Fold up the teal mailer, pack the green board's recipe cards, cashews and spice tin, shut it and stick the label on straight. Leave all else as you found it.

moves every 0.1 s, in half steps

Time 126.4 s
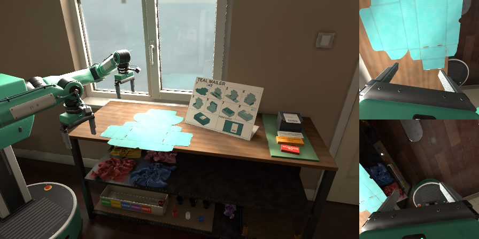C527 R403627454500600500450500413110e334584392 L423629579499600500450500413110e364613638

R497498500 L497498500
R497496500 L497494500
R497488500e502492503 L497488500e502488499
R497480500e501482502 L497478500e502478499
R496470498e501474502 L497470500e502470499
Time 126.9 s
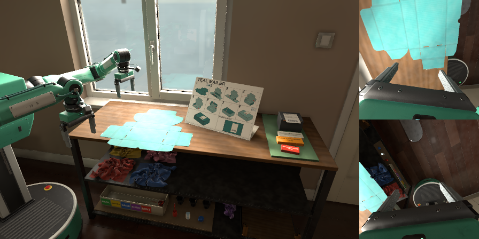C527 R403625454500600500450500413110e334582392 L423627579499600500450499413110e365611638

R496464498e502468503 L497462500e502464499
R499454498e502462503 L497454500e503458498
R497448500e504456505 L497448500e503452498
R497446500e502454503 L497446500e503450498
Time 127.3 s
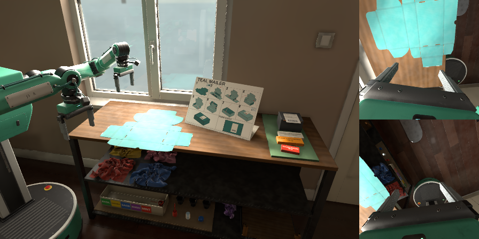C527 R403616454500600500450500413110e334574392 L424618579499600500450499413110e365602638

R497450500e502456503 L496450498e502450499
R497452500e502456503 L497450500e502452499
R497456500e502458503 L497454500e502454499
R497456500e502458503 L497454500e502454499
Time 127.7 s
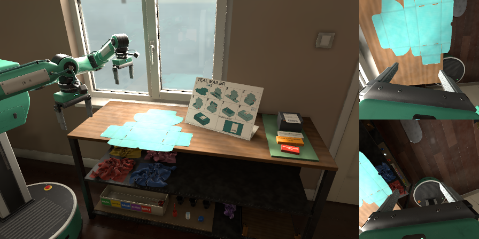C527 R403606454500600500450500413110e334563392 L423607579499600500450499413110e365592638

R497454500e502458503 L496454498e502454499
R497454500e502458503 L497454500e502454499
R497456500e502458503 L497456500e500454500
R497456500e502460503 L497456500e502456499
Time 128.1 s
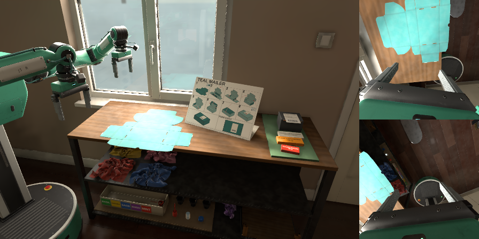C527 R403596454500600500450500413110e334554392 L423598579499600500450499413110e365583638

R497458500e502460503 L497456500e502456499
R497456500e502460503 L497456500e502456499
R496454498e502458503 L496454498e502454499
R496456498e502460503 L496456498e502456499
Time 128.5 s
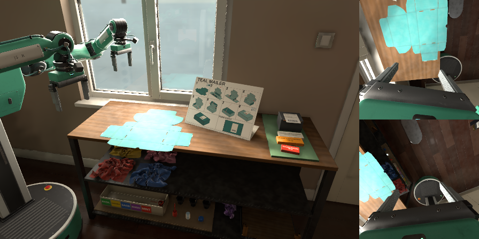C527 R403587454500600500450500413110e333545392 L424589579499600500450499413110e365574638

R496460498e502464503 L497460500e502458499
R497462500e502466503 L497462500e502462499
R497460500e502464503 L497458500e502460499
R497460500e502464503 L497458500e502460499
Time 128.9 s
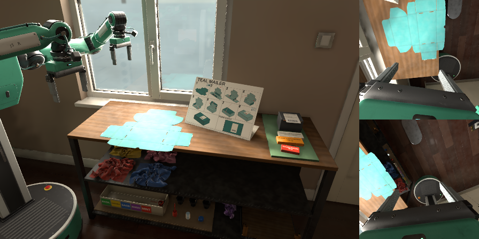C527 R403579454500600500450500413110e333536392 L424580579499600500450499413110e365565638

R497460500e502464503 L497460500e502460499
R497462500e502464503 L497460500e502460499
R497462500e502464503 L496460498e502460499
R496460498e502464503 L496458498e502458499
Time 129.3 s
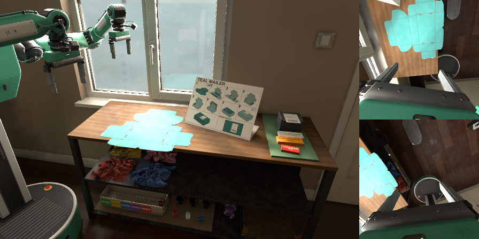C527 R403571454500600500450500413110e333528392 L424572579499600500450499413110e365557638

R496460498e502464503 L497460500e502460499
R496460501e502464503 L497462500e502460499
R496464501e504466502 L497464500e500462500
R497474500e504470502 L496474501e498466501
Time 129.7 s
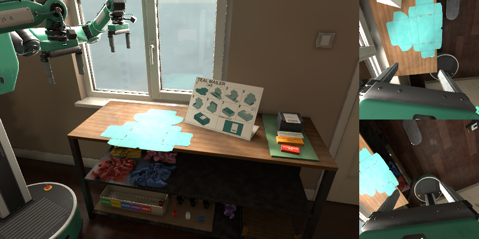C527 R403563454500600500450500413110e334520392 L424564579499600500450499413110e365549638

R499484498e504484502 L497482500e500476503
R496492498e502494503 L496490498
hold
L497496500
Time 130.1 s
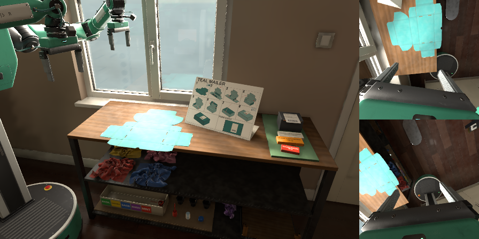C527 R403561454499600500450500413110e333518392 L423562579499600500450499413110e364546638

hold
hold
hold
B501499504
B502498511
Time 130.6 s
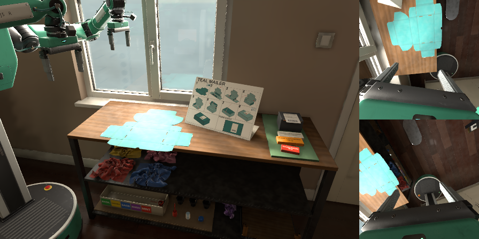C527 R403561454500600500450500413110e334517392 L423562580499600500450499413110e364547638

R497498500 B504497520
B506495528
B508494536
B510493543
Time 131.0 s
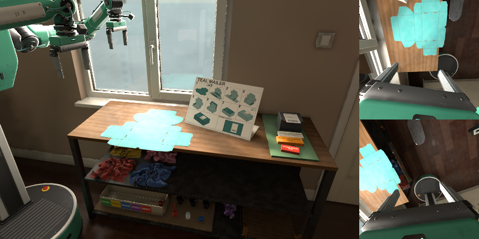C527 R408561463500600500457500410110e344517395 L418562589499600500457499410110e354546642

B511492550
B512490556
B514489563
B516489569
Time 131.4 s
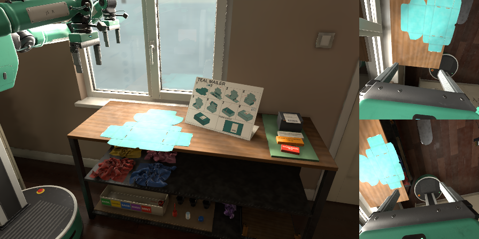C527 R416561480500600500473500404110e364517403 L405562607499600500473499404110e333547649

B516489573
B517488577
B518487578
B519487581
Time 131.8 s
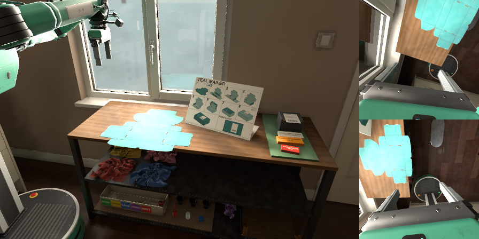C527 R422561507499600500495500400110e389517419 L383563627499600499495499400110e304547652

B519487584
B518487583
B518486584
B518487581
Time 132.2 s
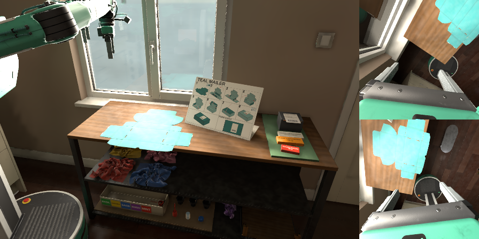C527 R422561536499600500521500402110e411517444 L354562643499600499521499402110e270547647

B518487579
B518488577
B517488574
B516489570
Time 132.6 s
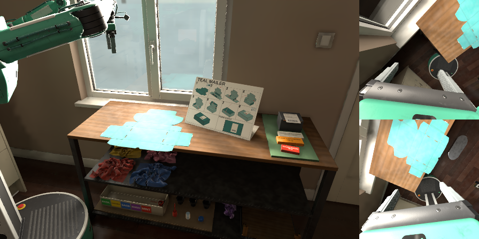C527 R415561563500600500543500409110e426517470 L324562651500600499543499409110e242547636

B514489565
B513490559
B511491553
B510493546
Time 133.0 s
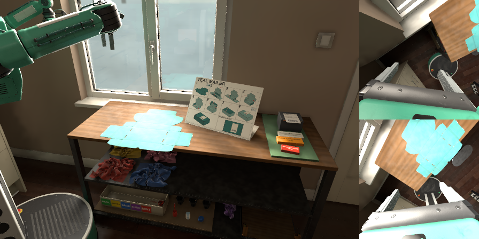C527 R405561582500600500558500419110e433517493 L300562652500600499558499419110e222547623

B509494539
B507495530
B505496523
B503497514
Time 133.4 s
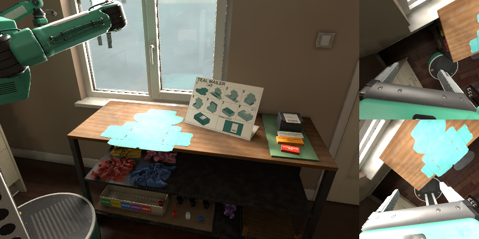C527 R399561592500600499566500425110e435517505 L287562652500600499566499425110e212547614

B501499506
hold
hold
hold
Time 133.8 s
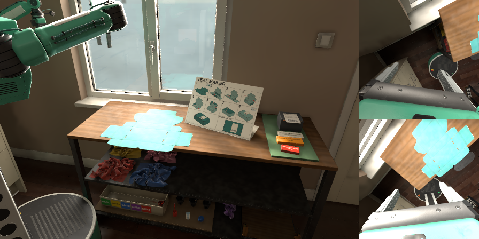C527 R398561592500600500567500425110e435517507 L286562651500600499567499425110e211547613

hold
hold
hold
hold
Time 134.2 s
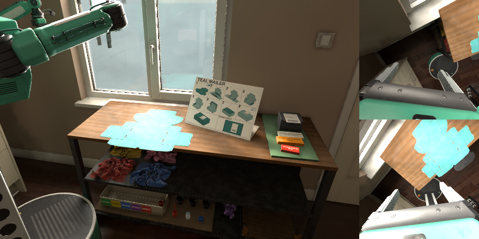C527 R398561592500600500567500425110e435517507 L286562651500600499567499425110e211546613

R509508486498496504500 L522520496501492484500
R521522475496492508500 L549544496501484464500
R532536462494490512500 L581566493498472442500
R540544453493488515500 L603574489494462428500
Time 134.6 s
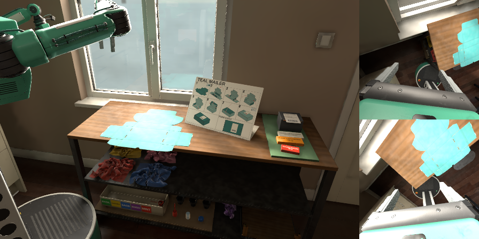C527 R403567587493600496571502429110e439522503 L299573651530595501574477436110e208553610

R544550448496490518500 L607572487488456419500
R542550449497492520500 L600560484484456420500
R543552451499496518500e535544450 L591552483479458427500e479570448
R543552454500500517500 L584548483477462435500
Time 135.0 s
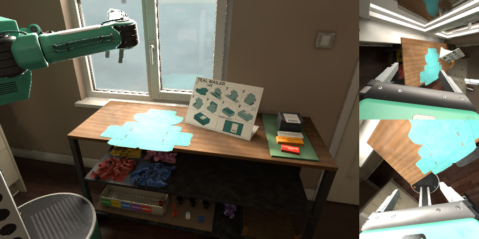C527 R413578577480598494573511433110e448532492 L320587648574567507565432465110e202569599

R544552455502504516500 L577550481475466442500
R544554458503506515500 L575552477472470448500
R544554458504508512500 L578560471471474457500
R543554461505512511500 L580566464472480466500
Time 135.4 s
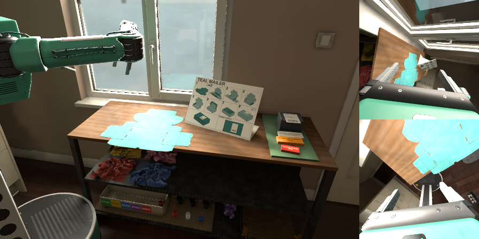C527 R423590569470595497568520430110e455542479 L337599643590540514541409493110e203580594

R543556461507514510500 L587572454476486473500
R544558463508516507500 L593576447477492482500e558562525
R546558464506518505500e513530443 L596574438480500490500e574600506
R544558465507520502476 L598570431485504496484
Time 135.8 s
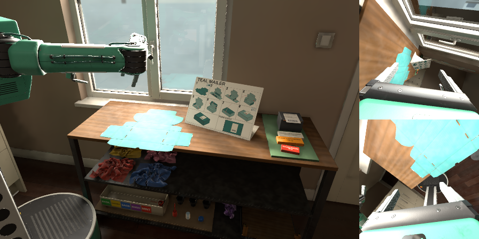C527 R432603562465593506557527423110e458550466 L357615632594531512530405510110e214593597

R544560465506520501500 L598570424490508503500
R545562467504520499460 L597566419491512509475
R545564467506522498500 L596564415494516512500
R544562468506524495472 L592560413498518514484
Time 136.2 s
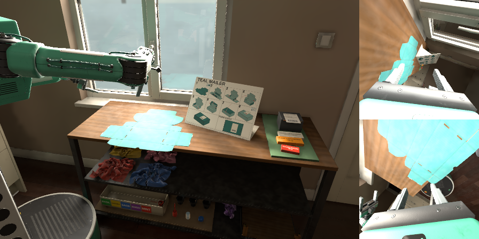C527 R441615556467593514546530416062e459557454 L376628617593536503536407512079e234614593

R544562468505524494500e500520456 L588562406501520519500
R545562470505524494472e498520460 L581560404504522522485
R545564470506524491500e496522461 L578560403508522524500
R543566471506524491484e496520464 L574560401511524529492
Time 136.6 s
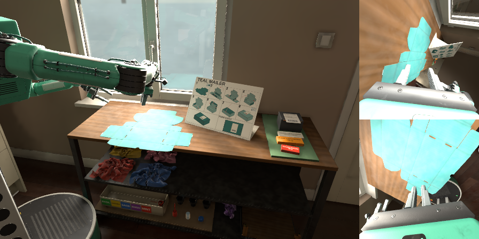C527 R452631549476594524530531410002e459562444 L397643594584553489553415500040e255625591

R540566471506526491500 L569562395518528534500
R542566472507526490500 L562564395524532540500
R538570474509526489500 L553568397534534550500
R536570478512526489500 L542566405544536557500
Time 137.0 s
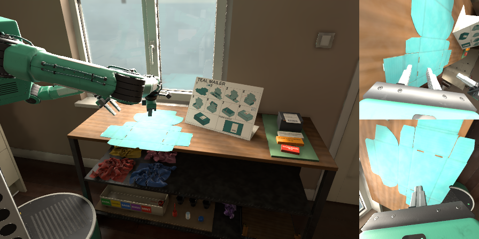C527 R461646543488594533515535407000e457567436 L410657572559579485573439469040e281629589

R530572483513526491500 L526554427553534563500
R524572485516526491500 L509538451562530564500e652464495
R511558495516520495500 L497516480556520553500
R500542500515514497500 L492498499543512538500
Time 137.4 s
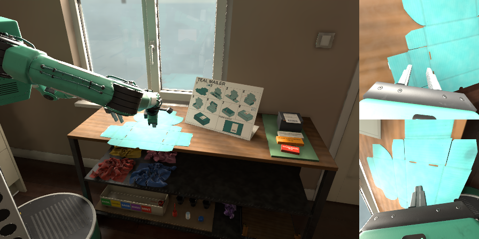C527 R466661541499589545501545411000e455574431 L412664563521597515579492440040e311623588

R497520502509508499500e496510498 L491494504521506519500
L494496502
hold
L499500498500500500500
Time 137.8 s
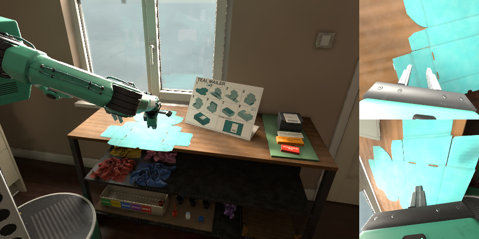C527 R466663541500588547499547412000e454575431 L412664564516596521578500438040e316621587

hold
L497498500
hold
R496494501
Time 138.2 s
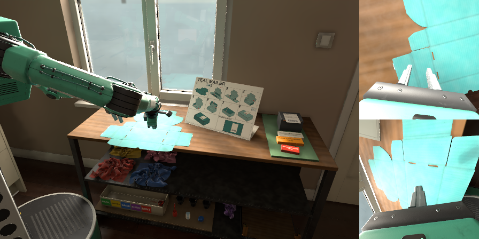C527 R466663541500588547499547412000e454575431 L412664563516596521578500438040e316621587

R494494502
hold
hold
hold
R500524500 L501524494
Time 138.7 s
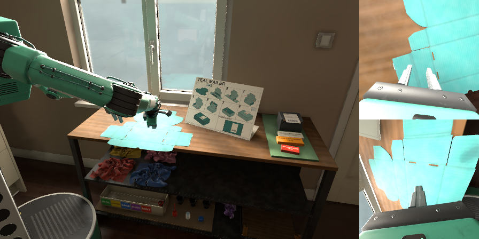C527 R466662541500588547499547412000e454575431 L412664563516596521578500438040e316621587

R504550502 L506548491
R504562502 L507558490
R504556502 L507554492
R500546500 L501544494
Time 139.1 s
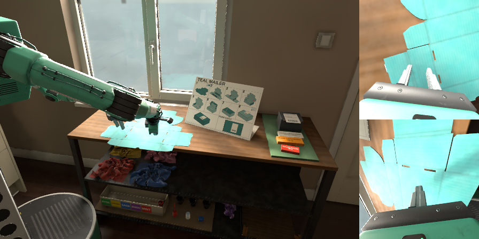C527 R467674542500588547499547412000e452581435 L414675561516597521579501438040e317624583

R498534501 L498532497e502502496
R497516500 L497516500
R497504500 L497508502
hold
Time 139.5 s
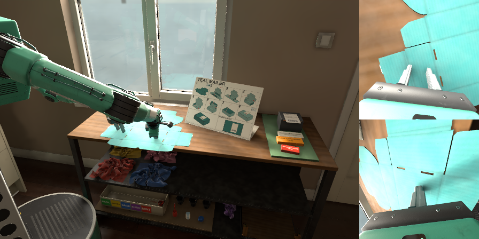C527 R467679542501588547499547412000e451584436 L414679561517596521578500438039e317624583

hold
R497508500 L497510502
R496510498 L496512501
R493510490 L492512493
R488510477e501496487 L487512479
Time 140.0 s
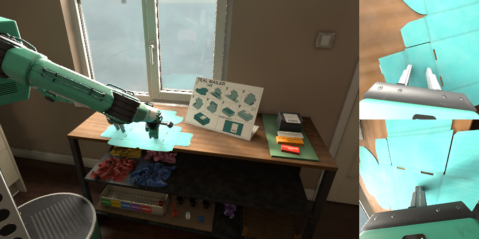C527 R467679542501588548499548412000e451584436 L414679561517596521579500438039e317624583

R477510455e500492470 L477512458
R469510441e497492455 L470512442
R470512442e494496462 L471512447
R477512455 L478514459498502504500
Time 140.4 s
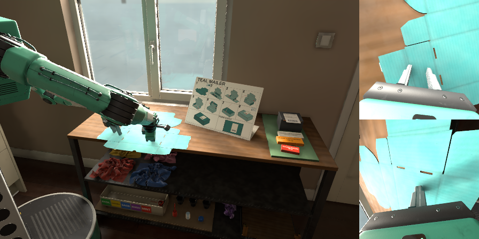C527 R463678533501587548500548413000e451582427 L410679552518596522579500438039e315626579

R486512473 L486514478
hold
hold
hold
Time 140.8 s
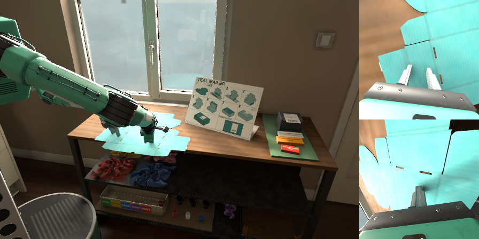C527 R462679531501588548500548412000e451581425 L409679550517596521578500438039e315627578

R493498488500500503500 L492496496
R491484481505500506519 L491476501496500501500
R490466475520498517500e491492450 L494454519491500494500
R487450475534498527540e470514425 L494442536483500487504
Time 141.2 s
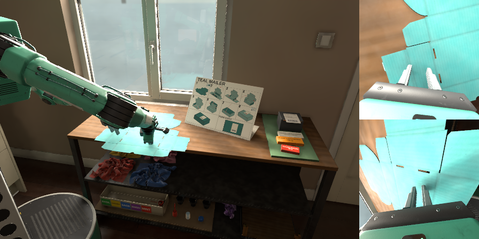C527 R461676527495584554497554416019e450580419 L408674551518597518578497438040e313627581

R484456465544498530500e450538411 L497454557475500483500
R480468455546498529500e439548416 L502474570471500481507
R479480448545498524500 L505488578469500478500
R477488445546500519500 L505490581470500475500
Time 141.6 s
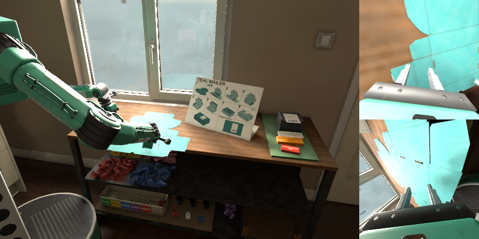C527 R458669518479561577484575436044e438588401 L408668565531595499576474441048e301625591

R473492443545502511500 L503490582470500475500
R475494442544502505500e414562446 L504490584468500476500
R475494442540504498500e403568455 L506492582468500476500
R475496442539506492500e393568462 L506492582468500476503
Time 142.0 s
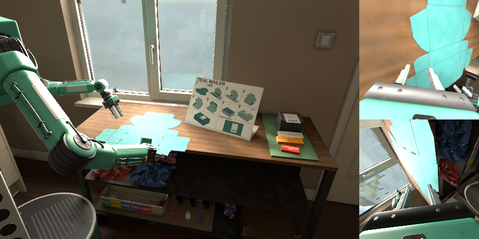C527 R453668506478533592480591463044e420601389 L410666583547585477569448450048e290623598

R473500443537508486500e387570474 L506490582468498476500
R476508446536510481500e381576490 L506494580471498477500
R484526465534512475500e383590526 L517506574470500475500
R493544490533514474500e398598567 L532520564469500478500
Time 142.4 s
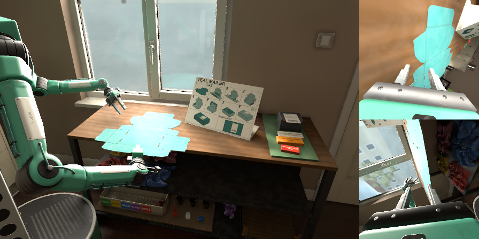C527 R449670495488510599491599489044e396616387 L412666600561568459559427465051e288621600

R496550505523510481500e429580576 L535528544478500484500
R498540511511504492500e468546558 L530526525490500493500
R499520506503502498500 L517516510498500497500
hold
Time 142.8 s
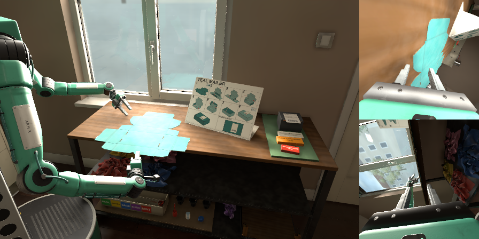C527 R449679496494500600500600500044e386628399 L419671607566558452553419474051e298621597

R497498500
hold
hold
hold
hold
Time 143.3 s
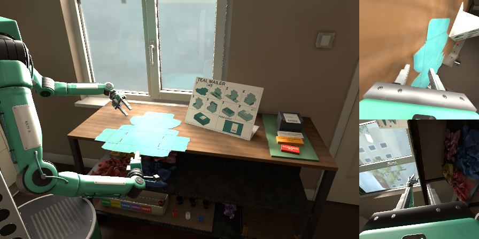C527 R449679496494500600500600500044e386628399 L419671607566558452553419473051e298621597

R499500498 L497496500
hold
hold
R497498517
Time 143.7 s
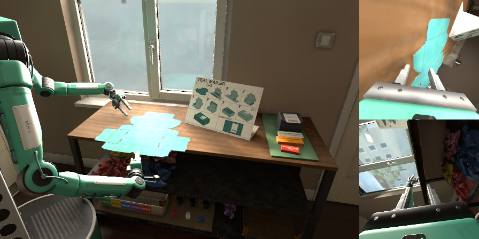C527 R449679496494500600500600500044e386628399 L419671607566558452553419473051e298621597

R495498534
R495498554
R493498565
R494498559
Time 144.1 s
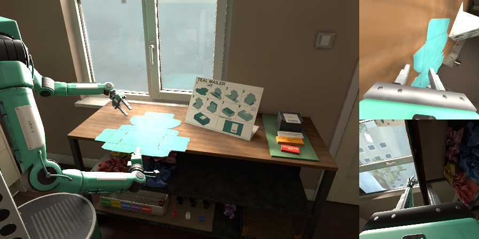C527 R448679506494500600500600500044e387630404 L419671607566558452553419473051e298621597

R493498542
R497498522
hold
hold
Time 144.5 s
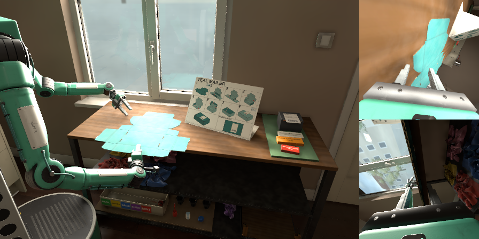C527 R447679512494500600499600500044e387632408 L419671607566558452552419473051e298621597

R499498498502500499460
R499498498502500499460
R497498500500500500462
hold
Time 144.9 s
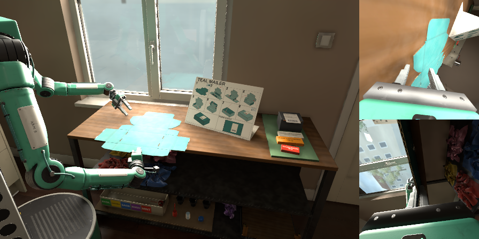C527 R447679512494500600500600500003e387632408 L419671607566558452553419473051e298621597

hold
hold
R500476500496500501500
R498452501487500502500e517474453
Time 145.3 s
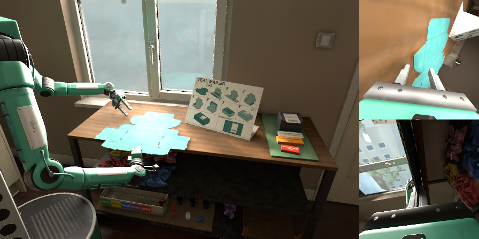C527 R448676513494503600499600497002e387631406 L419671607566558452553419473051e298621597

R498426504481500504500e534454431
R499410508479498505500e550442429 L500498497
R501406512479498505500e564434438 L510498490
R501416512482498506500e569432452 L523498481
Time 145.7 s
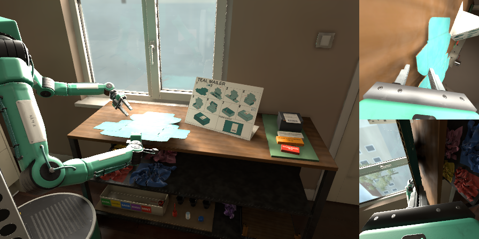C527 R448658515494519598495598481002e397619391 L420671605566558452552419473051e299621597

R500434510486500505500e561442468 L538498467
R499456508491500501500e545460484 L548500457
R499476506 L543500461
R498492501 L530498473
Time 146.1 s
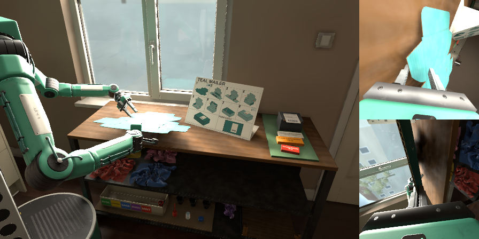C527 R449650516494525597493597475002e406609386 L430671598566559452553419473051e306621594

R495512496504498499500 L515498487
R492530493509496499500 L504498495500500500460
R493556490515496497500 L497498500500500500460
R492578486519498496500 L497496500500500500460
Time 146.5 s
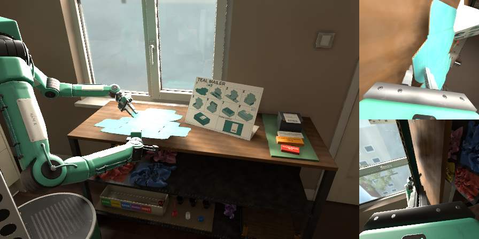C527 R448659514494517598495598483003e399617389 L431671596566559452553419473018e308621593

R492590489521498495500 L499498498500500500471
R497588490521500492500e457560573
R500572493518500494500
R500554493514500495500
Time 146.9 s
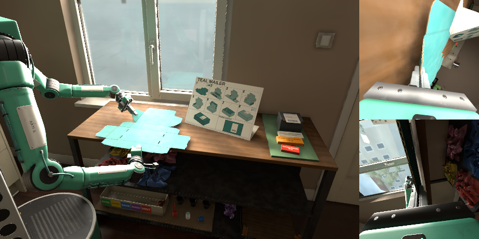C527 R447676513494502600498600498003e388630404 L432671596567558454553419476002e308622592

R501530494
hold
hold
hold
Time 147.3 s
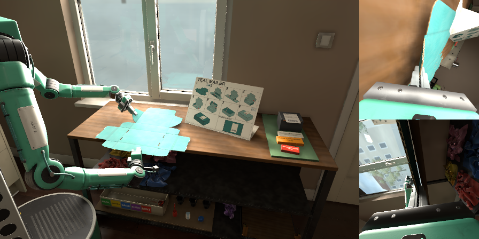C527 R447679513494500600499600500002e387632408 L432671596568558454553419476002e307622592

R502500493 L491484501513508498500
R502502493500498497500 L490468497525508494500
L485454489537512483500
L484446482545518470500
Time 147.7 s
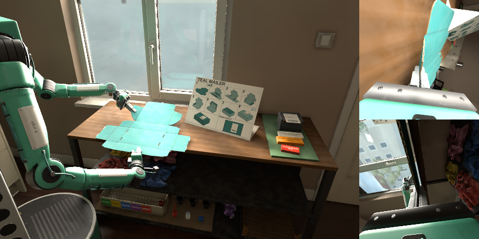C527 R447679513494499600499600501002e387632408 L431664594573558464544420460002e301624593

R501498494 L483444473547524466500
L482446466547528466500
L482452459548532470500
R502496499 L481456454548534475500
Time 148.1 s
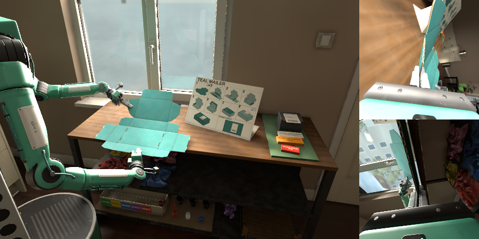C527 R447679512493499600499600501002e387632408 L428653587582549471515431429002e291626592

L481458447550536476500
L482464441551538478500
L481472437550538483500
R501494504 L480478435551536488500
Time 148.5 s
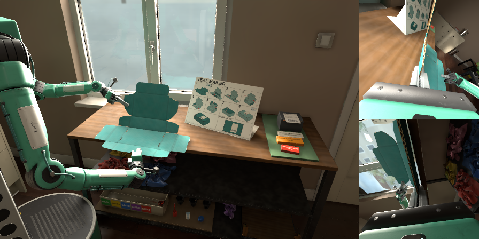C527 R447679512493499600498600501002e387632408 L425645576584545469487462408002e286625595

L479484431552526494500
R501496502 L480490428553516498500
L480496425554510500500
R501496502498500494500 L480502425553506501500
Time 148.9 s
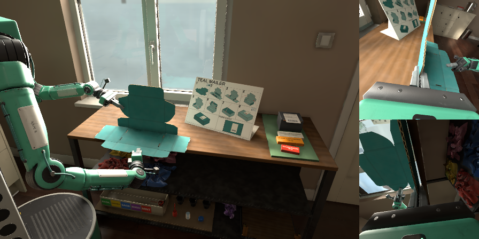C527 R447679511492499600497600501003e388632408 L421643562585549481477502403002e284628591

L480508428553502501500
L480516428553500501500
L481524430554498500500
L483528433553496501500
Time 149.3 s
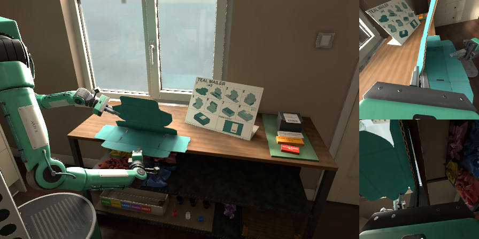C527 R447679511491499600497600501003e388631408 L418646548588548503480542412002e282636576

R498498504 L484536437552496499500
L485542442552496497500
L487546445550498493500
L488550449548498495500e490514433
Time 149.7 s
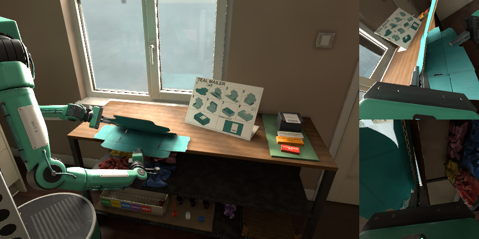C527 R448679511491499600497600501003e389631408 L415654537591536522486575435002e278641559

L491546457539498496500
L495536466524498500500
L502524479510500503500
hold
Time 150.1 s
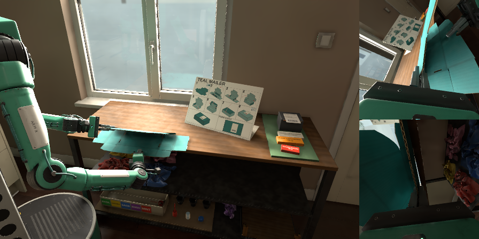C527 R449679510491501600498600499003e389631407 L413659533592527529491586450002e275642550

hold
L505508489495500506500
hold
hold
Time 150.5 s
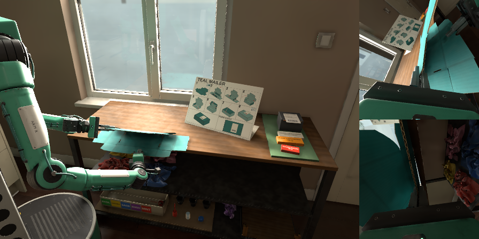C527 R449679510491501600498600499003e389631407 L413659533592527529490586451002e275642550

hold
hold
hold
L508490501481500509500
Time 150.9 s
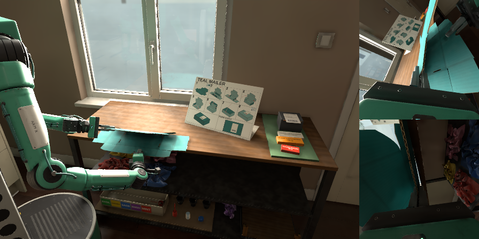C527 R449679510491501600498600499003e389631407 L413659533592528529490586450002e275642550

R489494515499502496500 L512474513465500513500
R488492514489502498500 L516460533450500517500
R488492511476500500500 L518450549439500518500
R490490510458498503500 L519450560431500518500
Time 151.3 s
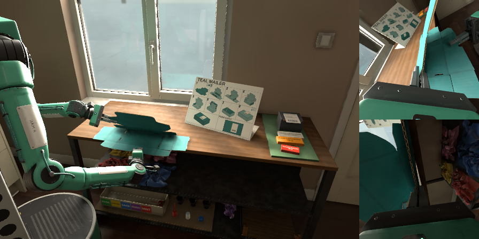C527 R448678511494511599493599489003e389629403 L416650542588545514482560422002e279640560

R491488509445496506500e589420428 L521454566431500518500
R491488509439494508500e627394437 L520464572433500517500
R492490506437494509500e648380466 L520472575433500517500
R491492504438492510500e651376496 L519482577435500516500
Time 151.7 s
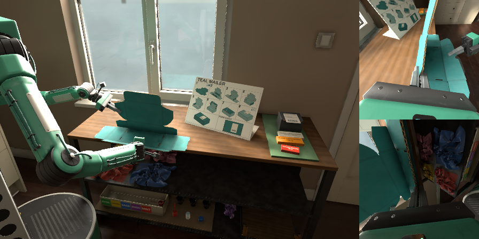C527 R448675514490550586484585449003e412610391 L420644557582556489477515404002e285633580

R491494501441492511500e632392525 L520490575437500516500
R491496501439492512500e602424545 L519502577437500516500
R492498503438492513500e572460559 L519508577436500517500
R494500505436492514500 L517512567445498516500
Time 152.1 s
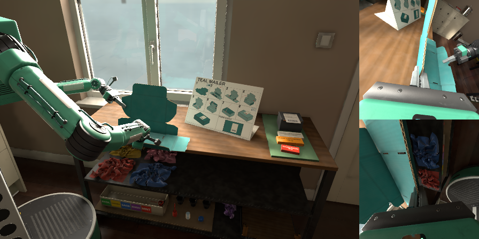C527 R449672515484579559478556420003e433593398 L424645573576553463477468408002e288625595

R495502506435492516500 L512512551459498512500
R496502508435494516500 L506508528476500508500
R496502508436494517500
R499502508437494519500
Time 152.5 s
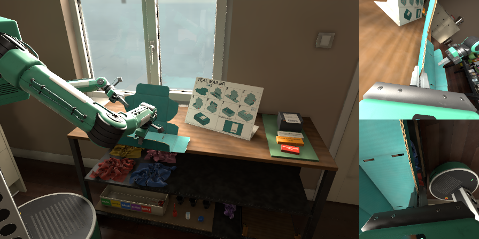C527 R449672518474595519475512404003e442594416 L425647577574550455479453414002e291623596

R500504510439496518500
R500506510440496516500
R500508510440496516500
R500508507437496516500
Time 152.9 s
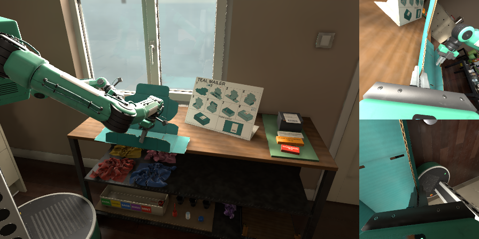C527 R450672521462590477477467409003e445596443 L425647577574550455479453414002e291623596

R500508507439498515500 L497498502
R501508504449498512500
R501506502463498507500
R499502496488498501500
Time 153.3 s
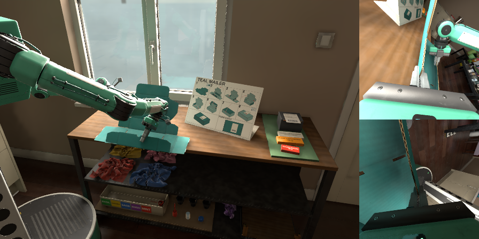C527 R450674523455575451481438424003e441597468 L425647578574550455479453414002e291623596

R497498490514498495500e514492468
R498496484536498488500
R497496482554498486500
R496496481560498484500
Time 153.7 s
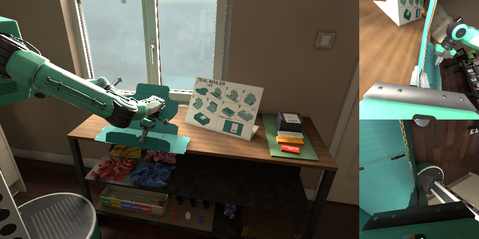C527 R449673521461588471478461411003e445596451 L425647577574549454479453414002e291623597

R493498480561498485500
R494500482561498485500 L495498496510500500500
R494502482562496487500 L493494488517500500528
R493504483562496487500 L495494486514500499500
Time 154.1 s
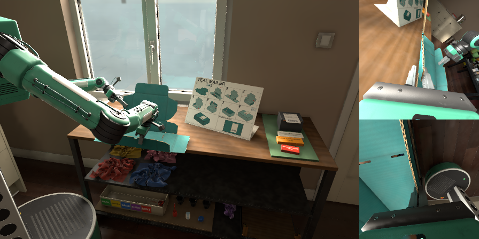C527 R449672517474595519477513404003e443595422 L424646576575552458479459411027e290623597

R492504486562498490500 L498496494
R492502489553500491500
R493502490540500493500
R495500494522500499500
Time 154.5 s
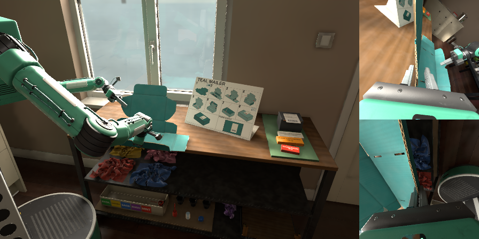C527 R448673515482584551480547414003e437593404 L424646576575552459479460411030e290623597

R496500498508500501500
hold
hold
R497500500 L486490505
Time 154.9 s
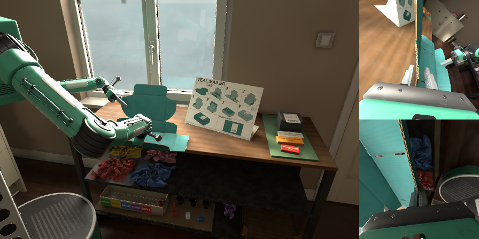C527 R448673515482583552480549415003e436593402 L424646576575552459479460411030e290623597

L474482512
L460474519
L448476523498498501494
L440496516489486508500
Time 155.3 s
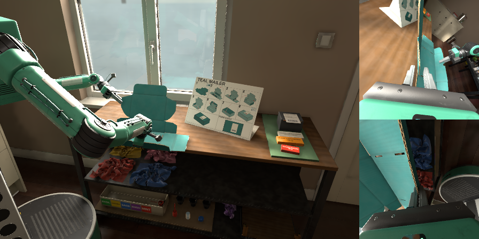C527 R448673515482583552480549415003e436593402 L415642580575553460481459411024e282621600

L439520505477470517486
L445536496469458522500
L451546491464454526490
L452550488461450528500
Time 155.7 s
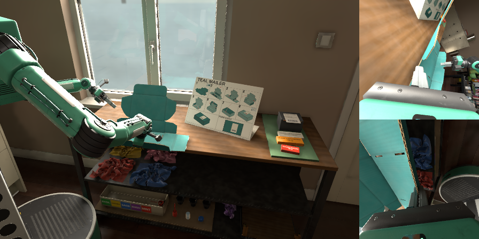C527 R448673515482583552480549415003e436593402 L404650579576558470517438423000e270626594

L452550488461450528500
L455550489464450529500
L459554491464450529500
L479556491463450527500
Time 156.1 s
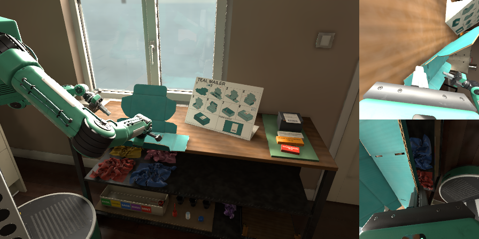C527 R448673515482583552480549415003e436593402 L395662577572567481555429456000e263633580

L500558493464452526500
L515546497473464520500
L518532497485478513500
L513514501
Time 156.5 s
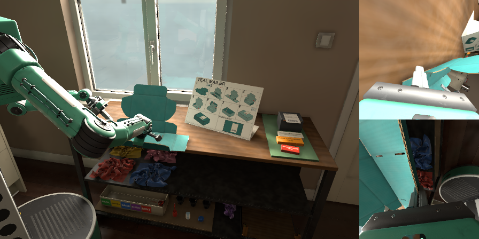C527 R448673515482583552480549415003e436593402 L398671576566573485571432483000e269638569

L503502500498498501500
hold
hold
R496496501 L526514506
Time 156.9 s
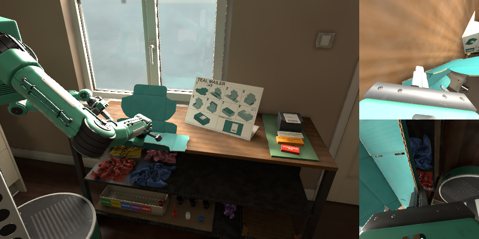C527 R448673515482583552480549415003e436593402 L398671577566573484571432483000e270638569

R496494501 L556526509500498500500
L573520501500496500500
L566504489
L530486473502498499500
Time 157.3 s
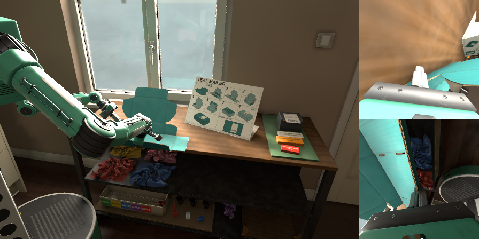C527 R448672515482583552480549415003e436593402 L413674576566573485572432484000e283638567

L489472461
L482464444
R496498501 L496460436
R498498501500502500500 L514466435
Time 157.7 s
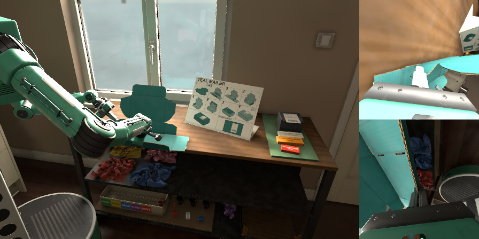C527 R448672515481583552480549415003e436593402 L411667564567573486572432484000e282640561

L527474446
L541482455
R496498501 L549486469
L551492482
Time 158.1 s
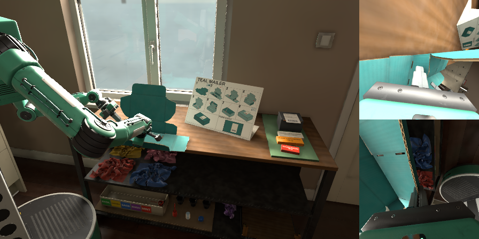C527 R448672515481583552479549415003e436593402 L420664556567573486572432484000e291641555

L549498492
L540504501
L527506503
L496502508
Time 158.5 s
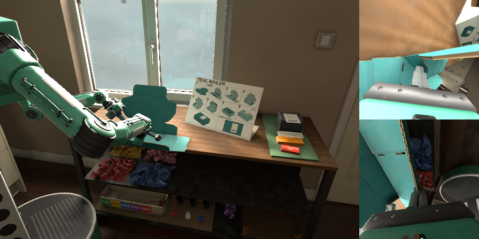C527 R448672515482583552479549415003e436593402 L428665555567573486572432484000e299639555

L461498511
L427498516
L407498516
L402502495
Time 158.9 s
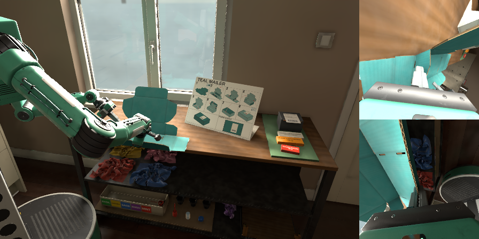C527 R448672515483584552480549415003e436592402 L412665558567573486571432484000e286641556

L410506469
L423512442e425504468
L436514423
L449516413
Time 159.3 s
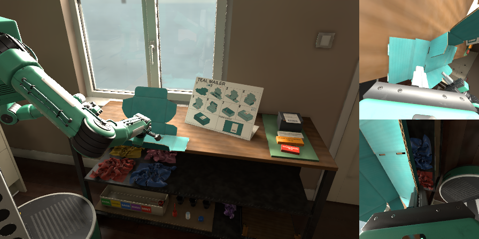C527 R448672515482584552480549415003e436593402 L397667545567573486572432485000e269642549

L456516409
L468518405
L484520403
L506522406
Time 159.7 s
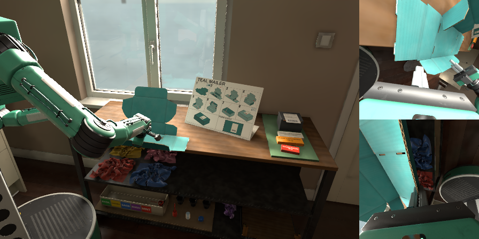C527 R448672515482584552480549415003e436593402 L392671525567573486572432485000e262641533

L524520418e527500448
L538514447e542502472
L541506482e545502490
L523492518e528504512
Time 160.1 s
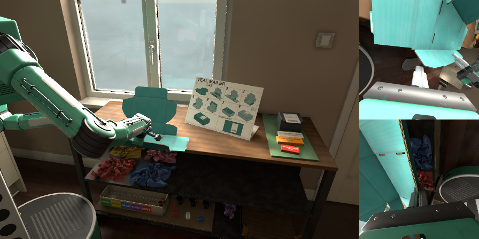C527 R448672515482584552480549415003e436593402 L400674516567573487572432485000e269642526

L503478545e510504530
L506468560
L522466561
L538470552
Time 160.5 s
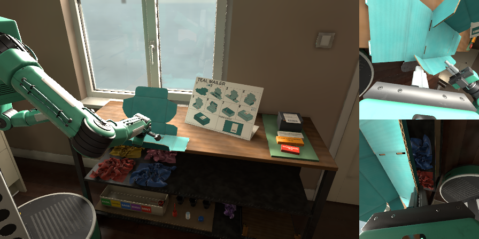C527 R448672515483583552479549415003e436593402 L403668528567573486572432485000e273642533

L547476537
L554482523
L559486509500500500500
L553492498
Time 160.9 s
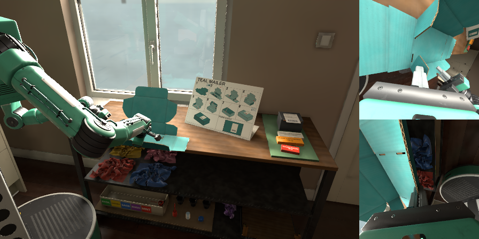C527 R448672515482583552479549415003e436593402 L415665532566573486572432484000e285642536

L547498490
L535502484
L527502483
L513502488
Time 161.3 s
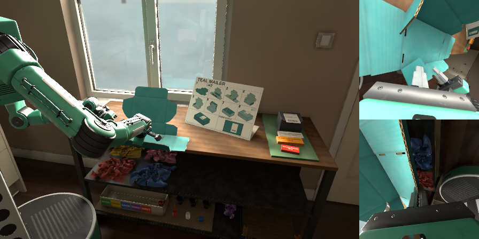C527 R448672515482583552480549415003e436593402 L423665528566573486572432484000e294641534

hold
hold
hold
Le503500520
Le502500540
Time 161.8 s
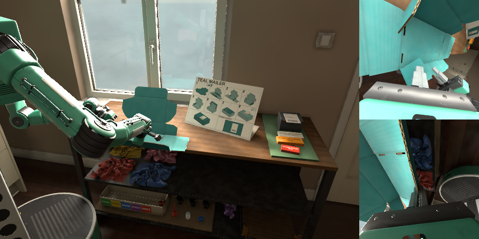C527 R448672515482583552480549415003e436592402 L423666528566573486572432485000e294641535

L498498501e505500551
L491498501e500500547
L476498505e482502530
L457498509
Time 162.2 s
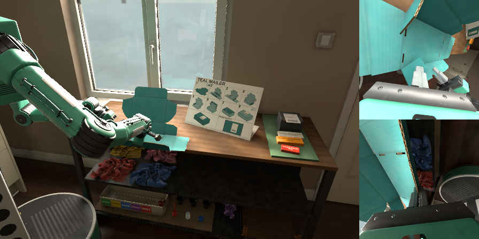C527 R448672515483584552480549415003e436592402 L421665529567573486572432484000e292642544

L435498513503500500500
L421502513511498502500
L417504509531496502500
L424510494548494505500
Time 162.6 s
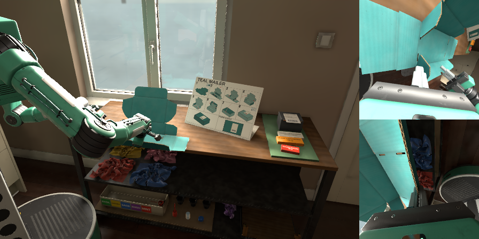C527 R448672515482584552480549415003e436593402 L406666531566575495573435478000e278643544

L438520466554492505500e459500443
L456534446554492505500e477498430
L470544442555492507500e494496428
L487554458555492507500e515494439
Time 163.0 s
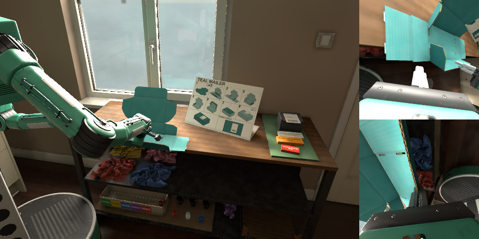C527 R448672515482583552480549415003e436593402 L396673522561573529577451460000e272642530

L509564481554492505500e541496458
L529564509548492505500e561498478
L538550534537494503500e564500500
L534530550524496502500
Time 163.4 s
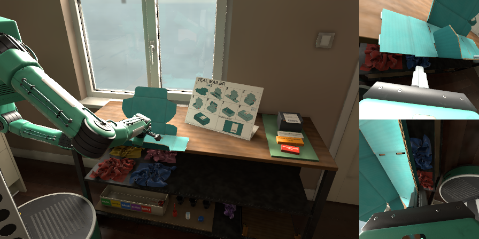C527 R448672515482584552480549415003e436593402 L401686523556561556581470450000e283642525

L524514550511498502500
L512496536503500500500
L497480520
L488466507
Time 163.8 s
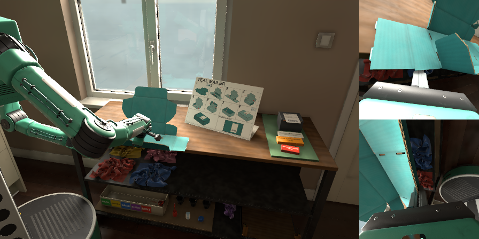C527 R448672515482584552480549415003e436593402 L404686530556558560582473449000e285642528

L487460502
L493458500
L502454499
L510452497e512498499
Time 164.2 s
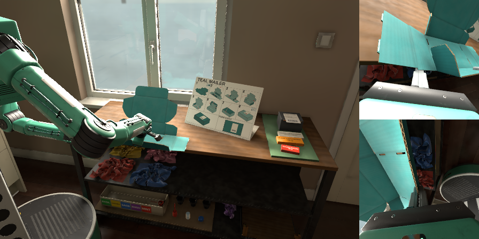C527 R448672515481583553479549416003e436593402 L403678530556558559582473449000e283642527

L518456497
L524460495
L530466493
L531474492
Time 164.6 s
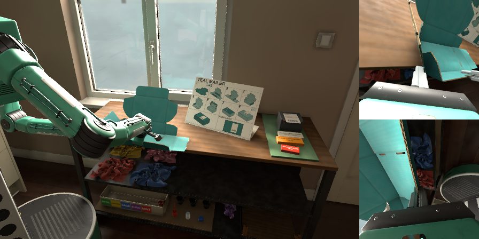C527 R448672515481582553479549416003e436593402 L408670529555559559582473450000e288641526

L530482493e536496501
L525488494e536498516
L522492496e533498521
L513496498e522498516
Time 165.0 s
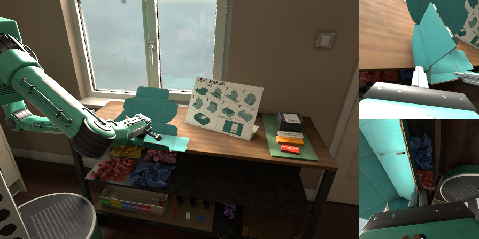C527 R449672515482583553479549416003e436593402 L413668528555558560582474450000e295641528

L506496498e511498509
hold
hold
L482500503
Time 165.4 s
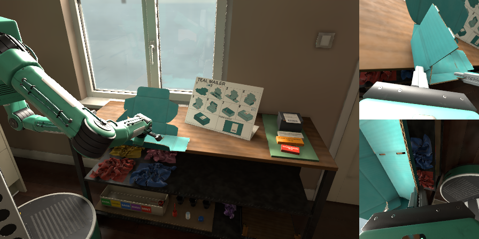C527 R449672515482583553479549416003e436592402 L414668528555559560582474450000e296641529

L463506507
L453520510
R494500502498498501500 L451532508
L458546496
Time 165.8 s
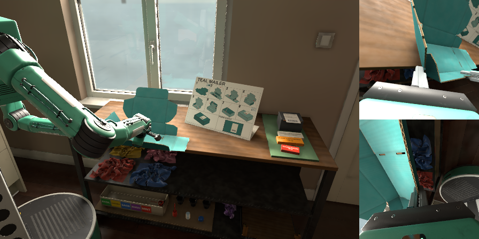C527 R448672515483584552480549415003e436593402 L406672530556558559582473449000e288642531

R496498501 L464548484500502500500
R486498508501508502500 L468526496500510500500
R475498516501518502500 L467494516500518500500e455504550
R462496526500528503500 L458472538500528500500e439502579
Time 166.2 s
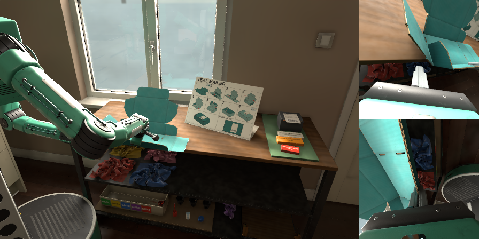C527 R446672516486583553474549417003e435593402 L399677529560558555578473444000e279643535

R455496533500534503500 L451458551498534501500e427494600
R453496537500536500500 L453444569496534505500e435486614
R453496537500536500500 L464434586494532509500e453476626
R457498539501536502500 L476432599495530514500e475466635
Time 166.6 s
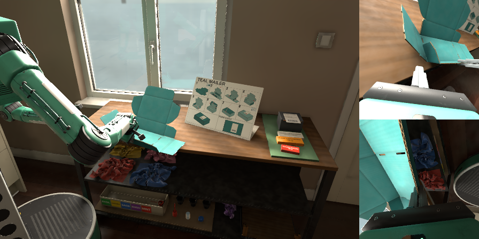C527 R437672524500584554453548426003e430602404 L390666544569562538563474427000e266640559

R456498542501536502500e462558530 L483430606495528516500e491454640
R456498545500536500500e457562536 L493430609496528518500e505444642
R459498542502536499500e452564540 L501432606497528520500
R466498538503530500500 L518440593497522520500
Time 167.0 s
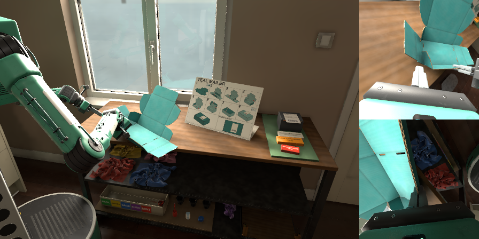C527 R428672533515584553435548442003e421615411 L388652567567571521549479415000e265628589

R472500530501522502533 L538452576497514520510
R485500516500512500500 L555470549497504520500
L563486526497496520524
L567494513500492520500
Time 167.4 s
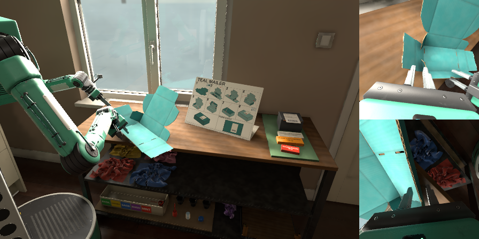C527 R424672537521584551429548449036e416621416 L399645578557581516547484413030e281622599

L564496510501492519520
L564498500500492520500e602488490
R496494498 L563500488499492518510
R491476484 L556504472499492518500
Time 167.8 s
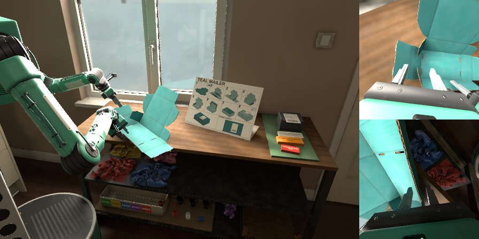C527 R424672537521584551429548449036e416621415 L413645579543588518554491416060e303620596

R489452468 L548508457501492519500
R502432442e524456445 L545508450501492519500
R521424420500498500500e538428420 L542508449500492517500
R549434405504482495500e550390399 L542514449
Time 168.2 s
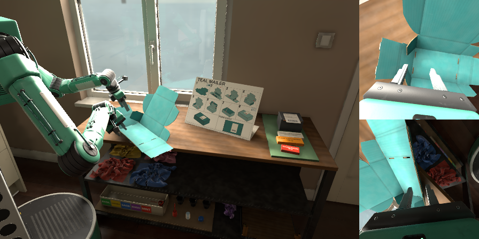C527 R425659525520583551429549449036e420612404 L424647569529593521559500419060e322618587

R570454402506464491476e553360392 L539524455500498503500
R580462402505454486500e551336401 L532538466
R583466410507452485464 L523550478
R589488450506456488500 L513556491
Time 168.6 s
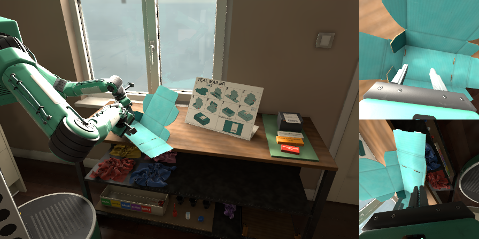C527 R442651505510580560452556433000e430579383 L431655561527594521560501420060e328619580

R601510489506460488500 L507556500
R600526519506460488500 L506556501
R597532531505460486500 L504554499
R597536538505458486500 L504550499e503502490
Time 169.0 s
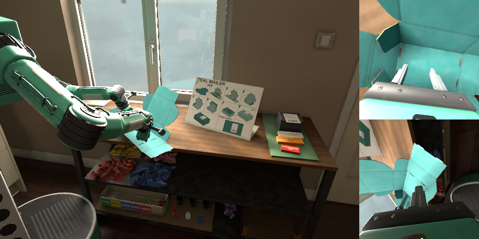C527 R464655506499576565479563425000e436578389 L433668561527594521560500420060e328621576

R603540543507456485500 L503542500
R605544549507454485500 L503534500
R596548556507454485500 L500526500
R583548563505458486500 L498522501
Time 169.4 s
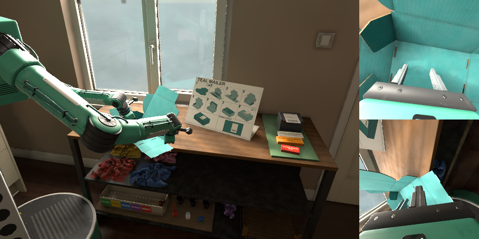C527 R487665517484573566510568427000e440594411 L434676561527594521560500420060e329621574

R561542560503472490500e520536636 L497518500
R539532546501486494500 L497514500
R518518524 L496506498
hold
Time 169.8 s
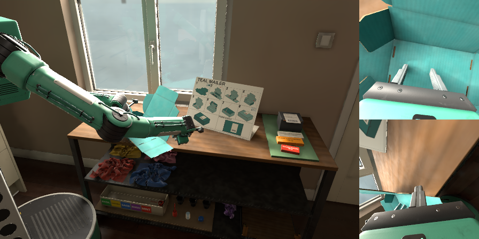C527 R496672527478573565523569431000e442599433 L434679561528594521560500420060e328622574

hold
hold
hold
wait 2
R496498501
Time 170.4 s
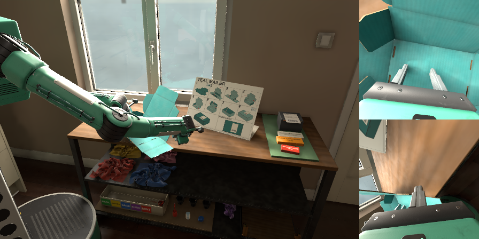C527 R496672527478573565523568431000e442599433 L434679561528594521560500420060e328622574

hold
hold
hold
R495508531
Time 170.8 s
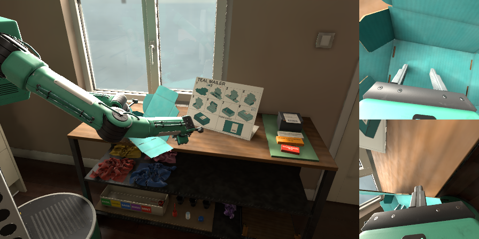C527 R496673527478573565523568431000e442599433 L434679561528594521560500420060e328622574

R489518563500498500500
R472514577500496500500
R460500561 L496506501
R457480516
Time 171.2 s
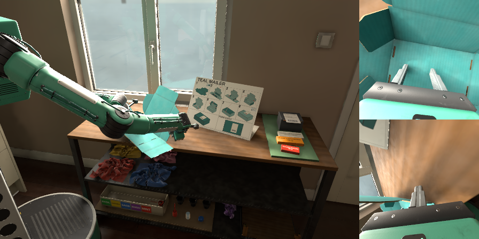C527 R490675541477573564524568431000e441602443 L434679561528594521560500420060e328622574

R460466469e504488430
R455458459e503480416
R440460469
R436466487
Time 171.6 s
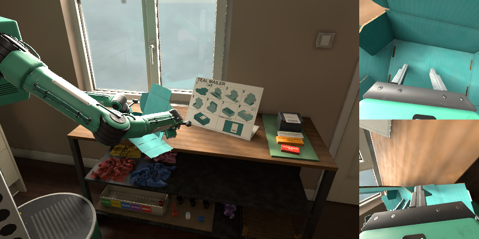C527 R480667534478573564524568431000e442598426 L434679561528594521560500420060e328622574

R438472503
R443478520
R446484534
R456492545
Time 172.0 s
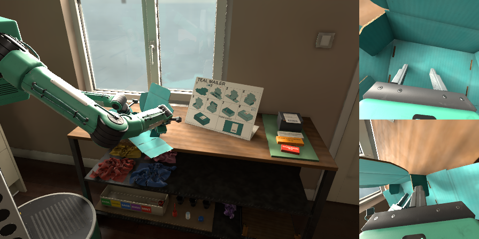C527 R468663539478573564524568431000e441598422 L434679561528594521560500420060e328622574

R465498548
R476504542
R490506530
R506504501
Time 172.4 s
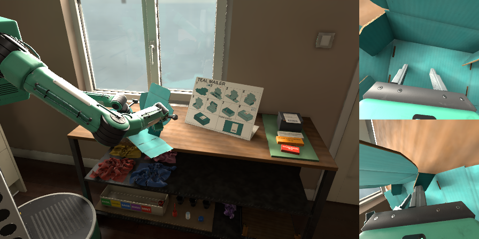C527 R465665546477573564524568431000e441600428 L434679561528594521560500420060e328622574

R524500468e502490486
R542498439e504484468
R552498422e501484460
R537502411
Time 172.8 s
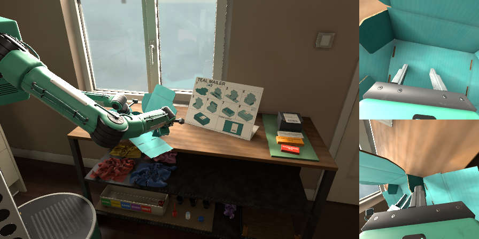C527 R474665533477573564524568431000e441597421 L434679561528594521560500420060e328622574

R512504407
R478508409
R454510413
R440514418
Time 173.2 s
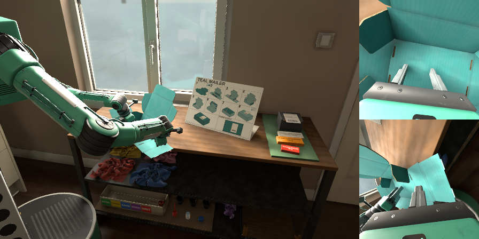C527 R469667513478573564524568431000e437593405 L434679561528594521560500420060e328622574

R432516424
R423518432e477468435
R416518445e481468447
R411520466500498500500
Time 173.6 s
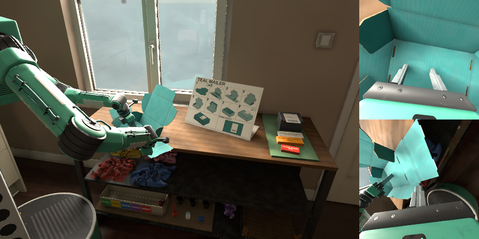C527 R452671500478573564524568431000e432586390 L434679561528594521560500420060e328622574

R412520488
R432512515
R461504531
R501490532
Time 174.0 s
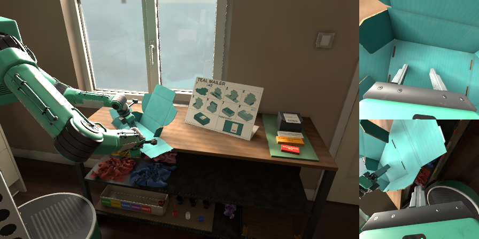C527 R441674503477573564524568431000e431587389 L434679561528594521560500420060e328622574

R532478526
R544468533
R541464547
R527468557
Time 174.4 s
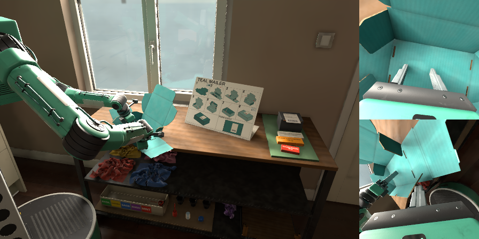C527 R449668511477573564524568431000e433589394 L434679561528594521560500420060e328622574

R510474562
R494480559
R483486552e513514535
R473492544
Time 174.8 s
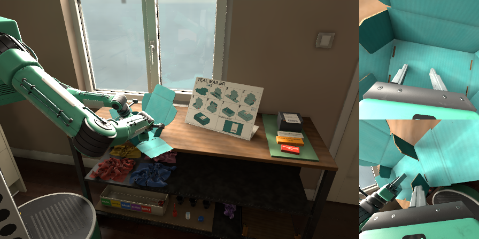C527 R448664523477573564525568431000e436592402 L434679561528594521560500420060e328622574

R467496539
R465502530
R468506521
R478504511
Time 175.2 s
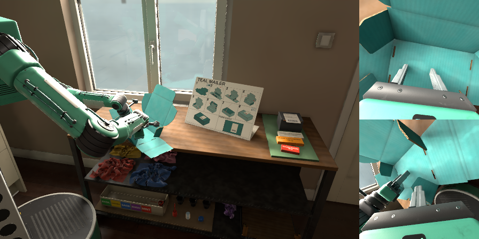C527 R441665529477573564525568431000e437595406 L434679561528594521560500420060e328622574

hold
hold
hold
hold
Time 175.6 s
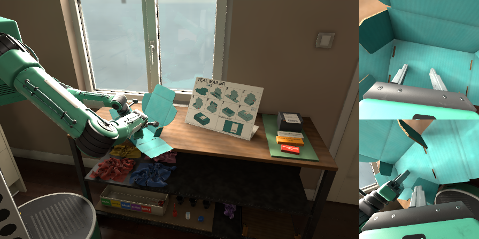C527 R441665529477573564524568431000e436596406 L434679561528594521560500420060e328622574

hold
hold
R498500501
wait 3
R509498486
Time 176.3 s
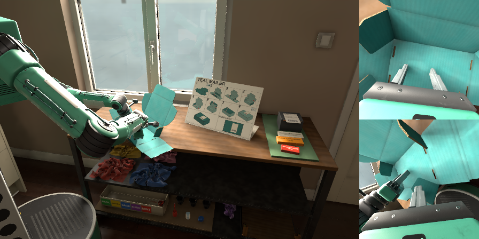C527 R441665529477573564524568431000e436596406 L434679561528594521560500420060e328622574

R523498471
R537498453502500499500
R544498441505498494500
R543502429516490481500
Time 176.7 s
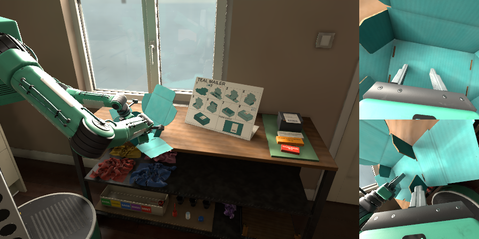C527 R450665518479572566528569434000e435592400 L434679561528594521560500420060e328622574

R528508430528480467500
R499520431533476461500
R473532436535476460500
R463546453535476460500
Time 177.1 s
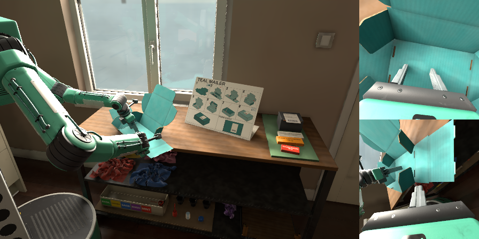C527 R449671503485559579557571458000e426591386 L434679561528594521560500420060e328622574

R466558473535476460500
R474568499537476458500
R489570523535478460500
R507560544526484468500
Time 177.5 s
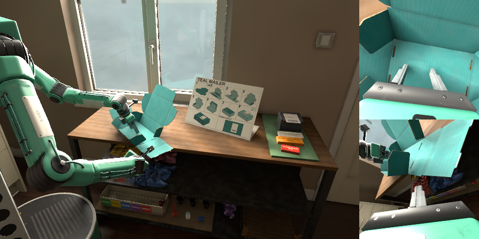C527 R445685504485541590580559487000e405613389 L434679561528594521560500420060e328622574

R523542555518488477500
R529520550508494487500
R528500534e523508538
R520476510499500498500e525488504
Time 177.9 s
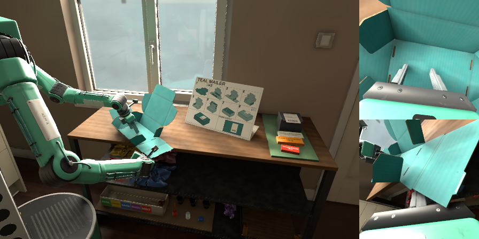C527 R451689513485536592584553493000e404622403 L434679561528594521560500420060e328622574

R512454496e519476479
R505446494e515474469
R500446497e514476472
R497452502e512478479
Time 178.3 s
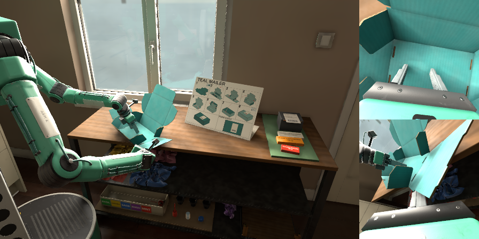C527 R452678512485537592585553493000e408617397 L435679561528594521560500420060e328622574

R495456506e511482485
R489460513e510486490
R484462519e510488493
R480468524e509492499
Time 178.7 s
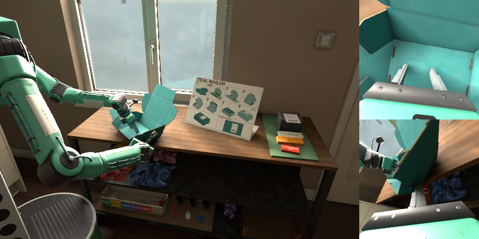C527 R450671515485537592585553493000e410613394 L435679561528594520560499420060e328622574

R477474527e507498502
R477482529e505502506
R477488527e504504509
R481492521e501504509
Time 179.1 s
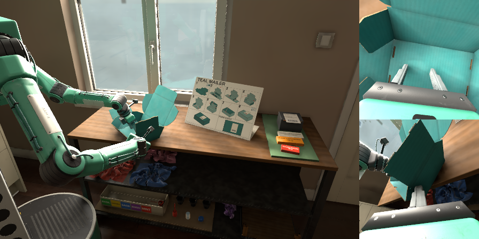C527 R446668521485537592585553493000e411613395 L434679561528594521560500420060e328622574

R486496515e500506507
R491498509e499504506
Re499504506
hold
hold
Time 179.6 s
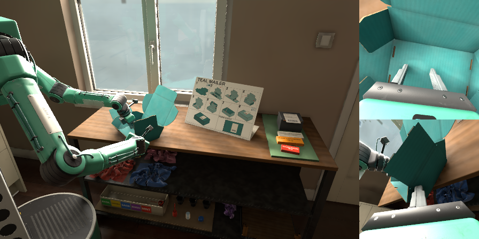C527 R445668522485537592585553493000e411613395 L434679561528594521560500420060e328622574

R508500487
R520506470
R529520462
R524532462
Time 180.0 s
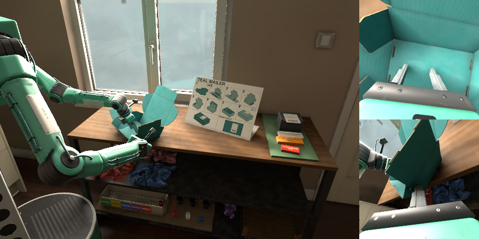C527 R449670517485537592585553493000e410613394 L434679561528594521560500420060e328622574

R510538463
R493538463e481508494
R482522469e484500485
R477498472e488490474
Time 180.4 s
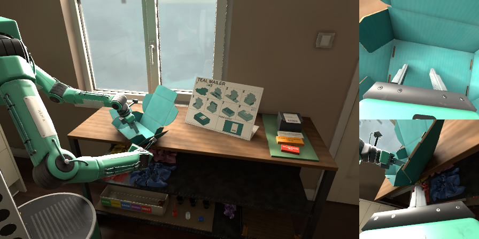C527 R449677509485537592585553493000e406615393 L434679561528594521560500420060e328622574

R470480465498498497500e492474459
R466468460492494493500
R472452471481484484500
R480440490468474474500
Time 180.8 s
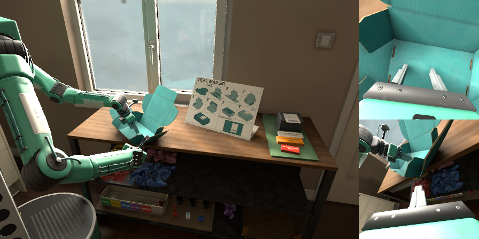C527 R443671502482544588588547494000e408605383 L434679561528594521560500420060e328622574

R492432503464470467500
R497430510462468466535
R500428510461468467500
R502432513461470467540
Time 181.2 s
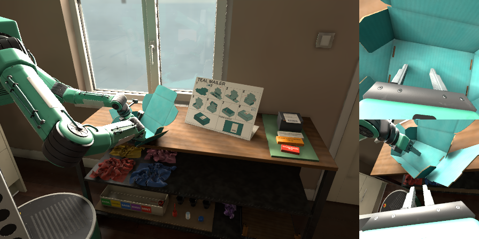C527 R442656503479571567597524506032e428584383 L434679561528594521560500420060e328622574

R512442523461470467540
R523454535460470465540
R536472546460470465533
R541488552462470466500
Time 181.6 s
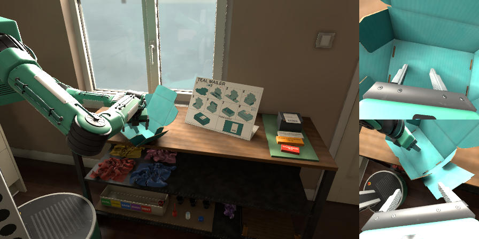C527 R447646510488591539597503524104e437587397 L434679561528594521560500420060e328622574

R542496554461468467500
R539502553462470468500
R537514550467474472500
R529526540475480476500
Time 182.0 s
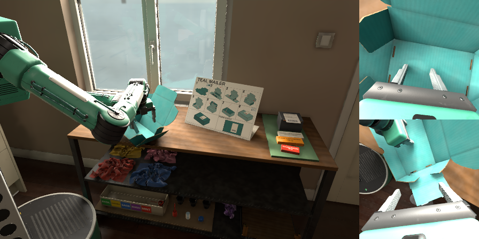C527 R455647520503599515590491543104e444593422 L434679561528594521560500420060e328622574

R517532523485490486500
R505532506
R499520498
hold
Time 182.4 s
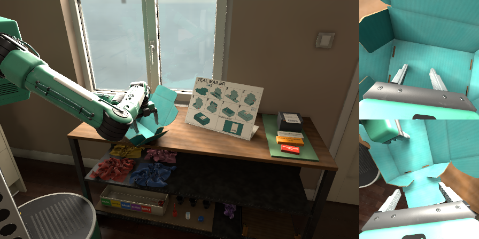C527 R458654525510599506586488550104e444595428 L434679561528594521560500420060e328622574

hold
hold
R496514501
R494528502500500503500
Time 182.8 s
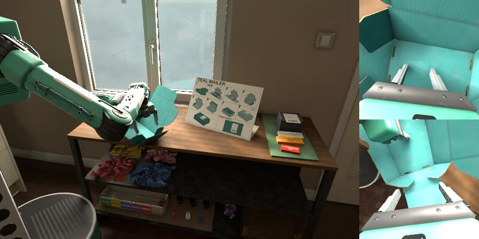C527 R458656525510599506586489550104e444596428 L434679561528594521560500420060e328622574

R494530502
R497520502
R501512504
R504504509
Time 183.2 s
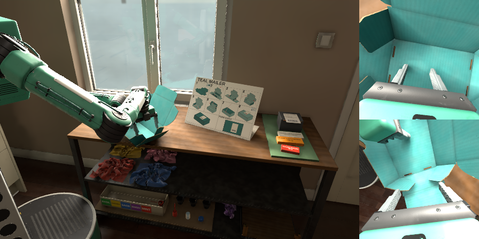C527 R458659525509599506586490550104e443598429 L434679561528594521560500420060e328622574

R507504512
R508504514
R507506517
R507506517
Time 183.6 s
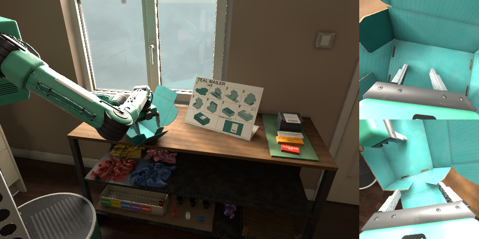C527 R460660529508600505586490551104e443598433 L434679561528594521560500420060e328622574

R506508515
R505508514
R503512510496502505500
R500514503494500509500 L496502501
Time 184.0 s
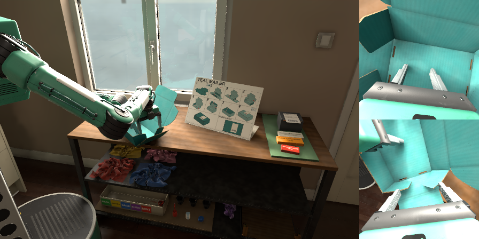C527 R462661531505600503586494550104e443599437 L434679561528594521560500420060e328622574

R494510499 L496480501
R490508497498498501494 L496448498
R488508497498496501500 L498408497496502501500
R485508496498494501487 L494386502488502501480e511476532
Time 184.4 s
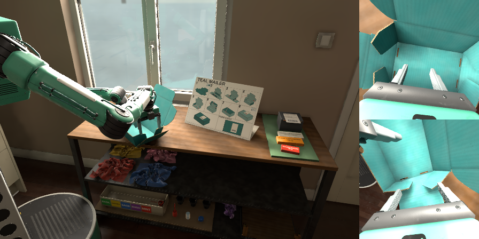C527 R461662531503600502585496552090e443599437 L434665560528594518559498419059e329621576

R483508497498492501500 L485380516481502501500e502476543
R484508499498492501493 L468396534475502503464
R485510496498492504500 L446428562472502503500
R486508498498492504493 L425458584471502504500
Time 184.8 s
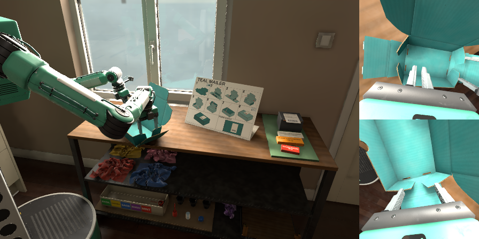C527 R459662530502600502583498556075e443599437 L425646570526596500558485420013e324618586

L415478597471502504500
R492508499498496501500 L416482599472504503500
L419490599472504503500
L423504598472502503500
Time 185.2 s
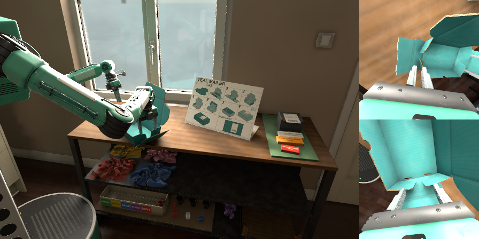C527 R458662530501600501581499558075e443599437 L408644591524595480556469423013e307618597

L432530597478502501500
L446550589486502501500
L467560556
L490558520498500501500
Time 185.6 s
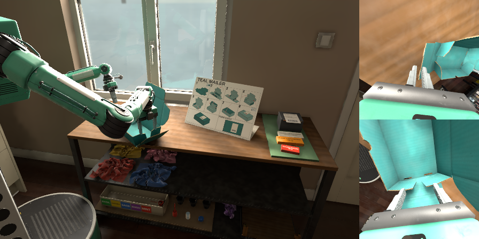C527 R458662530501600501581499558075e443599437 L399655606523593470556462426013e296618602

L498536501
L500510497
L499500498
hold
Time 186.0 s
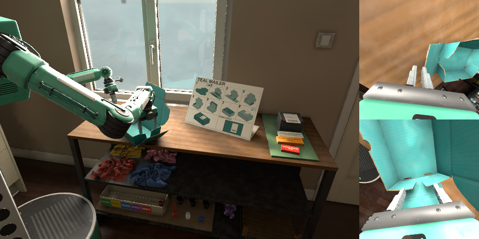C527 R458662530501600501581499558075e443599437 L399658606523593470556463426013e296619601

L499504498
L500538497
L502566493500498500500
L510540483
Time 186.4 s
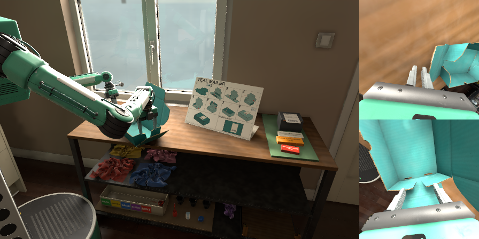C527 R458662530501600501581499558075e443599437 L399667605523593470557462427013e296621599

L518490474499500498500
R494510499 L527452466491500491500
R493514500500498500490 L531440455481500484506
R491516501500496500500 L540444446472500478500
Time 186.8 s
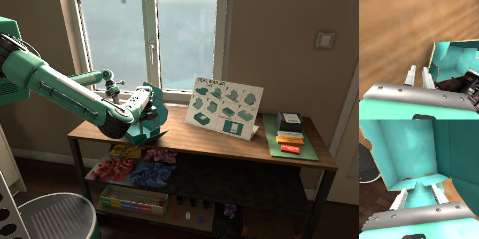C527 R458662531501600501581499559064e443599438 L405657597530587462553451431019e298622597

R493516500500496500490 L547456436466500473520
R492518499 L556476427462500471500
R493516498498498501492 L558496423464500474522
R495518496 L549508435477500482500
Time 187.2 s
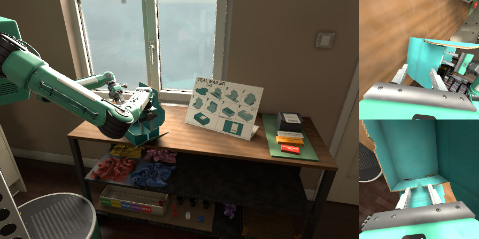C527 R457664531500600501580499560045e443599438 L417654582545567441541426447061e303626588

R496514498498500501492 L535516452487500489513
L522520466492500493500
L520522470495500496503
R498510497 L517520475505500504500
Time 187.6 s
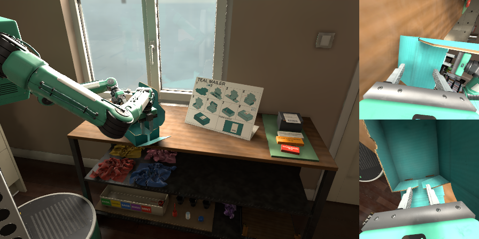C527 R457664531500600500580500560037e443599439 L423658575547563438538422450076e307628582

L513516481515500511497
R498510497 L511514485523500518500
L509516489527500520497
L506518491532500524500
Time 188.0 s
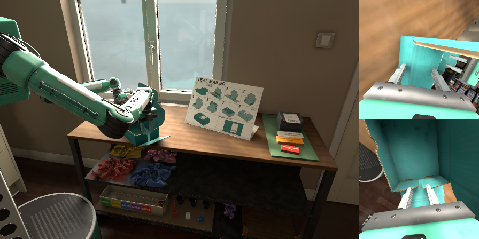C527 R457664531500600500580500560037e443599439 L425662572538578450547437438070e311626582

R499510496500500500500 L504518495537500527497
L500518497537500527500
L500520500534500527496
L498522501530500525500
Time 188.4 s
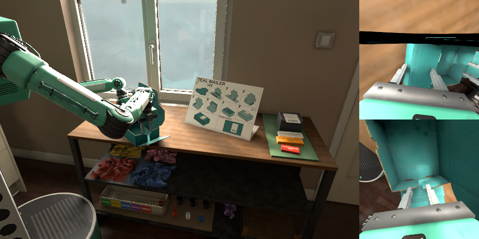C527 R457664531499600500580500560037e443599439 L425666571521594473557466425063e319622583

L497522502529500523494
L495522504526500518500e533480501
L495524504521500515495
L495528506513500511500
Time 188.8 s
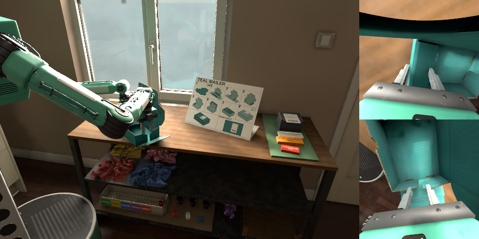C527 R457664531499600500580500560037e443599439 L425671572508599490560487421052e326618583

L495530506508500507493
L493526508505500504500
L490524510505500504490
L488516511510500507500
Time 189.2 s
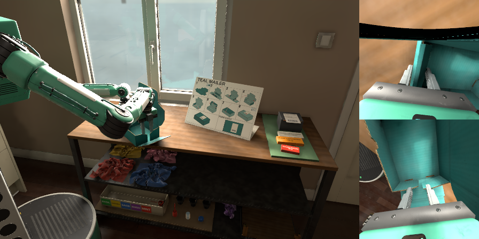C527 R457664531499600501580500560037e443599439 L423676574505600494561492421035e327618582

L488508514513500511480
L489502513510500507500
L489502513506500505490
L491504509502498503491
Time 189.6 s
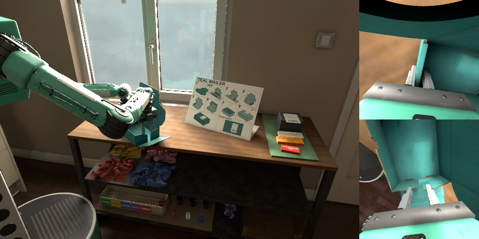C527 R457664531499600501580500560037e443599439 L422676575501600499560499420014e328617582

L493504508502498503491
L495504504502500503494
R498510497 L496504501501500502495
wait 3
L497512500
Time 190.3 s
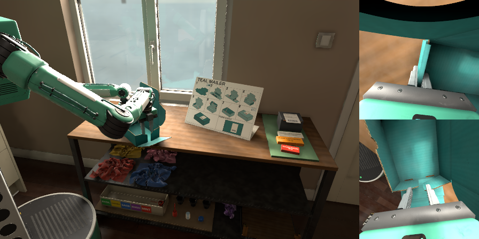C527 R457664531499600500580500560037e443599439 L422676576501600500560500420008e328617582

R498508497 L496520501
R498498497 L497526502
R498484497 L497534502
R500464500 L497538502
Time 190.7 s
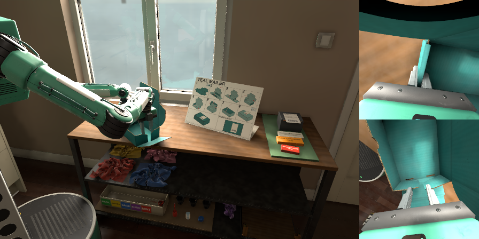C527 R457663530500600500580500560037e443599438 L422676576500600500560500420008e329617582

R504450502500504500500 L497542502
R506444501500524507500
R510448493502546513490e509486489 L496540501
R516456478502558516500 L496532501
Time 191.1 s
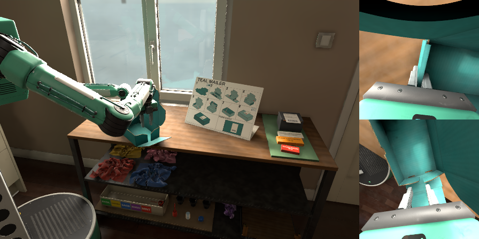C527 R457652529495600502589504546027e445596437 L422676576500600501560500420009e329617582

R522464466502560516491 L496522501
R524472458502560516500
R526478454502558516496
R527484453502558516500
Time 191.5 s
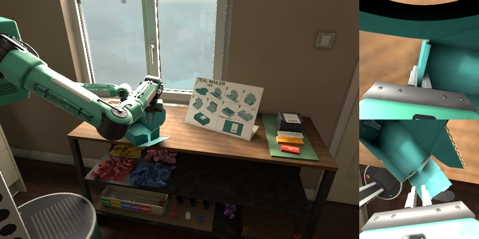C527 R463645521485599507599515503014e445594427 L422676576500600501560500420009e329617582

R529488454502558516500
R531496455502558516500
R535502457502558516500
R535512460503558515500
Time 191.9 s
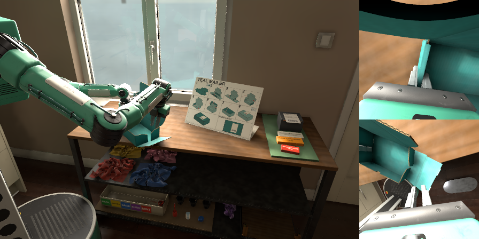C527 R470644511478596517588527461014e442593417 L422676576500600501560500420009e329617582

R534518462503558515500
R536522464502558516500
R534526468501554514500
R525538477501534509500
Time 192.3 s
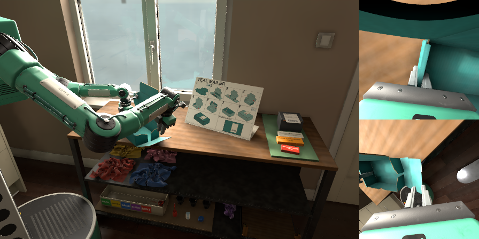C527 R478649503477593528561537429014e439594410 L422676576500600501560500420009e329617582

R515546484
R506540495
R500530500 L496520501
R500516503
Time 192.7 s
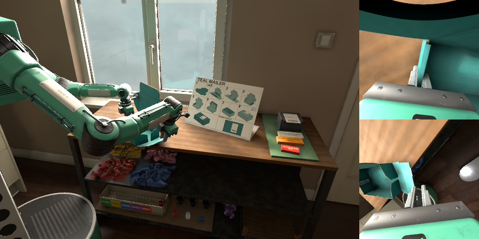C527 R480657501477593530556538427014e437597410 L422676576500600501560500420009e328617582

R498504501
hold
R498500501
hold
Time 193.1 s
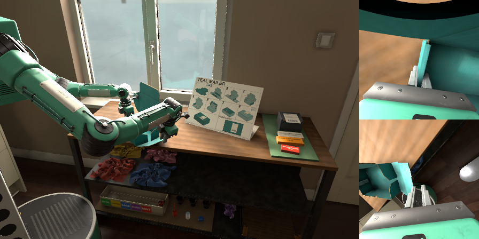C527 R480658501477593530556538427014e437597410 L422676576500600501560500420009e328617582

hold
R500498503
hold
hold
R498500501
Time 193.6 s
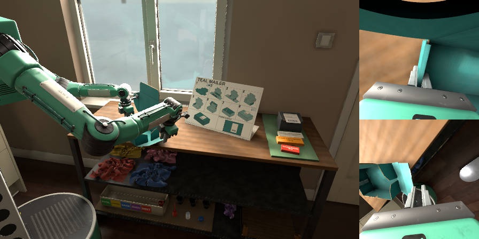C527 R480658501477593530557538427014e437597410 L422676576500600501560500420009e328617582

hold
hold
L496526501498498501504
L496530501
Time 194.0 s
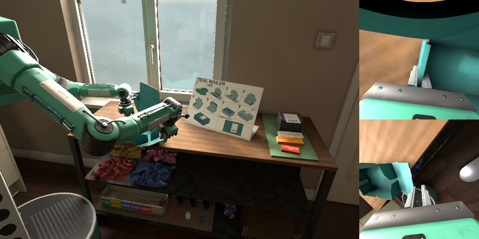C527 R480658501477593530557538427014e437597410 L422676576501600501560500420009e329617582

L496536501
L496540501
L496542501
L496542501498498501504
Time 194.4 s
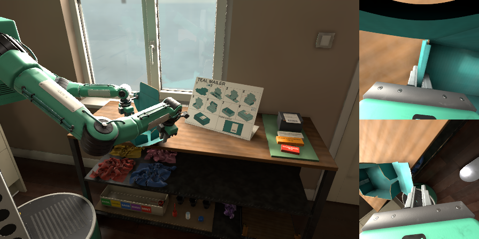C527 R480658501477593530557538427014e437597410 L422677576501600501560500420009e329617582

hold
L493530500
L493520500
L493510500
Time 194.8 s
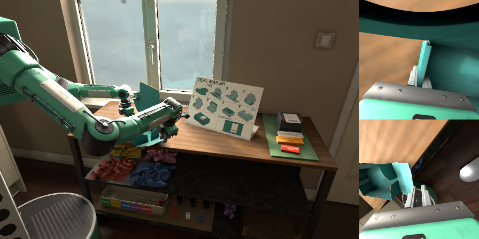C527 R480658501477593530556538427014e437597410 L422678576501600501561500420009e329618582

L494506499
hold
hold
hold
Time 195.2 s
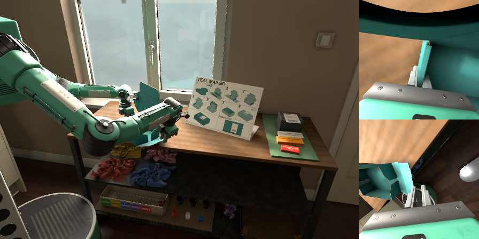C527 R480658501477593530556538427014e437597410 L422678576501600501561500421009e328618582

R500544503
R498580507
R486552515
R479488525e504500509
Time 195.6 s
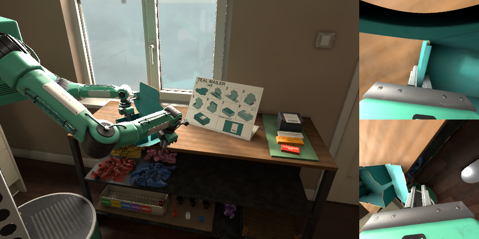C527 R479668504477593530556538427014e435601413 L422678576501600501561500421009e328618582

R472448536508502504500e508490501
R466432545518500514504
R457436556528500522500
R448452565534500527521
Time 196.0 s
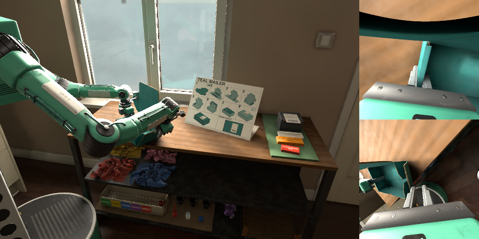C527 R471655514467584543551554433028e436600413 L422678576501600501561500421009e328618582

R439474576540500531500
R436492582538500529524
R448508568526500518500
R463516547513500511514
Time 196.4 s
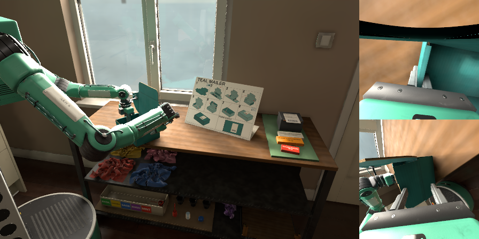C527 R460655529454565560540576448072e431609419 L422678576501600500561500421009e328618582

R473518534506500505500
R476520528504500502503
R479518523496500495500
R484516519486500488497
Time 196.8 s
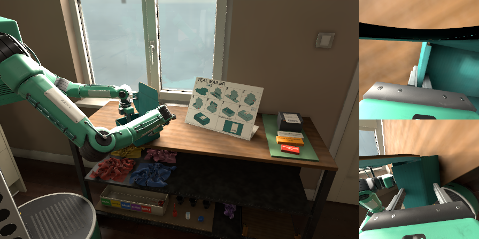C527 R455659534454565560540576448077e429613423 L422678576501600501561500421009e328618582

R486516515478500484500
R488516514473500480494
R491518509468500476500
R495518506464500472497
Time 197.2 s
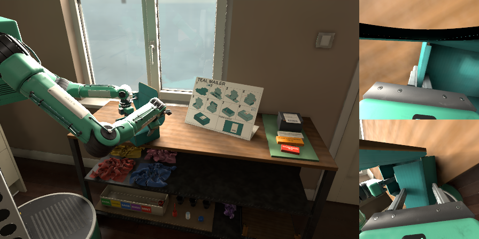C527 R454662537466583544550556434067e432611427 L422678576501600501561500421009e328618582

R497518502464500472500
R498518501466500473496
R499520498468500476500
R500520497472500478495
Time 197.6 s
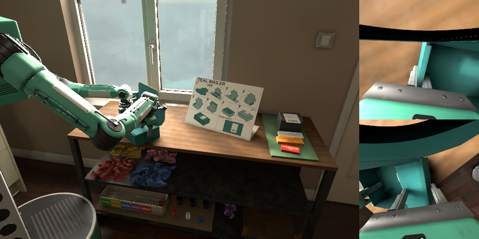C527 R453667537483596522558528424058e435608434 L422678576501600501561500421009e328618582

R500524497476500480500
R502526496479500485495
R502526496485500489500
R502528493492500493493
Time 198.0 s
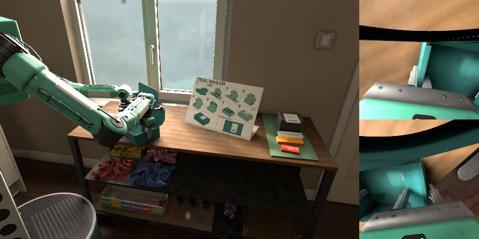C527 R454672536493599509560512421046e436609440 L422678576501600501561500421009e328618582

R503528490495500496500
R505524489495500496490
R506516488490500493500
R509508486485500489480
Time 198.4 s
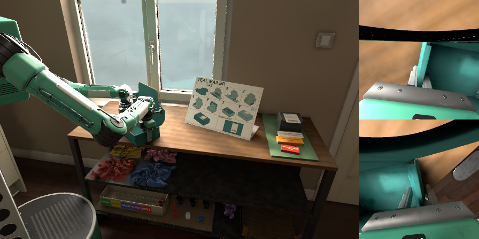C527 R455676534497600504561505421028e435609441 L422678576501600500561500421009e328618582

R508502487489500491500e508490511
R509502486495500496490
R507504490496500498490
R504504492496502498491
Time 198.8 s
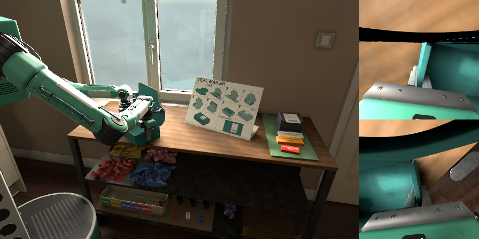C527 R457676532499600501561502421010e436608441 L422678575501600500561500421009e328618581

R501506494496502498494
R500504497497500500495
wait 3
R500514497500500500504
R500522497
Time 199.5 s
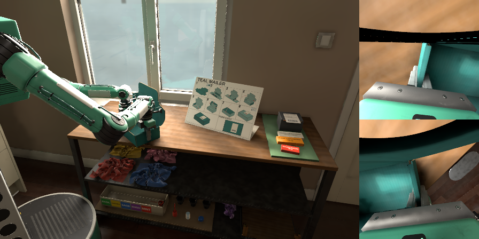C527 R457676532500600501561500421009e436608442 L422678575501600500561500421009e329618581

R500530497
R500538497
R500540497500502500504
R499540496
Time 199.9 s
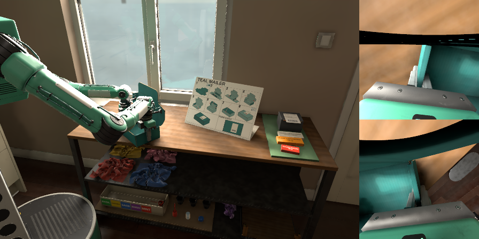C527 R457677533501600501561501421010e436608442 L422678575501600500561499421009e329617581

hold
R498532494497502502500
R498522494
R498514494
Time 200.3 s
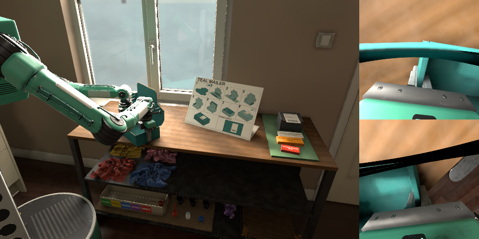C527 R457677533501600501561501421009e436608442 L422678575501600500561500421009e329617581

R496512495
L495506504
hold
hold
R498496497 L495494504
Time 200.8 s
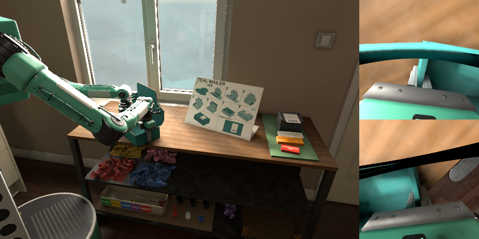C527 R457677533501600501561501421009e436608442 L422678575501600500561500421009e328618581

R495482496 L494480505
R484474502498502501500 L484472509501502502500
R466470508499504498500 L467468516502504499500
R437464519499506498500 L444464531502506499500
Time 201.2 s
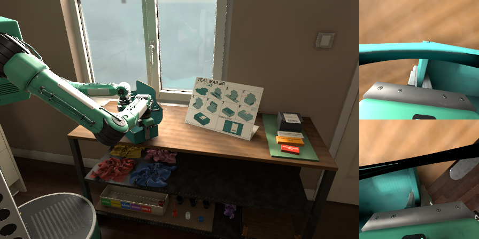C527 R454673534500600501560501420009e436608441 L419674577500600500560500420009e325618584

R412458529498508501500 L423458544500508500500e433504554
R400460536498510501500 L413460551500510500500
R398466537498510501500 L412466552500510500500
R397476535498510501500e479520543 L412474549500508500500
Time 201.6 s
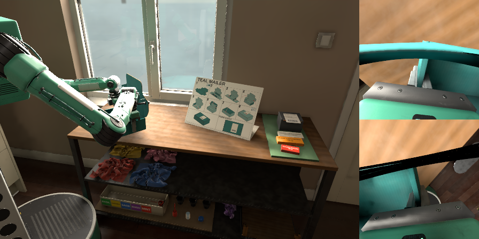C527 R434666541500600501554501416009e432612447 L403666587501600500554500416009e309619595

R399482534498510501500 L414480548501508502500
R397488535498510501500 L414486548501510502500
R396490537500510500500 L412490549500510500500
R397494535500510500500 L414492548500510500500
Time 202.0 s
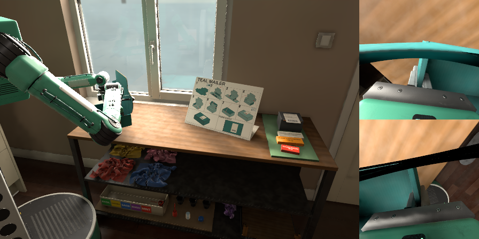C527 R412663549500600501548500412009e426618456 L385663597500600500548500412009e291618603

R398496537500510500500 L414492548500510500500
R400498536498510501500e455522557 L415496547500508500500
R400498536498510501500e454518559 L417496546500508500500
R400498536500510500500 L417496546501510502500
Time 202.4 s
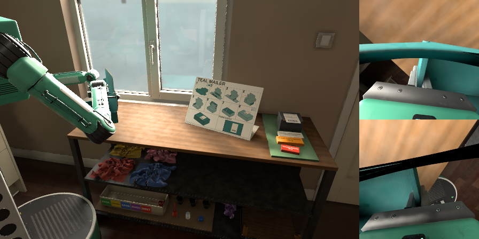C527 R391662557500600500541500409009e416623468 L367663607500600500542500409009e273614609

R397498535500510500500 L415496547501510502500
R397498535500510500500 L417496546500510500500
R402500535500510500500 L420496543500510500500
R424500525500508500500 L439496532
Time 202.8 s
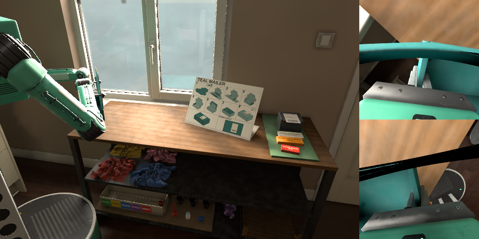C527 R369662565500600501535500406009e402627479 L349663617501600500534500406009e255606612

R452500515 L460496519500504500500
R478500507500502500500 L481496509
hold
L499498498
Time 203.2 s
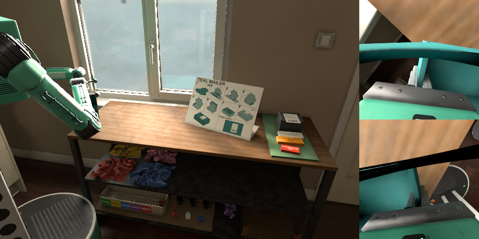C527 R362662568500600501533501406009e398628483 L344663620501600500533500405009e250603613

hold
L499498498500500500500
B499497500
B499492500
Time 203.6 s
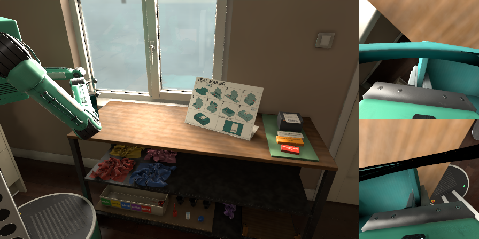C527 R363662567500600501533500406009e398628482 L344663620501600500533500406009e250603613

B498487500
R502498493 B497482500
B495476500
B494470500
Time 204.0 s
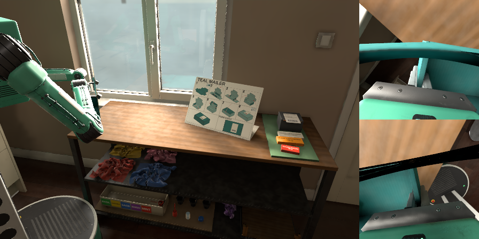C527 R367662559500600501533501406009e402628476 L349663612500600500533500405009e255604606

B493465500
B493461500
B492456499
B491452499
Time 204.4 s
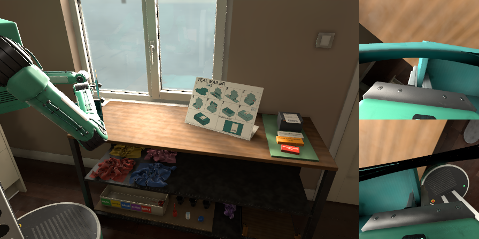C527 R377662544500600501533501406009e410628461 L358663596500600500533500405009e263604592

B491448500
B490443500
B489440500
B488437500
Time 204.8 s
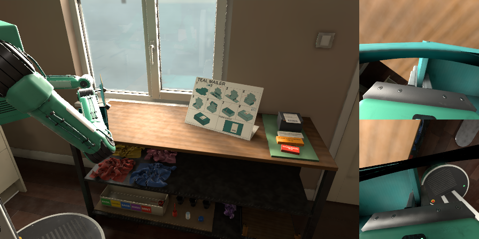C527 R390662522500600501533501406009e423628440 L371663575500600500533500405009e276604571

B488435500
B488432499
B487431499
B487428500
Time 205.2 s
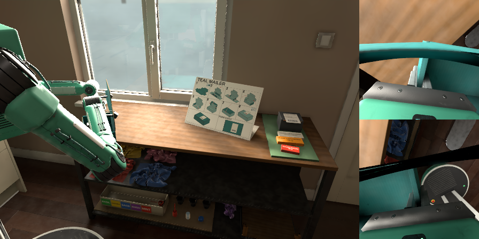C527 R405662496500600501533501406009e438628414 L387663549500600500532500405009e291603545

B487428500
B486426500
B486426499
B487426499
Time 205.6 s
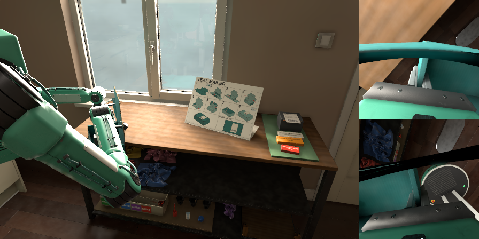C527 R422662468500600501533501405009e455628387 L404663521500600500532500405009e308603518

B487427500
B487429500
B487430500
B487432500
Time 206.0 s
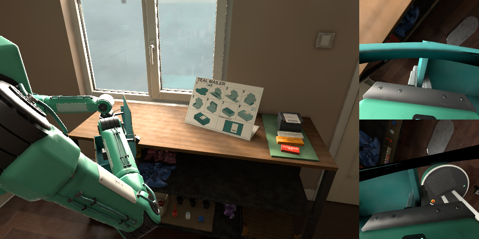C527 R438662441500600501533501405009e471628360 L420663494500600500532500405009e324603491

B487433500
B488435499
B489438499
B490441500
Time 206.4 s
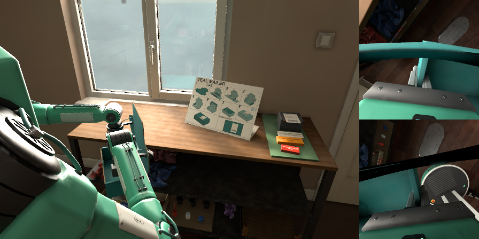C527 R453662417500600501532501405009e486628335 L434663470500600500532500405009e339603466

B490446500
B490450500
B491454500
B492458500
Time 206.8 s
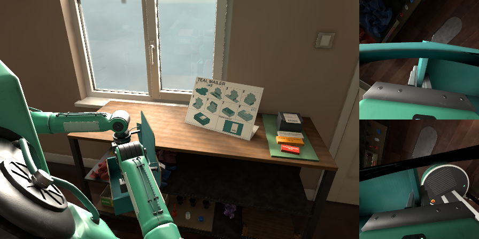C527 R463662399500600501533501405009e497628316 L445663451500600500532500405009e350603447

B493462499
B494468499
B496473500
B496478500
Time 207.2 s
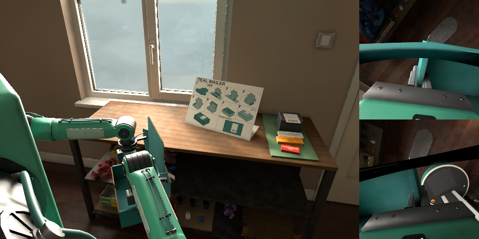C527 R471662387500600501532501405009e504628303 L452663440500600500532500405009e358603435

B497484500
B498490500
B499495500
B500497501
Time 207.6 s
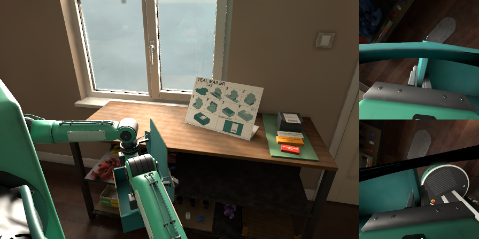C527 R472662384500600501532501405009e507628299 L454663436500600500532500405009e361603430

B503495503
B505491505
B507486507
B509481510
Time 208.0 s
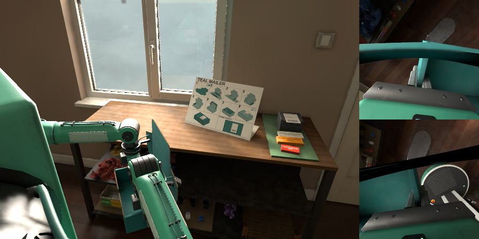C527 R476662383500600501534501406009e511628298 L456663435500600500534500406009e363604428

B512476512
B514472514
B516468516
B518464519
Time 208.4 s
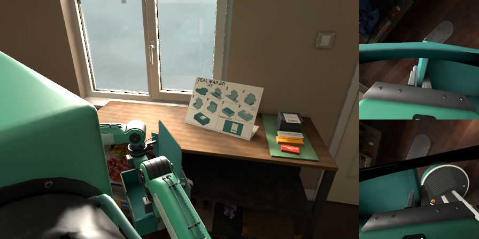C527 R485662380500600501538501408009e523628297 L463663431500600500538500407009e370604421

B521460521
B522457522
B524454524
B526450526
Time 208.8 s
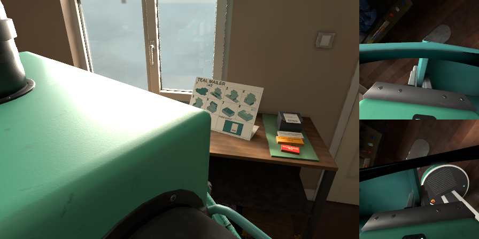C527 R499662377500600501545501410009e542628297 L474663427500600500544500410009e381604410

B528446528
B528445528
B530442530
B531440531
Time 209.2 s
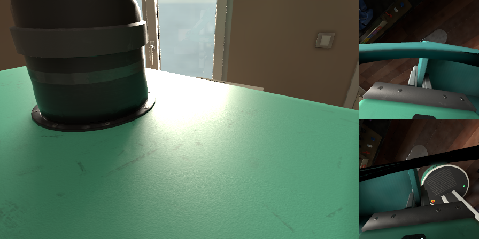C527 R517662374500600501552501415009e566628298 L488663422500600500552500415009e396604397

B532438532
B533437533
B534435534
B535435534
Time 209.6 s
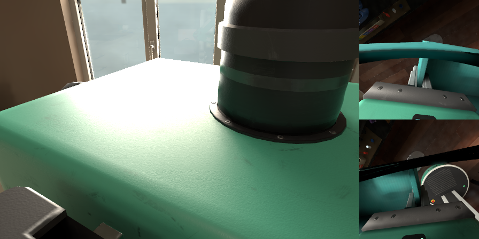C527 R538662373500600501561501420009e594628303 L504663418500600500560500420009e415604384

B535434534
B535433535
B535433535
B535433534
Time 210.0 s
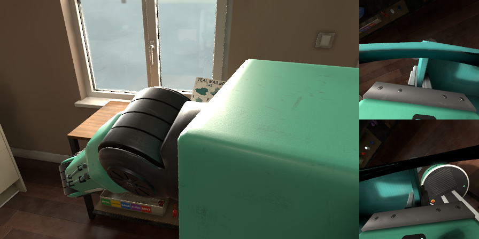C527 R560662375500600501569501427009e623628310 L522663415500600500568500427009e436604372

B535434533
B534435534
B533437533
B533437533
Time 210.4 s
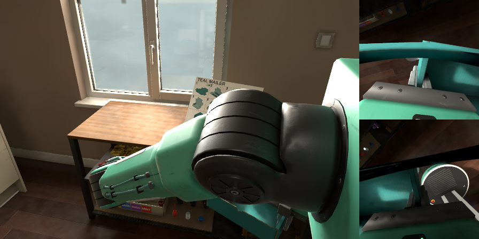C527 R581662378500600501575501434009e651628320 L539663414500600500575500434009e459603363

B532440531
B530442530
B529444529
B528446528
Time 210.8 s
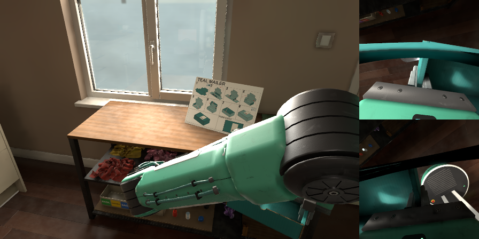C527 R597662382500600501580501441009e674628332 L553663415500600500580500440009e479603357

B526450526
B524453524
B522456523
B521459521
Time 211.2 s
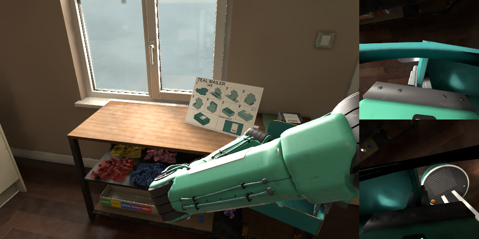C527 R614662388500600501585501448009e693628343 L566663417500600500585500447009e496603353

B519464519
B517468517
B514471515
B512475512
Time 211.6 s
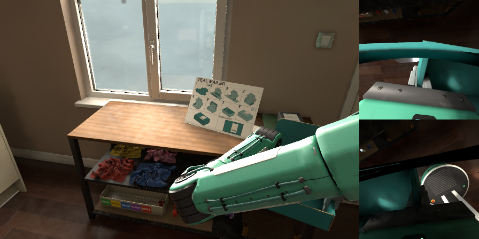C527 R623662392500600501588501452009e705628351 L574663419500600500587500451009e508603351

B510480510
B507485508
B505490505
B503494503
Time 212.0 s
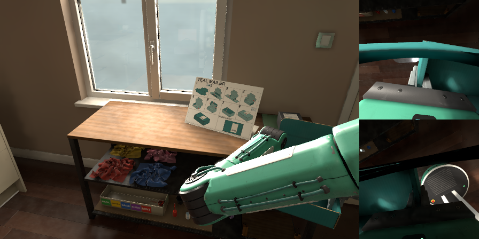C527 R628662394500600501589501454009e711628355 L578663419500600500588500453009e514603350

B502498502
B506499503
B513499505
B522499508
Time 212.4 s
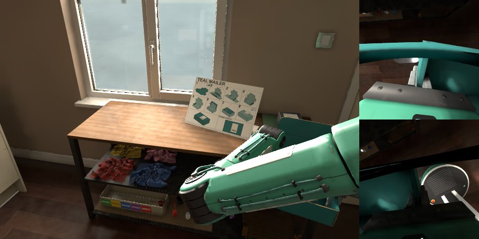C527 R627662397500600501589501455009e711628359 L577663422500600501589500454009e515603352

B529498511
B536498515
B543497518
B548497519
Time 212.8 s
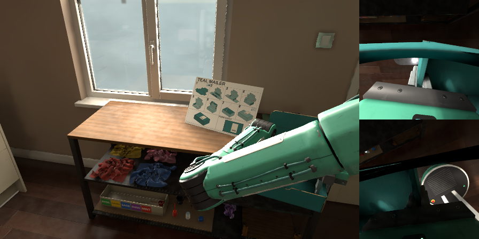C527 R625662412500600501591501459009e711628376 L574663435500600501591500458009e515604361

B553497521
B557497523
B561497525
B563497526
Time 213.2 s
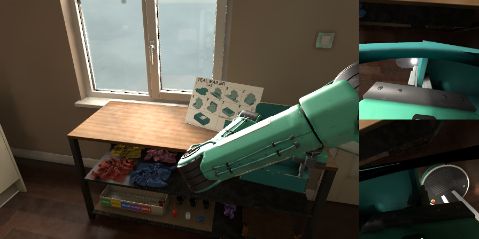C527 R620662436499600501594501465009e708628405 L567663455500600500594500465009e513604376

B563497525
B563496525
B562497525
B561497525
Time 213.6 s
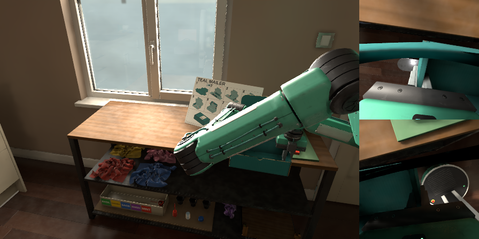C527 R612662460499600501596501473009e703628436 L559663475500600500596500472009e511603393

B558497524
B553497522
B548497519
B542497517
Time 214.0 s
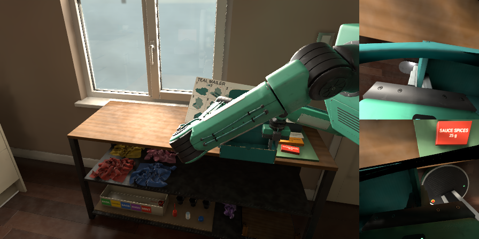C527 R605662480500600500598501479009e696628462 L550663491500600500598500478009e508603407

B536498515
B529498512
B522499508
B514499506
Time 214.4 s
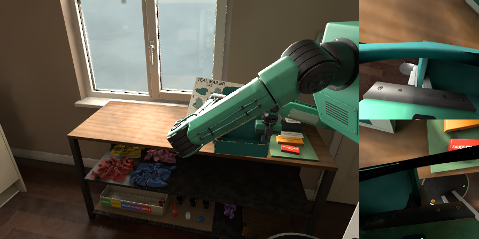C527 R600662490499600500598501482009e692628477 L546663500500600500598500482009e505603414

B506500503
hold
hold
hold
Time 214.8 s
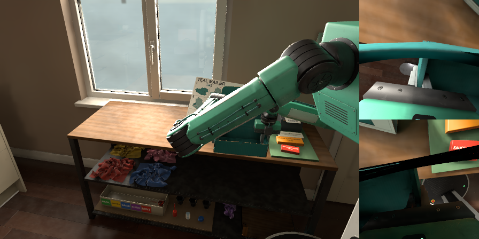C527 R600662490499600501598501482009e691628479 L545663499500600501598500482009e505603415

hold
hold
hold
hold
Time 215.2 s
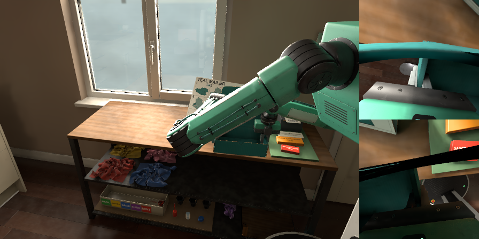C527 R600662490499600501598501482009e691628479 L545663500500600500598500482009e505603415

R494498512500500500500 L492498513
R482500530 L482500530
R471508548500502500500 L471506551500502500500
R463516562 L463514564
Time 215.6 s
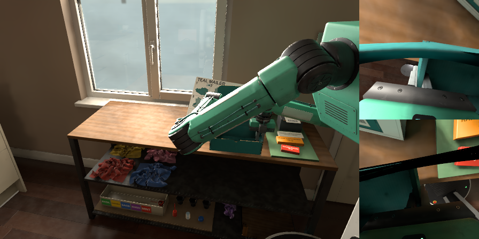C527 R595664498499600500598501482009e687626481 L540664508500600500598500481009e506604420

R460528567 L459526569501502502500
R461538565502504499500 L460536567
R469542552 L466540555
R478538538 L477536539
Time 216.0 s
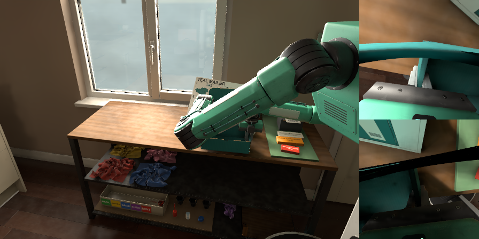C527 R587672510499600500598501480009e678621484 L533673521500600500598500480009e511606430

R490532520 L487528519501500502500
R499526506 L496522505
R504518499 L502516499
R504512499500500500535 L500510497500500500535
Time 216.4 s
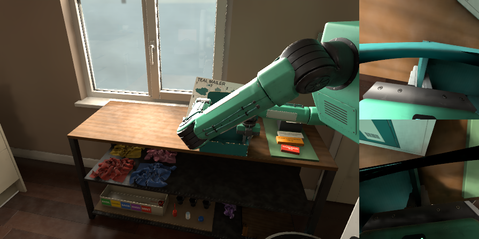C527 R586677512499600500598501480011e676621483 L532678523500600500598500479010e514608432

hold
hold
L503498498
hold
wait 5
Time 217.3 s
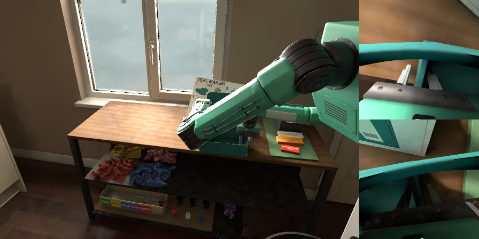C527 R586678512499600500598501480044e676621483 L531678523500600500598500479044e514608432

R505498496 L503496498
Re502496506 L506496498
R505498496
hold
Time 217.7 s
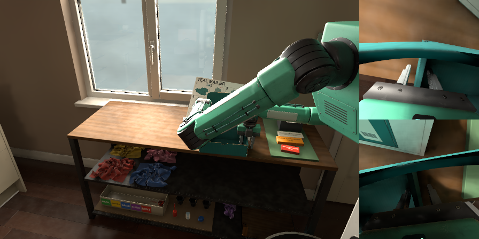C527 R587678511499600500598501480044e677621484 L532678523500600500598500479044e514608432

hold
R500474497 L500480497
R501448494 L501458494
R501418492 L501436492
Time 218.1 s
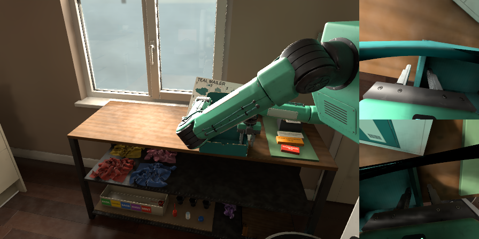C527 R586672511499600500598501480044e677620484 L532674522500600500598500480044e512607431

R503402488 L502422489
R515394487503494500500e509484526 L500414490
R537402486504486502500e530488530 L501414492500500500503
R565422487508470504500 L505416494
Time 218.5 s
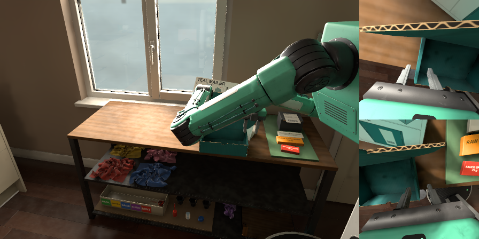C527 R590651508498600502599502485044e681618489 L531657521500600501598500479047e507602430

R589440490510454507495 L512414496500500500505
R604464501513448508500 L516412498
R608484515513446508497 L518414501500500500505
R607498528513446508500 L520416503
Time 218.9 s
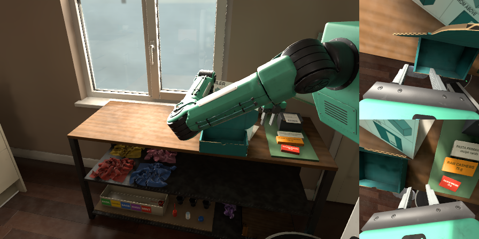C527 R610643509490599510597508521036e704617495 L534639520500600501598500479057e505597432

R606504534513446508500e641470516 L520416503500500500503e488464528
R608506535513448508500 L520416500e477444529
R605506535513448508500 L520416500e475436530
R605506535513448508500 L528420507499498498500e484438539
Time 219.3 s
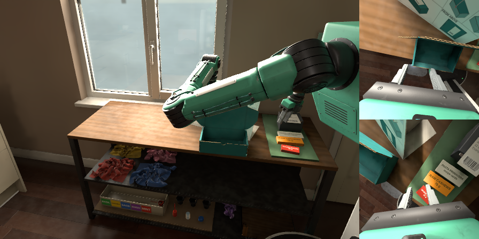C527 R632644517479597513581510558036e734611496 L538621521500600501598501479060e501587437

R606504537514448509497 L536426518e494440549
R606506537514448509497 L548442532e506448560
R605506535513448508500 L556458543e517452567
R605506535513446508500 L561466550e523450572
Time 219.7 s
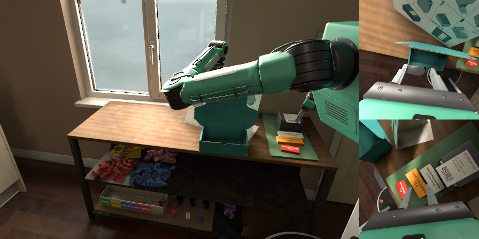C527 R655645525467594513552507585033e762598490 L547609528500600500598500480060e501575449

R599506534513448508500 L560470548e528456569
R583504529512458506500 L548476539e528472556
R559502519509470506500 L534482527
R530502508505484504500 L517490513
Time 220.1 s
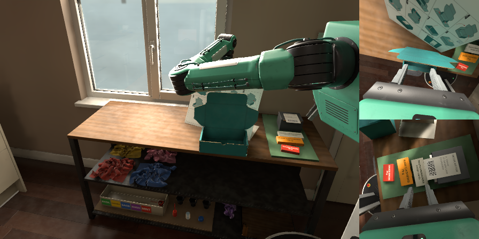C527 R672647532459591509523501597033e777586483 L558604537500600500598500480060e506568460

hold
R499498498
hold
hold
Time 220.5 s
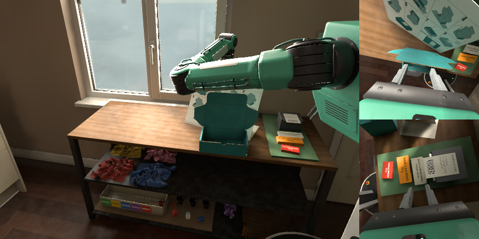C527 R674647532458590509521500598033e778586482 L558603537500600500598500480060e507568461

hold
hold
R498500497 L498500497
hold
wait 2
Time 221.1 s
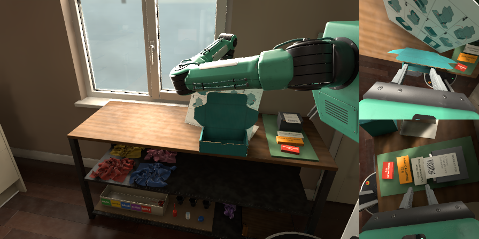C527 R673647532458590509521500598033e778586482 L558604537500600500598500480060e507568461

R494514499502500499477
R487532499
R480552500
R476566500
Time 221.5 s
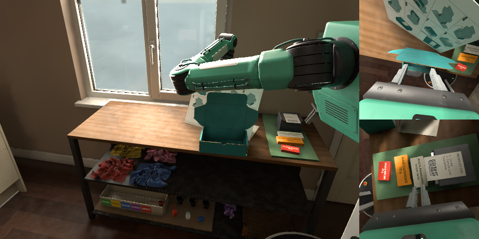C527 R670656532459591509521500598010e775590483 L558604537500600500598500480060e507568461

R474572502 L500498497
R474570502
R478556501500502500500
R483542500
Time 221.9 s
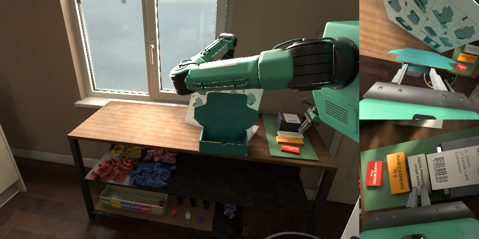C527 R665669533459591509522500598010e768598483 L558604537500600500598500480060e507568461

R487532499
R490528500
R503516498
R520508493
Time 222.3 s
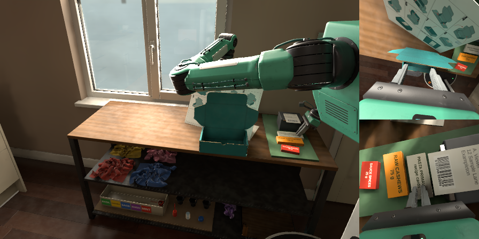C527 R664673533458590510522500598010e766601483 L558604537500600501598500480060e507568461

R536508488
R546508489
R548508487
R541506488
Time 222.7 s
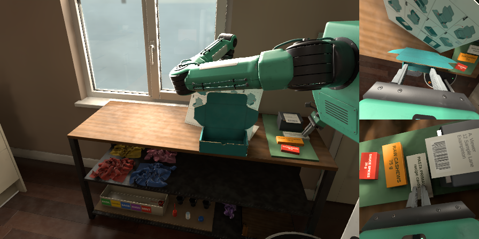C527 R672673531458590510522500598010e771598480 L558604537500600500598500480060e506568461

R526498491
R512490496499500498540
R504486502499500498540
R502484503500500500540
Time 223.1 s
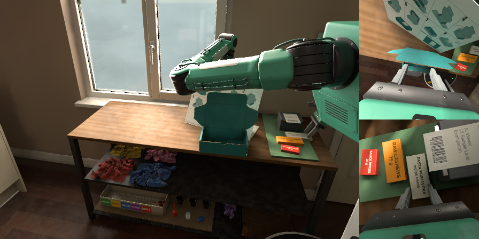C527 R674672531458590509522500598050e774596479 L558604537500600500598500480060e507568461

R503490500500500500522
R502494499
hold
hold
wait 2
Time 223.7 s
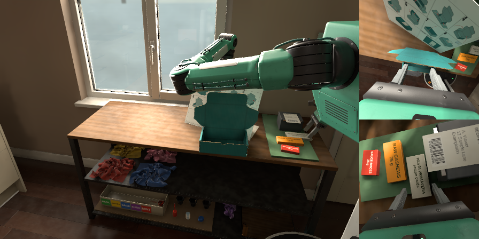C527 R674671532458590509522500598068e774595479 L558604537500600500598500480060e507568461

hold
R496508501
R490518503
R486524501
R488522501
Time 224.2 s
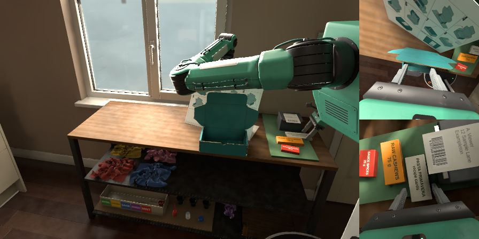C527 R672674532458590509522500598068e772597480 L558604537500600500598500480060e507568461

R494512499
hold
hold
R499498498500500500497
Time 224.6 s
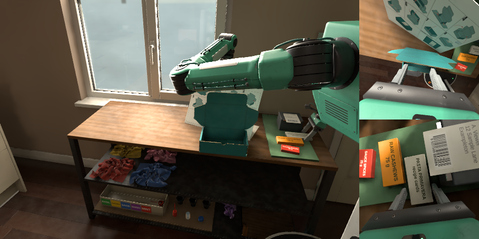C527 R672676532458590509522500598068e771598480 L558604537500600500598500480060e507568461

hold
R500498500500500500497
R502498499
R500498497502500499497
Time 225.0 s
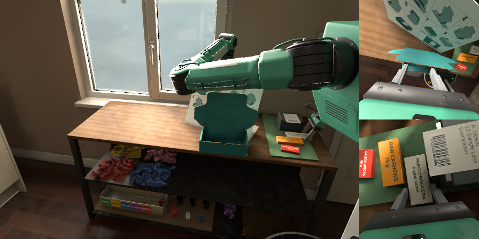C527 R672676532458591509522501598062e771598480 L558604537500600500598500480060e507568461

hold
R499498498500500500497
hold
R502498499500500500497
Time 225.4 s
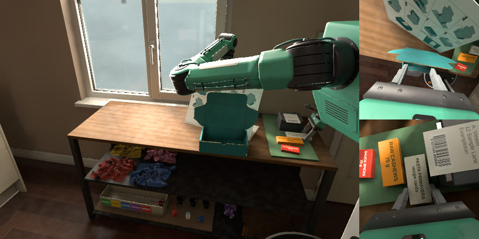C527 R672676532459591509522500598058e771598480 L558604537500600500598500480060e507568461

R500498497
hold
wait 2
R502476496
R502452489
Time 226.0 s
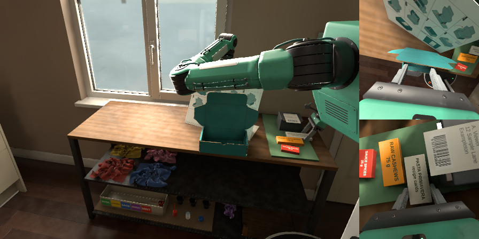C527 R672674532459591509522500598058e771598480 L558604537500600500598500480060e507568461

R492434466
R479428441
R456432433
R435442438
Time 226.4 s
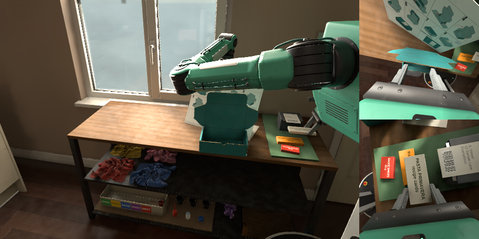C527 R667660522459591509522500598058e774595479 L558603537500600500598500480060e506568461

R416452450e455528530
R408460458
R401472466
R398482468
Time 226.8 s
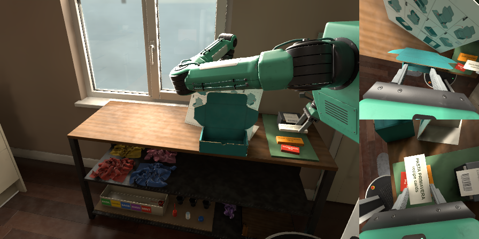C527 R648652513459591509522500598058e762603486 L558604537500600500598500480060e507568461

R396486472500498503500
R396486472
R396488472
R394490476
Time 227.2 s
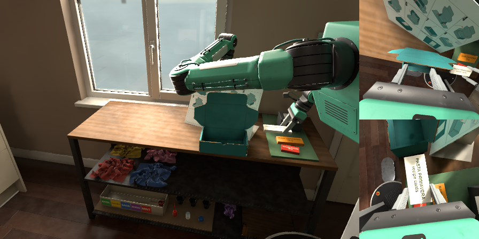C527 R625649507458591508521501598058e740612492 L558604537500600500598500480060e507568461

R396494489
R395498502
R396500514
R394500518
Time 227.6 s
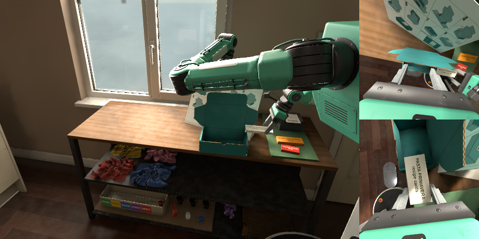C527 R602649507459591508521501598058e717615496 L558604537500600500598500480060e507568461

R395502519e396490517
R395504522
R399510524
R402518525
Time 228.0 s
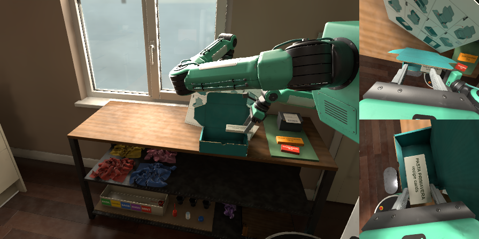C527 R579651511459591508521501598058e694613498 L558604537500600500598500480060e506568461

R413540524
R431564521
R464586512
R489596505
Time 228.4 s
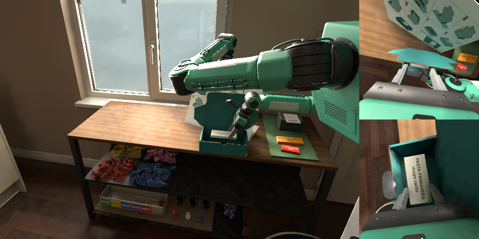C527 R563664515459591508521501598058e679613494 L558604537500600500598500480060e507568461

R504586502503500500500
R506562501503500500511
R506532501
hold
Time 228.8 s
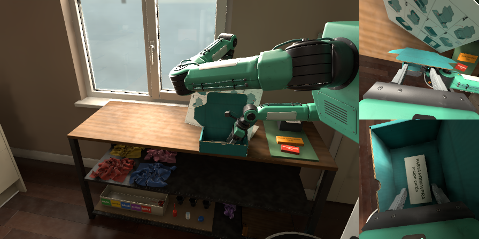C527 R563678516459591509521500598069e677616489 L558604537500600500598500480060e507568461

R504500499
hold
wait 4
R504496499
hold
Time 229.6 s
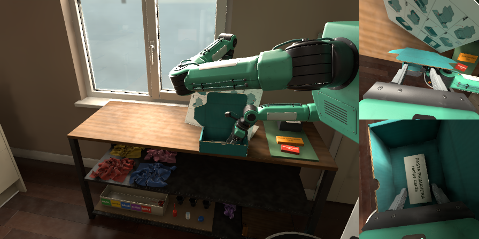C527 R564678516459591509521500598069e677616489 L558604537500600500598500480060e507568461

hold
hold
R506474498
R510446497e514488522
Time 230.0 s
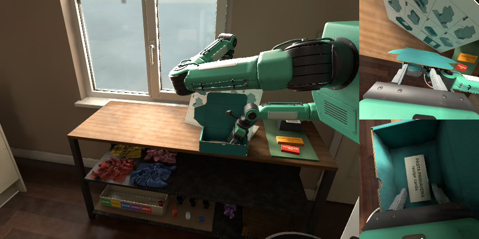C527 R565674516459591509521500598069e678616490 L558604537500600500598500480060e507568461

R516416495e522482531
R521398492e525480531
R535396487e536482528
R555410480e549488526
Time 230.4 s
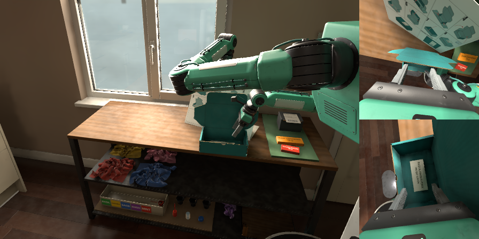C527 R571654514458590509521499598069e685612497 L558604537500600500598500480060e507568461

R579438472
R600464467
R612478463
R612484467497500500503
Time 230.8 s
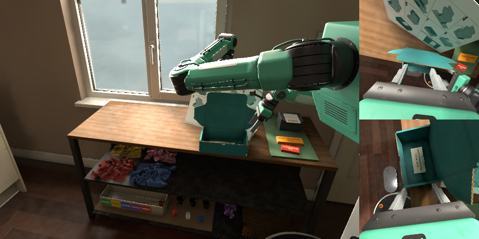C527 R591646507458590510521499598069e703614498 L558604537500600500598500480060e507568461

R613490482
R616496497500500500503
R616502510500500500500
R616504517
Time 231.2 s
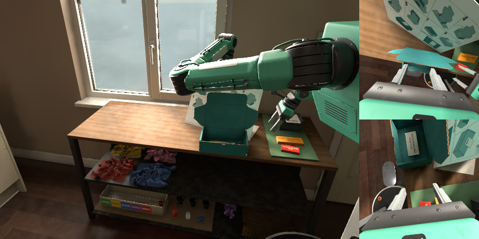C527 R616646508458590509521500598073e727613496 L558604537500600500598500480060e506568461

R615504518
R613502519
R613502519
R613504519
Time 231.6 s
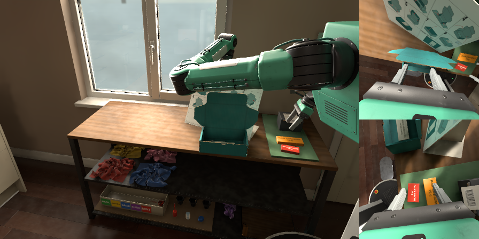C527 R640647513458590509521500598073e752607490 L558604537500600500598500480060e506568461

R614504521
R610502521
R589502514
R564500510
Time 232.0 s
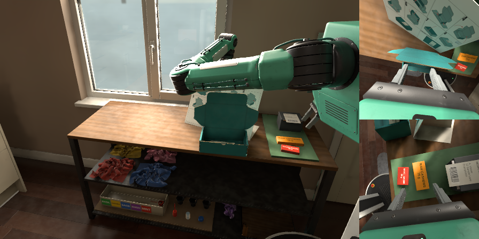C527 R661647517458590509521500598073e771596482 L558604537500600500598500480060e506568461

R534500505
hold
hold
hold
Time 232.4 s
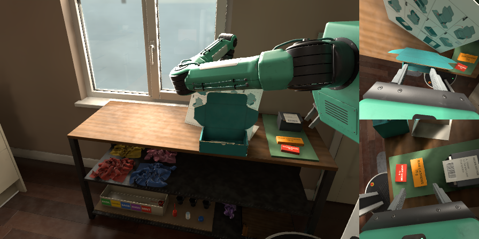C527 R664647517458590509521500598073e775593480 L558604537500600500598500480060e507568461

hold
hold
R499500496
R498500497
hold
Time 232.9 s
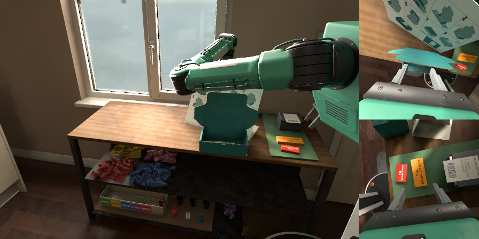C527 R664648517458590509521500598073e775593480 L558604537500600500598500480060e507568461

hold
hold
R492516499500500500497e490506507
R483538500
R474562504
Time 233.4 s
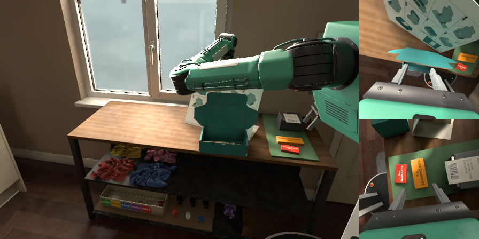C527 R662652517458590509521500598070e773595481 L558604537500600500598500480060e507568461

R466578505
R462584506
R464582504
R471566504
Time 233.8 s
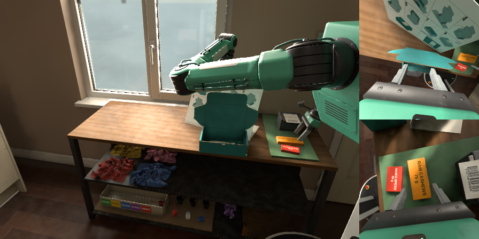C527 R654669519458590509521501598070e763605481 L558604537500600500598500480060e507568461

R480548503
R488524501
R497506500
hold
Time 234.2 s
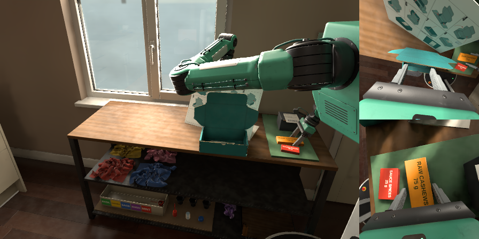C527 R651676520458590509521500598070e759609481 L558604537500600500598500480060e507568461

R502496499500500500497
hold
R500498497500500500497
hold
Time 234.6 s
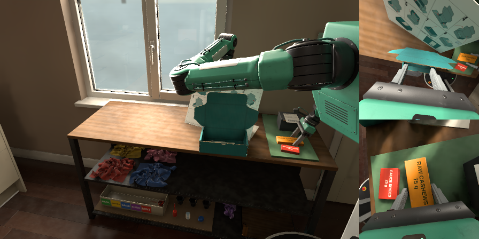C527 R651676520458591509521500598064e760609481 L558604537500600500598500480060e507568461

R502498499500500500497
hold
R500498500502500499497
hold
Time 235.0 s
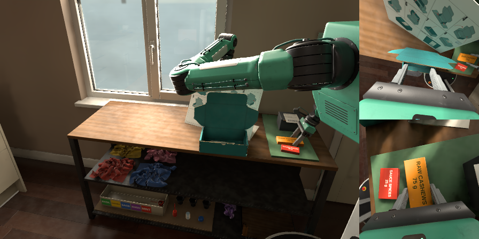C527 R651676520459591509521500598058e760609481 L558604537500600500598500480060e507568461

R500498497500500500497
R500498497
hold
hold
R499476498
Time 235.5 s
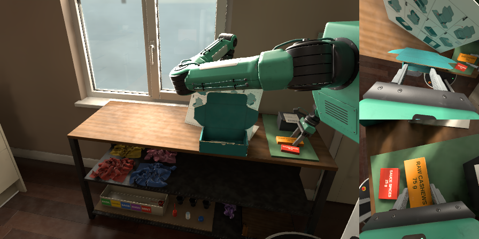C527 R651676519459591509521500598057e759609481 L558604537500600500598500480060e507568461

R499450498
R500422500
R499402498
R489396495
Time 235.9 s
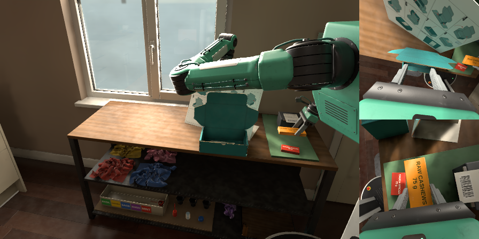C527 R650658519459591509521500598057e762604484 L558604537500600500598500480060e507568461

R475406489
R444440474
R416474462e429526532
R402494458
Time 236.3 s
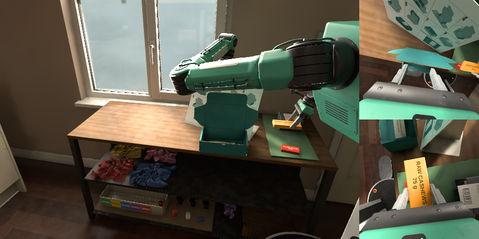C527 R637647514459591509521500598057e753605490 L558604537500600500598500480060e507568461

R402500458
R402504458
R403502462
R400502479
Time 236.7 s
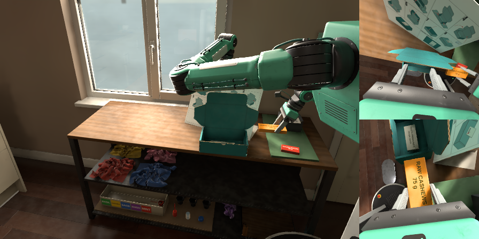C527 R615648505459591509521500598057e732613494 L558604537500600500598500480060e507568461

R397502498
R395502512
R397502518
R399502521
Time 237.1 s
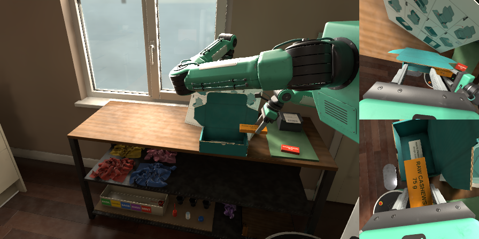C527 R592649508459591509521500598057e710615496 L558604537500600500598500480060e507568461

R399502521
R400506523
R402514525
R409530524
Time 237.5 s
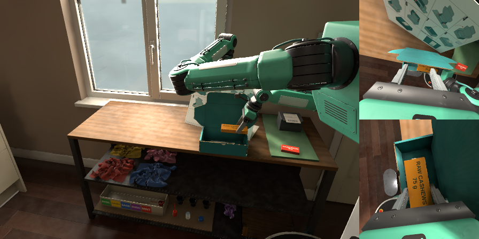C527 R570652513459591508521500598057e688613497 L558604537500600500598500480060e507568461

R420548523
R450574517e447498482
R480590510
R499582506
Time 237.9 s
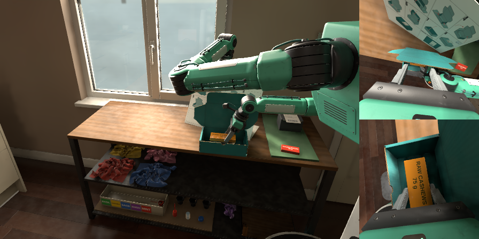C527 R560669516459591508521500598057e675612493 L558604537500600500598500480060e507568461

R504560502501500502512
R504532499
hold
hold
hold
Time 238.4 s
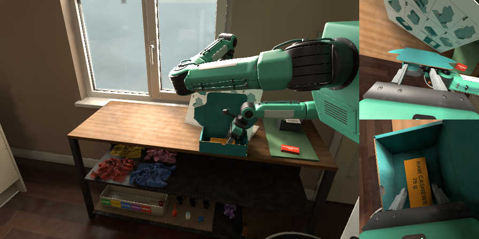C527 R561675516459591509521500598069e674614490 L558604537500600500598500480060e507568461

hold
hold
hold
R504498499
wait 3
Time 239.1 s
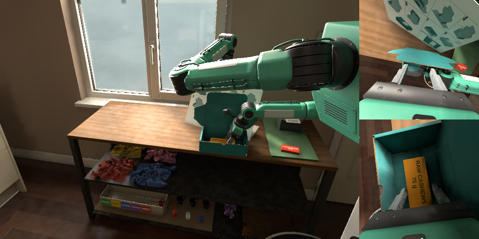C527 R561675517459591509521500598069e675614490 L558604537500600500598500480060e507568461

R506476498
R512450496
R515422494
R523408491
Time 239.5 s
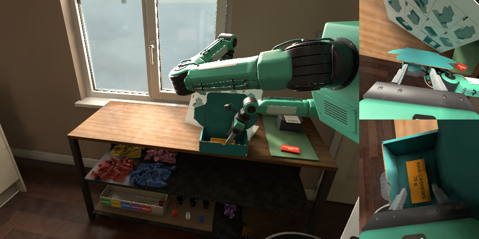C527 R563665516459591509521500598069e678613493 L558604537500600500598500480060e507568461

R538408487e540484531
R556420482
R577444473500504500500
R594470469500506500500
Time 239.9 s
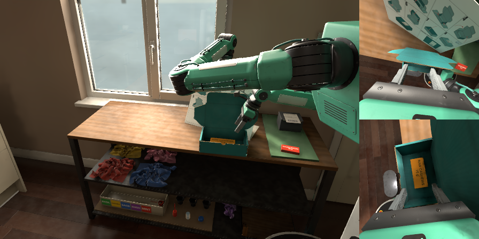C527 R574649512459591510522500597069e689612498 L558604537500600500598500480060e507568461

R601484466500506500500
R601484466500506500500
R602490467497506500500
R603494472497506500497
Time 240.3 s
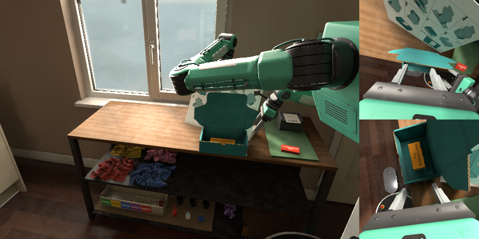C527 R595645506459590511527500596069e709616496 L558604537500600500598500480060e507568461

R606500475500508500500
R605502478500506500500
R606504479500506500500e603490479
R605504481500506500500
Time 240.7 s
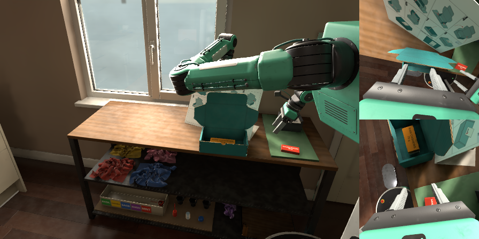C527 R618646501459590514531500595066e731616491 L558604537500600500598500480060e506568461

R606504479499506498500
R603504479499506498500
R603504479500506500500
R600504481500506500500
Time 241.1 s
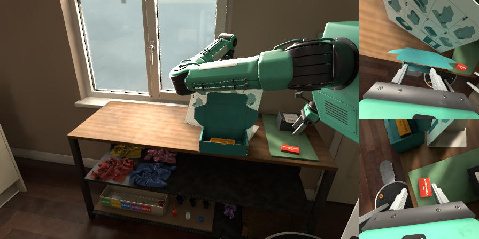C527 R640647497460590515536500593066e754611483 L558604537500600500598500480060e506569461

R583502484500506500500
R558500488
R530500493
hold
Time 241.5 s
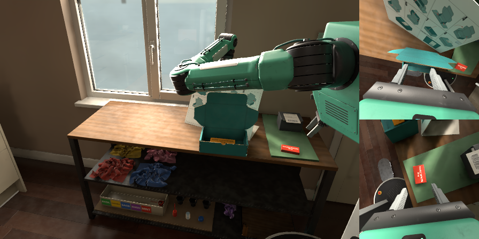C527 R654647495460590516538500592066e768605477 L558604537500600500598500480060e507569461

hold
hold
R500500497
hold
R497510500500502500497
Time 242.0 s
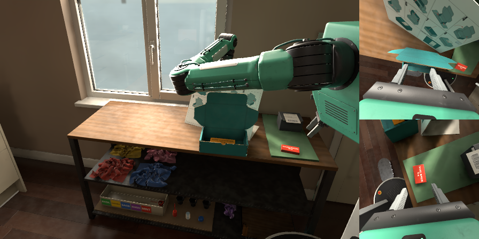C527 R653647495461590516538500592066e768605477 L558604537500600500598500480060e507569461

R491526504
R483550507
R474570512
R471582514
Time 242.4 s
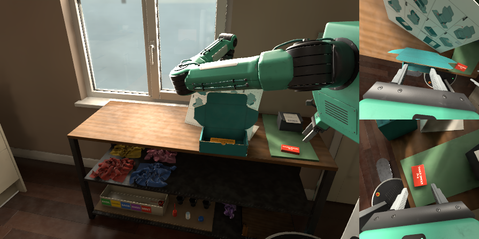C527 R650658497461591516539500592063e764609475 L558604537500600500598500480060e507569461

R466586515
R469576512
R477556509e470520502
R486534505
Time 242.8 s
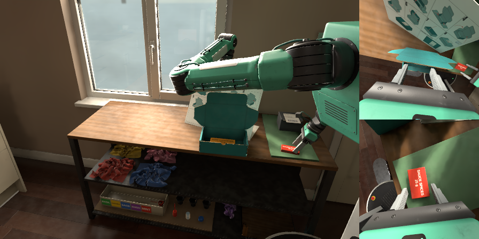C527 R643674500461591516539500592063e757616474 L558604537500600500598500480060e507569461

R494514502
hold
hold
R500496497500500500497
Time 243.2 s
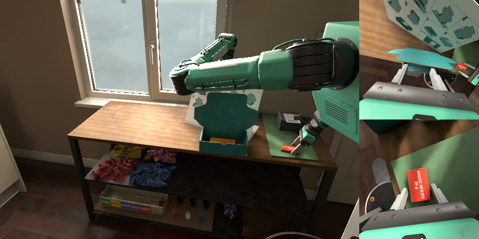C527 R642676500461590517539500592063e756616474 L558604537500600500598500480060e507569461

hold
R502498499500500500497
hold
R500498500500500500497
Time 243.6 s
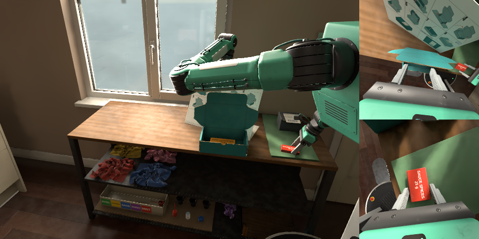C527 R643676500461591516539500592057e756616474 L558604537500600500598500480060e507569461

hold
R500498497500500500497
hold
R502500499502500499497
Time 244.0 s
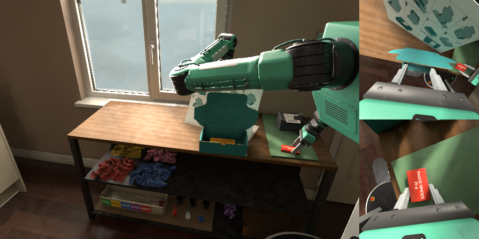C527 R642676500461591516539501592052e755616474 L558604537500600500598500480060e507569461

hold
R502500499500500500500
hold
hold
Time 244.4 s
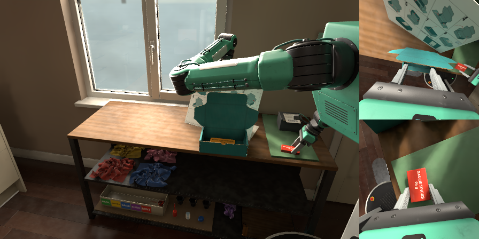C527 R642676500461591516539500592051e755616474 L558604537500600500598500480060e507569461

R497476500
R494450499
R491422501
R484406502
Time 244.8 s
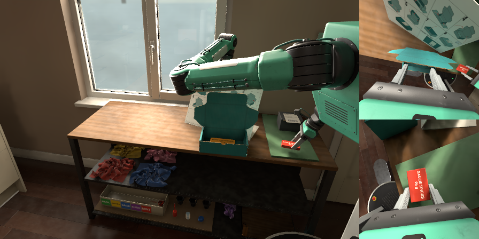C527 R641666501461591517539500592051e755615477 L558604537500600500598500480060e507569461

R458416506500498500500
R428440510500496500500
R407466516500492500500
R397484518500490500500e398510547
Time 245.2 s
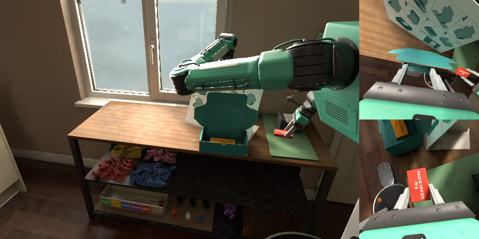C527 R628653503461591515536500593051e741617486 L558604537500600500598500480060e507569461

R397492518500490500500
R395492519501490502500
R397494518501490502500
R396494517501490502500
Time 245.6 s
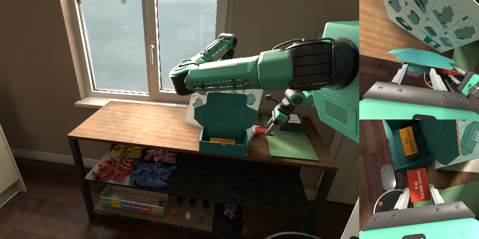C527 R605652507460591512529500596051e719617493 L558604537500600500598500480060e507568461

R399492517500492500500
R395492519500492500500
R398494520501492502500
R397498518501492502500
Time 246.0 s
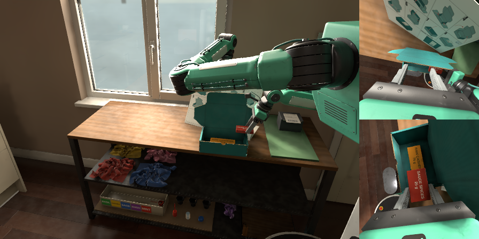C527 R582651511459591509523500597051e697615497 L558604537500600500598500480060e506568461

R402510522
R408526523
R431554521
R456578515
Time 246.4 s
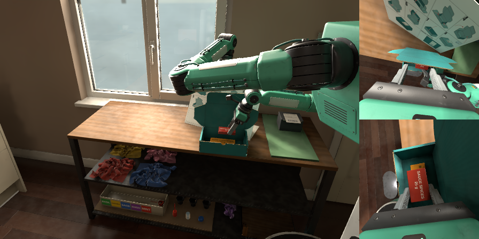C527 R562657516459591508520500598051e677611495 L558604537500600500598500480060e507568461

R483578507e473506480
R498558501501500502511
R506530501
hold
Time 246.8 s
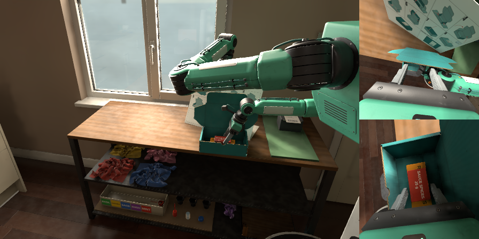C527 R559670517458591508520500598062e673613492 L558604537500600500598500480060e507568461

hold
R503500498
hold
hold
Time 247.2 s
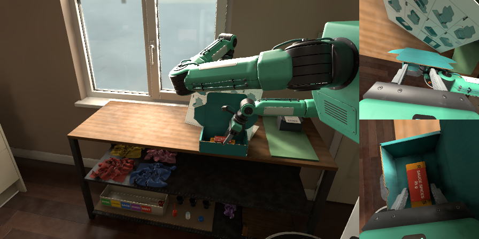C527 R559670517458591509521500598062e674613491 L558604537500600500598500480060e507568461

hold
R505474494
R512448489
R520420483 L503506500
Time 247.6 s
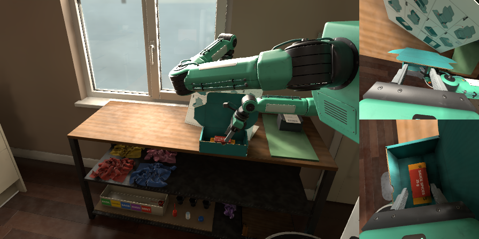C527 R561663516458591509521500598062e675613493 L558604537500600500598500480060e507568461

R531408478500500500497 L504516502
R558418475501500504500 L504522502
R586438475501498509497 L503522500
R603458475502496516500e621520506 L502520489
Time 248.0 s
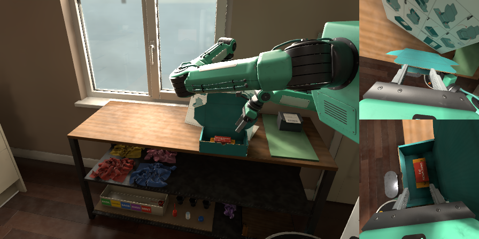C527 R575648511454588510520500598056e689614496 L558609538500600500598500480060e507570461

R608464475502496523497e635520495 L498520474
R608468475502496526500 L493518460509500499500
R603466482502496526497 L491516454519500496500
R592456507503496525500 L490520453524500495500
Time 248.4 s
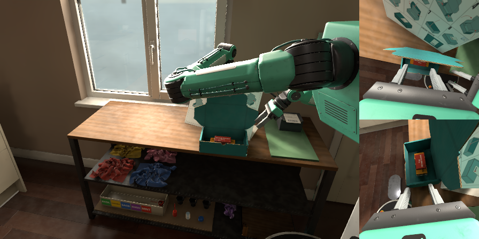C527 R597641507438578510517501599050e718617493 L556613529502600509598500480060e502573451

R575446539503496525497 L492528459524500495500
R555442569503494525500 L496534468522500496500
R536446583503496525497 L497540475519500496500
R518464576503498518500 L499542481513500498500
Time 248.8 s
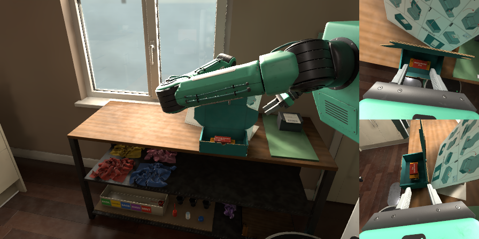C527 R607629522425566509514502599044e737611494 L555621523505597525598500480060e495575437

R505484558501498509497 L499544486
R499494533 L501544494
L501540504
L504534509
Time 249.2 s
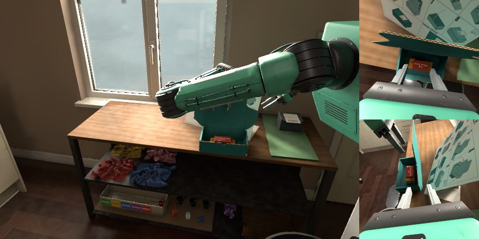C527 R607628528424564509513502599041e738609496 L555631523505596526598500480060e495578434

L505530511
L505526514
L504516512
L501486492
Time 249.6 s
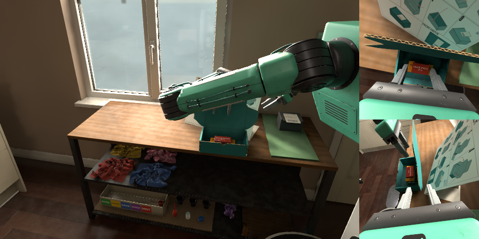C527 R607628528424564509513502599041e737609496 L556635525505597526598500480060e497581436

L496454471e482472486
L495430466
L496424474500500500495
L488440484
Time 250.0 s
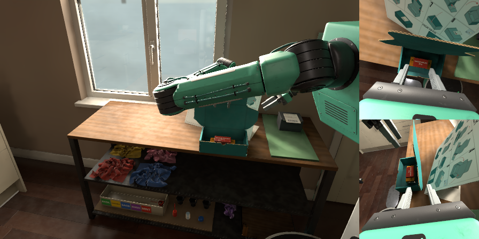C527 R607628528424564509513502599041e737609496 L554622519505596526598500480055e494575432

L475460489499504498495
L455464489504522495500
R502498499 L437462489507542490495
L426468497511554485500
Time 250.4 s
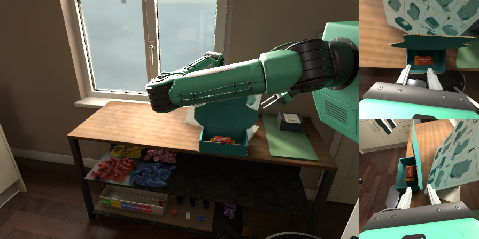C527 R607628528424564509513502599041e737609496 L543614518516595527592496460045e489568423

L425482510513562483495
L424492521514564482500
L426498527513564483500
L428504530513564483500
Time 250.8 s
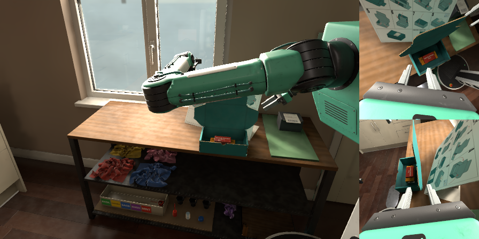C527 R607628528424564509513502599041e738609496 L526613523541589522563491423040e487565417

L433508534513564483500
L450518547515564484500
L471530558515564484500
L496540565514564485500
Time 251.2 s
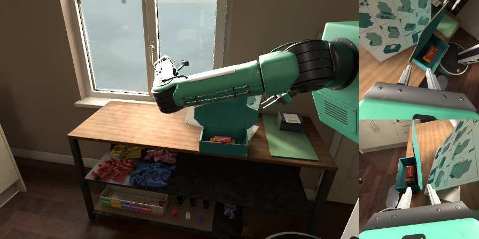C527 R607628528424564509513502599041e738609496 L516619534560580507519494402040e493573433

L513542562511558487500
L528536542507536492500
L530526520e526506543
L520512503502502503500
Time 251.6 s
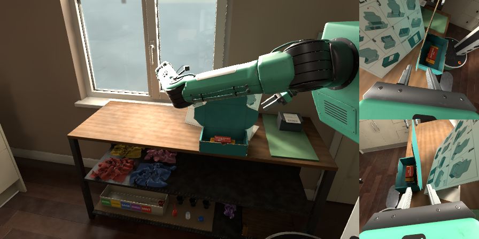C527 R607628528424564509513502599041e738609496 L521626542565576497497498400040e503577451

hold
hold
hold
L503498500
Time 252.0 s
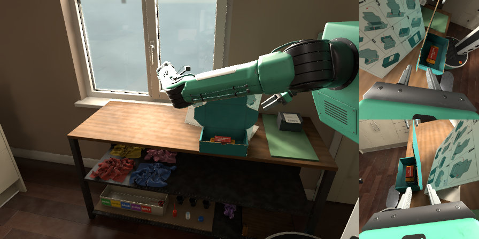C527 R607628528424564509513502599041e738609496 L521626542564577497497499400040e503577451

hold
L500490497500500500520
L499478496
L498460497496492505500
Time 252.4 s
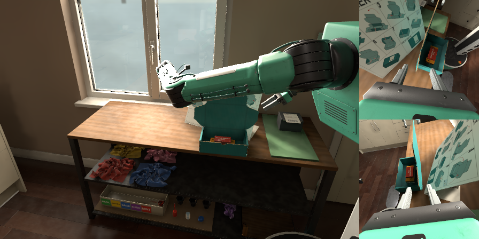C527 R607628528424564509513502599041e738609496 L521623542564577497498498400060e503576451

L495444496491476511500
L499434496487462517500
L506434495484452522500
L524444495483446525500
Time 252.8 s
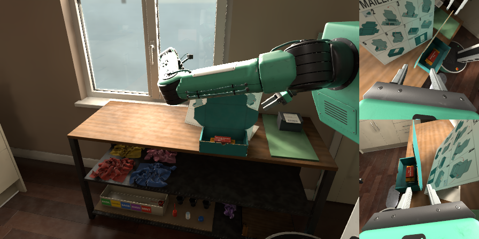C527 R607628528424564509513502599041e738609496 L521610541552585506528490405060e497571445

L543458498483446525500
L558470498480446524500e494478499
L563480498480444524500e502480516
L566484499482444523500e510488527
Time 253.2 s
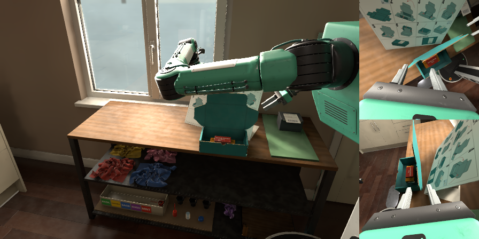C527 R607628528424564509513502599041e738609496 L532605541531595511566487426060e495566443

L568486498482446523500e518490541
L566488496480446524500
L566492496480446524500
L565500494482448523500
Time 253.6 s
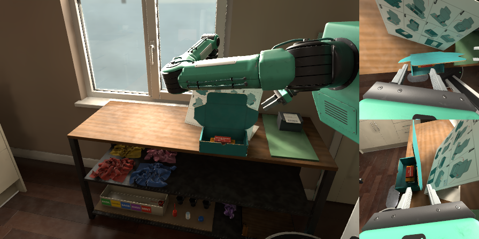C527 R607628528424564509513502599041e738609496 L546603541509599506591494459060e499564452

L564510493485454521500
L556514492488468514500
L542512494495486506500
L528508494
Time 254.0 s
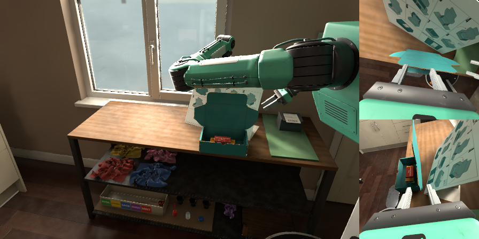C527 R607628528424564509513502599041e738609496 L557606540499600500597501478060e506565461

hold
hold
hold
L504512495500498500500
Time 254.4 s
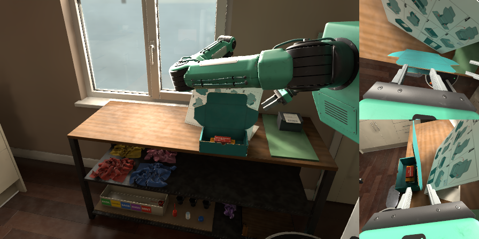C527 R607628528424564509513502599041e738609496 L557607539500600500597500478060e506565462

L507526490500496500500
L504528485
L499522478
L496512471504500499500
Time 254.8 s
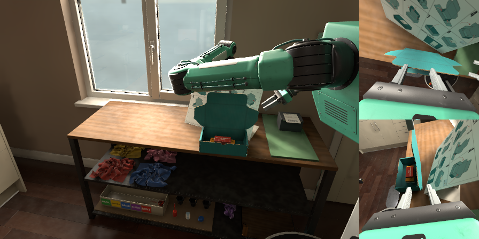C527 R607628528424564509513502599041e738609496 L558611537500600500598500479060e505568459

L494512462509500499500
L493518460513500498500
L493528460518500497500e468506442
L493538463519500496500
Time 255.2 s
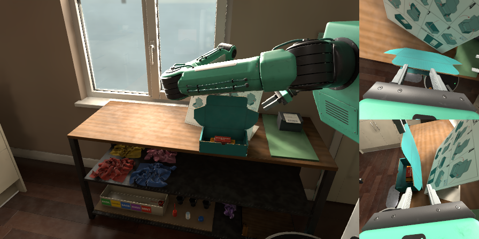C527 R607628528424564509513501599041e738609496 L556612528503599513598500479059e499568449

L494550465518500497500
L494560472516500498500
L497558480516500498500
L498548484
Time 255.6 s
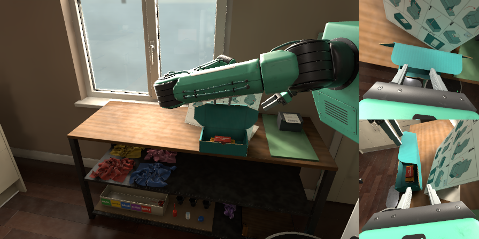C527 R607628528424564509513502599041e737609496 L555623523505597525598500480060e494571437

L499544488
L500542497
L502544503
L503538510
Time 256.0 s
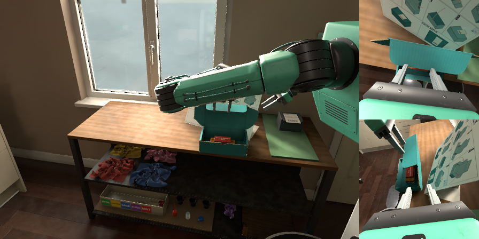C527 R607628528424564509513502599041e738609496 L555632522505597525598500479060e494574435

L504532512
L505526516
L503518515
L500490493
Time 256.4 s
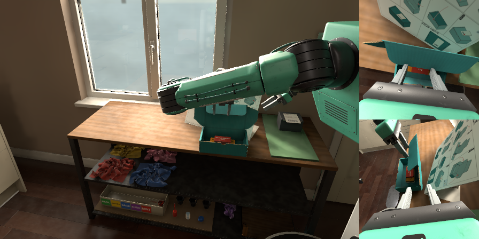C527 R607628528424564509513502599041e738609496 L556636525505597525598500479060e496577437

L496458471
L495432466
L495426476
L483438483
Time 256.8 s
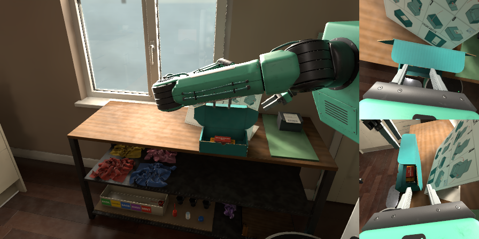C527 R607628528424564509513502599041e738609496 L554623519505597525598500480060e493572433

L472460486500500500500
L479478491
hold
hold
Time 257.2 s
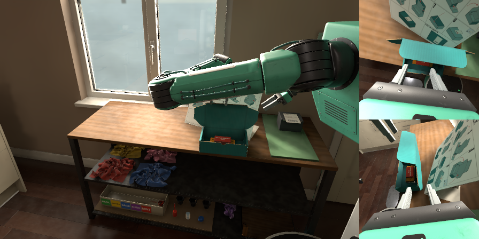C527 R607628528424564509513502599041e738609496 L550619518505597525598500480060e491568429

hold
L502498499
L499496498500500500495
L489488495
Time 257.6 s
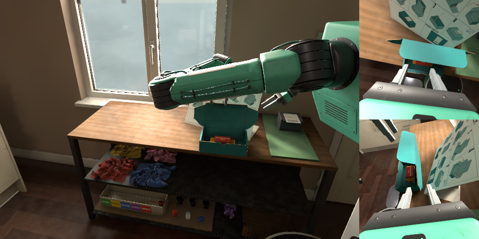C527 R607628528424564509513502599041e738609496 L549619518505597525598500479055e491568429

L477480492502504499500
L456476495506522495495e483472460
L441476501509542489500e481464450
L433484510512554486495
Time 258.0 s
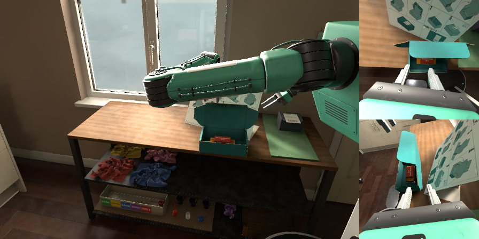C527 R607628528424564509513502599041e738609496 L539614518516595527591496459045e487563421

L430494519515562484500
L433500524515564484495
L433502527515566484500
L436504532515566484500
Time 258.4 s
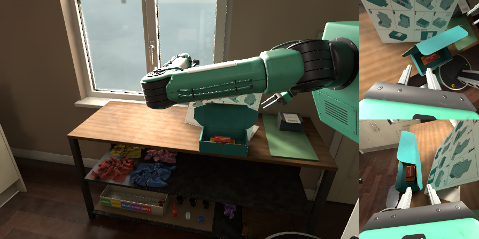C527 R607628528424564509513502599041e738609496 L524615524541588524561492421040e486562417

L443510534514566485500
L461522545514566485500
L480532554517564485500
L500538557517564485500
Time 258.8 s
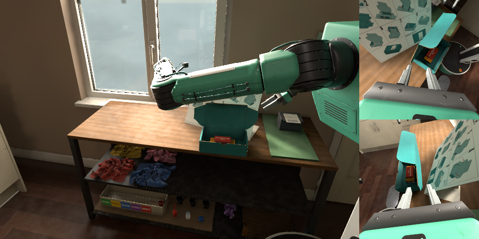C527 R607628528424564509513502599041e738609496 L516620534560579508517497402040e492570433

L513540552513558488500
L526532536508536494500
L529522516
L520510503501502502500
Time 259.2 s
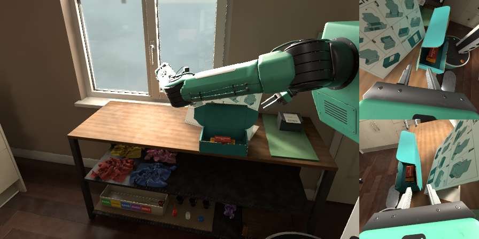C527 R607628528424564509513502599041e738609496 L520627541565576498495502400040e501575449

hold
hold
hold
hold
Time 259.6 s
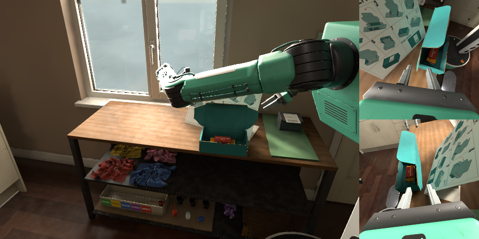C527 R607628528424564509513502599041e738609496 L521627541565576498495502400040e502576450

hold
L503496498
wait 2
L504496499
R506498498500502500500 L508496501 B500500502
R510498500 L512496506500502500500 B500500504
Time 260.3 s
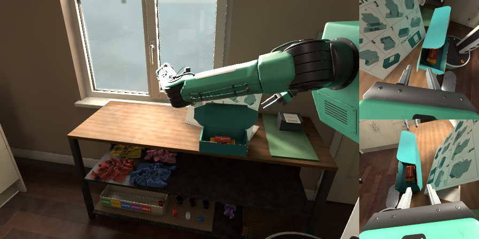C527 R607628528424564509514502599041e738609496 L521627541565576499495502400040e502576450

R517498503500504500500 L518498511500504500500 B500500507
R522500506500504500500 L525498517500504500500e516496533 B500500511
R526500506500504500500 L528498522500506500500 B500500514
R531498505500506500500 L534496527501506502500 B500500516
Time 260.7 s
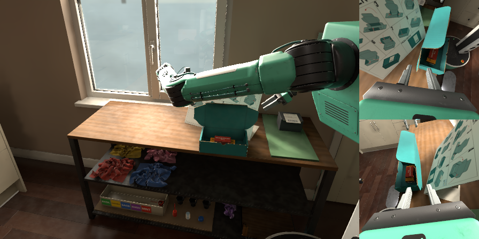C527 R607628528424564509513502599041e738608498 L521627541565576498495502400040e503575450

R535498507500508500500 L540498531501506502500 B500500518
R539498509500508500500 L542496531500508500500 B500500519
R540498511501508502500 L545498534500508500500 B500500521
R543498511500508500500 L547498537500508500500 B500500522
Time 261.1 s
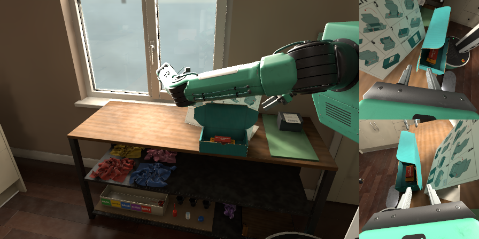C527 R608628528424564509514502599041e739608500 L521627542565576498495502400040e506576451

R543498508500510500500 L547498537500510500500 B500500523
R541498509500510500500 L549498536500510500500 B500500523
R541498509500508500500 L548498535501508502500 B500500523
R539498509500508500500 L545496534501508502500 B500500522
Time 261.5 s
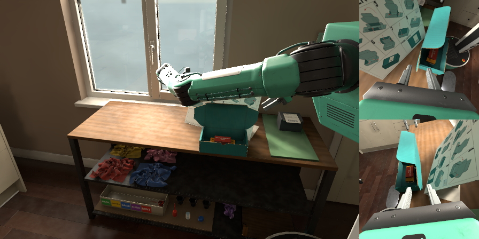C527 R607628528424564509513502599041e740606504 L521627541565576498495502400040e510575452

R539498509500508500500 L542498534500508500500 B500500520
R536500508500508500500 L540498531500508500500 B500500519
R532498506500506500500 L537498527500506500500 B500500517
R526498506500506500500 L531498522500504500500 B500500515
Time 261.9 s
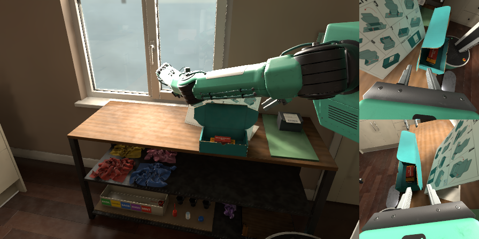C527 R607628528424564509513502599041e741604506 L521627541565576498495502400040e515574453

R521498505 L525498517500504500500 B500500512
R517498503500504500500 L519496513501504502500 B500500509
R511498502 L513496508 B500500506
hold
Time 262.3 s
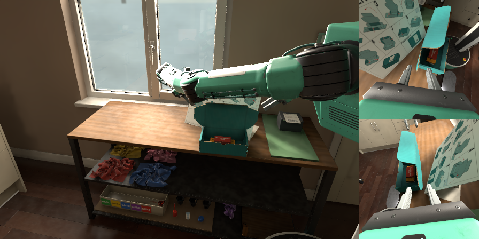C527 R607628528424564509513502599041e741603508 L521627541565576499495502400040e517573454

L500498497500500500500
L500498497
hold
hold
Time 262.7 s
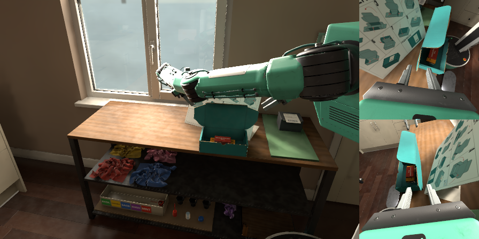C527 R607628528424564509513502599041e741603508 L521627541565576499496502400040e517573454

R489508498 L510508497
R476520500503502500500 L520522497500502500500
R462534503504504499500 L532536499500504500500
R455540503504506499500 L539544499498504501500
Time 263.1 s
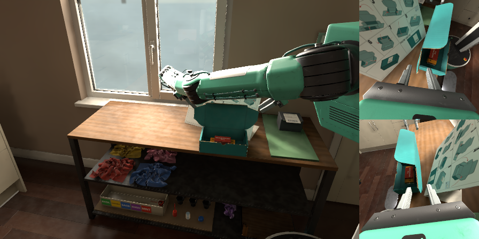C527 R602633529424564511515500599041e736607507 L524632542565576498494502400040e519575455

R460536502 L536540498
R470526500503502500500 L524528500500502500500
R484512499 L513512498
hold
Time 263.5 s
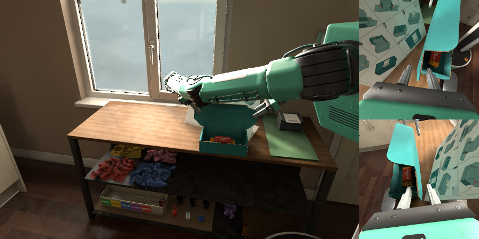C527 R595639529424564513516499599041e729612506 L530638542564576496492501400040e522579456

R502498499
R502498499500500500460 L502496496500500500460
hold
hold
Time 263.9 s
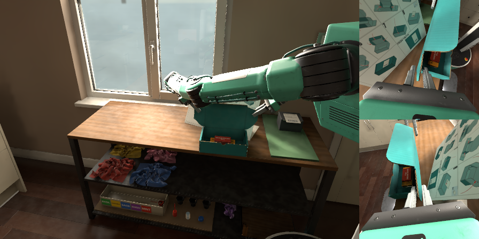C527 R596639529424564513517499599005e729612506 L530638542564576496492501400010e522579456

hold
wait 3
R500498497
R499498496 L501498494
hold
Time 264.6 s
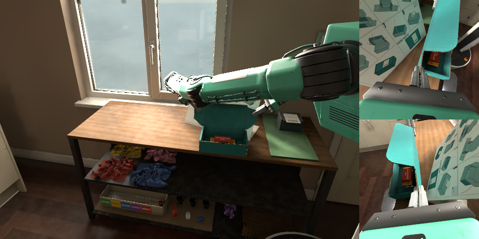C527 R596639529425564514517499599002e729612506 L530638542565576496492501400002e522579456

hold
hold
hold
Re500482520
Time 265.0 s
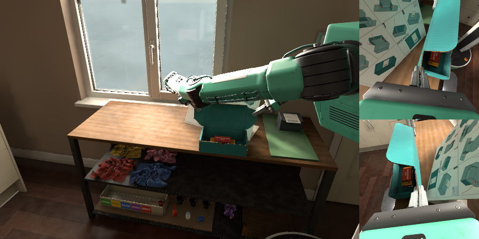C527 R595639529425564514517499599002e729612506 L530638542565576496492501400002e521579455

Re503464535
Re504456539
Re501456539
R500498497500504500500e498466528 L502498496501498502500
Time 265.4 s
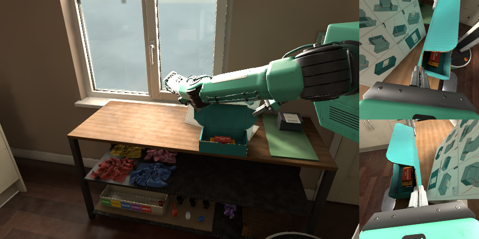C527 R595639529425564514517499599002e730604513 L530638542565576496493501400002e521579455

R501498494500514500500e494498505 L501498494501488502500
R499498491500524500500 L501500492501478502500
R495498486500536500500 L502500489500466500500
R495498486500546500500 L501498487500458500500
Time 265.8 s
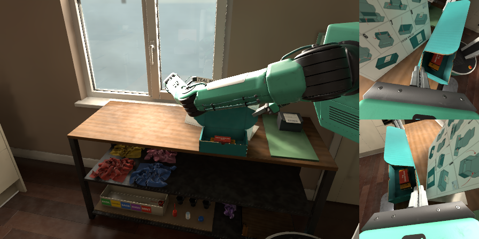C527 R595639527429564529537498593002e728608510 L530638540564576509512501401002e515583446

R493498488500552500500 L502498486500454500500e457524425
R493498490498554501500 L504498485500452500500e460518425
R493498490498554501500 L505498486501452502500
R491498491500554500500 L506498488501454502500
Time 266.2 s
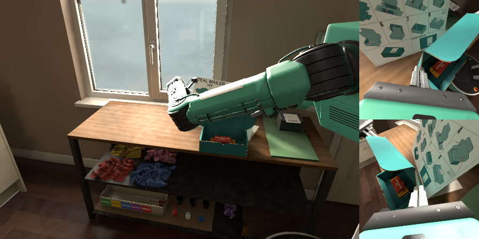C527 R594639525445564554569499572002e717623497 L531638538558576530546501411002e506588429

R491498491500552500500 L505500489500456500500
R492498493500552500500e414538454 L507500490500454500500
R492498496501552502500e415530458 L507498490501454502500
R491498494501552502500e411524459 L507500490501454502500
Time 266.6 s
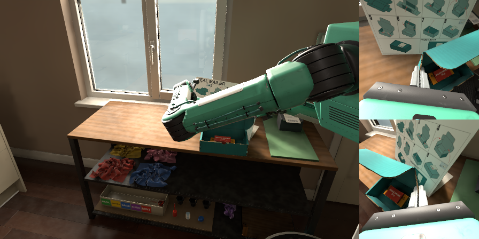C527 R591639524469563571591499541002e700632487 L532638536544576548573501432002e502590417

R490498493501552502500e409518457 L506500488503454500500
R490500490503552500500e411510459 L507502485504454499500
R491502487506552501500e413504462 L505502484506454498500
R491502487507552502500e414496471 L505504484510454497500
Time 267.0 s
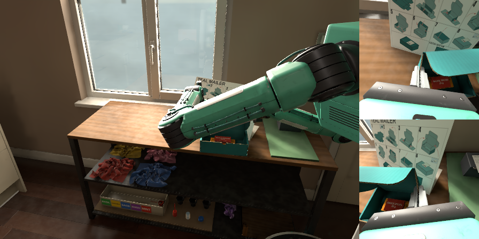C527 R588639522498560580600499503002e681634478 L534639533527573563592501460002e499591408

R491504487508552501500e417490479 L504506482512454496500
R492504486508550501500e419486477 L504506482512454493500
R491506484510548503500e425484475 L504508482514456492500
R494508482510538503500e441484486 L501512482517464493500
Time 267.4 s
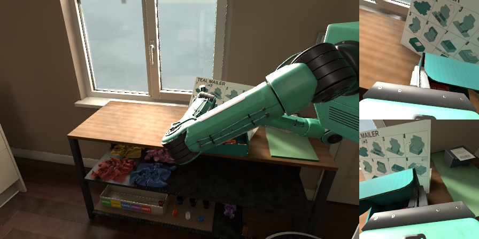C527 R585640519523553582596501472002e664632473 L536639530511567574599498487002e502598400

R496512478513522501500e467490492 L495516479524480492500
R500518476514506499500e490498493 L490520475528494494500
R503522473515496497500e505504494 L487524475529502496500
R504524472512490493500e512508489 L487528475529506499500
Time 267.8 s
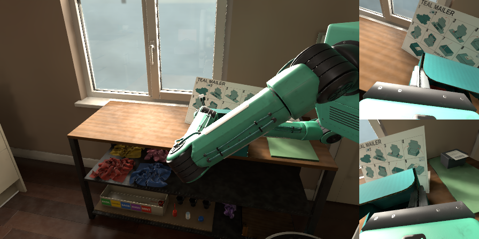C527 R584643514529537588594505467002e661631472 L535642525511546588599495491002e506605388

R504526475514488492500e515514477 L485532476527508500500
R503528478514490492500e513516471 L486536478523508501500
R503530480512494493500e506510481 L487538479522504499500
R503530483511496495500e500502497 L488538484517502500500
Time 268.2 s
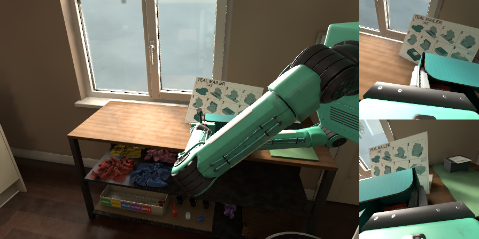C527 R584648509524521595597503475002e663633468 L534647520517523596598497483002e510609379

R503526488506496495500e498500501 L491536487512500499500
R503520490502498496500 L491532491506500501500
R504514495
R504508499493500500500
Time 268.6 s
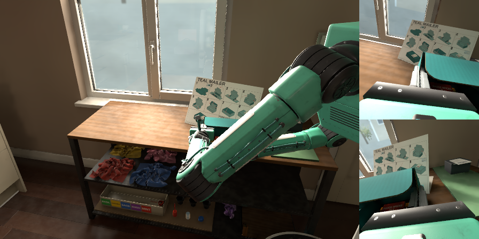C527 R584651508523515596597502477002e663633468 L533649519520515597598498481002e513612377

hold
L494518499491496501500
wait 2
L502498499500500500500
hold
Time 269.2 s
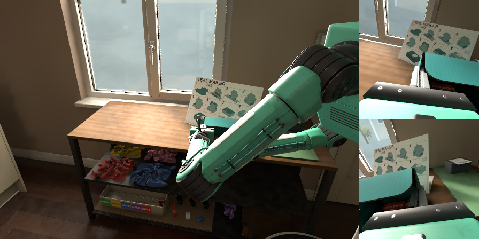C527 R584651508522515596597502477002e663633468 L533649518520514597598498480002e513612377

L501498502
hold
hold
L501500502500500500528
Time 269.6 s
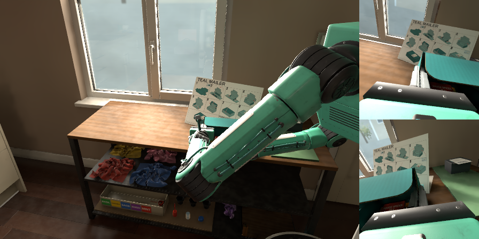C527 R584651508523516596597502477002e663633468 L533649519520515597598498480006e512612377

hold
hold
hold
L500502493497498500500
L491510481493496500500
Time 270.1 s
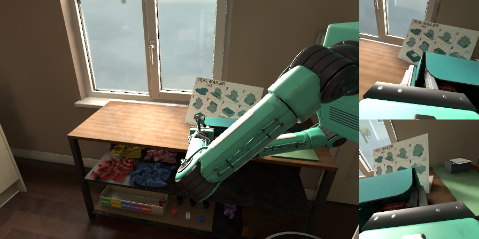C527 R584651508523516596597502477002e664633468 L533649518519516597598498481030e512611377

L485510469
L483502453
L481488450490492497500
L475476456475476489500
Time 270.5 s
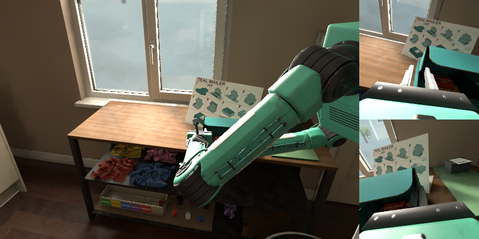C527 R584651508523516596597502477002e664633468 L528650510516521597599496484030e511609368

L472466466463462483503
L468458474456454480500
L470454480452450478508e533536511
L482450486451448477500
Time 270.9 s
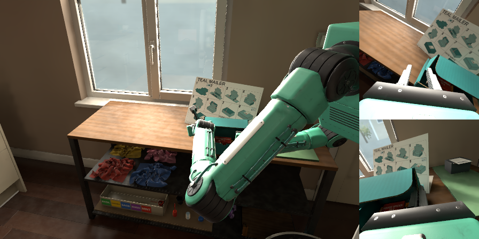C527 R584651508522516596597502477002e664633468 L522642503492550587597482519041e519615363

L501452494451448477509
L528458504452450478500
L548464515452450478509
L555466517451450477500
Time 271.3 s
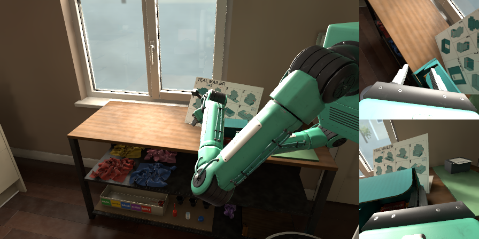C527 R584651508523516596597502477002e663633468 L525634503476579557578481559059e525623386

L552468517452454478500
L545472514460460482500
L543476515467466485500e513476609
L545480514467468485500e434416590
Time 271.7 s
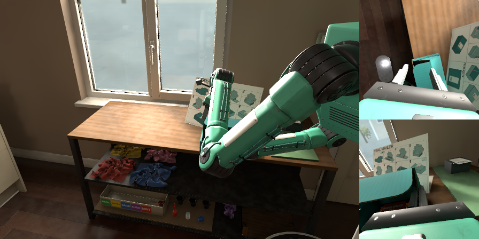C527 R584651508523516596597502477002e663633468 L535628506477595523555493583059e531622415

L544490510464464484500e390368583
L539500506461460481500e409364579
L545510507460458479500e459400577
L552520507460458479500e492432570
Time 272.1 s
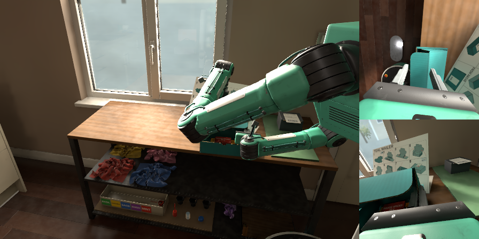C527 R584651508523516596597502477002e663633468 L544628509487599490530514594059e514597432

L548534507472472486500e501456549
L535544507e498472524
L521544502e491478509
L509534499502500499500e490482503
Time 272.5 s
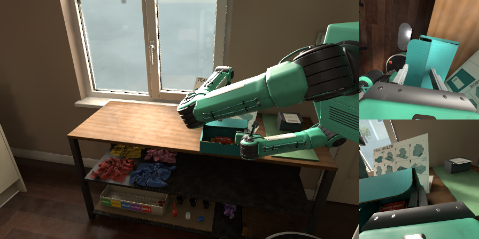C527 R584651508523516596597502477002e663633468 L552637510495597476519525595059e514590439

L503518500e493488500
Le498496501
hold
hold
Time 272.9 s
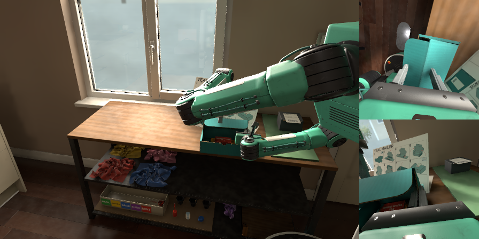C527 R584651508523516596597502477002e663633468 L552639510495597477519523595059e512588439

R504504502496500501532 L502510499506500498500
R503504500496498501500 L503512500510500497500
R501504487497486500500e525514484 L502508499509500499500
R497500472500472500500e548524467
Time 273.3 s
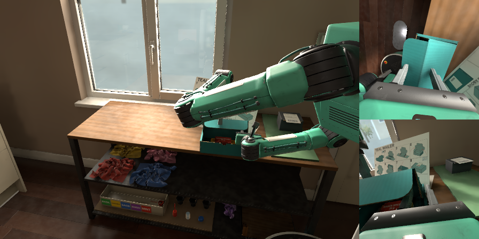C527 R583651507518516597598502481034e666634467 L552640511497598483519517597059e511589437

R499498458504464499500e561526468
R502496452507462500500e563518488 L503502498503502500495
R519498449507462500500e577514511 L502512496522502496500
R545496453505464496492e592508524 L501522492541500492494
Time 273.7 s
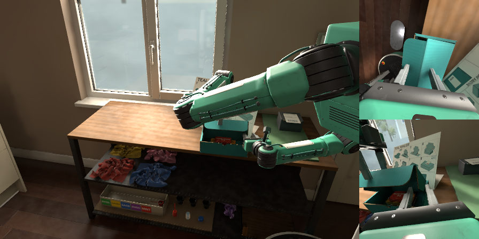C527 R584651497492512599600502508034e680639464 L552641510498599490520511597054e510590433

R574482463507472475500 L500526490552500489500
R595470480510482456500 L500524493556500489494
R607474504512488445500e603486546 L500524497559500489500
R609482524512490442500e603474556 L502524499559500489495
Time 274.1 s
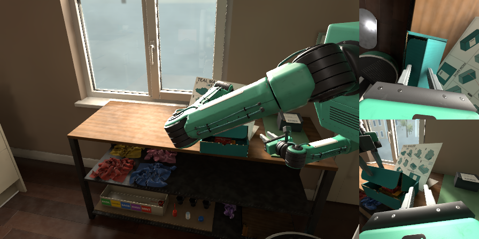C527 R603647493478512597594474524026e703638471 L552647509506596529519471594043e503595411

R607488541512490442500e604464561 L501524502556500489500
R604492548512488442500e604456561 L502522499553502491497
R601494550513488443500e601448557 L500518497544502493500
R602496552513490443500e599438554 L501518494532500494503
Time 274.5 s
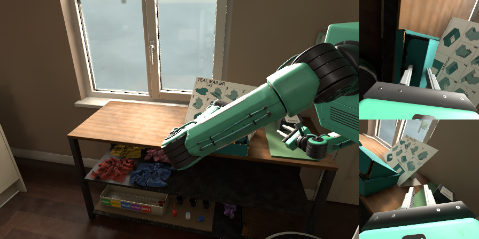C527 R625645502474513596571435528026e725629484 L552651509513578561516437576036e502599392

R602500552510490443500e597430548 L500516493520500497500
R601504550510488443500e595426542 L501518492512500499503
R603508549512488442500e592420537 L500520490503500500500
R601510547513488443500e584416530 L499520488491500501515
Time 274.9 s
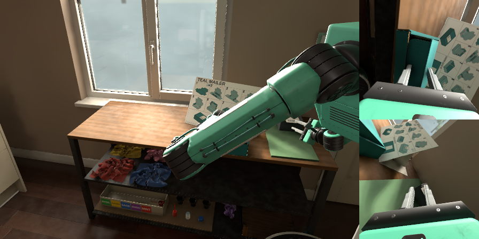C527 R647646513472517595534410526026e746612494 L552655507514571569514430570042e504602386

R598514550512488445500e577416523 L497518482466500508500
R592520554511490447500e566420519 L495514476442500512508
R563540563507494462500 L497516475441500511500
R530556565503496480500 L496516478451500508504
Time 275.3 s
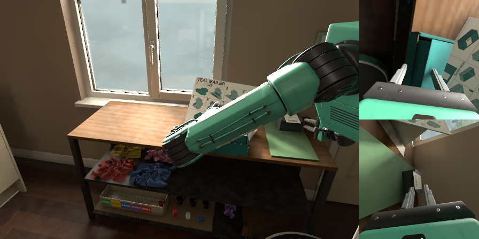C527 R665651526472520594498402520026e759597498 L551659503509590542518457588066e502599398

R508538541501498492500 L496518481459500508500
R501512512 L497514485463500507500
L499514488468500506500
R500498497 L500514493475500506500
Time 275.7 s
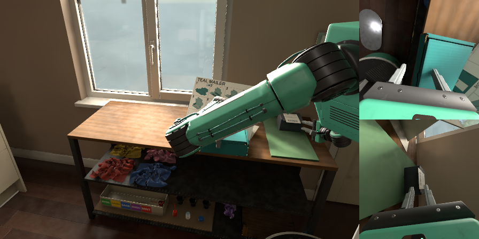C527 R666657531472521594494402520026e759597498 L550662500504599517520483597070e505599409

L500514497485500503500
L500514500
hold
hold
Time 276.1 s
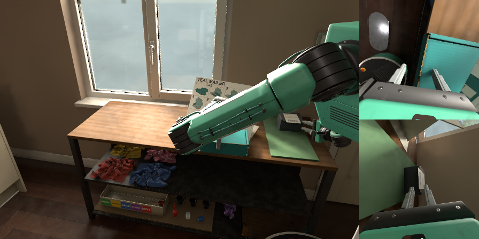C527 R666656531472521594494402520026e759596499 L550665500502599510520490597070e506599412

hold
hold
L500502497
R499500498
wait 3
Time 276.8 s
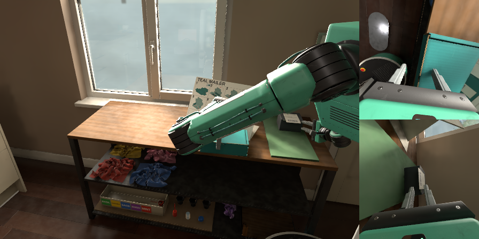C527 R666657531472521594494402520026e759597499 L550665500502599510520489597070e506599412

R497500512
R491504529
R486508545
R483510555
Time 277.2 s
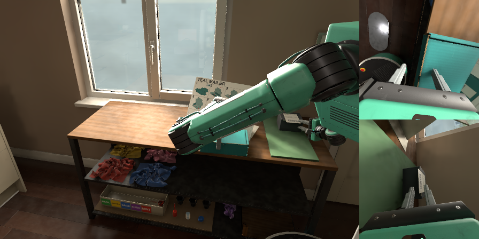C527 R664658539472521594494402520026e757597500 L550665500502599510520489597070e506599412

R487508549
R490506537e485498516
R496504518
R498500504
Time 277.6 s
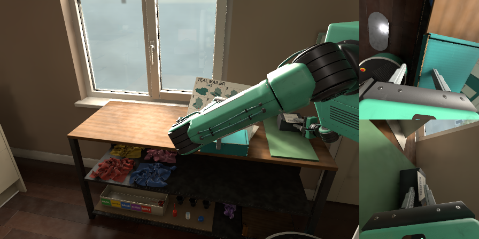C527 R662660546472521594494402520026e754597503 L550665500502599510520489597070e506599412

hold
R500498497500500500474
hold
hold
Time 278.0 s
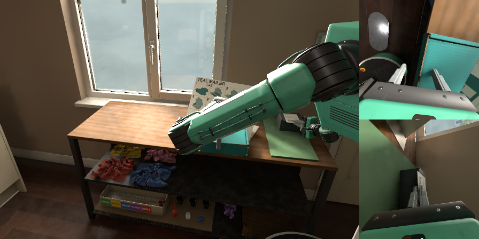C527 R662659546472520594494402519002e755597503 L550665500502599510520489597070e506599412

hold
L500502500
hold
hold
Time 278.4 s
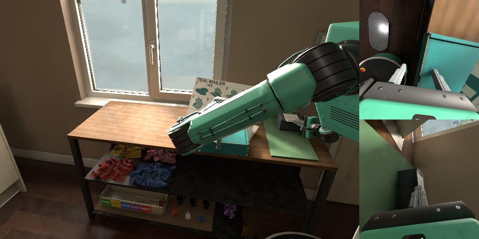C527 R662658546472517594496402517001e754597502 L550665500502599510520489597070e506599412

R497492485 L500492500
R493472470 L500482500
R486440453 L500466500500502500500
R475422449 L500454497502510499500
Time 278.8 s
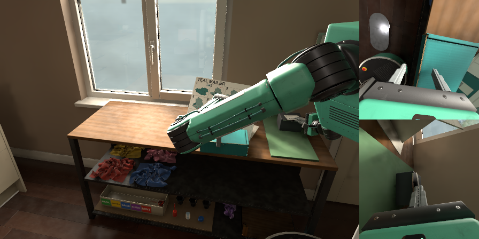C527 R659650539472520594494402520000e756596502 L550660500503599510521490597070e505598412

R446440453e471520511 L499452506505528496500
R416468462e436546517 L496458515505544494488e483470510
R400488469e416560514 L492464526506552491500
R399494470e411560508 L490466530506554491473
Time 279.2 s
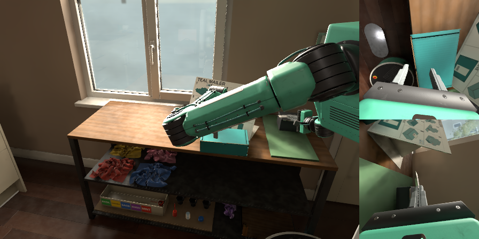C527 R642644531472521594494402520000e745603504 L549652504511599512551484585047e502593413

R398496468501498502500e408558503 L492470530506554491500
R398496468e404554501 L492472533506554491487
R400498469500498500500e403548499 L493474535506554491500
R400498469e402542495 L492474536506554491500
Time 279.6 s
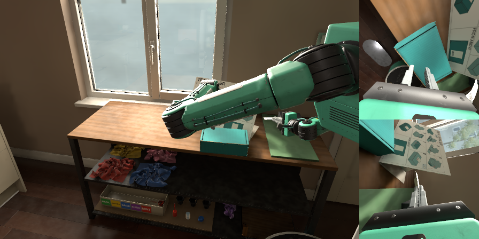C527 R619643525471521593494402520000e725615504 L547646512523597509579476557030e501588418

R399500470500498500500e401536490 L492474536506554491500
R398502468e401532486 L492474536506554491500
R399506467500498500500e401528483 L490472534507554492500
R400510469500498500500e403522479 L492474533507554492500
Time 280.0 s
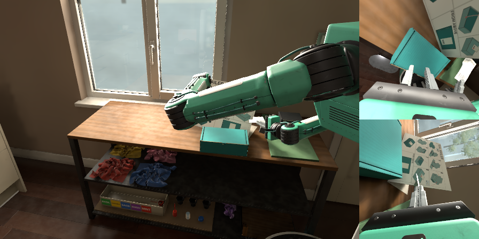C527 R597644518470521593493402520000e703623501 L545641520531595502593469520030e503585427

R400510469500496500500e404518476 L492474533507554492500
R400510469e404512474 L493474535506552491500
R402510470e404508471 L494478529505542494500
R404508471e409504467 L497484520505530496500
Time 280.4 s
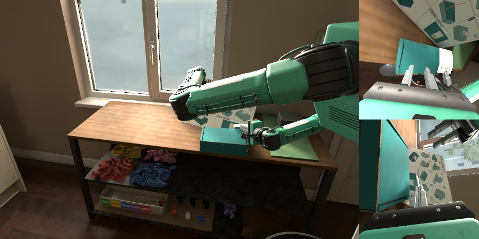C527 R575647512469521593493402519000e682626495 L543636527536593494592463487030e507582436

R421506473500498500500e424500471 L500492507503516498500
R444502481 L501494502
R473500490
hold
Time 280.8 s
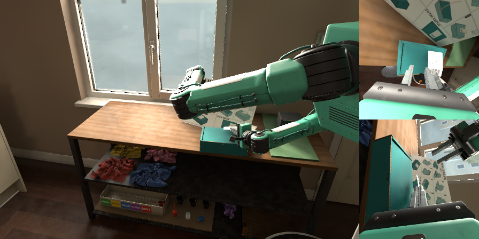C527 R565648508469521593493402519000e669626490 L543636527537593493591462482030e508581438

hold
hold
hold
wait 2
R506498501 L503500500
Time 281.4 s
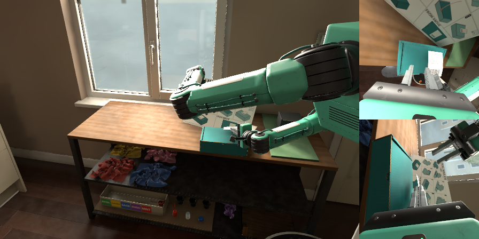C527 R565648508468521593493402519000e669626490 L543636527537593493591462483030e508581438

hold
L503498500
hold
hold
R494512499501500502500 L516508498500502507503
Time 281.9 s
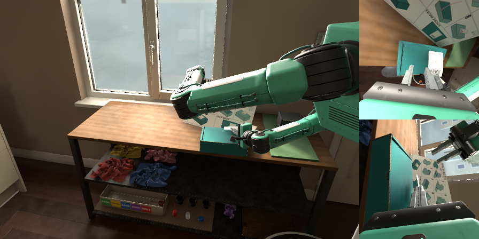C527 R565648508468521593493402519000e670626490 L543636528537593493591462483030e508581438

R490526500 L534518500502502513500
R493532498504500502500 L554532500504500522500
R499530496504498502500 L566540502504500526500
R502528493504498502500 L572546500507502530500
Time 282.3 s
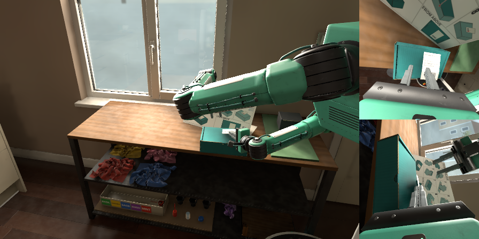C527 R563654508468518593494402517000e668627487 L552643528523597495595476481033e511584441

R502526496504500502500 L567550500507500530500
R501522494 L559558496506500528500
R500516497 L548562495504500526500
R502508499 L534556495
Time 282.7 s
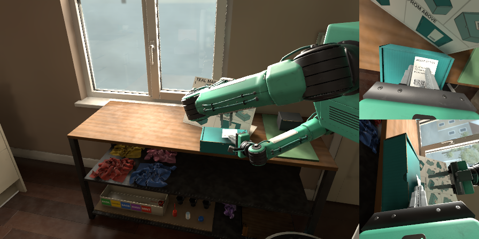C527 R563659508468516593495401515000e667628485 L565655527502600499598498480033e518588446

L522544496
L509534496501500502500
L503526498e508506504
L502514499
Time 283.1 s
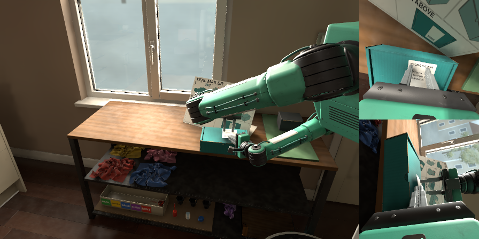C527 R563659508468516593495401515000e667628485 L568662527500600500598500480033e521591447

R500498497502500499500
hold
hold
L502500499
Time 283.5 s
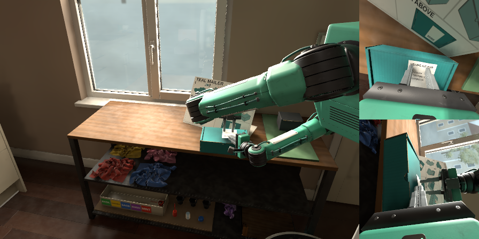C527 R563659508468515593495401514000e667628485 L568662527500600500598500480033e521591447

L502492499
R495496494500498500500
R492494489
R493496490500498500500 L502500499
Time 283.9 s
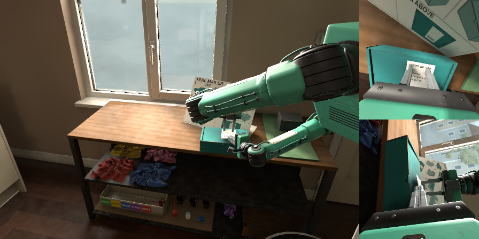C527 R562659507467515593495401514000e666628484 L568662527500600500598500480033e521591447

R499500496 L502504499
L502508499
R503500500 L502508499
hold
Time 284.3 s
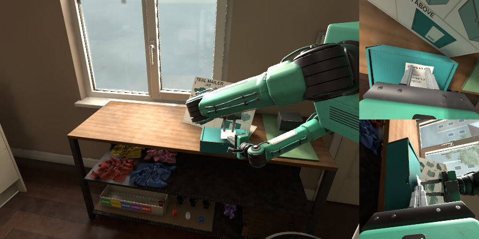C527 R562659506466515593495401514000e666628484 L568662527500600500598500480033e521591447

L502508499
hold
hold
R503494500499500498513
R503488500
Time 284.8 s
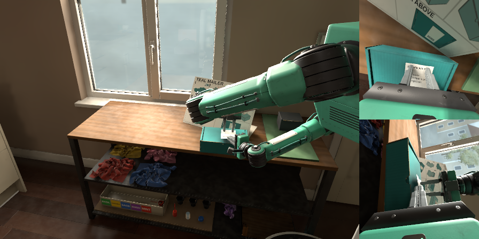C527 R562659506466515593495401515008e666628484 L568663527500600500598500480033e521591447

hold
R502494496
R504496485e494498499
R508498470e495502494
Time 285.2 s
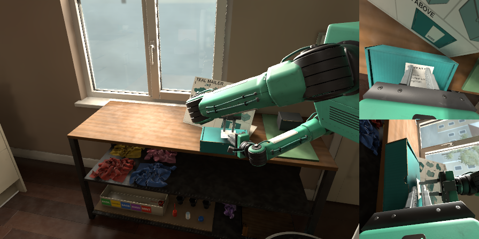C527 R562658505466516593495401515013e666628484 L568663527500600500598500480033e521591447

R513500453
R516504444
R513524456
R507544480
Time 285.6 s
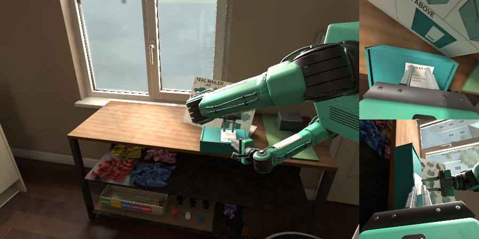C527 R564660495466516593495401515013e667630479 L568663527500600500598500480033e521591447

R506544501
R504528512 L500506497
R504512509 L499506488
L497508475
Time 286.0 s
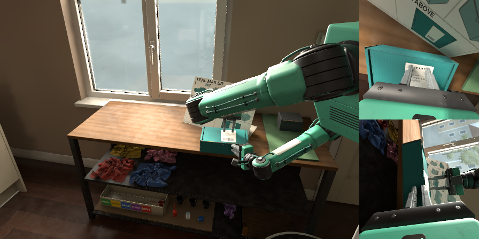C527 R565667496466516593495401515013e667631477 L567663527500600501598500480033e521591446

L494508458
L490508443
L490508438
L490508438496502501500
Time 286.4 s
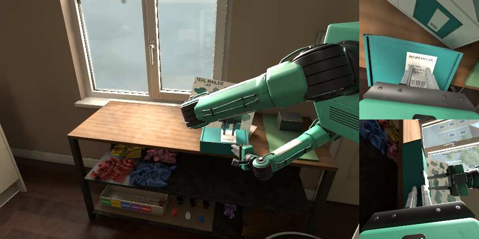C527 R565667495466516593494401515013e667631477 L566663518500600502598500481033e515592439

L489508441
L490508443
L493508450
L494508462
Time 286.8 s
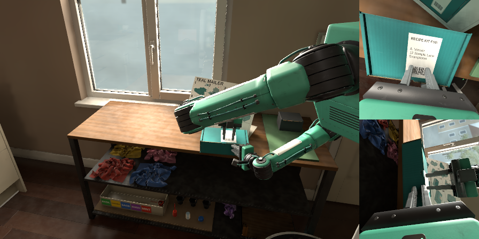C527 R565667496466516593494401515013e667631477 L564663508501600501598500480033e510593431

L498508477
R501498504
hold
hold
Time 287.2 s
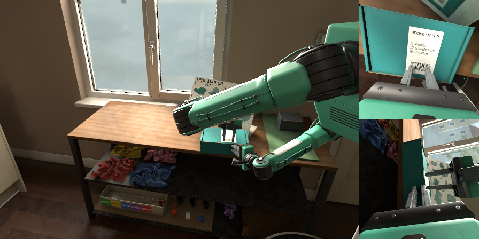C527 R565667496466516593495401515013e667631477 L563663505501600501598500480033e509593430

R502488496 L501482494e495486506
R507476485 L496456495497500500505
R512462472e505498506 L480422507498500494500
R516454464501500502517 L463408514497500490524
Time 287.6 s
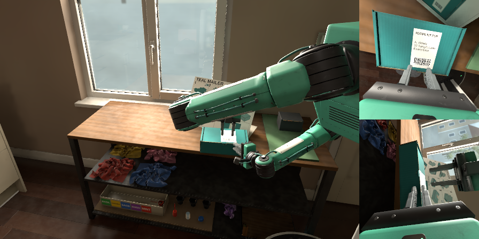C527 R567661492466516593495401515013e668631478 L560652506503600500598497480048e506588429

R516450461 L442404522495500484500
R517454458500500500527 L430414526495500479513
R517454458 L424416528496500478500
R517454458e505508484 L428420527497500480500
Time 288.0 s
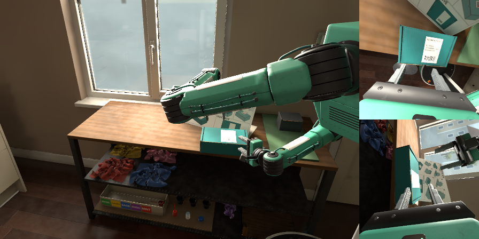C527 R570652483466516593494401515048e669632477 L544634512518598496596481480070e500579427

R514460465e512516472 L444434521497500485500
R511470475e514518465 L459450518497500490500
R508484487e508510477 L479474508498500494500
hold
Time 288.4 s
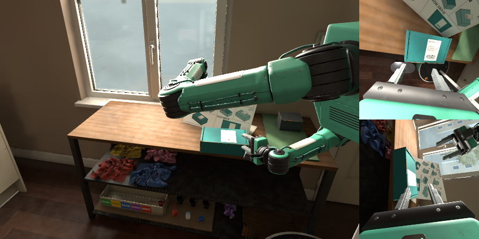C527 R571647479466516593494401515048e672635472 L537626515526596495594474480070e499575427

hold
hold
hold
hold
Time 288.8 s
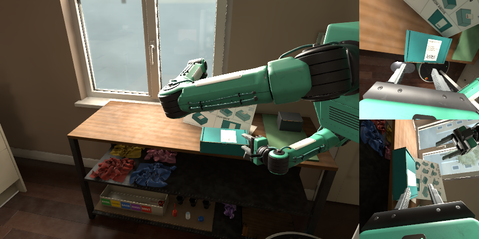C527 R571647479466516593495401515048e672635472 L537626515525597495595474481070e499575427

hold
hold
hold
hold
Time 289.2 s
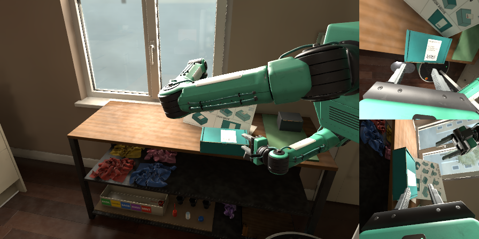C527 R571647479466516593495401515048e672635472 L537626515525597495595474481070e499575427

done
